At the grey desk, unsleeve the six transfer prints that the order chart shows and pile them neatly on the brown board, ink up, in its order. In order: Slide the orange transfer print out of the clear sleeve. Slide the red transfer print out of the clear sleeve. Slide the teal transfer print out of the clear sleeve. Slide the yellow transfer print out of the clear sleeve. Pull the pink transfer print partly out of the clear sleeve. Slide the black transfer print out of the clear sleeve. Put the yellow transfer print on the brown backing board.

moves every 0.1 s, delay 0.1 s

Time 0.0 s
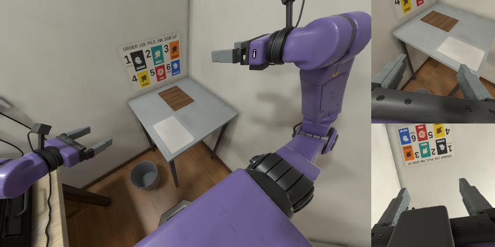C551 R529541352441535573422500437094e609591306 L419599314532548582590512458094e376552192

hold
B496500501
B485500502
B470500504
B456500506
B446500508
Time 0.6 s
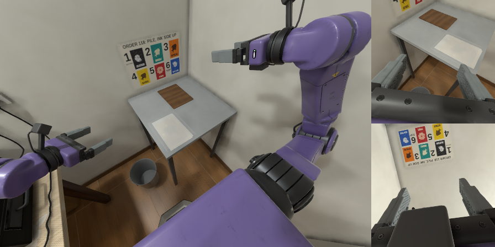C551 R529541352441535573422500437094e609591306 L419599314532548581590511458094e375552193

B440499509
B438499510
B441499508
B448500506
B458500505
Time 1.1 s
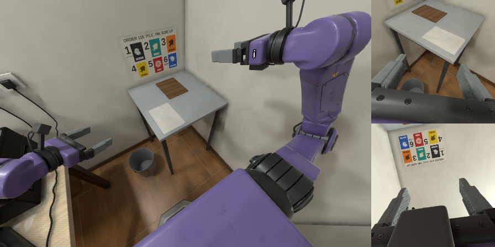C551 R529541352441535573422500437094e607591308 L419598314532548582590512458094e374552195

B471500504
hold
B502500494
B515500480
B526499463
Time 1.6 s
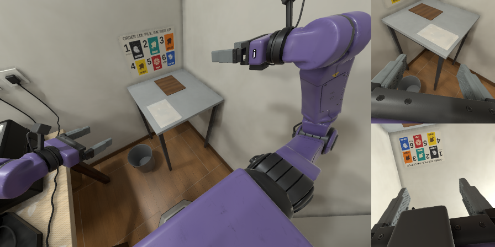C551 R529541352441535573422500437094e608591307 L419598314532548582590512458094e376552191

R501501502 L501501503 B536498449
B543498439
R501501502 L501501503 B549497432
B553496427
R501500501 B553496425
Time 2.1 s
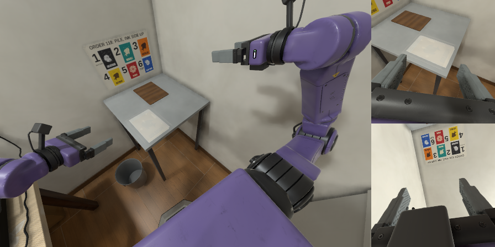C551 R529541352441535573422500437094e609591306 L419599314532548582590511458094e376552192

B550497431
B545497437
B539498446
B530499459
R500499498 B519499476
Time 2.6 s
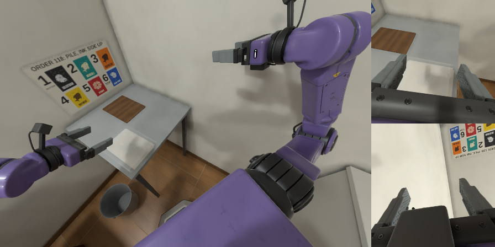C551 R530541352441535573422500437094e608591305 L419599314532548582590511458094e377552189

L500499497 B507499489
R500498496 L500498496
hold
hold
hold
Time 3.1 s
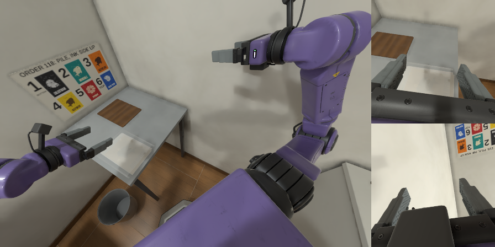C551 R529540352441535573422500437094e608591307 L419598314532548582590512458094e375552193

hold
hold
hold
R508497497500500504500 L491511508497493500500e500496512 B500500500
R515495495499500508500 L482522517494485500500e498498522
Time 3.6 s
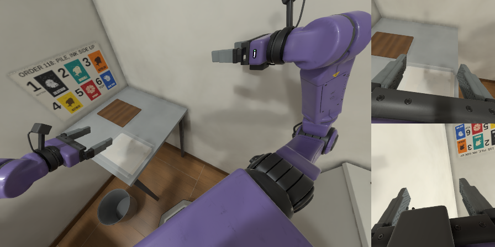C551 R529541352441535573422500437094e609591306 L419599314532548582590512458094e376552192

R526493493499500513500 L474532526492479499486
R542492487498500520500 L469538531492474498500
R557491480498500528500 L465543533491471498467
R568495473499499535500 L465548533491470498500
R572500469500498538500 L466550532492471497460
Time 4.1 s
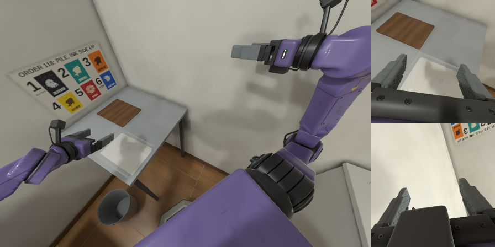C551 R543538347434521572425480437094e605604303 L408612325508558581599507486079e374554204

R572508466502498540500 L469551531492473497479
R570514464504498540500 L470551529493474496476
R567520461507498541500 L472552527493476496500
R564524458509499542500e425545494 L473552525494477496470
R561529456511501542500 L476552523494479497500
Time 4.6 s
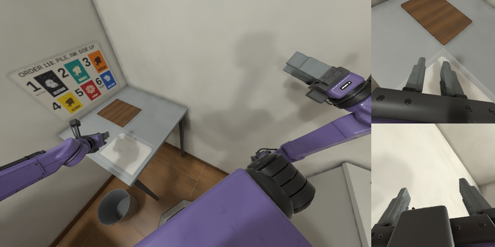C551 R571541333432479570447447434094e584630298 L396632336483566573598502521015e376560224

R558534454512503542500 L479549520495481497500
R555538452514506542500 L486535513
R552542450515508541500 L492520506
R548545448516511541500
R544549447516513541500e432485519 L499502500500499500500
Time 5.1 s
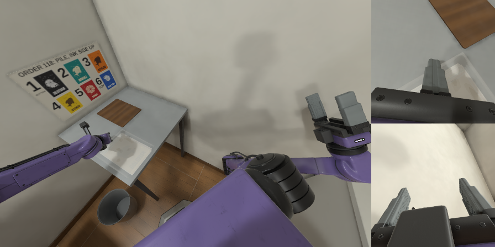C551 R594555314462435566476438425094e553640300 L390647343472571565592500539000e380568237

R538553447516516540500e437479521
R532557448516518540500e443472523
R524562449515519539500
R516565451515521539500
R506569455514522538500
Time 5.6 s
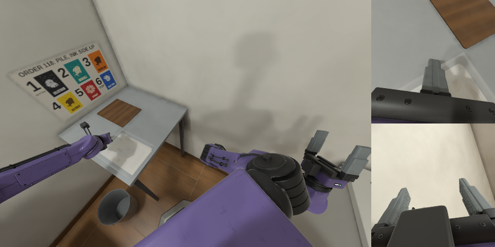C551 R608577294517416552490446416094e529632308 L390647343472571565592500539000e380568237

R497571461514524538500
R485573469512525537500
R478569477509524535500
R480550486506517525500
hold
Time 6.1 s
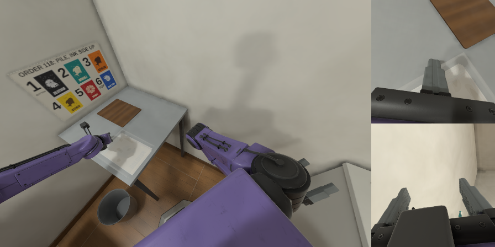C551 R604604280569432525487455412094e513610320 L390647343472571565592500539000e380568237

hold
hold
R500501500500501501500
hold
R500500500
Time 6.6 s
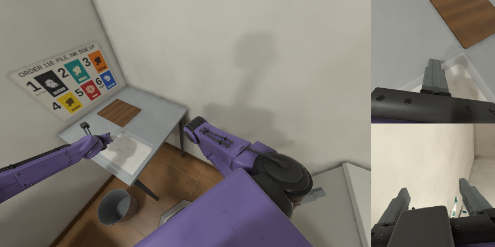C551 R602609279576437519485455412094e511603323 L390647343472571565592500539000e380568238

hold
R491513500500504507500e492484502
R476533502500511519500e488457509
R460550506499516530500e485432513
R448556512497517537500
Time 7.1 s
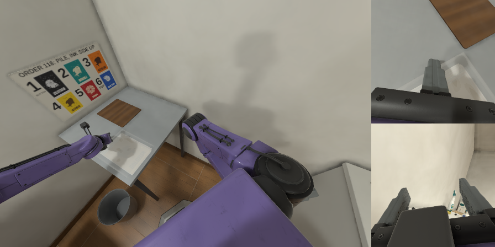C551 R598614279583446514485453413094e509599324 L389647343472570565592500539000e380568238

R441555518495513541500
R436551524494509543500
R432545527494504543500
R428539530495499542500
R425532532496495542500
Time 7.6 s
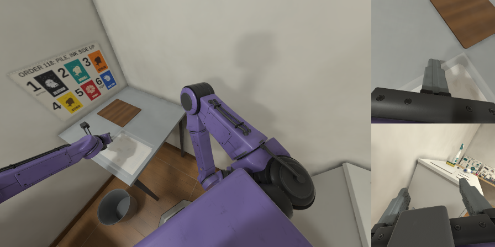C551 R575635287600499502501443418094e509567328 L390647343472571565592500539000e380568238

R422526533497491541500
R420519534498488540500
R418514534500484539500
R416508534503482538500e518455483
R414505532505480538500
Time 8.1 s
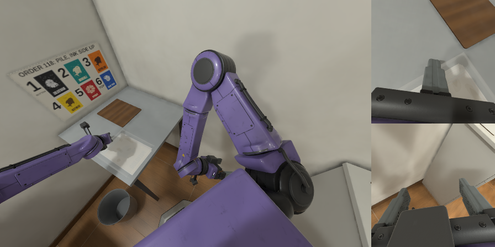C551 R544644300585551514542452423094e517543325 L390647343472571565592500539000e380568238

R412501531507479538500
R411497529509478538500
R409494526510478538500
R408492522510477539500
R407492515510477540500
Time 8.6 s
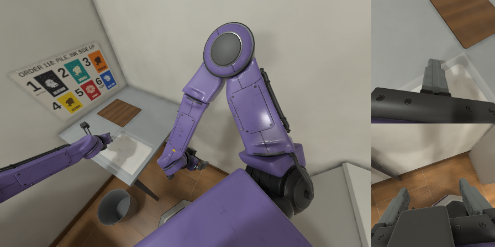C551 R510644312542581540578490438094e522530319 L390647343472571565592500539000e380568238

R406492507508477541500
R408494497505478541500
R411497486501479542500
R418500475497481543500
R426502465492484544500
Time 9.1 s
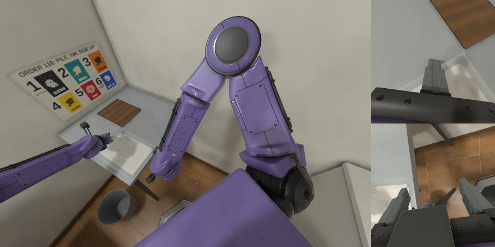C551 R474641313482584552584540463094e522527316 L390647343472571565592500539000e380568238

R439502462489487540500
R454501463487490533500
R471500472489493523500
R485500483493496514500
hold
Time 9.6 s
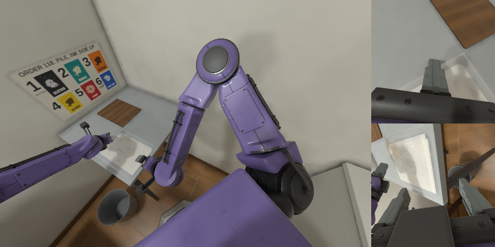C551 R454642300440571536563570467094e519538323 L390647343472571565592500539000e380568237

hold
hold
hold
L498508499
L496515499
L496518499
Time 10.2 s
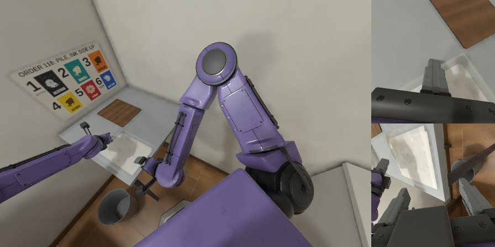C551 R453642299437569534561572467094e519540325 L389648343472571565592500539000e380569238

L497516500
L499513500
L500509499
L500505500
L500503500
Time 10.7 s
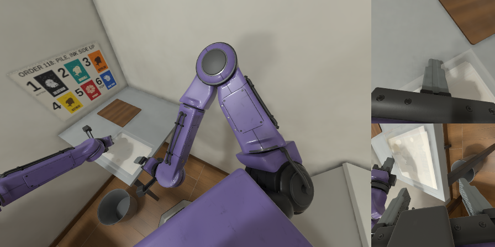C551 R453642299437569534561572467094e519540325 L388654343472571565592500539000e380572238

hold
hold
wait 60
R496524509500501499500 L500502499
R493546517 L500501499
R492558519499501498500
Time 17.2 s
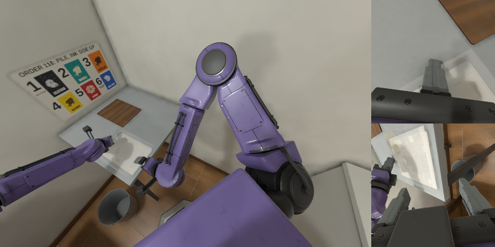C551 R452643300437569534561572467094e519541325 L388654343472570565592500539000e380573239

R494553516
R497539509
R499528504
R499518501
R500513500
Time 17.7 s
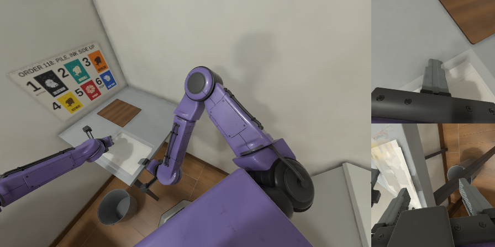C551 R450662305438571534562571466094e512555328 L388654342472570565592500539000e380572238

R501508500
R503505499
R505503498
R506503497
R506503497
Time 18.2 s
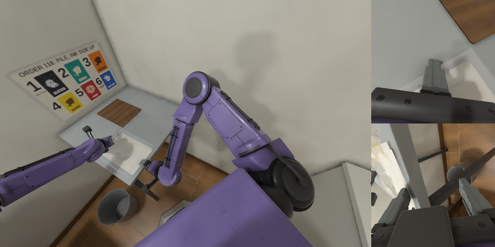C551 R451665305437570535561572466094e511558328 L388654343472570565592500539000e380572238

R506502497
R504498498
R501495500
R492495505
R485498508
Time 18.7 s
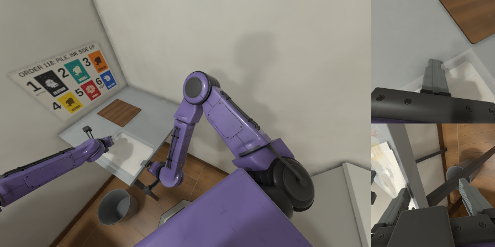C551 R452664304438570534561571466094e511558328 L388654342472570565592500539000e380572238

R485503508
R491506505
R498506501
R502504499
R506503497
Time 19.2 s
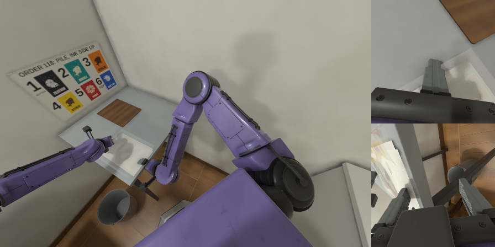C551 R448664306438570534561571466094e511558328 L388654342472570565592500539000e380572238

R511503494
R517503491
R521503489
R518503491
hold
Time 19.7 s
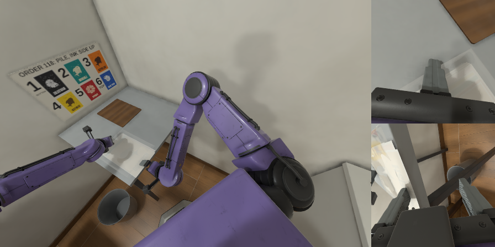C551 R453664304437570535561572466094e511558328 L388654342472570565592500539000e380572238

hold
hold
hold
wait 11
R502497500
R502491500500500500500
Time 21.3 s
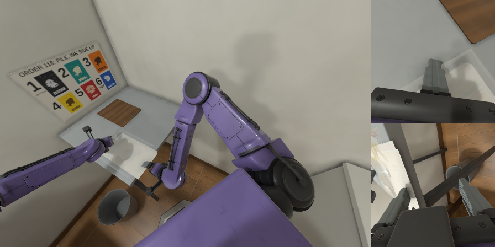C551 R454664303437570535561572466094e511558328 L388654342472570565592500539000e380572238

R500486501503500505500
R498483502507501512485
R494483504513501522500
R492483504517501530464
R491486503517500532500
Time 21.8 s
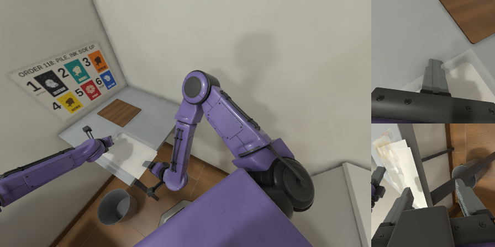C551 R454660303431561539553579470079e510557327 L388654342472570565592500539000e380572238

R492489502515500529479e467535479
R494494502510500521500e481528489
R496497502506500513493e491520495
Re496511497
R499500501502500502470
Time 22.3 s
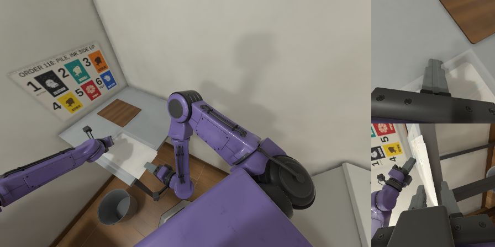C551 R451656305416526547522597487030e498569320 L388654342472570565592500539000e380572238

hold
hold
R500501500500500500500
hold
hold
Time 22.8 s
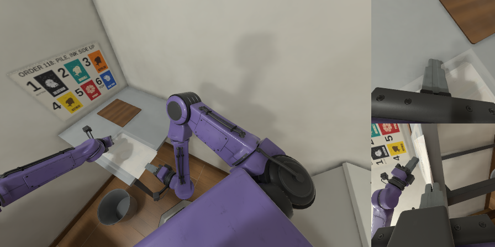C551 R451655305415524548521597488002e498569320 L388654342472570565592500539000e380572238

hold
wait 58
R502500499499500497508
R504498498497500495500
R508493496495500490500
R512488494492500486500
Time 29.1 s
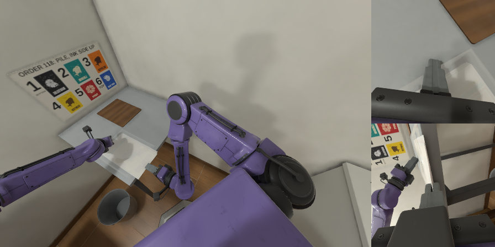C551 R451655305416526548522597487002e499568320 L388653342472570565592500539000e380572238

R514483492490500482500
R514480492487500478500
R513478493485500475500
R512476493484500472500
R511474493483499471500
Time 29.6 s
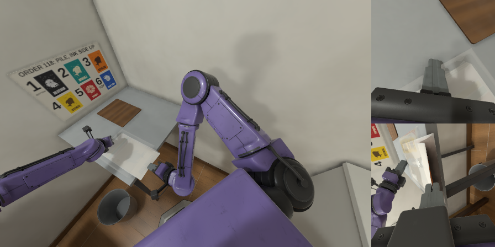C551 R456649302426551543545586475002e512554327 L388653342472570565592500539000e380572238

R509470493482499471500
R506464494483499473500
R503456495485500477500
R500444497488500482500
R498432498490500486500e543464481
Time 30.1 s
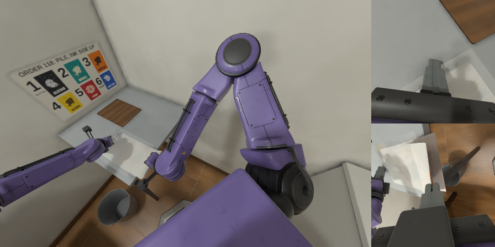C551 R460637301452583529572556460002e532535327 L388653342472570565592500539000e380572238

R495426500493500490500e542473484
R491425503495500493500e535481488
R484428507e524487489
R479433511498499497500e514490491
R482452510
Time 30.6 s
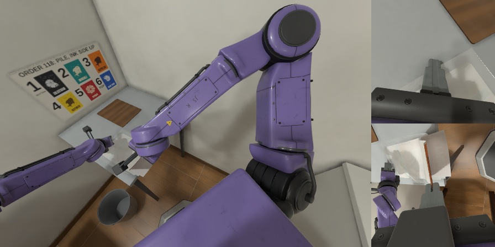C551 R458610301463591521579542455002e547524320 L388654342472570565592500539000e380572238

R489472506
hold
hold
hold
hold
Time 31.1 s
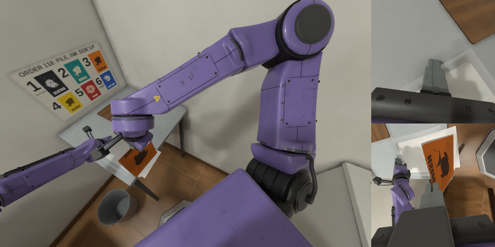C551 R453597303464591519580541455002e549522319 L388654342472570565592500539000e380572238

hold
R500501501
hold
R500501502
hold
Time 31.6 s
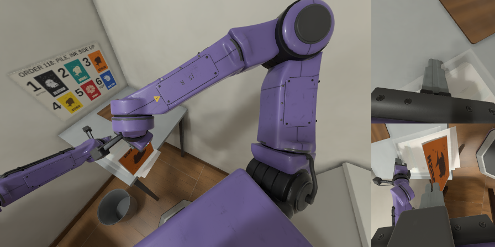C551 R453598303464591520580541455002e549522319 L388654342472570565592500539000e380572238

hold
R499500500
hold
hold
hold
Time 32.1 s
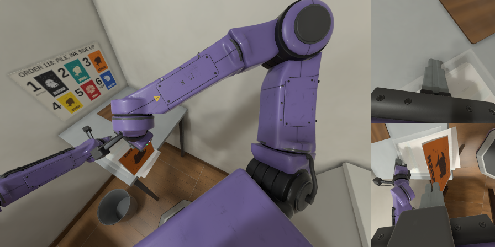C551 R453598304464591520580541455002e549522319 L388654342472570565592500539000e380572238

hold
hold
hold
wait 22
R496499505502500504500
R492499510505500508500
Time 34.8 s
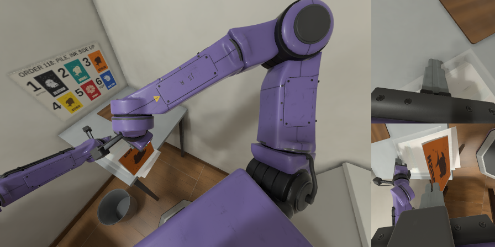C551 R453598304464591520580541455002e548522319 L388654342472570565592500539000e380572238

R487498518508500514500
R483497525510499518500
R479497535511499520500
R476497544510499519500
R477499556508499515500
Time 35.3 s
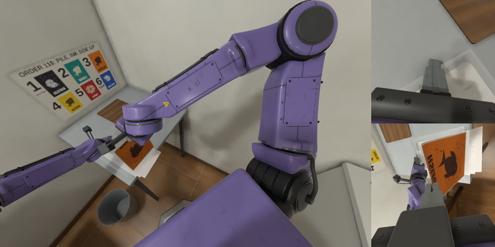C551 R447597312447580529570560461002e551523319 L388654342472570565592500539000e380572238

R481500566506499510500
R487502573503500506500
R492504576502500504500
R496505577
R499507576
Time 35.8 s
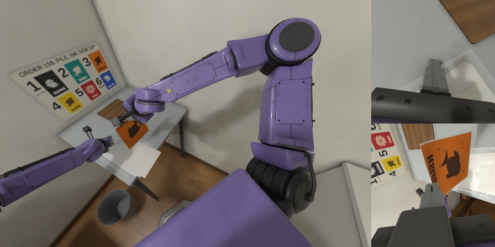C551 R441597338438571533562570466002e554530325 L388654342472570565592500539000e380572238

R501509571501500501500
R503511562
R506515541502501502500
R511520519502501504500
R520528499503501505500
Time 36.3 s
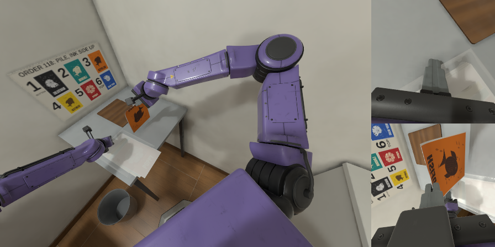C551 R442601362437570534561572467002e555538330 L388654342472570565592500539000e380572238

R528533488503500506500
R534536482503500506500
R537536480503500506500
R538536479503500506500
R538536478504500507500
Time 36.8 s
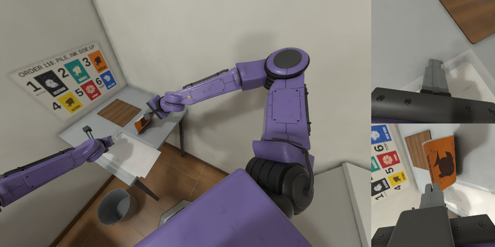C551 R453614357432563537555578470002e566546332 L388654342472570565592500539000e380572238

R536540479504499508500
R535545480505500508500
R532549482505500508500
R529551484505500508500
R525550486504500507500
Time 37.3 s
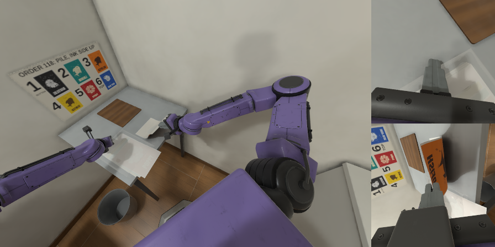C551 R467631349426554540547584474002e583564331 L388654342472570565592500539000e380572238

R523547487503500506500
R520542489503499505500
R517536490502499504500
R512524493
R506513496
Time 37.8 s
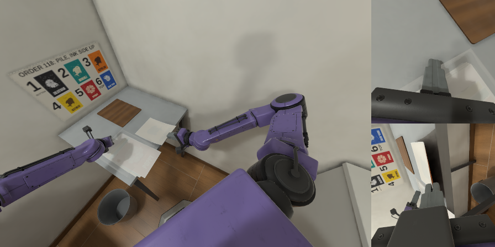C551 R476649345422546542540589478002e589578328 L388654342472570565592500539000e380572238

R502505499
hold
hold
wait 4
R500500500500500500511
hold
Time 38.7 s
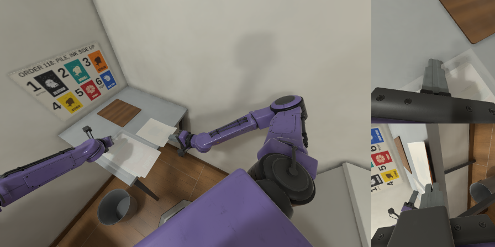C551 R477651344422546542540589478002e590580328 L388654342472570565592500539000e380572238

hold
hold
hold
R509498495
R521494489
R521489483498501496500
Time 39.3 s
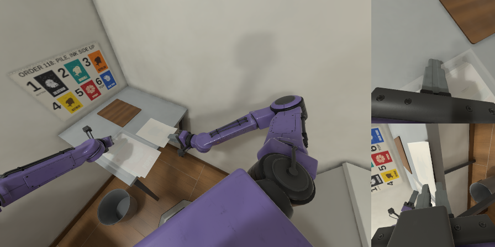C551 R477651344422546542540589478013e591580327 L388654342472570565592500539000e380572238

R510485479495501490507
R491482472489500481500
R478483462484499472500e447450535
R472484454481498466520e418427542
R470487447484499468500e401428536
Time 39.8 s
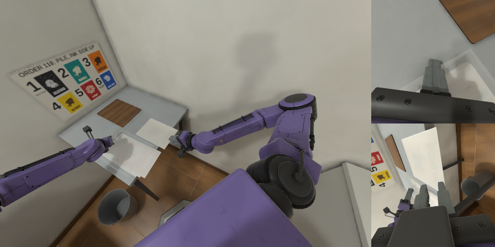C551 R479645335430560538552580470020e591574327 L388654342472570565592500539000e380572238

R468491442489500475518
R465495438495500486500
R463498437499500496536
R461500438503500505500
R461500440505500511500
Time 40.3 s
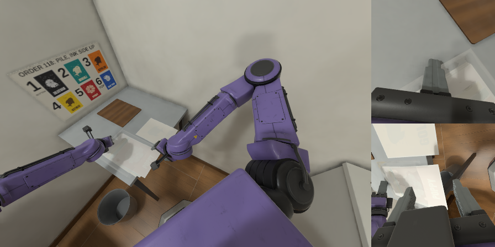C551 R466641314451583527573556460088e555554338 L388654342472570565592500539000e380572238

R470500454505499511500
hold
hold
hold
hold
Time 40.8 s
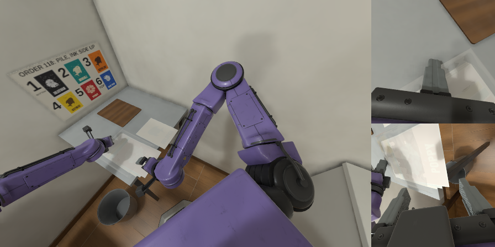C551 R456641298443576531566565464094e532556337 L389654343472570565592500539000e380572239

hold
hold
R500500500
hold
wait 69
R508510507505499510500e498502500
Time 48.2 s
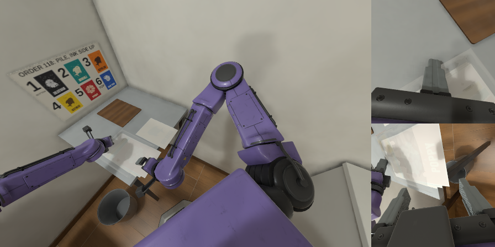C551 R456641297442575531566566464094e532556336 L388654342472570565592500539000e380572238

R517520514511497519488e489503498
R522527517514495527500e483514499
R521527516514494529476
R515525512512495528500
R509522508511496526483
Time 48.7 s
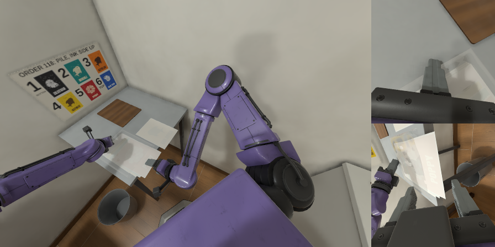C551 R462650303424552538547585478065e527564336 L388654342472570565592500539000e380572238

R498519507509498522500
R487515507508499517500
R480510509505499512500
R479505509504500507500
R484502507502500504500
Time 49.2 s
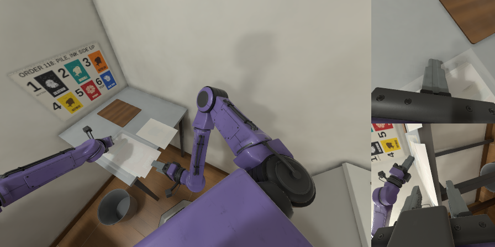C551 R460656306413528540525596488048e522577336 L388654342472570565592500539000e380572238

R491500504501500502460
R496500502500500500460
R499500501500500500461
hold
hold
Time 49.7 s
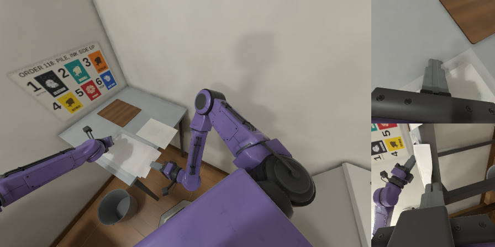C551 R456657308412524540522597490002e521578335 L388654342472570565592500539000e380572238

hold
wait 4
R502498499499500498508
R504496498498500495500
R509491496495500490500
R512486495493500486500
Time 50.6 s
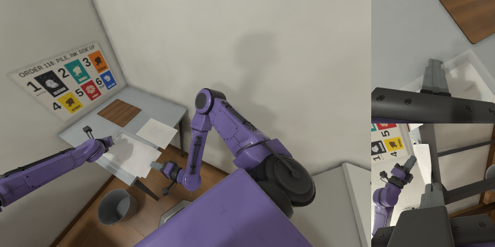C551 R457656307412527540524596489002e522575336 L388654342472570565592500539000e380572238

R513482494491500481500
R512479495490500476500
R509477496488500472500
R507476497486500469500
R505476497485500468500
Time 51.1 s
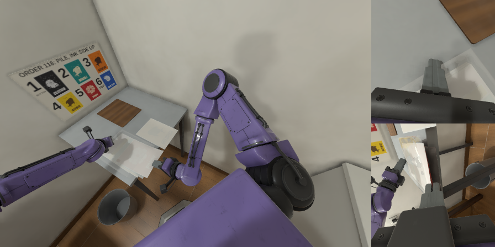C551 R461649306425555536551583478002e530553335 L388654342472570565592500539000e380572238

R504474496484500469500
R502469496485500472500
R500462497487500476500
R499448498490500482500
R497434499492500487500e534449456
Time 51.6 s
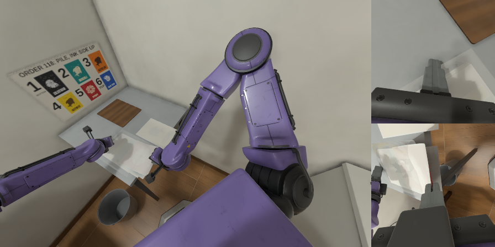C551 R463639305451584524576555466002e536532325 L388654342472570565592500539000e380572238

R494425500495500491500e543465467
R491423501496500494500e543482481
R485425504e533492490
R478428508e520496495
R480445509e509498497
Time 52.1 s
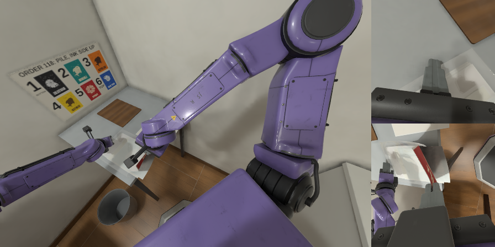C551 R461612306462591518582542462002e551517313 L388654342472570565592500539000e380572238

R486467506499499499500e503499499
R494486503
hold
hold
hold
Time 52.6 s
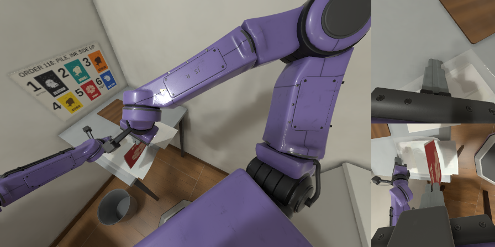C551 R456598308463591517583541462002e553517312 L388654342472570565592500539000e380572238

hold
hold
hold
hold
hold
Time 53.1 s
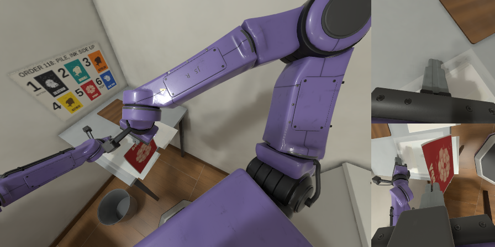C551 R456598308463591517583541462002e553517312 L388654342472570565592500539000e380572238

hold
hold
hold
hold
hold
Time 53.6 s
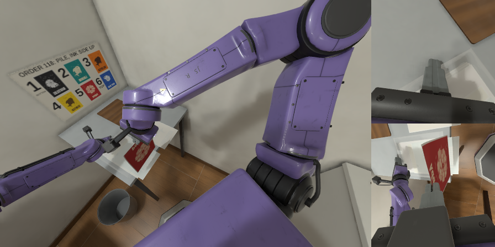C551 R456598308463591517583541462002e553517312 L388654342472570565592500539000e380572238

hold
hold
hold
hold
hold
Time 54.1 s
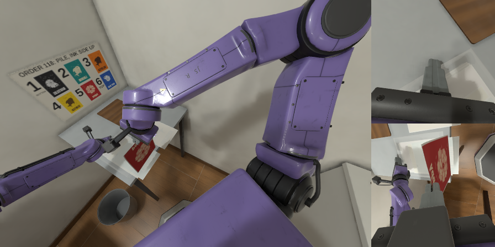C551 R456598308463591517583541462002e553517312 L388654342472570565592500539000e380572238

R496499505502501504500
R492499510504502508500
R486498517507504514500
R482497523509504518500
R478497532510504520500
R474497542510504520500
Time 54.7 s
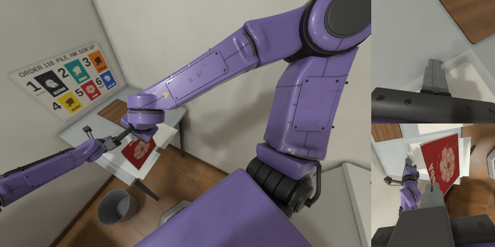C551 R452597312453585523576552462002e554516311 L388654342472570565592500539000e380572238

R473499553508503516500
R474500562505502511500
R478503569503501506500
R482504573
R486506576501500502500
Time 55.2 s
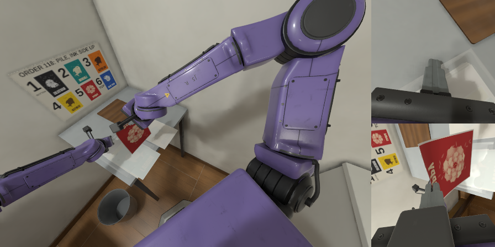C551 R442597332439572533563569466002e550519314 L388654342472570565592500539000e380572238

R488508575
R490510571501500502500
R493513562e491525521
R499517542502500502500e494516512
R507522520503501503500e499506505
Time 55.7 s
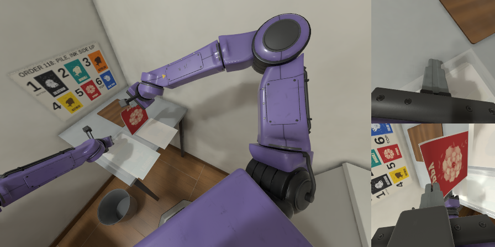C551 R437600360437570533562571466002e547529325 L388654342472570565592500539000e380572238

R518528501503501504500
R528532488503500505500
R534534482503500506500
R537535479503499507500
R538534479503500507500
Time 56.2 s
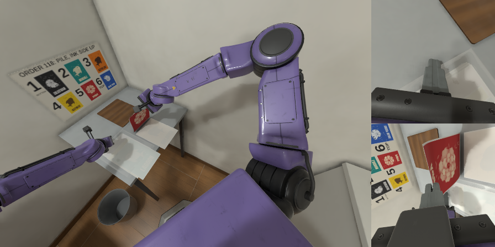C551 R445611362434566536558575469002e552533328 L389654343472570565592500539000e380572239

R538533479504500508500
R536537479504500508500
R535542480505500509500
R532548483505500509500
R529550485505500508500
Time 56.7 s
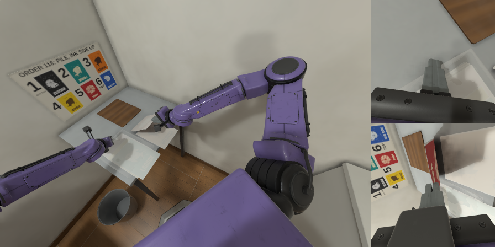C551 R459626354428557539550582472002e572554334 L388654342472570565592500539000e380572238

R525550486504500507500
R522547488504500506500
R518542489503500505500
R515537492502500504500
R509525495
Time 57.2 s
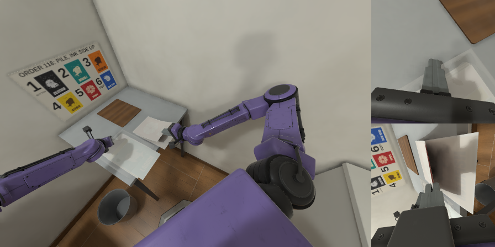C551 R469645348423548542542588477002e582574332 L388654342472570565592500539000e380572238

R505514497
hold
hold
hold
hold
hold
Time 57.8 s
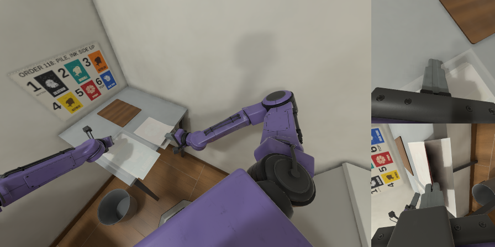C551 R472651347422546542540589478002e583578332 L388654342472570565592500539000e380572238

hold
hold
R500500500500499500511
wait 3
R501500499
R510497494
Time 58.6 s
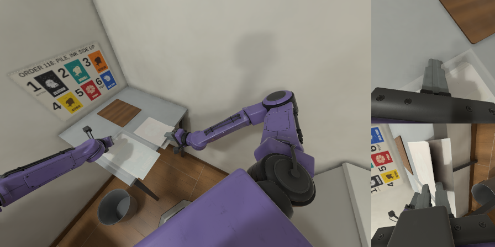C551 R472651347421546542540589478013e583578332 L388654342472570565592500539000e380572238

R520494488500501499500
R522489481497501494500
R516485475494501488500e516485491
R503484469490500482500
R494485463487499477512
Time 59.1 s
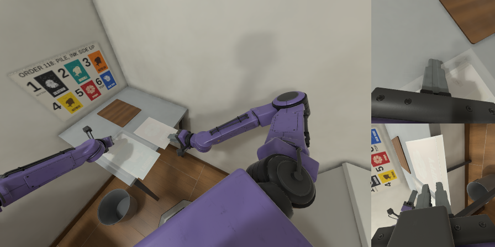C551 R478648341425552541546585475013e590576328 L388654342472570565592500539000e380573238

R488487460485499474500
R487488458485499473520
R482491451488499476500
R475493443491499482516
R469496437496500490500
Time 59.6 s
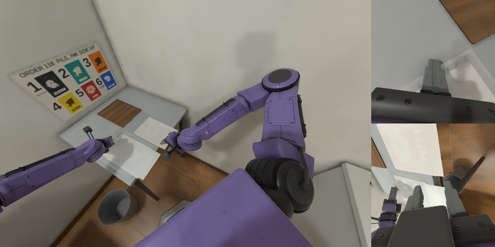C551 R473643325446579529569561462055e574560335 L388654342472570565592500539000e380573238

R465498436500500498537
R461500438504500506500
R460500442506500512500
R469500457505500512500
R481499474
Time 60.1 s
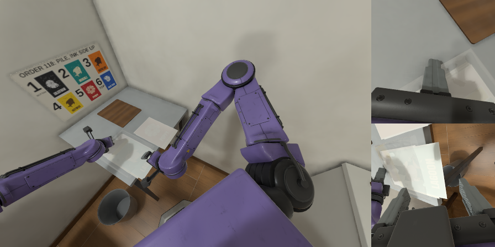C551 R458642302445578531569563463094e540556338 L388654342472570565592500539000e380573238

hold
hold
hold
hold
hold
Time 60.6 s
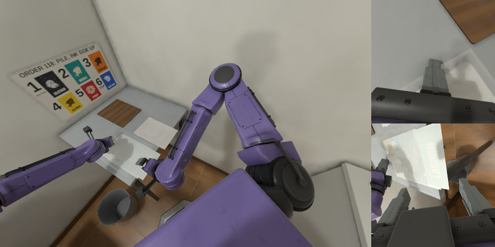C551 R455642297441574532565567464094e531558336 L388654342472570565592500539000e380573238

hold
hold
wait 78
R508511505506499510500e490499496
R516522510512499520500e473501492
R522532513517498529485e455515487
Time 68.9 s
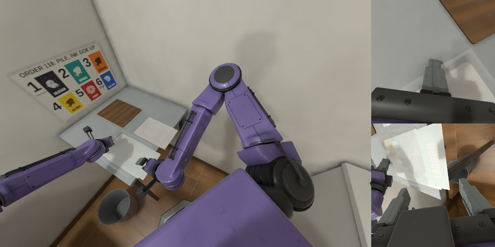C551 R456643298438571534562571465094e531558336 L388654342472570565592500539000e380573238

R516529511517497532500e449534486
R508528509515497531474e451547486
R496525509512498527500
R486519509509499521489
R480511510506499514500
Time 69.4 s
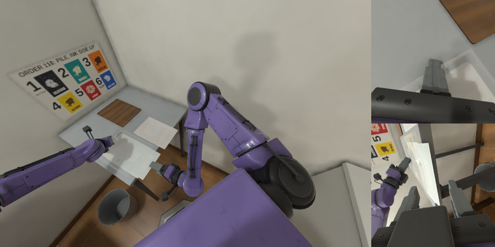C551 R460654303416534543530594485046e514568332 L388654342472570565592500539000e380572238

R481505509
hold
R494500503501500501460
R498500501500500500460
R499500500500500500485
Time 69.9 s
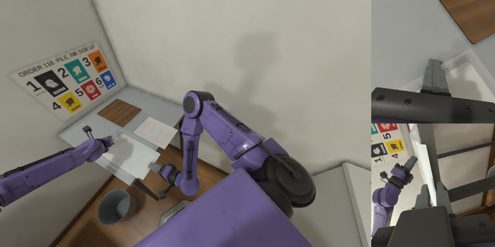C551 R455656305413524544522597489002e510575330 L388654342472570565592500539000e380572238

hold
hold
hold
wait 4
R502498499499500498508
R504495498498500495500
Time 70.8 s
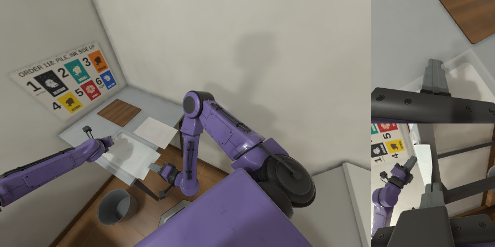C551 R455656305414524544522597489002e510575330 L388654342472570565592500539000e380572238

R508491496496500491500
R512487495493500486500
R513482494490500482500
R512479495488501477500
R509477495486500473500
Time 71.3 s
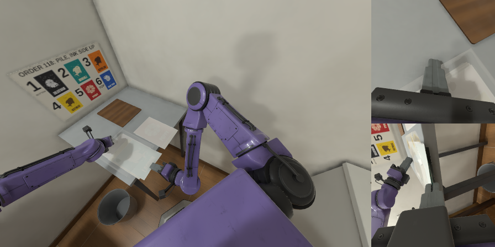C551 R458653304418538542534592483002e515566332 L388654342472570565592500539000e380572238

R507476496485500470500
R505474497484500469500
R504471497483500470500
R502465496484500473500
R500458497486500477500
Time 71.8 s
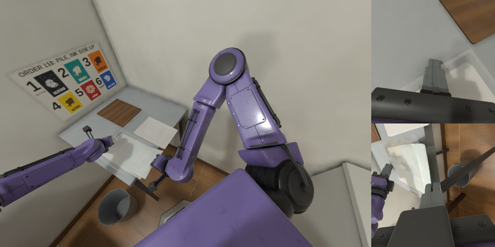C551 R461643303440573533566568468002e531543331 L388654342472570565592500539000e380572238

R498444497489500482500e534452473
R497432498491500486500e539461475
R495425500493500490500
R491425503
R484427507497499496500
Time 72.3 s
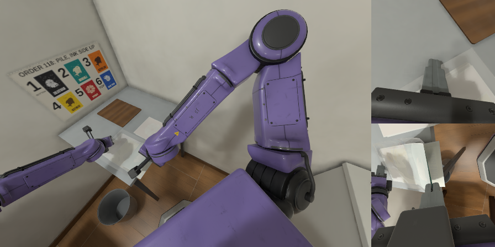C551 R461622303461590521579545459002e545525322 L388654342472570565592500539000e380572238

R479432510
R482451509
R489472506
hold
hold
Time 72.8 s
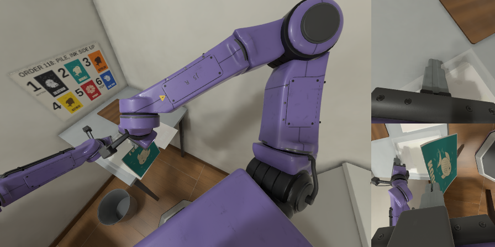C551 R455599305463591518581541458002e551522318 L388654342472570565592500539000e380572238

hold
hold
hold
hold
hold
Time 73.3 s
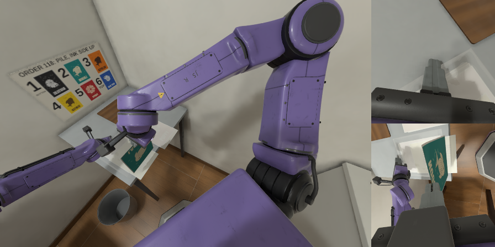C551 R455598306463591518581541458002e551522318 L388654342472570565592500539000e380572238

hold
hold
hold
hold
hold
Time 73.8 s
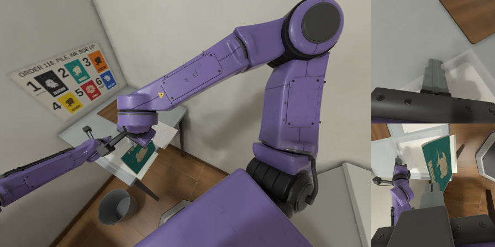C551 R455598306464591518581541458002e551522318 L388654342472570565592500539000e380572238

R499500500
hold
hold
hold
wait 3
R496499505502500504500
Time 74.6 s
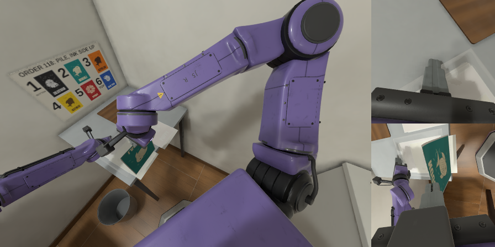C551 R454598306464591518581541458002e551522318 L388654342472570565592500539000e380572238

R492499510504501508500
R486498518507502514500
R482497524510502518500
R478497533511501520500
R476498542511501519500
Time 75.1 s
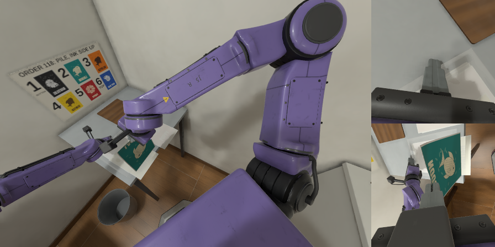C551 R450597311451583526574555461002e552522318 L388654342472570565592500539000e380572238

R477499554508501515500
R480500564505501511500
R485502571503500506500
R490505575502500504500
R494507576
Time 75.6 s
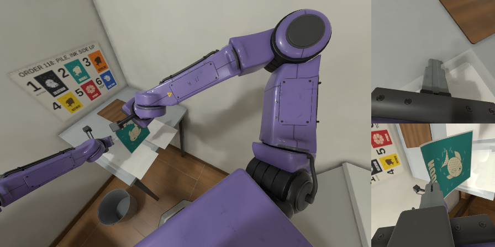C551 R442597333438572533563570466002e553526322 L388654342472570565592500539000e380572238

R497509575
R499511569501500501500
R502513559501500502500
R506518538502500502500
R512522517503501503500
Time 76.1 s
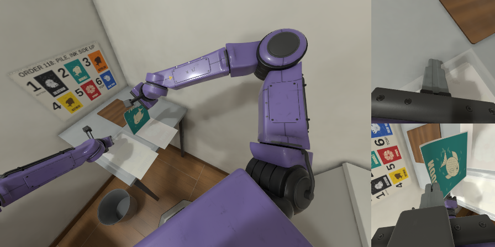C551 R441601360437570533561571467002e554535329 L388654342472570565592500539000e380572238

R521528499503501504500
R528533487503500505500
R534535482503500506500
R537534479503500507500
R538533479503500507500
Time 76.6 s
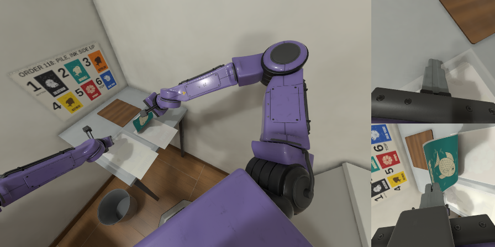C551 R451613359433565537557576469002e562541331 L388654342472570565592500539000e380572238

R538534478504500507500
R536538479504500508500
R534543480505500508500
R531548483505500508500
R529550485505500508500
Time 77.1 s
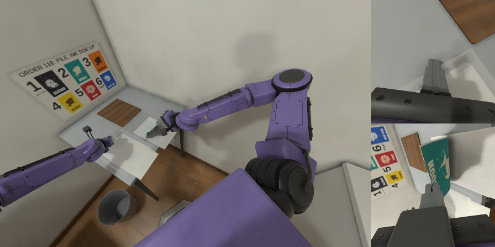C551 R465628351427556540549583473002e579559332 L388654342472570565592500539000e380572238

R525549486504499507500
R522546488503499506500
R518542490502499505500
R514536492502500504500
R509525495
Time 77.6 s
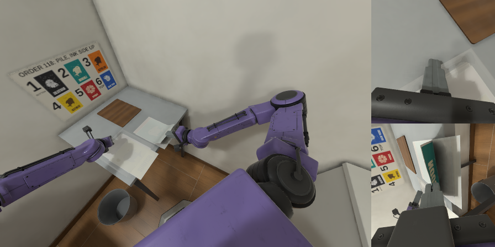C551 R474646346422547542541588477002e588576329 L388654342472570565592500539000e380572238

hold
R501505499
R500502499
hold
hold
hold
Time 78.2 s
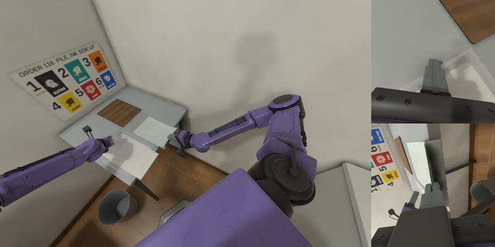C551 R476651345422545542540589478002e589580328 L388654342472570565592500539000e380572238

hold
hold
R500500500500500500511
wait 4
R508498496
R520495489
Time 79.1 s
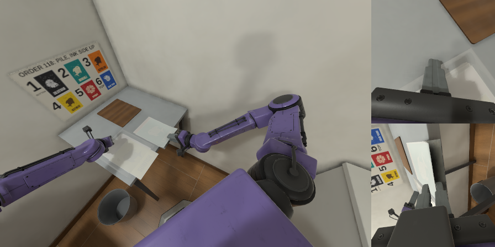C551 R476651345422545542540589478013e589580328 L388654342472570565592500539000e380572238

R521490483498500496500
R513485480495500490500
R498484476491500484500
R486485470488500478512e472472521
R481487465486499474500
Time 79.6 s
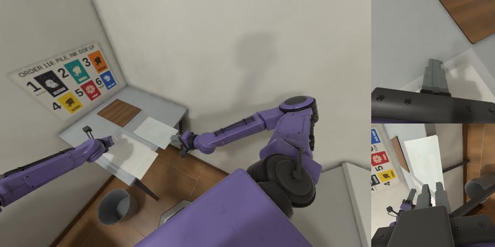C551 R481647339426553541546585474013e594577324 L388654342472570565592500539000e380572238

R480488462485499472517
R477490455487499475500
R471492447490500480516
R466495441
R462498438498500495536
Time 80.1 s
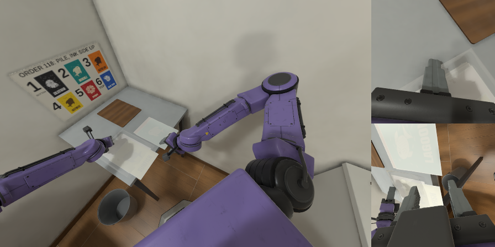C551 R472642324447580529570560462058e572562336 L388654342472570565592500539000e380572238

R461500439502500503500
R460500440505499510500
R468499452505499511500
R480499469503499509500
hold
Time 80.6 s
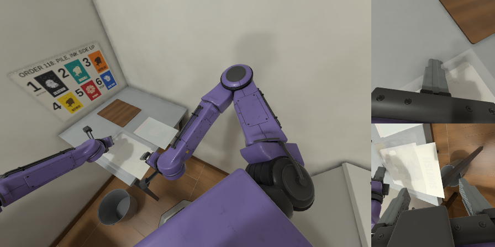C551 R458642301446578530569562463094e538560338 L388654342472570565592500539000e380572238

hold
hold
hold
hold
hold
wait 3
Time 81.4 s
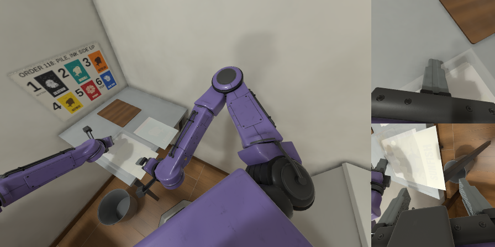C551 R456642297442575531566566464094e534561338 L388654342472570565592500539000e380572238

hold
hold
hold
hold
hold
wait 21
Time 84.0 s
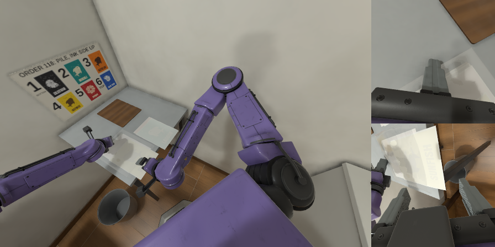C551 R456642297442575531566566464094e534561338 L388654342472570565592500539000e380572238

hold
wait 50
R504510505506500510500
R508520509511499520488e497525503
R511527511515498527500e493537503
R511527510515498529473
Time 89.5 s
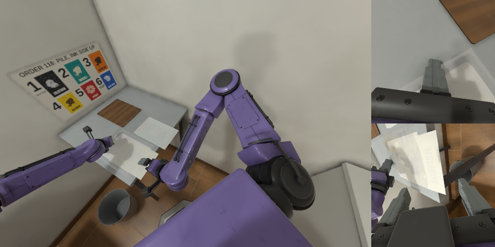C551 R457645299434566536558575469082e533563338 L388654343472570565592500539000e380572239

R508525507514498528500
R504523504512498525482
R495519505510498521500
R486514507508499517500
R480509510505500512500
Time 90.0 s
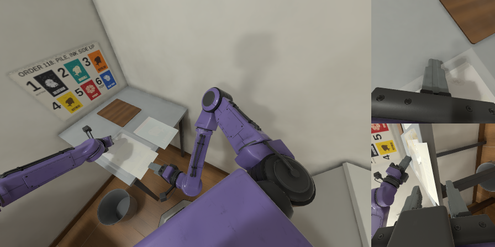C551 R458654302416533543530594485047e528579338 L388653342472570565592500539000e380572238

R479505510503500507500
R485502507
R492500504501500501460
R497500501500500500460
R499500501500500500460
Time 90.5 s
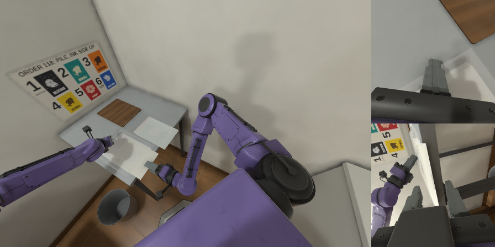C551 R452656305413524544522597489029e525584336 L388653342472570565592500539000e380572238

R500500501500500500486
hold
R500503500
hold
hold
hold
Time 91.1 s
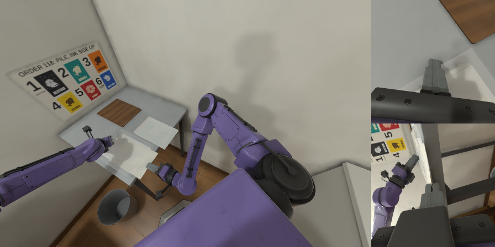C551 R452655305413523544520597489002e525584336 L388653343472570565592500539000e380572238

hold
hold
R503503499499500497508
R505503498498500496500
R509500496497500493500
R513496494495500490508
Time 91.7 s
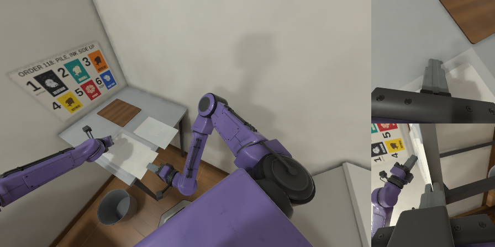C551 R453656305414525544522597488002e525584336 L388653342472570565592500539000e380572238

R516488493493500485508
R517480491490500481500
R515475493488500476500
R511473494486500472500
R507473496484500469500
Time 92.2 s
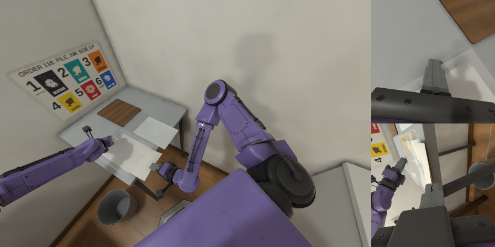C551 R459649302425553539547585476002e532568338 L388653342472570565592500539000e380572238

R505473496483500468500
R503468497483500470500
R501462497484499472500e522453489
R499447497486500477500e524455487
R498433497489500482500e526458485
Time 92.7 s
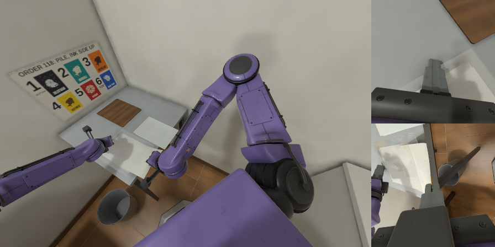C551 R461638302450583527574556463002e540551336 L388654342472571565592500539000e380572238

R496423499492500488500
R493420501495499492500
R485421506497499495500
R478424510
R480444509
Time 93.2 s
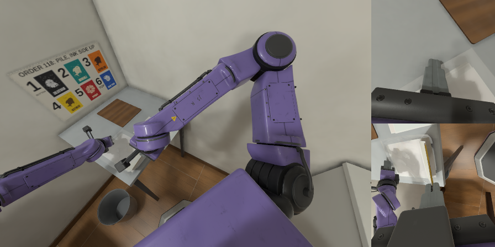C551 R458609303463591519581542459002e549536330 L388654342472570565592500539000e380572238

R487467506
R494486503
hold
hold
hold
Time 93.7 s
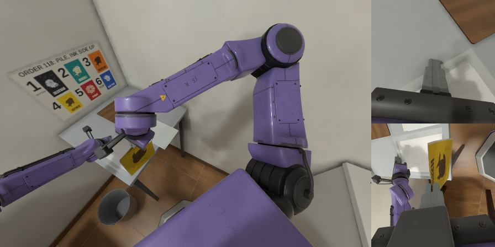C551 R454598304463591518581541459002e550532327 L388654342472570565592500539000e380572238

hold
hold
hold
hold
hold
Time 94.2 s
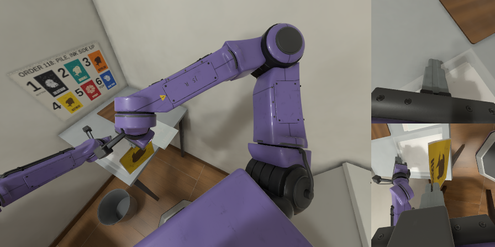C551 R454598304463591519581541459002e550532327 L388654342472570565592500539000e380572238

hold
hold
hold
hold
hold
hold
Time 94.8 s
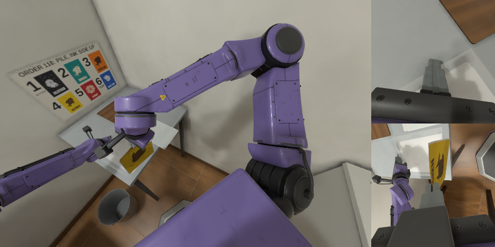C551 R454598304463591519581541459002e550532327 L388654342472570565592500539000e380572238

hold
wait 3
R496500504501500503500
R493499509503501507500
R488499516506501513500
R484498523509502517500
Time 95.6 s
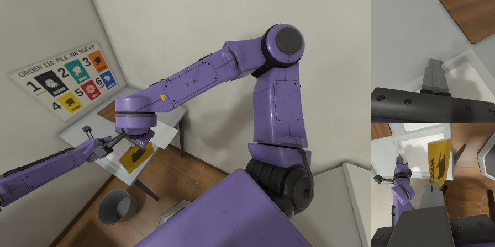C551 R453597305461590520580543459002e550533327 L388654342472570565592500539000e380572238

R480498531510502519500
R477497539510502519500
R476498549508501516500
R477499558507501512500
R480501565
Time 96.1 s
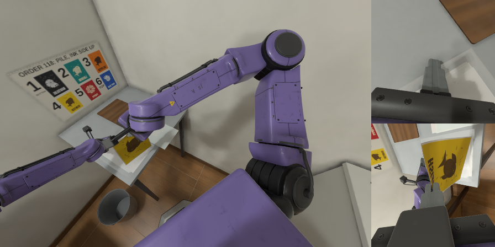C551 R445597318443576530567565464002e553536330 L388654342472570565592500539000e380572238

R484503569503500504500
R487504571
R490506572
R492508572
R493509570501500501500
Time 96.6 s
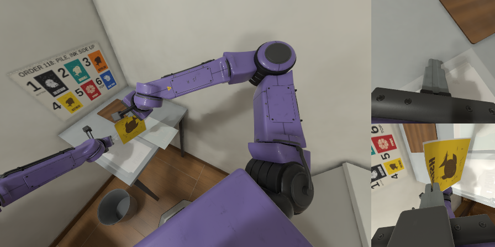C551 R439598344438571533562570466002e555543333 L388654342472570565592500539000e380572238

R496511558501500502500
R500514542
R506519522502501503500
R513524506502501504500
R522529493503500505500e525518503
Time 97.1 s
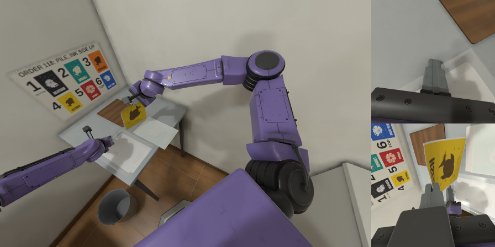C551 R438602364437570534561572467002e554549336 L388654342472570565592500539000e380572238

R530532486503500505500e534522502
R535533482503500506500
R536533480503500506500
R537534479503500507500
R537535479503500507500
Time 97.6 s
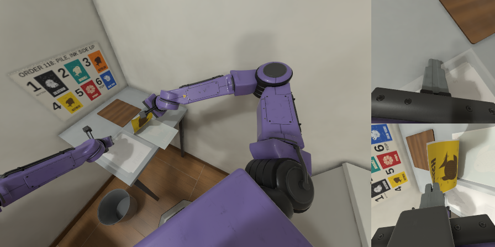C551 R449615360432563537556578470002e567557336 L388654342472570565592500539000e380572238

R535538480504500508500
R533543481504500508500
R530547483505500508500
R527549485504500507500
R523547486504499507500
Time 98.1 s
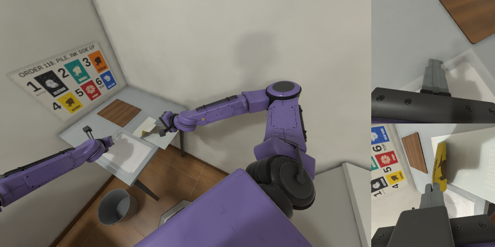C551 R463632352425553541546585474002e583574332 L388654342472570565592500539000e380572238

R520545488503499506500
R517540490
R514535492502500503500
R509524495
hold
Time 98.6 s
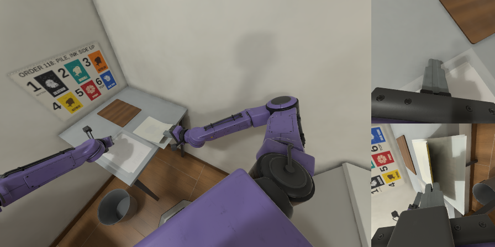C551 R470648348422547542541588478002e587583329 L388654342472570565592500539000e380572238

R501505499
hold
hold
hold
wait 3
R500500500500500500511
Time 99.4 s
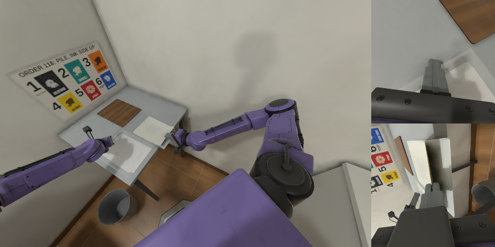C551 R471651347422546542540589478002e587585329 L388654342472570565592500539000e380572238

hold
hold
hold
R501500500
R509498496
R519495490
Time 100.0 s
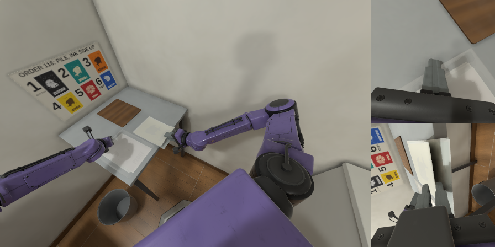C551 R472651347422546542540589478013e588585329 L388654342472570565592500539000e380572238

R522489482498500496500
R517485476494500490507
R504482466489500481500
R491482456484500472500
R484483446481499466519
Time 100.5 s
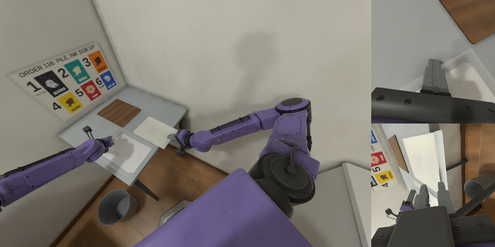C551 R477646339428557540549582472020e593581325 L388654342472570565592500539000e380572238

R479488438484498468500
R475492434488498476519
R470496433494499487500
R466498435499500497536
R461500437504500506500
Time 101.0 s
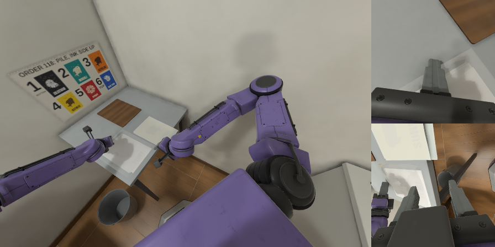C551 R468642315450582527572557461072e567568338 L388654342472570565592500539000e380572238

R460500442507500512500
R469500457506500511500
R482499475503500508500
hold
hold
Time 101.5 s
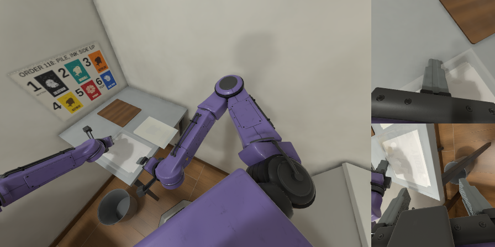C551 R456642298442575532566566464094e538569340 L389654343472570565592500539000e381572239

hold
hold
hold
hold
hold
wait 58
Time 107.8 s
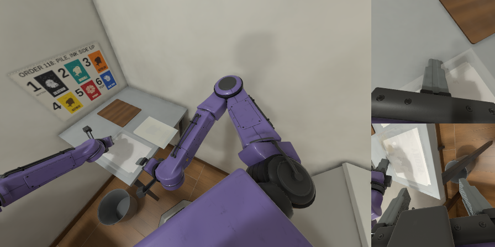C551 R456642297441574532565567464094e537569340 L388654342472570565592500539000e380572238

hold
hold
hold
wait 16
R508512521497500494500
R516523540493500487500e542504504 L500502500
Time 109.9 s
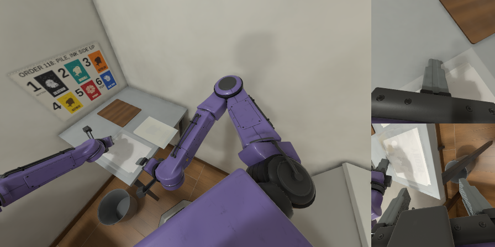C551 R456642297441574532565567464094e537569340 L388654342472570565592500539000e380572238

R522530554489500481500e550503503
R522530554487500477500
R517526547486500475500
R512522539485500473500
R506517529484500471500
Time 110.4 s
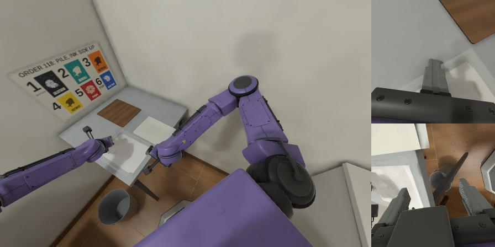C551 R462652314461590522579544457094e550569340 L388654342472570565592500539000e380572238

R502512521484500472500
R497506512487500479500
R494502507
R492501505
R492501505500500499500
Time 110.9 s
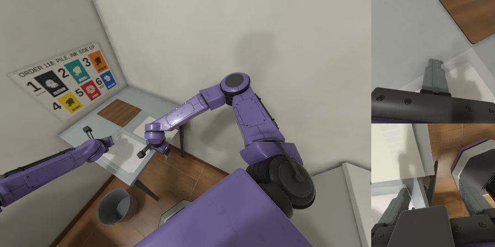C551 R464657323492600504588509453094e542567340 L388654342472570565592500539000e380572238

R492503504503500505500
R492505504507500512500
R493507502510500518500
R493508501512500522500e525513503
R492509500512500523500
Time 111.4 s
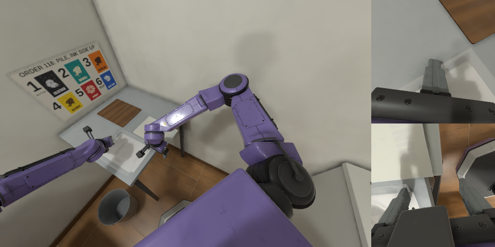C551 R461658325484598509586518453094e542568340 L389654342472570565592500539000e380572238

R491508499512500523500
R490508497511500521500
R489506496509500519500
R489505494507500514500
R488503492505500510500
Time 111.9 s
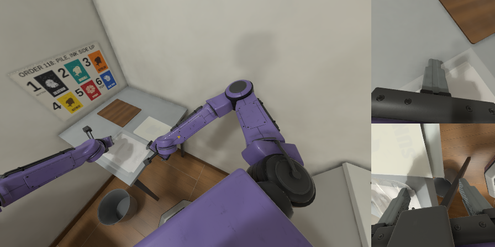C551 R457661325457587524576549458094e549575341 L388654342472570565592500539000e380572238

R488503489503499506500
R487502486502500504500
R487502484502500503500
R488502483
R488501483501500502500
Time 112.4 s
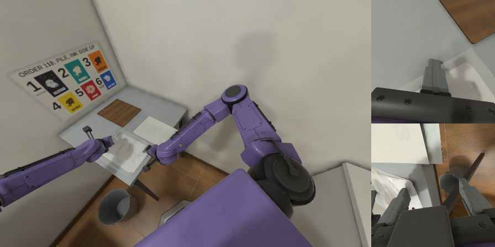C551 R452662320448581528571559461094e546579341 L388654342472570565592500539000e380572238

R488501482501500502500
R488501481
R489501481501500502500
R492501486e489507498
hold
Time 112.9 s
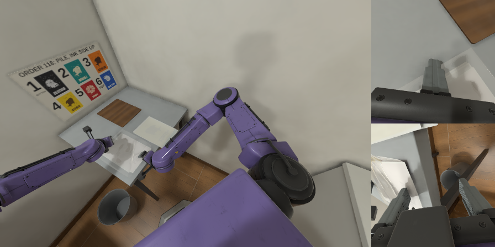C551 R448663313446579529570561462094e539581340 L388654342472570565592500539000e380572238

hold
hold
hold
hold
hold
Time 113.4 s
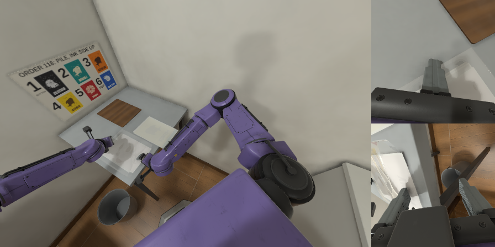C551 R447663311446579529569562462094e537583339 L388654342472570565592500539000e380572238

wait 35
R500502500
R500504500
R500505500
hold
R501504500
R503504499
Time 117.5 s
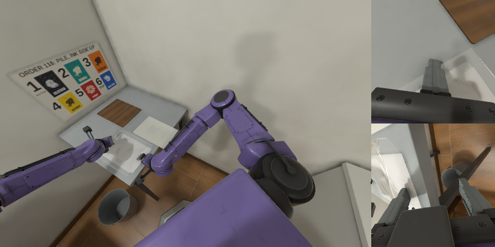C551 R447663311445578530569562462094e537583339 L388654343472570565592500539000e380572239

R506504497500500500500
R509504495500500501500
R514505493501500503500
R516505491502500504500
R514505493
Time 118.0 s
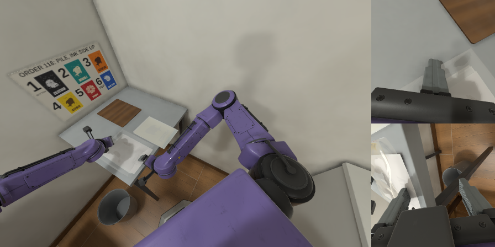C551 R450664309442575531566566464094e540585340 L388654342472570565592500539000e380572238

R509504495
R505504498500500500500
hold
R502503499
hold
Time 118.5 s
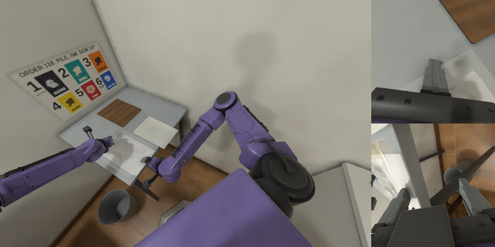C551 R452664308440573532564568465094e541585340 L389654342472570565592500539000e380572239

hold
hold
hold
hold
hold
R501503500
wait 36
R500500498501500501500 L499501501
R499498496502500503500
R500498495
R501499496501500502500
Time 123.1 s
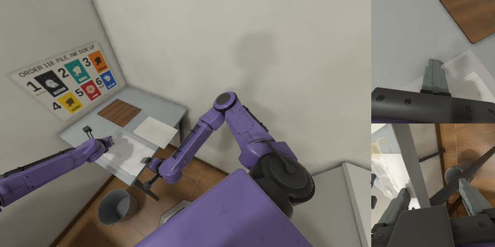C551 R452664307438571533563570466094e541586339 L388654342472571565592500539000e380572238

R502503498
R501506499
R502506499
R504504498
R509504496
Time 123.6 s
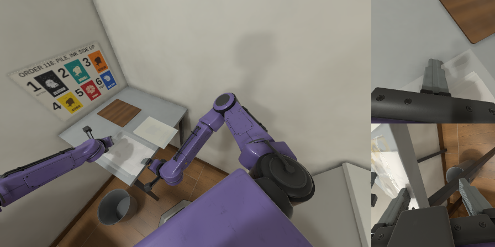C551 R452665307437570534562571467094e540587339 L388654342472570565592500539000e380572238

R512504494
R511503494
hold
hold
hold
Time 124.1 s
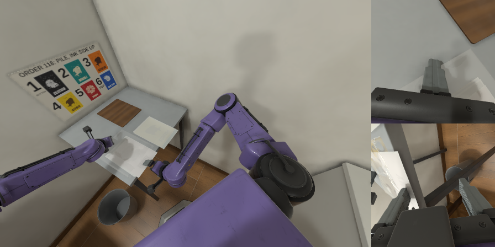C551 R455665305437570534561572467094e542587339 L388654342472570565592500539000e380572238

hold
hold
hold
hold
hold
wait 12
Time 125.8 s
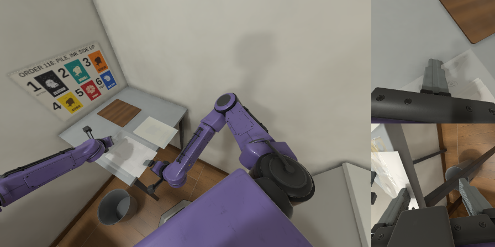C551 R455665305437570534561572467094e542587339 L388654342472570565592500539000e380572238

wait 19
R502498500
R502492500500500500500
R499486501503500505500
R495483502507500513485e505506499
R491483504513501523500e506518498
R489483505516501530473e504529494
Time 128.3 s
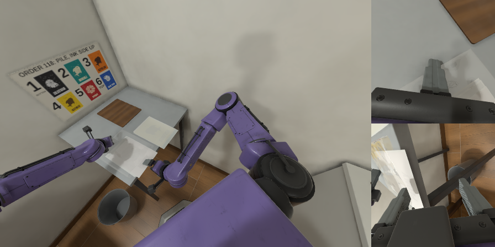C551 R455661305434566536558575469085e543586339 L388654342472570565592500539000e380572238

R489485505517500532500
R490488504515500529478
R492493502511500521500
R494497501507500513494
hold
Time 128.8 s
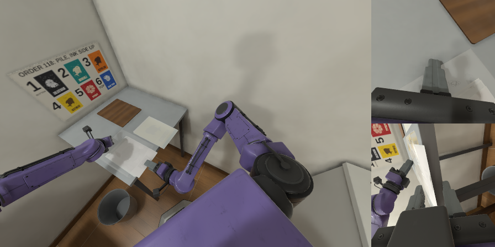C551 R451656307416530546526595485036e544597337 L388654342472570565592500539000e380572238

R499501501501500502470
hold
R500500501500500500500
hold
hold
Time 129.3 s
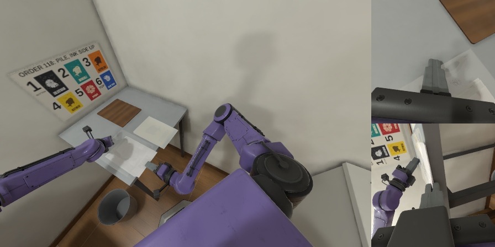C551 R450655307415523547520597488002e543598337 L388654343472570565592500539000e380572238

hold
hold
hold
hold
R503501499498500496508
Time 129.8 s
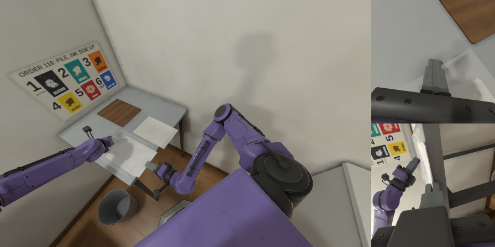C551 R450655307415523547520597489002e543598337 L388654343472570565592500539000e380572238

R505498498497500493500
R509492496494500489500
R513487494491500484500
R515481492488500478500
R516477491486500474500
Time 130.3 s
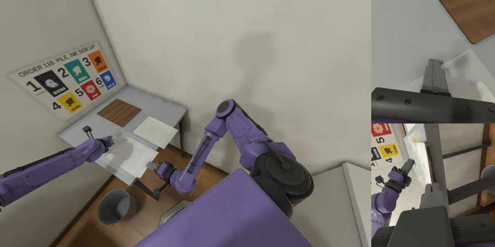C551 R453653306418537545532593482002e545594338 L388654342472570565592500539000e380572238

R515474491484500470500e508453507
R515472491482500467500e507451505
R513467491481500467500
R510461492482500469500
R506447494484500473500
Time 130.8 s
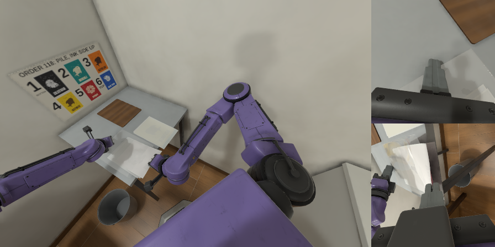C551 R459643303442574533565567464002e548576341 L388654342472570565592500539000e380572238

R502433496487499478500e502454495
R498421499490499484500e503457493
R494416501494499490500e503460492
R486416506496500494500
R480421510
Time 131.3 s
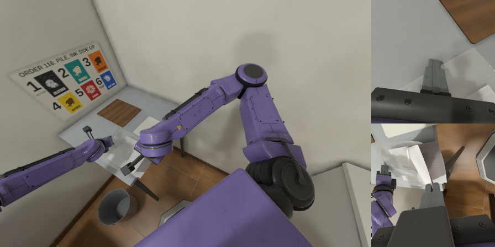C551 R459616303462590521579543457002e549559339 L388654342472570565592500539000e380572238

R481442509
hold
hold
hold
hold
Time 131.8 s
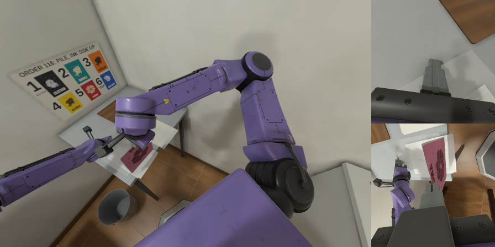C551 R454598305464591520580541456002e547549336 L388654342472570565592500539000e380572238

hold
hold
hold
hold
hold
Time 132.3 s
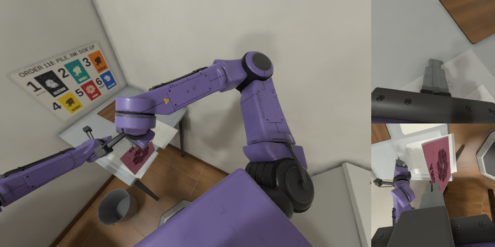C551 R454598305464591520580541456002e547549336 L388654342472570565592500539000e380572238

hold
hold
hold
hold
hold
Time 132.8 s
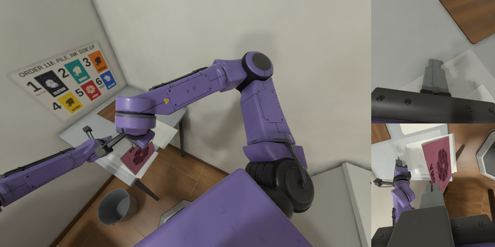C551 R454598305464591520580541456002e547549336 L388654342472570565592500539000e380572238

hold
hold
hold
hold
hold
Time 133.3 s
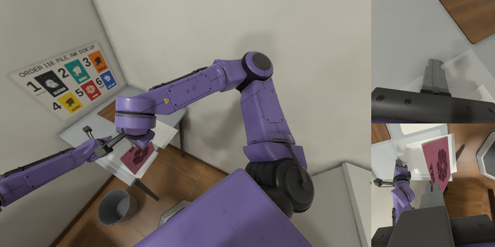C551 R454598305464591520580541456002e547549336 L388654342472570565592500539000e380572238

hold
hold
hold
hold
hold
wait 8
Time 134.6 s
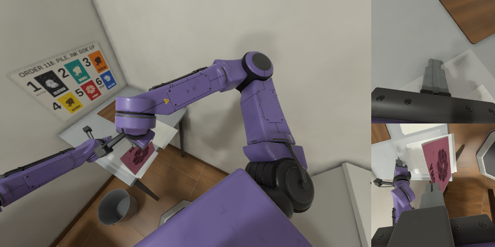C551 R454598305464591520580541456002e547549336 L388654342472570565592500539000e380572238

hold
hold
hold
hold
hold
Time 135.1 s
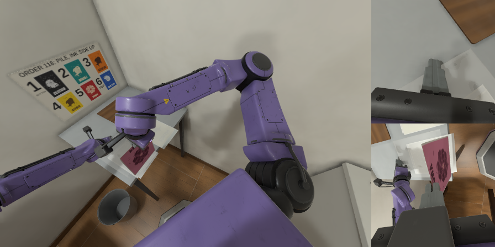C551 R454598305464591520580541456002e547549336 L388654342472570565592500539000e380572238

hold
hold
hold
hold
hold
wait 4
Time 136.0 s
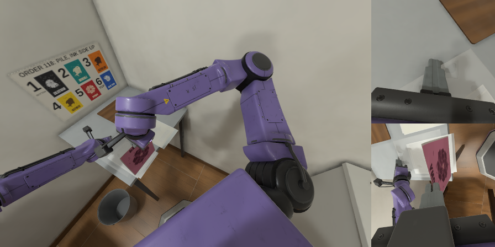C551 R454598305464591520580541456002e547549336 L388654342472570565592500539000e380572238

hold
hold
hold
hold
hold
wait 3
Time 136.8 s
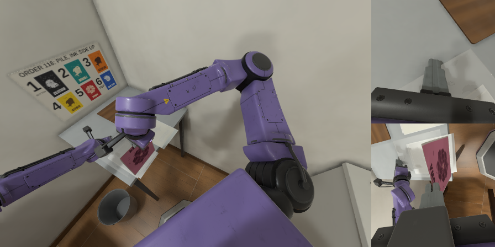C551 R454598305464591520580541456002e547549336 L388654342472570565592500539000e380572238

hold
hold
hold
hold
hold
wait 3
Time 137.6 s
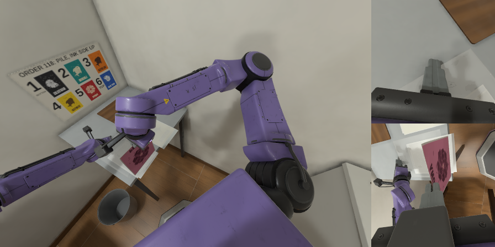C551 R454598305464591520580541456002e547549336 L388654342472570565592500539000e380572238

hold
hold
hold
hold
hold
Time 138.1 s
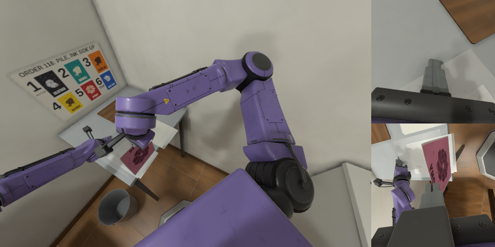C551 R454598305464591520580541456002e547549336 L388654342472570565592500539000e380572238

hold
hold
hold
hold
hold
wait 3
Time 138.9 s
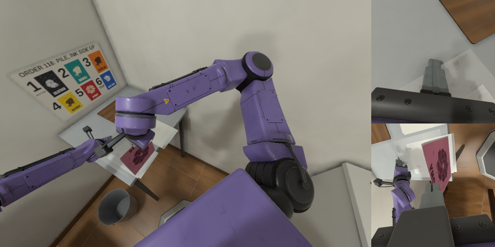C551 R454598305464591520580541456002e547549336 L388654342472570565592500539000e380572238

hold
hold
hold
hold
hold
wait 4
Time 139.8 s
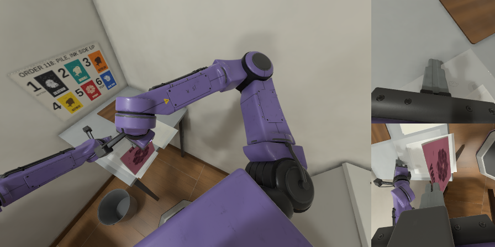C551 R454598305464591520580541456002e547549336 L388654342472570565592500539000e380572238

hold
hold
hold
hold
hold
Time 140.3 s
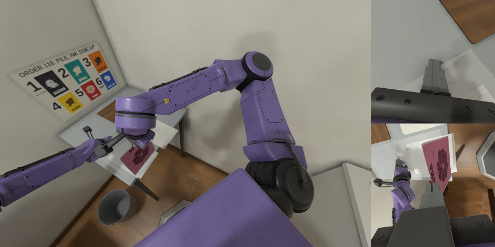C551 R454598305464591520580541456002e547549336 L388654342472570565592500539000e380572238

hold
hold
hold
hold
L499490496
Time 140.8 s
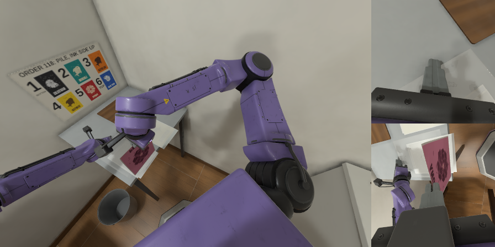C551 R454598305464591520580541456002e547549336 L388654342472570565592500539000e380572238

R499500500 L498481491
R495499502502499504500 L497475486
R491498504504499508500 L496477480
R486498508507500513500 L495482473
R480497512510500517500 L494486466
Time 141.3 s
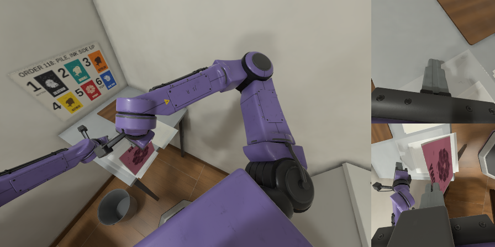C551 R453598306461590521579544457002e547550336 L388648339472570565592500539000e378568234

R472497516511500519500 L491488458
R463497519510499519500 L490491451
R453498524508500515500 L488493443
R445500529506500511500e472513502 L488495441
R439501533504500507500 L491497455
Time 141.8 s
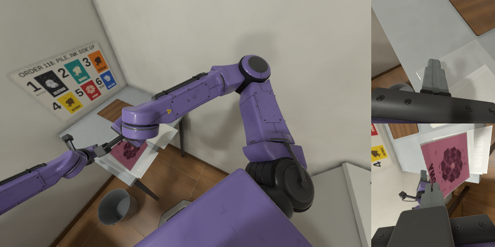C551 R442597312443576531566565464002e546552337 L384643322472570565592500539000e373565217

R437503534 L495500473
R436504535
R437505536501500502500
R437506535
R440507533501500502500
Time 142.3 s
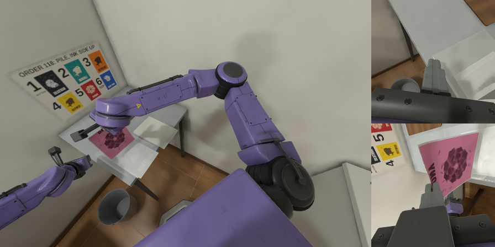C551 R417598325439572533563570466002e530556336 L382643310472570565592500539000e372566204

R451510526501500502500
R465512518501500503500
R485517508502500504500
R503522499502500504500e505515505
R519528490503499505500e518517511 L501499500
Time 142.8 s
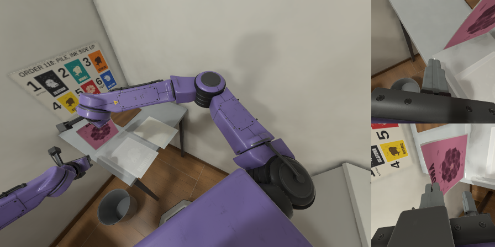C551 R400602335437569534561572467002e517562332 L382643310472571565592500539000e372566204

R529532485503500505500e524518513
R535534481503500506500
R537533480503500506500
R538534479503500506500
R537534479503500507500
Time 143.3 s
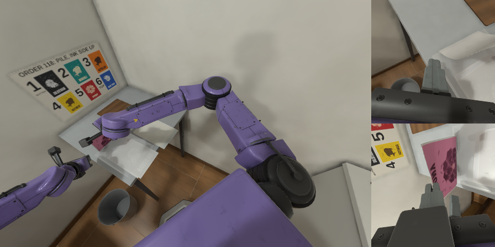C551 R410614330432563537555578470002e526568336 L382642310472571565592500539000e372566204

R536539480504500507500
R534543481504500508500
R531548483504500508500e518533503
R527550485504500508500e515536501
R523548486504500507500e512537499
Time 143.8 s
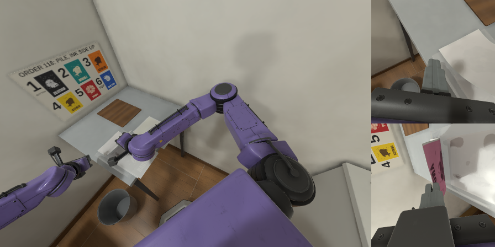C551 R423629322426554540547584474002e535577339 L382642310472571565592500539000e372566204

R520545488503500505500e509534497
R517540489502500504500
R514535492502500503500
R510524495
hold
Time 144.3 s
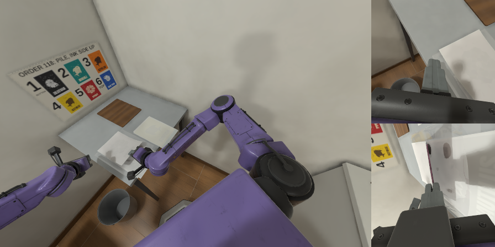C551 R431647317422547542541588478002e538590338 L382642310472571565592500539000e372566204

R502505499
hold
hold
hold
hold
R500500500500500500511
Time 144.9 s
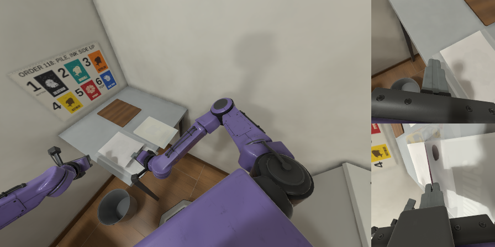C551 R433650317422546542540589478002e539592338 L382642310472571565592500539000e372566204

hold
hold
hold
R505498498 L503501514
R512496494 L508502538
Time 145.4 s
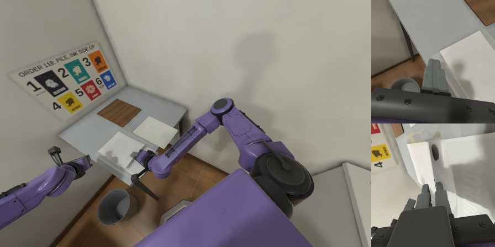C551 R433650317422546542540589478013e539592338 L382642311472571565592500539000e372566205

R521493489 L513505558
R527491486499500499500 L516509566
R532489480497500496504 L516512562
R535487473494500489500e511484504 L514514552
R538485464490500481540e504477504 L511517541
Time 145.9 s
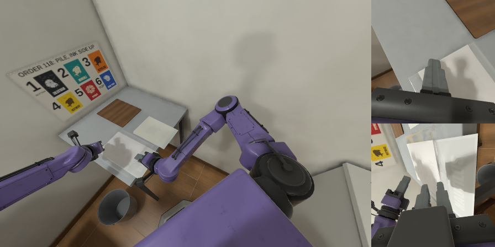C551 R442647311423548541542588477017e543590338 L386646331472571565592501540000e375566224

R541483457486500473540e496470504 L508521531
R537485459486500473540e491471503 L505521521
R526490471490500480537 L502518512
L501512505
L500507501
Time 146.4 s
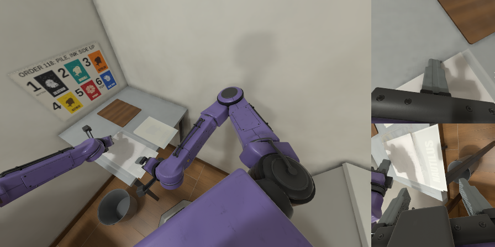C551 R455642298440574532565568465094e543581340 L389653342472571565592500540000e380571238

hold
hold
hold
hold
hold
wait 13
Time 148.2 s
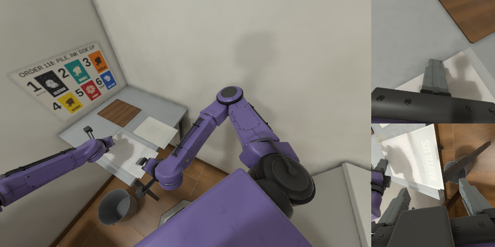C551 R456642297442575532566566464094e542580340 L389654342472570565592500539000e380572239

hold
hold
hold
hold
hold
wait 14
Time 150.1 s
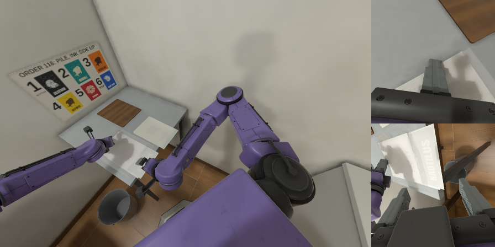C551 R456642297442575532566566464094e542580340 L389654342472570565592500539000e380572239

hold
hold
hold
hold
hold
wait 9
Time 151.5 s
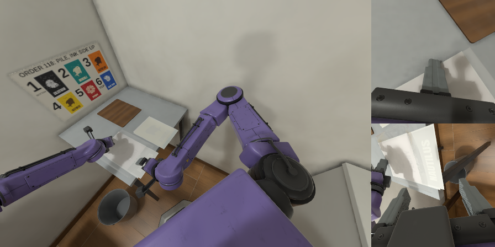C551 R456642297442575532566566464094e542580340 L389654342472570565592500539000e380572239

hold
hold
hold
hold
hold
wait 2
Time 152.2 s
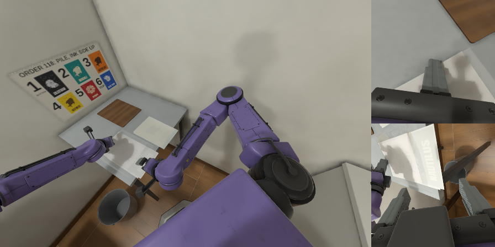C551 R456642297442575532566566464094e542580340 L389654342472570565592500539000e380572239

hold
hold
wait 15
R501501501501500502500
R504510507506499511500
R508520513511499521488
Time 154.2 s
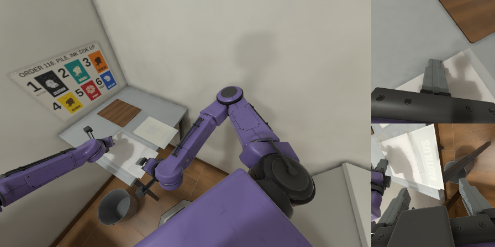C551 R456642297442575532566566464094e542580340 L389654342472570565592500539000e380572239

R510527515514498527500e530534497
R511527513515498529471e529540494
R508525509514498527500e522541491
R504523506513498524483
R495519506510499520500
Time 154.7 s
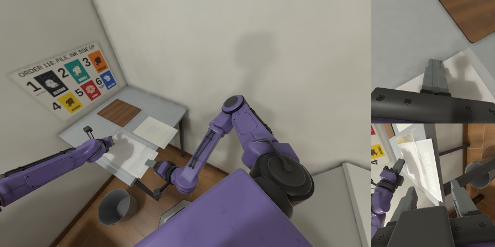C551 R458650303422547541542588478065e551591339 L389654342472570565592500539000e380572238

R486515508508499516500
R480509510505499511500
R480505510
R486501507502500503500
R492500504501500501460
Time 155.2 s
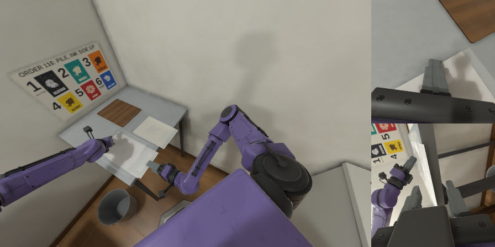C551 R454656306414525544523597488048e549600336 L389654342472570565592500539000e380572239

R497499502501500500460
R499500501500500500460
R500500501500500500488
hold
hold
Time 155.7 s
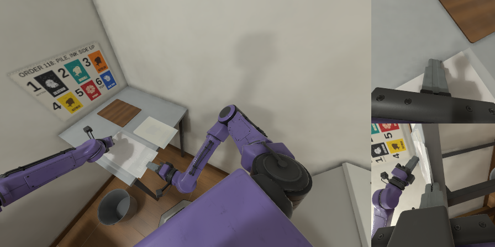C551 R452655307413523544521597489002e548600336 L389654342472570565592500539000e380572239

hold
hold
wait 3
R502501499498500496508
R505499498497500494500
R509493496495500490500
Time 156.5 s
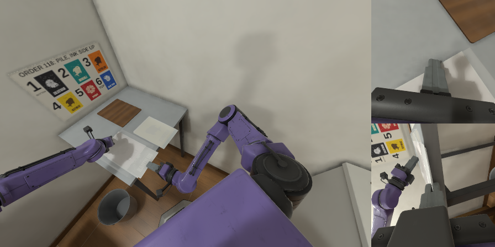C551 R452656307414525544522597489002e548600336 L389654342472570565592500539000e380572239

R512489494493500486500
R514483493490500481500
R514479493488501477500e507463509
R513477493486500473500
R512476493485500470500
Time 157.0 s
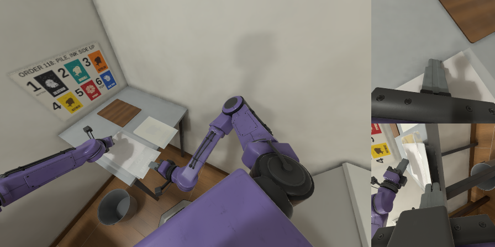C551 R457650305422548540542588478002e551590339 L389654342472570565592500539000e380572239

R511474493484500469500
R509472494484500469500
R507466495485500472500
R504458496487499476500e497461498
R502444497489499481500e500463496
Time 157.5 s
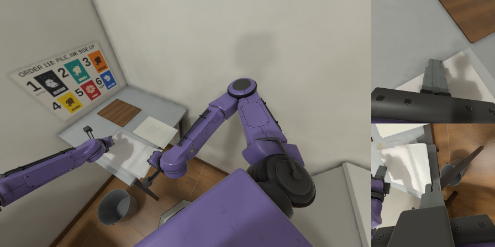C551 R461639303448581528572559463002e550572341 L389654342472570565592500539000e380572239

R500432498492500485500
R496425500494500490500
R491424503496500493500
R483426507
R478431510
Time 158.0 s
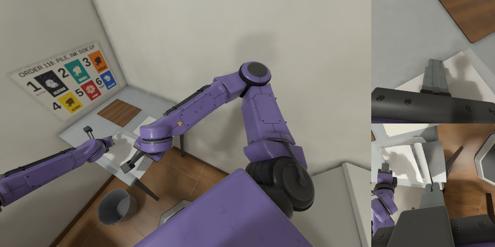C551 R460613303463591519581542458002e550557339 L389654342472570565592500539000e380572239

R481450509
R488471505
hold
hold
hold
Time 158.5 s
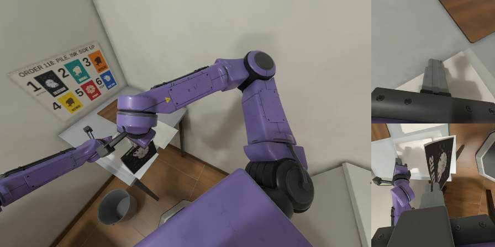C551 R455598305464591519581541458002e548549336 L389654342472570565592500539000e380572239

hold
hold
hold
hold
hold
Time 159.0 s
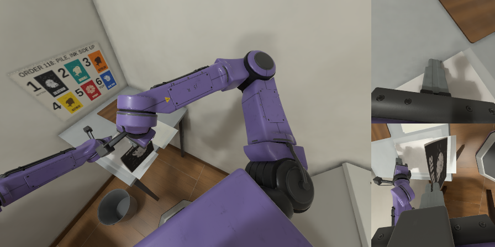C551 R454598305464591519581541458002e548549336 L389654342472570565592500539000e380572239

hold
hold
hold
hold
hold
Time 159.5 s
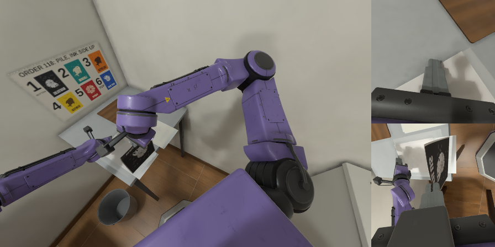C551 R454598305464591519581541458002e548549336 L389654342472570565592500539000e380572239

hold
hold
hold
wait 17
R496500505502500504500
R492499510504500508500
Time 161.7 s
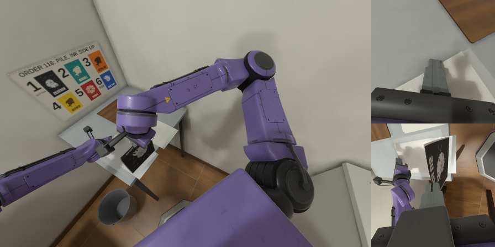C551 R454598306464591519581541458002e548549336 L389654342472570565592500539000e380572239

R487498517507501513500
R483497524509501518500
R478497534510502520500e515517505
R476498544510501520500e516520505
R476499555508501515500e514521505
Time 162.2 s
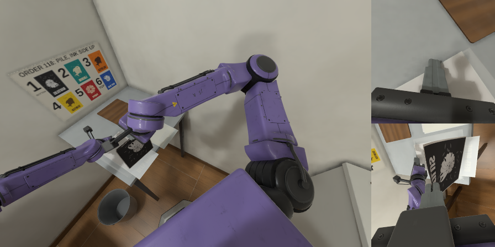C551 R448597314447580528571560462002e552551337 L389654342472570565592500539000e380572239

R480500564506501511500e515520504
R485503571e514518503
R490505574e514518503
R494507576502500502500
R497508575
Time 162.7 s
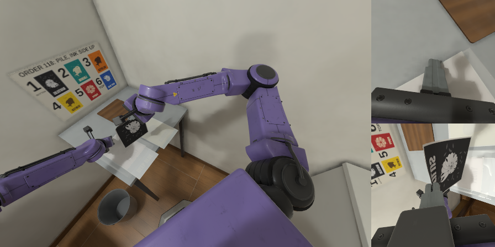C551 R441598339438571533563570466002e557559339 L389654342472570565592500539000e380572239

R499511569
R501513559501500502500
R506518537501500503500
R512522517502500504500
R521528498503501504500
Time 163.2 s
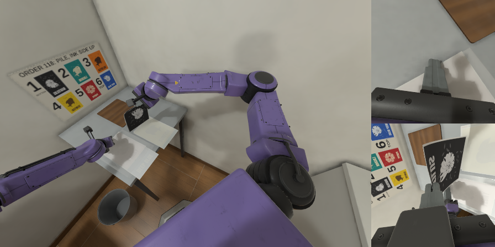C551 R442603362436569534561572467002e560565339 L389654342472570565592500539000e381572239

R529532488503501505500
R534534482503500506500
R537534480503500506500
R538534479503500507500e544524484 Le500499500
R538535478504500507500
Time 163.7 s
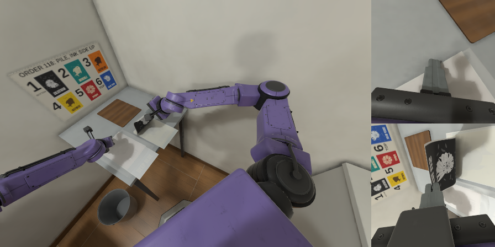C551 R454615357432563537555578470002e573572336 L389654342472570565592500539000e380572239

R537539479504500507500
R535544480504500508500
R531548482504499508500
R528551484504499508500
R524550485504499507500
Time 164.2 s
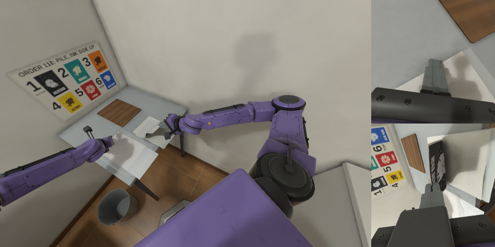C551 R467631350425553541546585475002e589580329 L389653342472570565592500539000e380571239

R521547487503500506500
R518542490502500504500
R514536492502500503500
R510525495
R505514497
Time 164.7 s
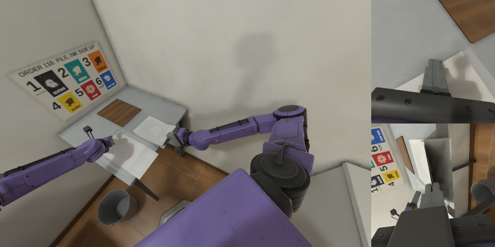C551 R475648345422546542541589478002e594587323 L389653342472570565592500539000e380571239

hold
hold
hold
hold
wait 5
R500500500500500500511
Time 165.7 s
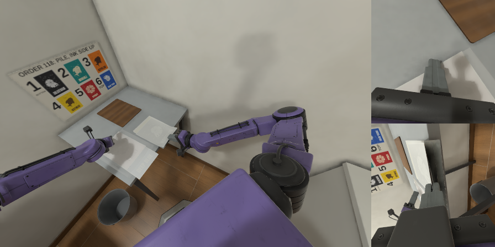C551 R476651345422546542540589478002e594589323 L389653342472570565592500539000e380571239

hold
hold
hold
R506499497 L502496502
R517497491 L507486506
R522493487499500499500 L513480511500502500500
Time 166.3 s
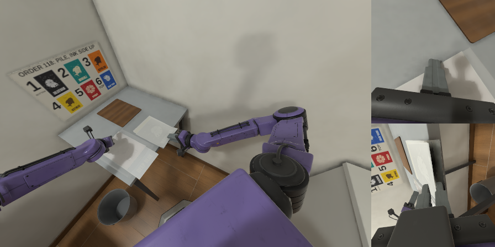C551 R478650344422546542540589478013e596588322 L390653342472571565592500539000e381571239

R519489487498500497500 L520479516500503500500
R509485488495500492532 L525485518500504500500
R499483489492500484500 L526492521500504500500
R492481487488500478500 L527497522500504500500
R489482484486499475500 L529499523500504500500
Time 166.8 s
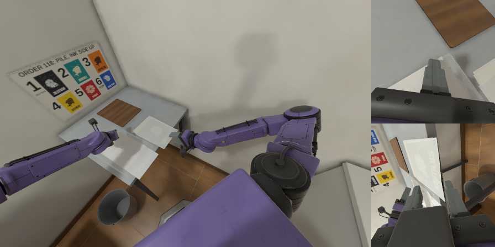C551 R482645340427555540548583473045e600584319 L397647349474571566593500536000e383568243

R493487485489499481500 L539499529500506500500
R497493489493499488500 L548498537500508500500
L554499541500509500500
L555499542500508500500
L548501536500507500500
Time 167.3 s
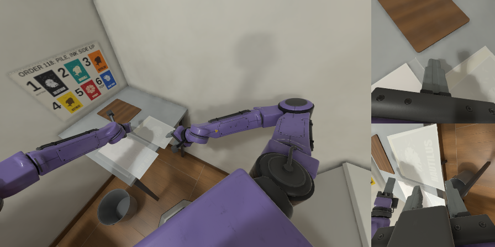C551 R480641336440573533564568465045e594581325 L414647362481571568596501527000e393570254

R499500500 L540505529500506500500
L529512521
L521518515501503500500
L512519509
L506516505
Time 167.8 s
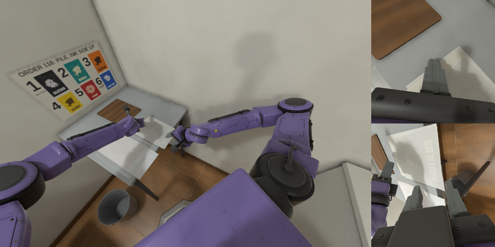C551 R479641336440573532564568465045e593580325 L428651372485571569598501521000e405575264

hold
hold
hold
hold
R503509506505500508500
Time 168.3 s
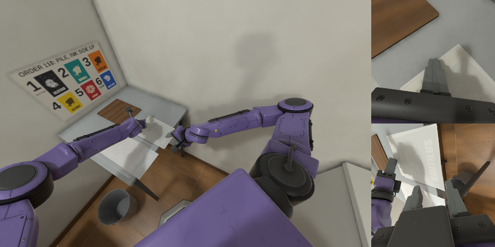C551 R479641336440573532564568465045e593581325 L429653373485570570598501520000e407578266

R506518512510501517500
R509526515513501524500
R510527512514501525500
R509527508513500524500
R503526507513499522500
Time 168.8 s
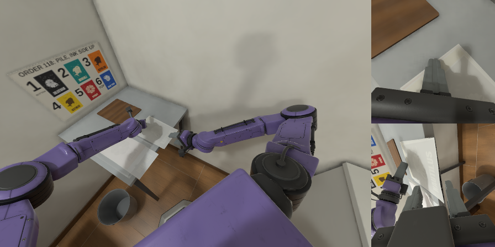C551 R482649341426552543545585474045e598584321 L429653373485570570598501520000e406578266

R493524508512498521500
R484518508510498518500
R479511509506499513500
R480504508504499508500
R487501506
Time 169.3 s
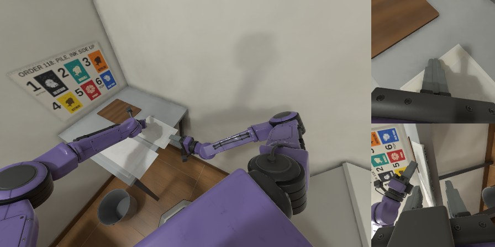C551 R478656344416526547523596487045e594594321 L429653373485570570598501520000e407578266

R493500504501500501460
R498500502500500500460
R499500501500500500467
hold
hold
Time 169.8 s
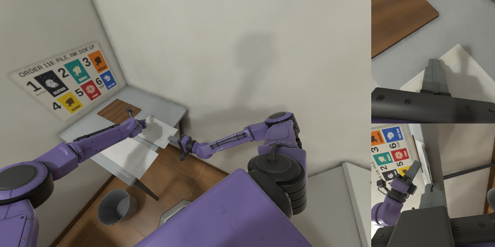C551 R475655346415523547520597489002e591596323 L429654373485570570598501520000e406578266

hold
hold
hold
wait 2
R503504499497500496506
R506501498496500493500
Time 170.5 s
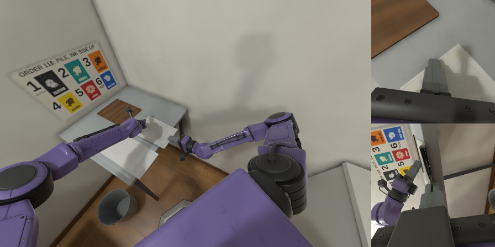C551 R475655346415522547519598489002e591596323 L429653373485570570598501520000e406578266

R510497496494500488500
R514490493492500484506 L499502500
R516484492489500480500
R515477491487500478500
R512473492486500476500e509465499 L497502500500500500500
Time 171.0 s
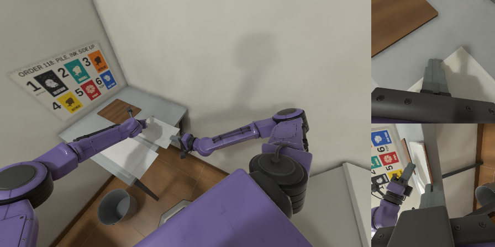C551 R479652344421541545536591481002e595590322 L429653373486570569598500520000e406578265

R508471493485500475506e502467504
R505467495485499474500
R503462495483499472500
R502450495483499471500
R501437496482499470500
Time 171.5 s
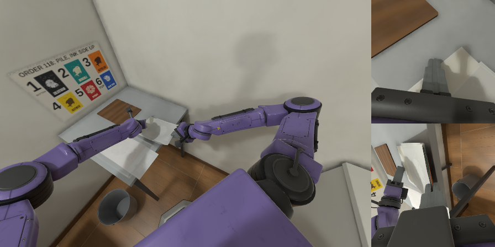C551 R482640343441573535563569464002e596578323 L429654373486570570598500520000e406578265

R499426496485499474500
R495421498488499481500
R488420502493499489500
R480422509e471468510
R478435511
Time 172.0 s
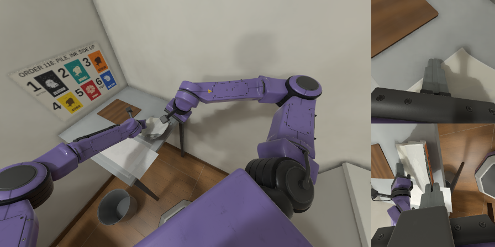C551 R481612343463591521579542456002e586563329 L429654373486570570598500520000e406578265

R483458508
R491480504
R497493502500500500500
hold
hold
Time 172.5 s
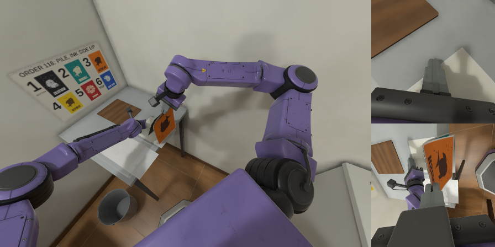C551 R476598345464591520580541456002e579556332 L429654373486570570598500520000e406579266

hold
hold
hold
hold
hold
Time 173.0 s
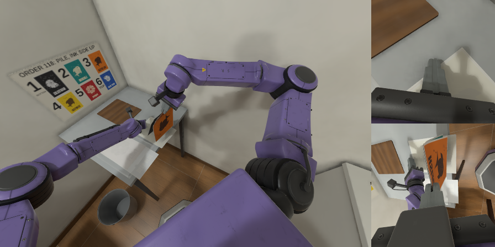C551 R476598345464591520580541456002e579556332 L429654373486570570598500520000e406579265

hold
hold
hold
hold
hold
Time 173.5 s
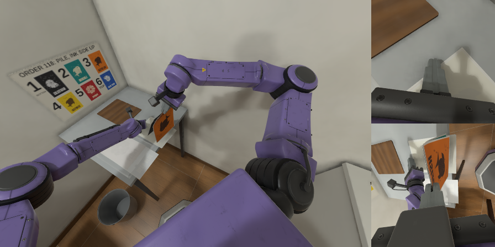C551 R476598345464591520580541456002e579556332 L429654373486570570598500520000e406578265

hold
hold
hold
hold
hold
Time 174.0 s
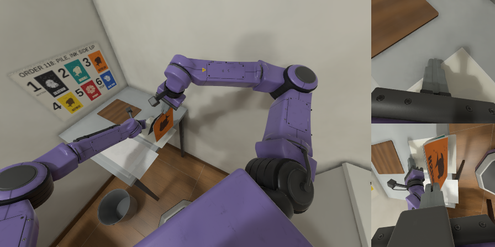C551 R476598345464591520580541456002e579556332 L429654373486570570598500520000e406578265

hold
hold
L495493494
L490485488
L485480481
R499500500 L483481477
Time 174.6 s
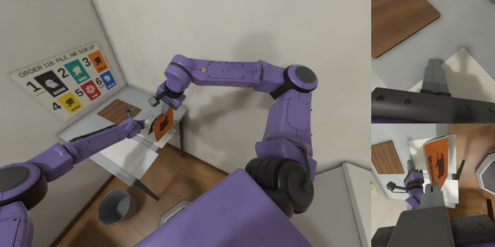C551 R476598345464591520580541455002e579556331 L427652370486570570598500520000e405577264

R495499501503501504500 L481485473
R490498505505501509500 L479488472
R483497509508502515500 L477492470499499500500
R477497512510502519500 L475493468499498500500
R467497517512502520500 L474494466499497500500
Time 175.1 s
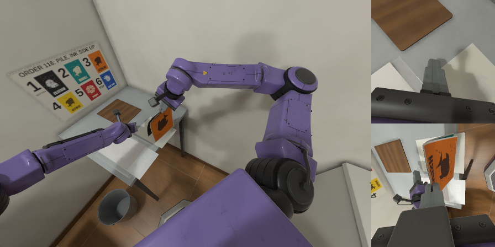C551 R473598347456586525575551457002e580557331 L419646360485570569598500520000e394570256

R457499523511502519500 L473494464500497500500
R446501529509501514500 L472495462500496500500
R440505533506500510500 L470495460500496500500
R438510536504500506500 L468496458500495500500
R441515535 L466497456500495500500
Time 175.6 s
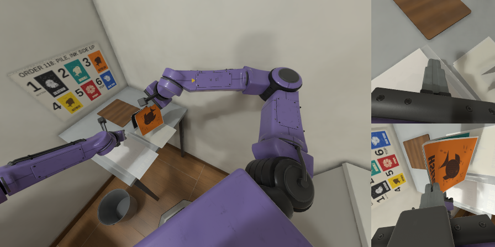C551 R454598357441572535562569463002e573560335 L408644345482570569597500525000e384566244

R454519528502500504500e457512511 L465497454500494500500
R470524518502500504500 L464497452500494500500
R494529504503500505500 L463498450500493500500
R513532492504500505500 L462498447499493500500
R528534483504500506500 L460499445499493500500
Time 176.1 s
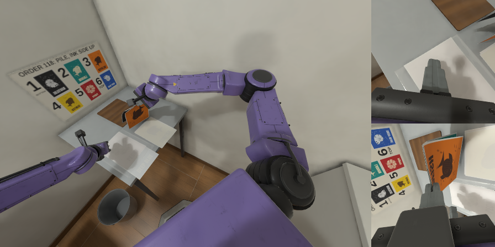C551 R441606366437568537558573465002e559563339 L395643327477570567595500532000e376564226

R535533479504500506500 L460499446500493500500
R539532476504500507500 L470500460500494500500
R541531474504500507500 L483500477
R541536475504500508500 L493500491
R538542477504500508500
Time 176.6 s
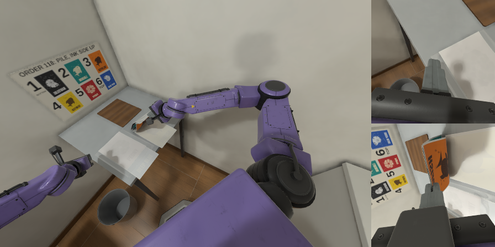C551 R455619357432560541552580469002e574571337 L383642311472570565592500539000e372565206

R535548479504500508500
R530551481505500508500
R525551483505500507500e522530484
R521550486504500506500e515530486
R516546490503500505500e509525490
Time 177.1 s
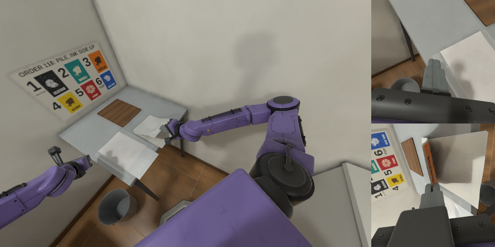C551 R467638350426550545543587474002e587582330 L382642311472570565592500540000e372565205

R512540493502499504500
R507528495
hold
hold
hold
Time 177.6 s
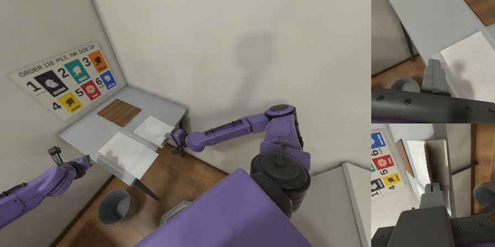C551 R471651347423546545539589476002e589590327 L382642311471571565592500540000e372565205

hold
hold
R500500501501500500511
hold
hold
hold
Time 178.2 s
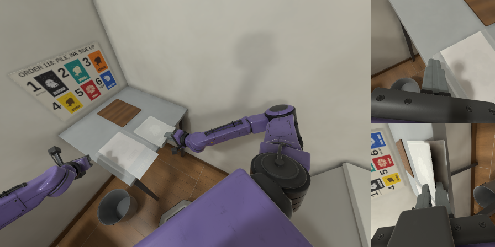C551 R471651347423545546539589477013e589590327 L382642311471571565592500540000e372565205

R506499497
R515497491
R521494487499500499500
R521490484498500498500
R514485485496499493532
R505480483491498485500
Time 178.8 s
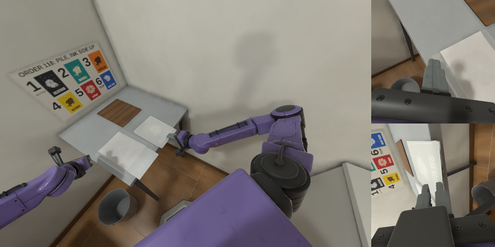C551 R476649344424546545540589476013e594588324 L382642311471571565592500540000e372565205

R498477481487497478500
R496480481487496479500
R497488485491496485500
hold
R500498497
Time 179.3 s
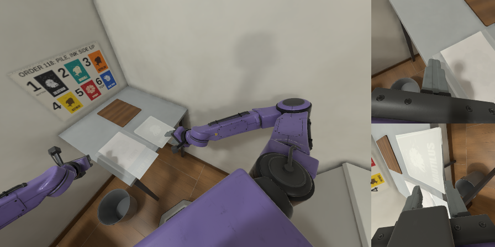C551 R477642338435567536559574467045e593581325 L382642311471571565592500540000e372565205

hold
hold
hold
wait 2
R501499500
hold
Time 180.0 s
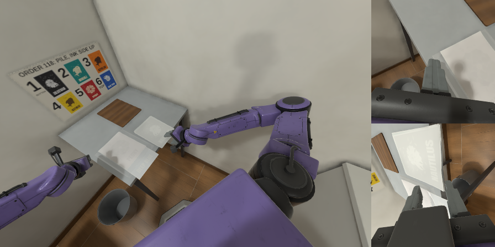C551 R477642337437569534561572467045e592580326 L382642311471571565592500540000e372565205

R500499499
hold
hold
R500500500
hold
R501502502501500502500
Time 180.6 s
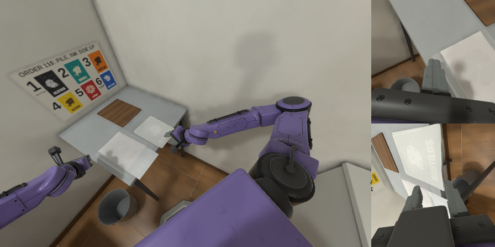C551 R477641337436569534561572467045e592580326 L382642311471571565592500540000e372565205

R502511507505502509500
R505520512510504517500
R506528515513504522500
R505530514515503525500
R500530512515502525500
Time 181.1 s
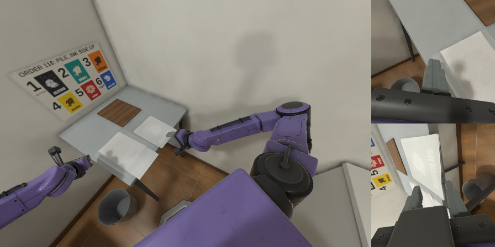C551 R478647341428554544546584473045e595584324 L382642311472571565592500540000e372565205

R491526511513501523500
R483519511510500519500
R478511511507499513500
R480505510
hold
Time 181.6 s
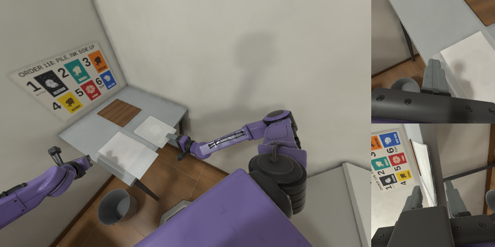C551 R473656346417525550522597487045e588596325 L382642310471571565592500540000e372565205

R494500503501500501460
R498500501500500501460
R500500500500500500460
R500500500500500500500
hold
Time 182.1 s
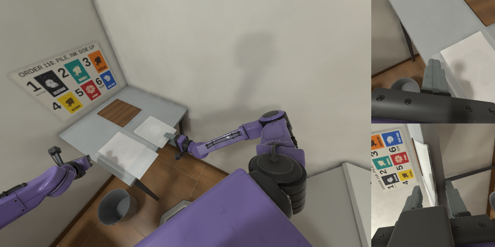C551 R471656347417524550521597487040e587597326 L382642311471571565592500540000e372565205

R500500500500500500476
hold
hold
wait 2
R503501499498500497506
R505499498497500494500
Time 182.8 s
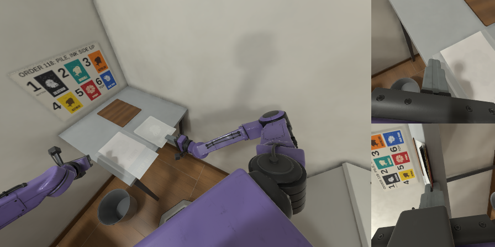C551 R471655348417523551520597488003e587597326 L382642311471570565592500540000e372565205

R509494496494500490500
R512488493492500485500
R514482492488500481500
R516477490486500477500
R515471489484500474500
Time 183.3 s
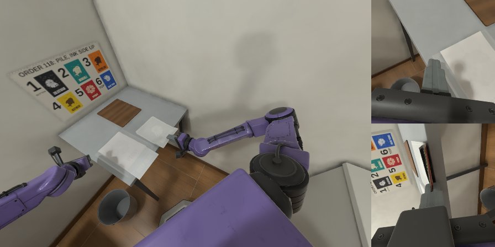C551 R475653346422538549533592480002e591590325 L382642311471571565592500540000e372565205

R515466488482500472500e504459503
R512461490481500471500 Le500502500
R510454491481499471500
R506443493482499471500
R502431495483498472500
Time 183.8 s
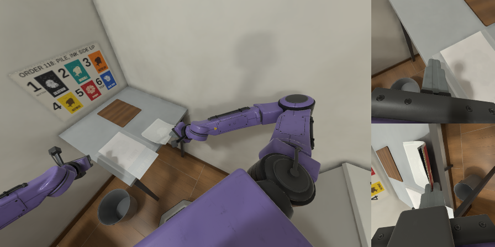C551 R480640343442573537562568461002e592576326 L382643311471571565592500540000e372566205

R498423497486499478500
R494420499490499486500
R488421504
R484426508498499497500
R486446508
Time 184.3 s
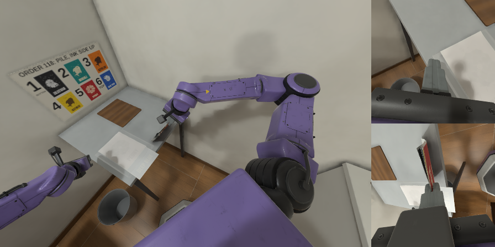C551 R480612343464591522577542452002e584560330 L382643311471571565592500540000e372566205

R491469505500500499500
hold
hold
hold
hold
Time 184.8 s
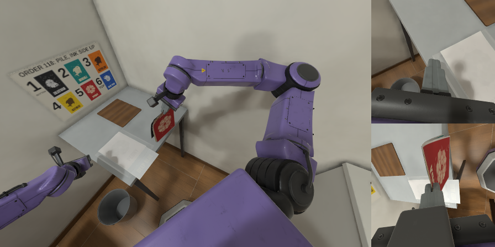C551 R476598345465591521578541452002e579554331 L382643311471571565592500540000e372566205

hold
R499500500
hold
hold
hold
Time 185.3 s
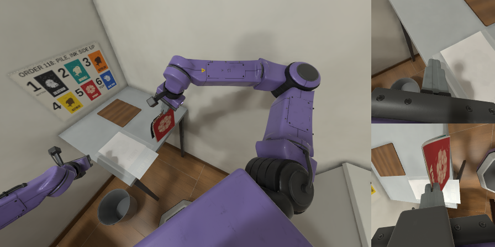C551 R476598345465591521578541452002e579554331 L382643311471571565592500540000e372566205

hold
hold
hold
hold
hold
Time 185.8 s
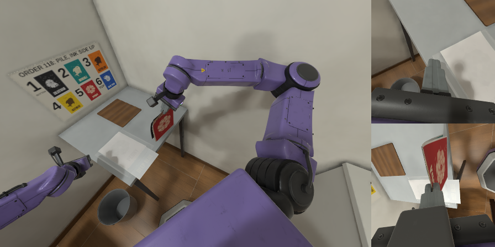C551 R476598345465591521578541452002e579554331 L382643311471571565592500540000e372566205

hold
hold
hold
hold
hold
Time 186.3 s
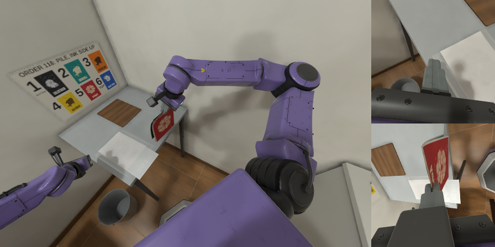C551 R476598345465591521578541452002e579554331 L382643311471571565592500540000e372566205

R495499501502500504500
R488498501504499508500
R479497501508499513500
R471497501510498517500
R460497500512498519500
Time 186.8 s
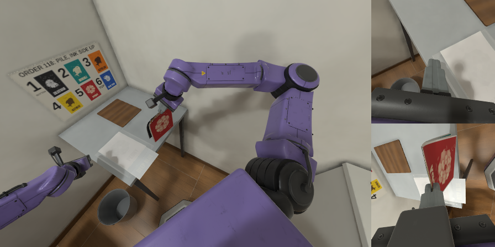C551 R472597345457587526574550455002e579555331 L382643311471571565592500540000e372566205

R450498496511498520500
R440499490509498516500
R433501482506499511500
R430502476e433492514
R429504471502499504500
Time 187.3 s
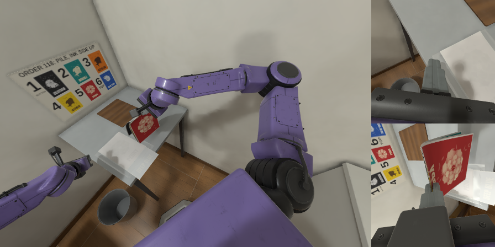C551 R451597342440573535563569464002e569555335 L382642310471571565592500540000e372566204

R431506467
R433508465
R438511466501500502500
R445514468
R463518475501500503500
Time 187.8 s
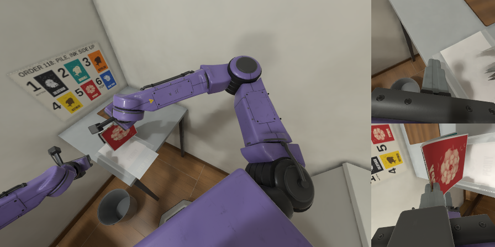C551 R425600330439571535561571465002e541552337 L382642311471571565592500540000e372566204

R484522481502500503500
R507527484502500505500
R523531483503500505500e511515507
R533532481503500506500
R537532479504500506500
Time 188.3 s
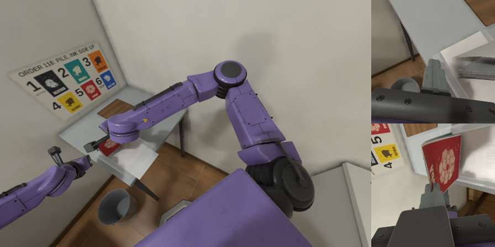C551 R422610322435566537558575467002e532555336 L382642311471571565592500540000e372566204

R539530477504500507500
R540531476504500507500
R539535477504500508500
R537541479504500508500
R533547481504500508500e501532504
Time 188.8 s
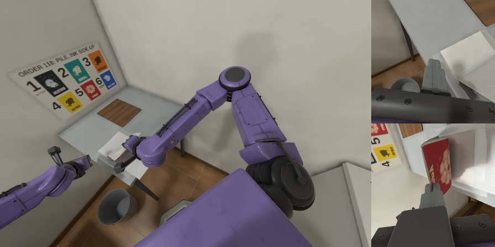C551 R437622314429558540550582472002e539561339 L382642311472571565592500540000e372566204

R529550482504500508500
R524550485504500507500
R520548487504500506500
R514544491503500505500
R510539494502500504500
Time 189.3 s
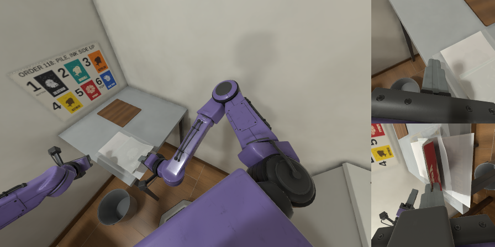C551 R447642308424548544542588476002e537574340 L382642311471571565592500540000e372566204

R506527496
hold
hold
hold
hold
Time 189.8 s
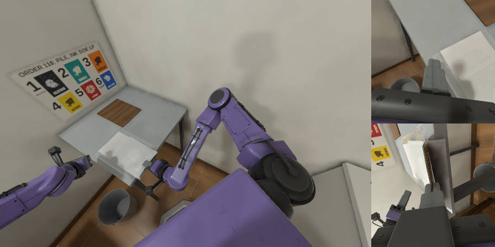C551 R449650306423546544539589477002e535581339 L382642311471571565592500540000e372566205

R500500500500500500511
hold
hold
hold
R502500499 L502500503
R511498494 L513502521
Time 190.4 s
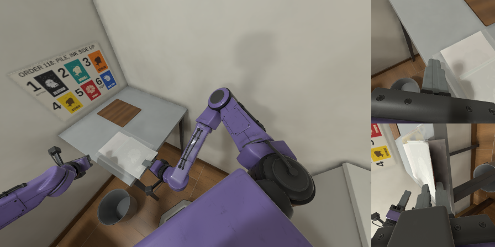C551 R450650306423546544539589477013e535581339 L382642311471571565592500540000e372566205

R520495489 L525504542
R522490486499500497500 L533507555
R518487486496500493532e510491503 L534510556
R508483484491499483500e508483502 L529512546
R500479480486498474500 L523513536
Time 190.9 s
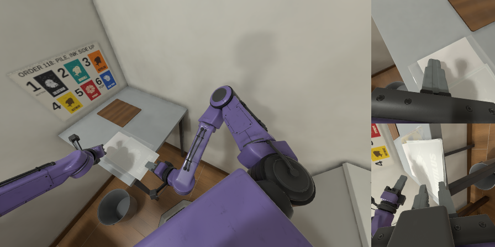C551 R456647302425550543543587475037e536579339 L391645327471571565592501540000e374565222

R496479479485498472500 L517515527
R497484483488498480500 L513519521
L510520516
L506517510
L503512505
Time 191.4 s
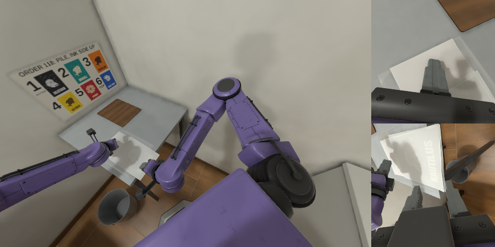C551 R455641296441574532565568465045e537571339 L398651337471571565592500540000e380569237

hold
L500503499
hold
hold
hold
R502511507506501510500e501512501
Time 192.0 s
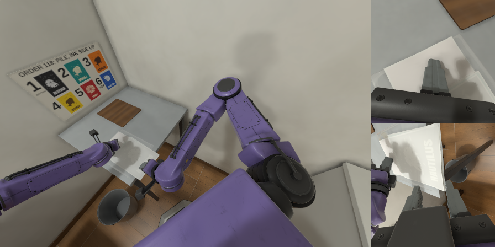C551 R455641296441574532565567464045e537571340 L398654337471570565592500540000e380571238

R505521512512502520500e502525500 Le501499501
R507528515515502527500e499535499
R507527513516501529500e497539498
R505524509514501527500
R501522507513500524500 L500501500
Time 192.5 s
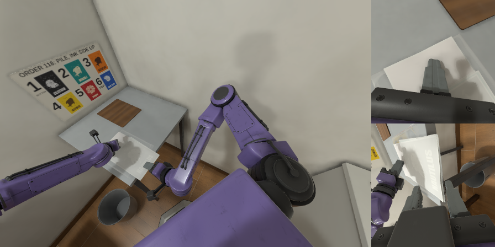C551 R456649300427554542547584474045e537580339 L398654337471570565592500540000e380571238

R493518508511500519500
R485514510509500515500
R480508511506500510500
R481504510
R486501507
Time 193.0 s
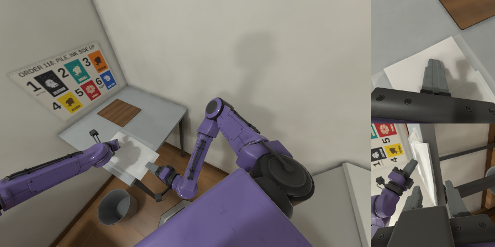C551 R453655304417527548523596487045e532591337 L398654337471570565592500540000e380571238

R493500504500500501460
R497500502500500501460
R499500501500500500466
hold
hold
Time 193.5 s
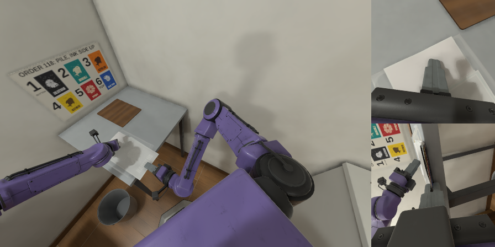C551 R450655306416523549520597488003e531592336 L398654337471570565592500540000e380571238

hold
R502500499498500497506
R505497498497500494500
R509493496494500489500
R513487493491500484500
R516482491488500478500
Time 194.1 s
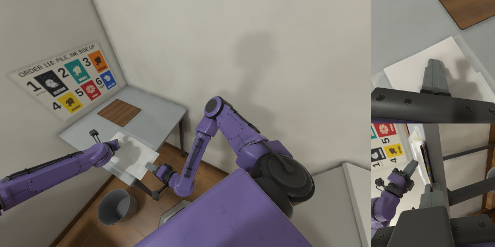C551 R452654305418531548527595485003e532589337 L398654337471570565592500540000e380571238

R517477491485500474500
R516473490483500470500
R515471490481500468500
R513466491481500469500
R510460493482500470500
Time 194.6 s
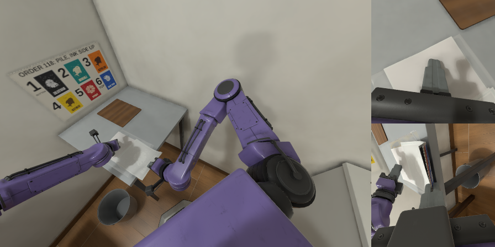C551 R458645302437567538558574467002e539573340 L398654337471570565592500540000e380571238

R506446495484500474500e518458496
R502432497486499478500e515459492
R497421499489499484500e514461491
R493417501493499490500e511463490
R485417506496499494500
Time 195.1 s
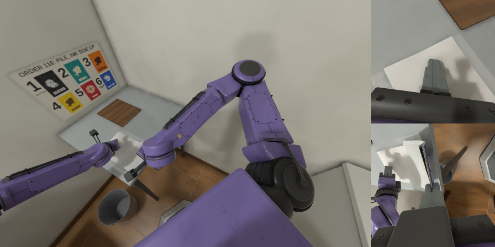C551 R460622301461589523577545455002e546556338 L398654337471570565592500540000e380571238

R479423510498500497500
R482444510498500498500
R488467506
R495487503
hold
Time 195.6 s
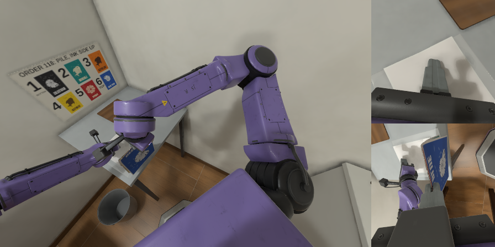C551 R454598304465592520579540454002e546545334 L398654337471570565592500540000e380571238

hold
hold
hold
hold
hold
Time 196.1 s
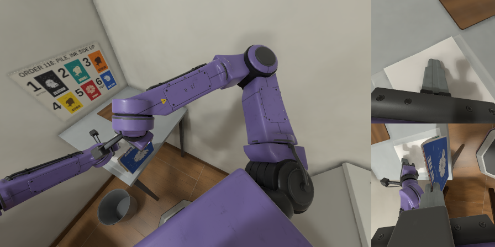C551 R454598304465591520579540454002e546545334 L398654337471570565592500540000e380571238

hold
hold
hold
hold
hold
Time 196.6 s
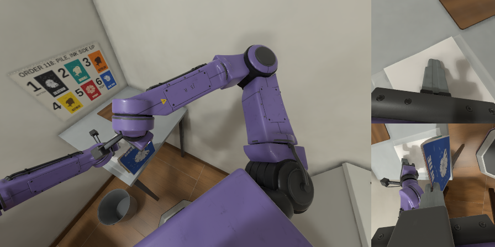C551 R454598304465591520579540454002e546545334 L398654337471570565592500540000e380571238

hold
hold
hold
hold
hold
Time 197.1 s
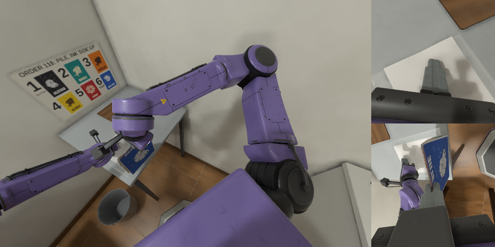C551 R454598304465591520579540454002e546545334 L398654337471570565592500540000e380571238

hold
L498491497
L496481493
L493476488
L490478483
L486482478
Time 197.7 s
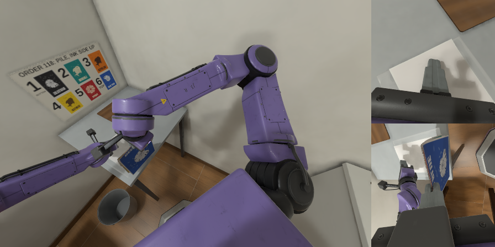C551 R454598304465591520579540454002e546545334 L397650335471570565592500540000e379569236

L482485472
L479489465
L475491458
L471493452
L470495450
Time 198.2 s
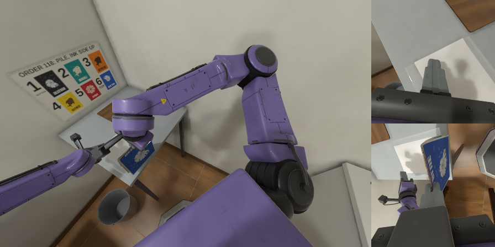C551 R454598304465591520579540454002e546545334 L390644324472570565592500540000e374565222

L478497462
L488499478
hold
hold
hold
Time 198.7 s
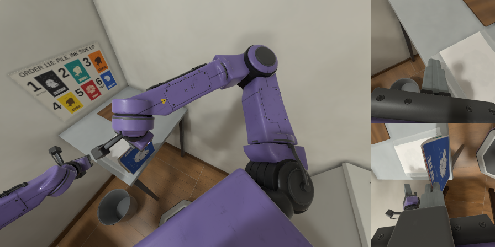C551 R454598304465591520579540454002e546545334 L382642311472570565592500540000e372566205

hold
hold
hold
hold
L500500500
B501500508
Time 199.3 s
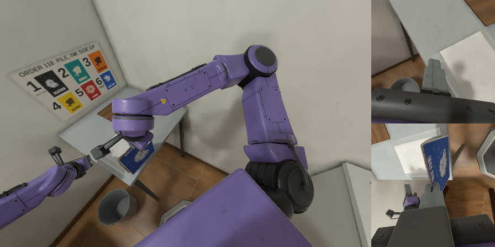C551 R454598304465591520579540454002e546545334 L382642311471571565592500540000e372566205

B502500524
L499500499 B503500543
R498500499 B505500557
L498500498 B506500565
B506500567
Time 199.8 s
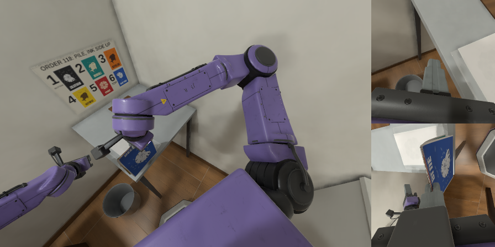C551 R454598304465592520579540454002e546545334 L382642310471571565592500540000e372566205

L499500499 B505500564
B505500553
B503500538
L501500501 B502500519
L502500502
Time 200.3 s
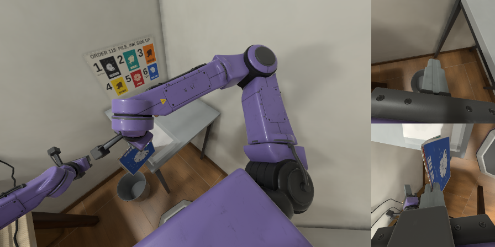C551 R454598304465592520579540454002e546544334 L382643310472570565592500540000e372566204

R502500501
hold
hold
hold
hold
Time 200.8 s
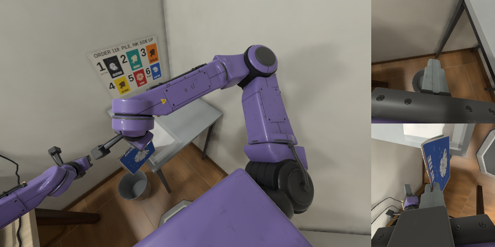C551 R454598304465591520579540454002e546545334 L382643310471571565592500540000e372566205

hold
hold
hold
hold
hold
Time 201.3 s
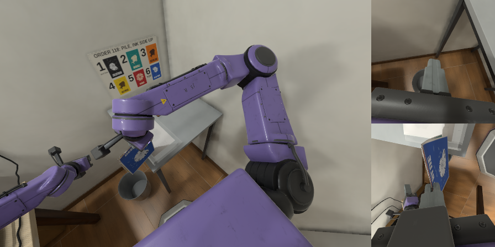C551 R454598304465591520579540454002e546545334 L382643311471571565592500540000e372566205

hold
hold
hold
hold
R505499506500502500500
R511498514499505501500
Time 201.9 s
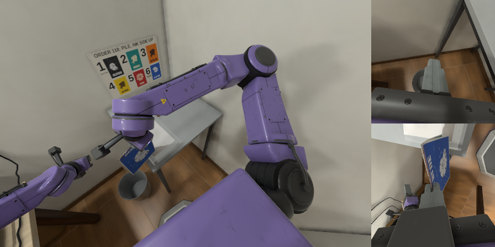C551 R454598304465591520579540454002e546545334 L382643311471571565592500540000e372566205

R522497529498510501500
R531496543497515502500
R539495556497521503500
R543495565496526504500
R542495569495530506500
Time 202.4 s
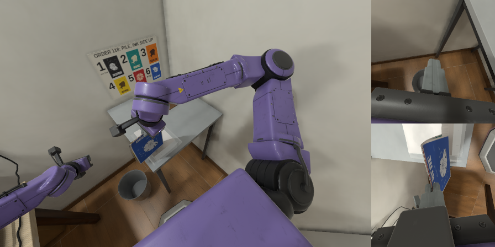C551 R464597318466591523569541440002e559547334 L382643311472571565592500540000e372566205

R539496571494533507500
R534496571493535508500
R528496570493536509500
R522497567493536510500
R516498564493536511500
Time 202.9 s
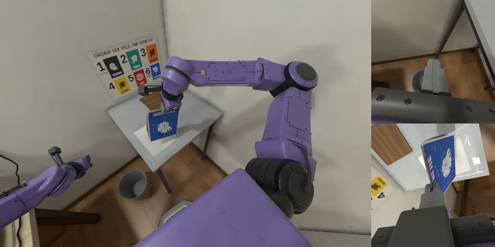C551 R477595345468590529531539413002e577554331 L382643310472571565592500540000e372566205

R509498560492535513500
R503499556492535514500
R496499553491536515500e491510507
R490500552490538517500
R483500553488541519500
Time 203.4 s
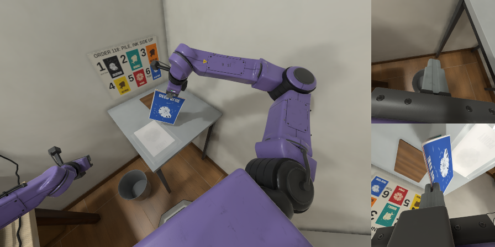C551 R480594368468588534480529406002e579558332 L382642311471570565592500540000e372566205

R478501555486545522500
R473501556485548525500
R470501557484550527500
R467502557484551528500
R465502557484551530500
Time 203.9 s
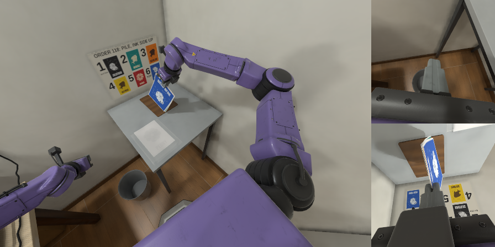C551 R471595390464585538424497435002e569561336 L382643310471571565592500540000e372566205

R462503556484549531500
R459504557485548534500
R455508560485547540500
R450512564486547545500
R449516564487544549500
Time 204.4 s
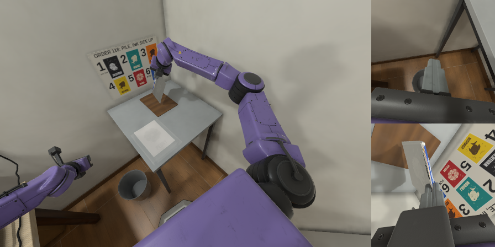C551 R456596413455576547414450499002e551566340 L382643311471571565592500540000e372566205

R452520560489539548500
R463524545492529539500
R476526529495519528500
R493530509498511517500
R507533493500505509500
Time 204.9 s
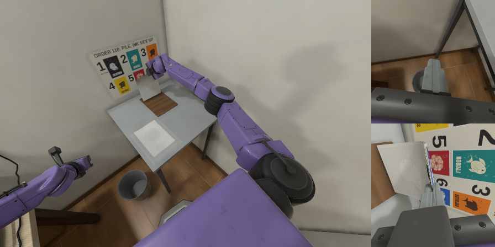C551 R441605432443556560458417537002e530578338 L382643310471571565592500540000e372566205

R518534481e545526506
R524533474
R528530468499499500500
R531529465
R531533465
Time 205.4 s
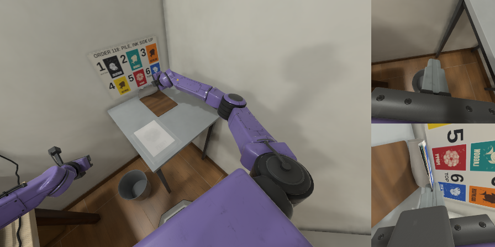C551 R448617425442552562464415538002e544587339 L382643310472571565592500540000e372566205

R529540467
R526546471501500501500
R523550474502500502500
R519550479504500504500
R514548484504500504500
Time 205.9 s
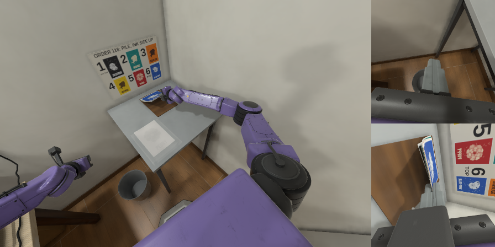C551 R459634413441551563465414537002e562594337 L382643310472571565592500540000e372566205

R509544489504500504500
R506539493503500503500
R503527496
R502515498
hold
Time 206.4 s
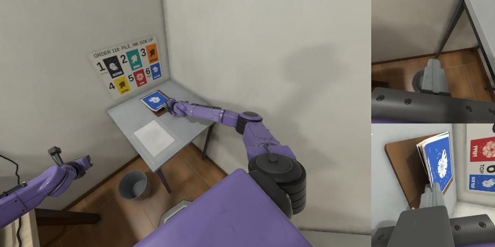C551 R462649409439546565469411534002e566604332 L382643310471571565592500540000e372566205

hold
hold
R502500500
R504500500500501500500
R506500501
R507499500
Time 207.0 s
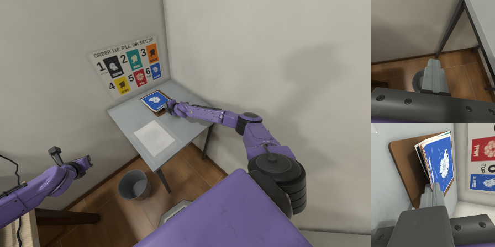C551 R463650409439546565469411533002e566605331 L382643311471571565592500540000e372566205

R506500501500501500500
hold
hold
hold
R500500500500500500511
hold
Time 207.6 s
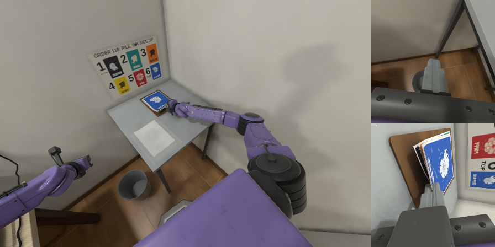C551 R465650409440546566469411534002e568605331 L382643311471571565592500540000e372566205

hold
hold
R501499498 L500500500500500500511
R507497492
R515494484 L500500500500500500528
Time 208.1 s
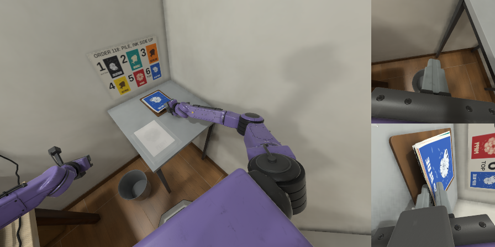C551 R465650409440546566469411534013e568605331 L382643311471571565592500540010e372566205

R521489477500500499500
R524484473500499497505 L501499500500500500538
R524475471500496490500
R523465469500492483540 L500500500
R523454467499488474540e526455502
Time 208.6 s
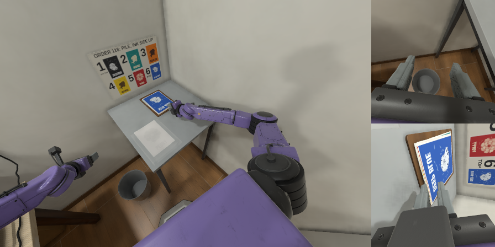C551 R473644400441548565464413533033e578601329 L382642311472571565592500540066e372566205

R523451465498485470517
R517461472497487475500
R510478482
hold
L500500500
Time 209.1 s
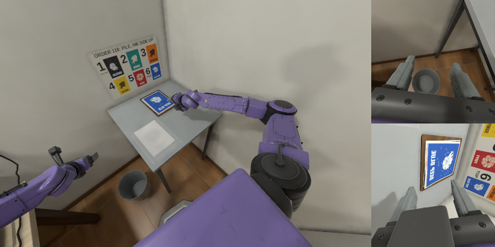C551 R480629390450566556436428527065e586587330 L382643311471571565592500540066e372566205

hold
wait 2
R500499500
hold
L500500499
hold
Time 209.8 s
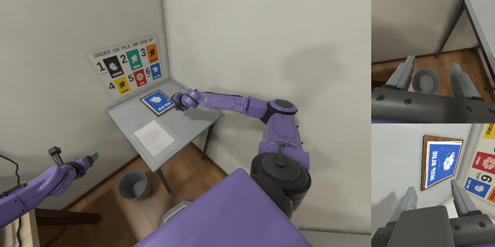C551 R480629389450567555434429527065e586586329 L382643310471571565592500540066e372566205

hold
hold
hold
R485506517495505503500
R471512534491510507500
R461518545488514509500
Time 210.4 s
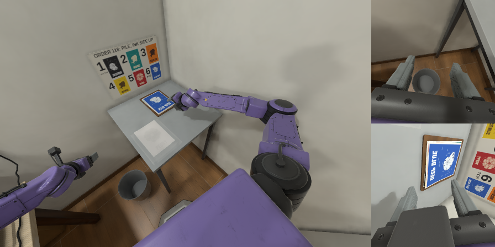C551 R479629390450567555435429528065e585586330 L382642310471571565592500540066e372566204

R460521545488514509500
R466522539489513507500
R472522532492510506500
R478523525495507504500
R483524519
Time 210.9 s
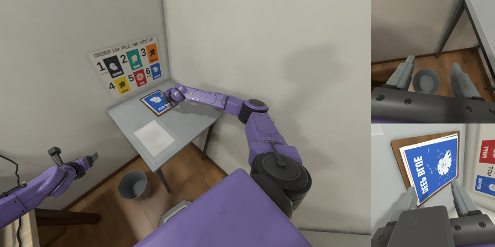C551 R465637407452570552449429549065e565592337 L382643310471571565592500540066e372566204

R489524513499502501500
R494521507
R498516503
R500512501
hold
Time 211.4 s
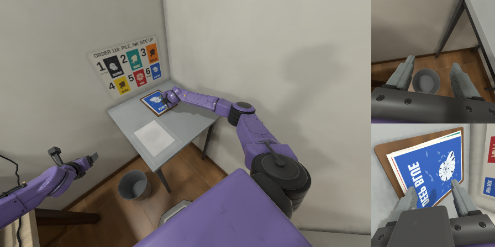C551 R461646412453571552452429552065e556596337 L382643310471571565592500540066e372566204

hold
R500502500
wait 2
R500496500
R501489499
R506480494
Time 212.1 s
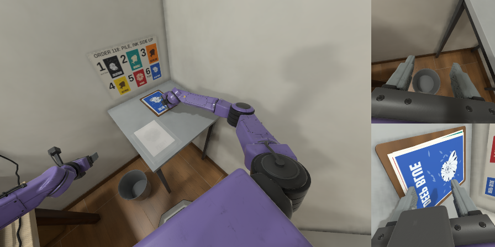C551 R461647412453571552452429552065e556596337 L382643310471571565592500540066e372566204

R511472487e522492499 L500499500
R519469480501499500500
R524470474502497499500
R529473468505494496500
R532477463509490493500
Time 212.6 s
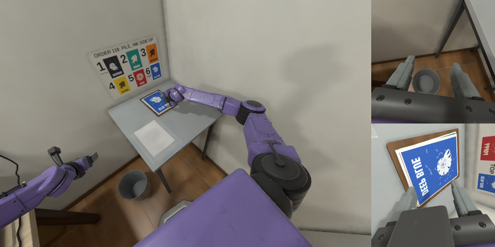C551 R466636406452570553451429550065e564593336 L382642310472571565592500540066e372566204

R536480457513485491500
R536483456515482489500
R528489466512486491500
R516494479
hold
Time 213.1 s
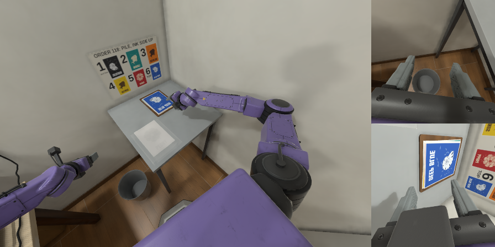C551 R479629391450567555436429528065e583587331 L382642310471570565592500540066e372566205

hold
hold
hold
hold
hold
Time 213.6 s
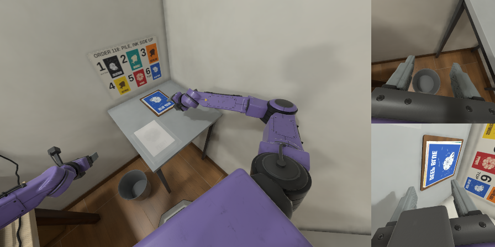C551 R480629389450567555434429526065e586586330 L382642310471571565592500540066e372566204

hold
hold
hold
hold
hold
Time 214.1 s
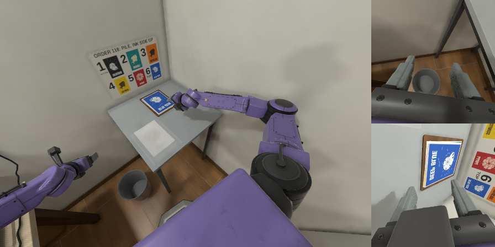C551 R480629389450567555434429526065e586586330 L382642310471571565592500540066e372566204

hold
hold
hold
hold
hold
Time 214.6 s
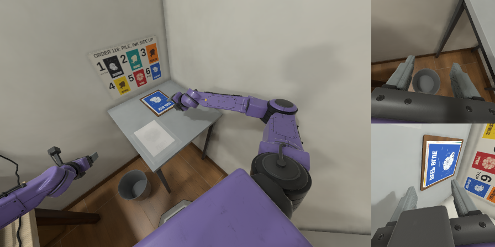C551 R480629389450567555434429526065e586586330 L382642310471571565592500540066e372566204

done
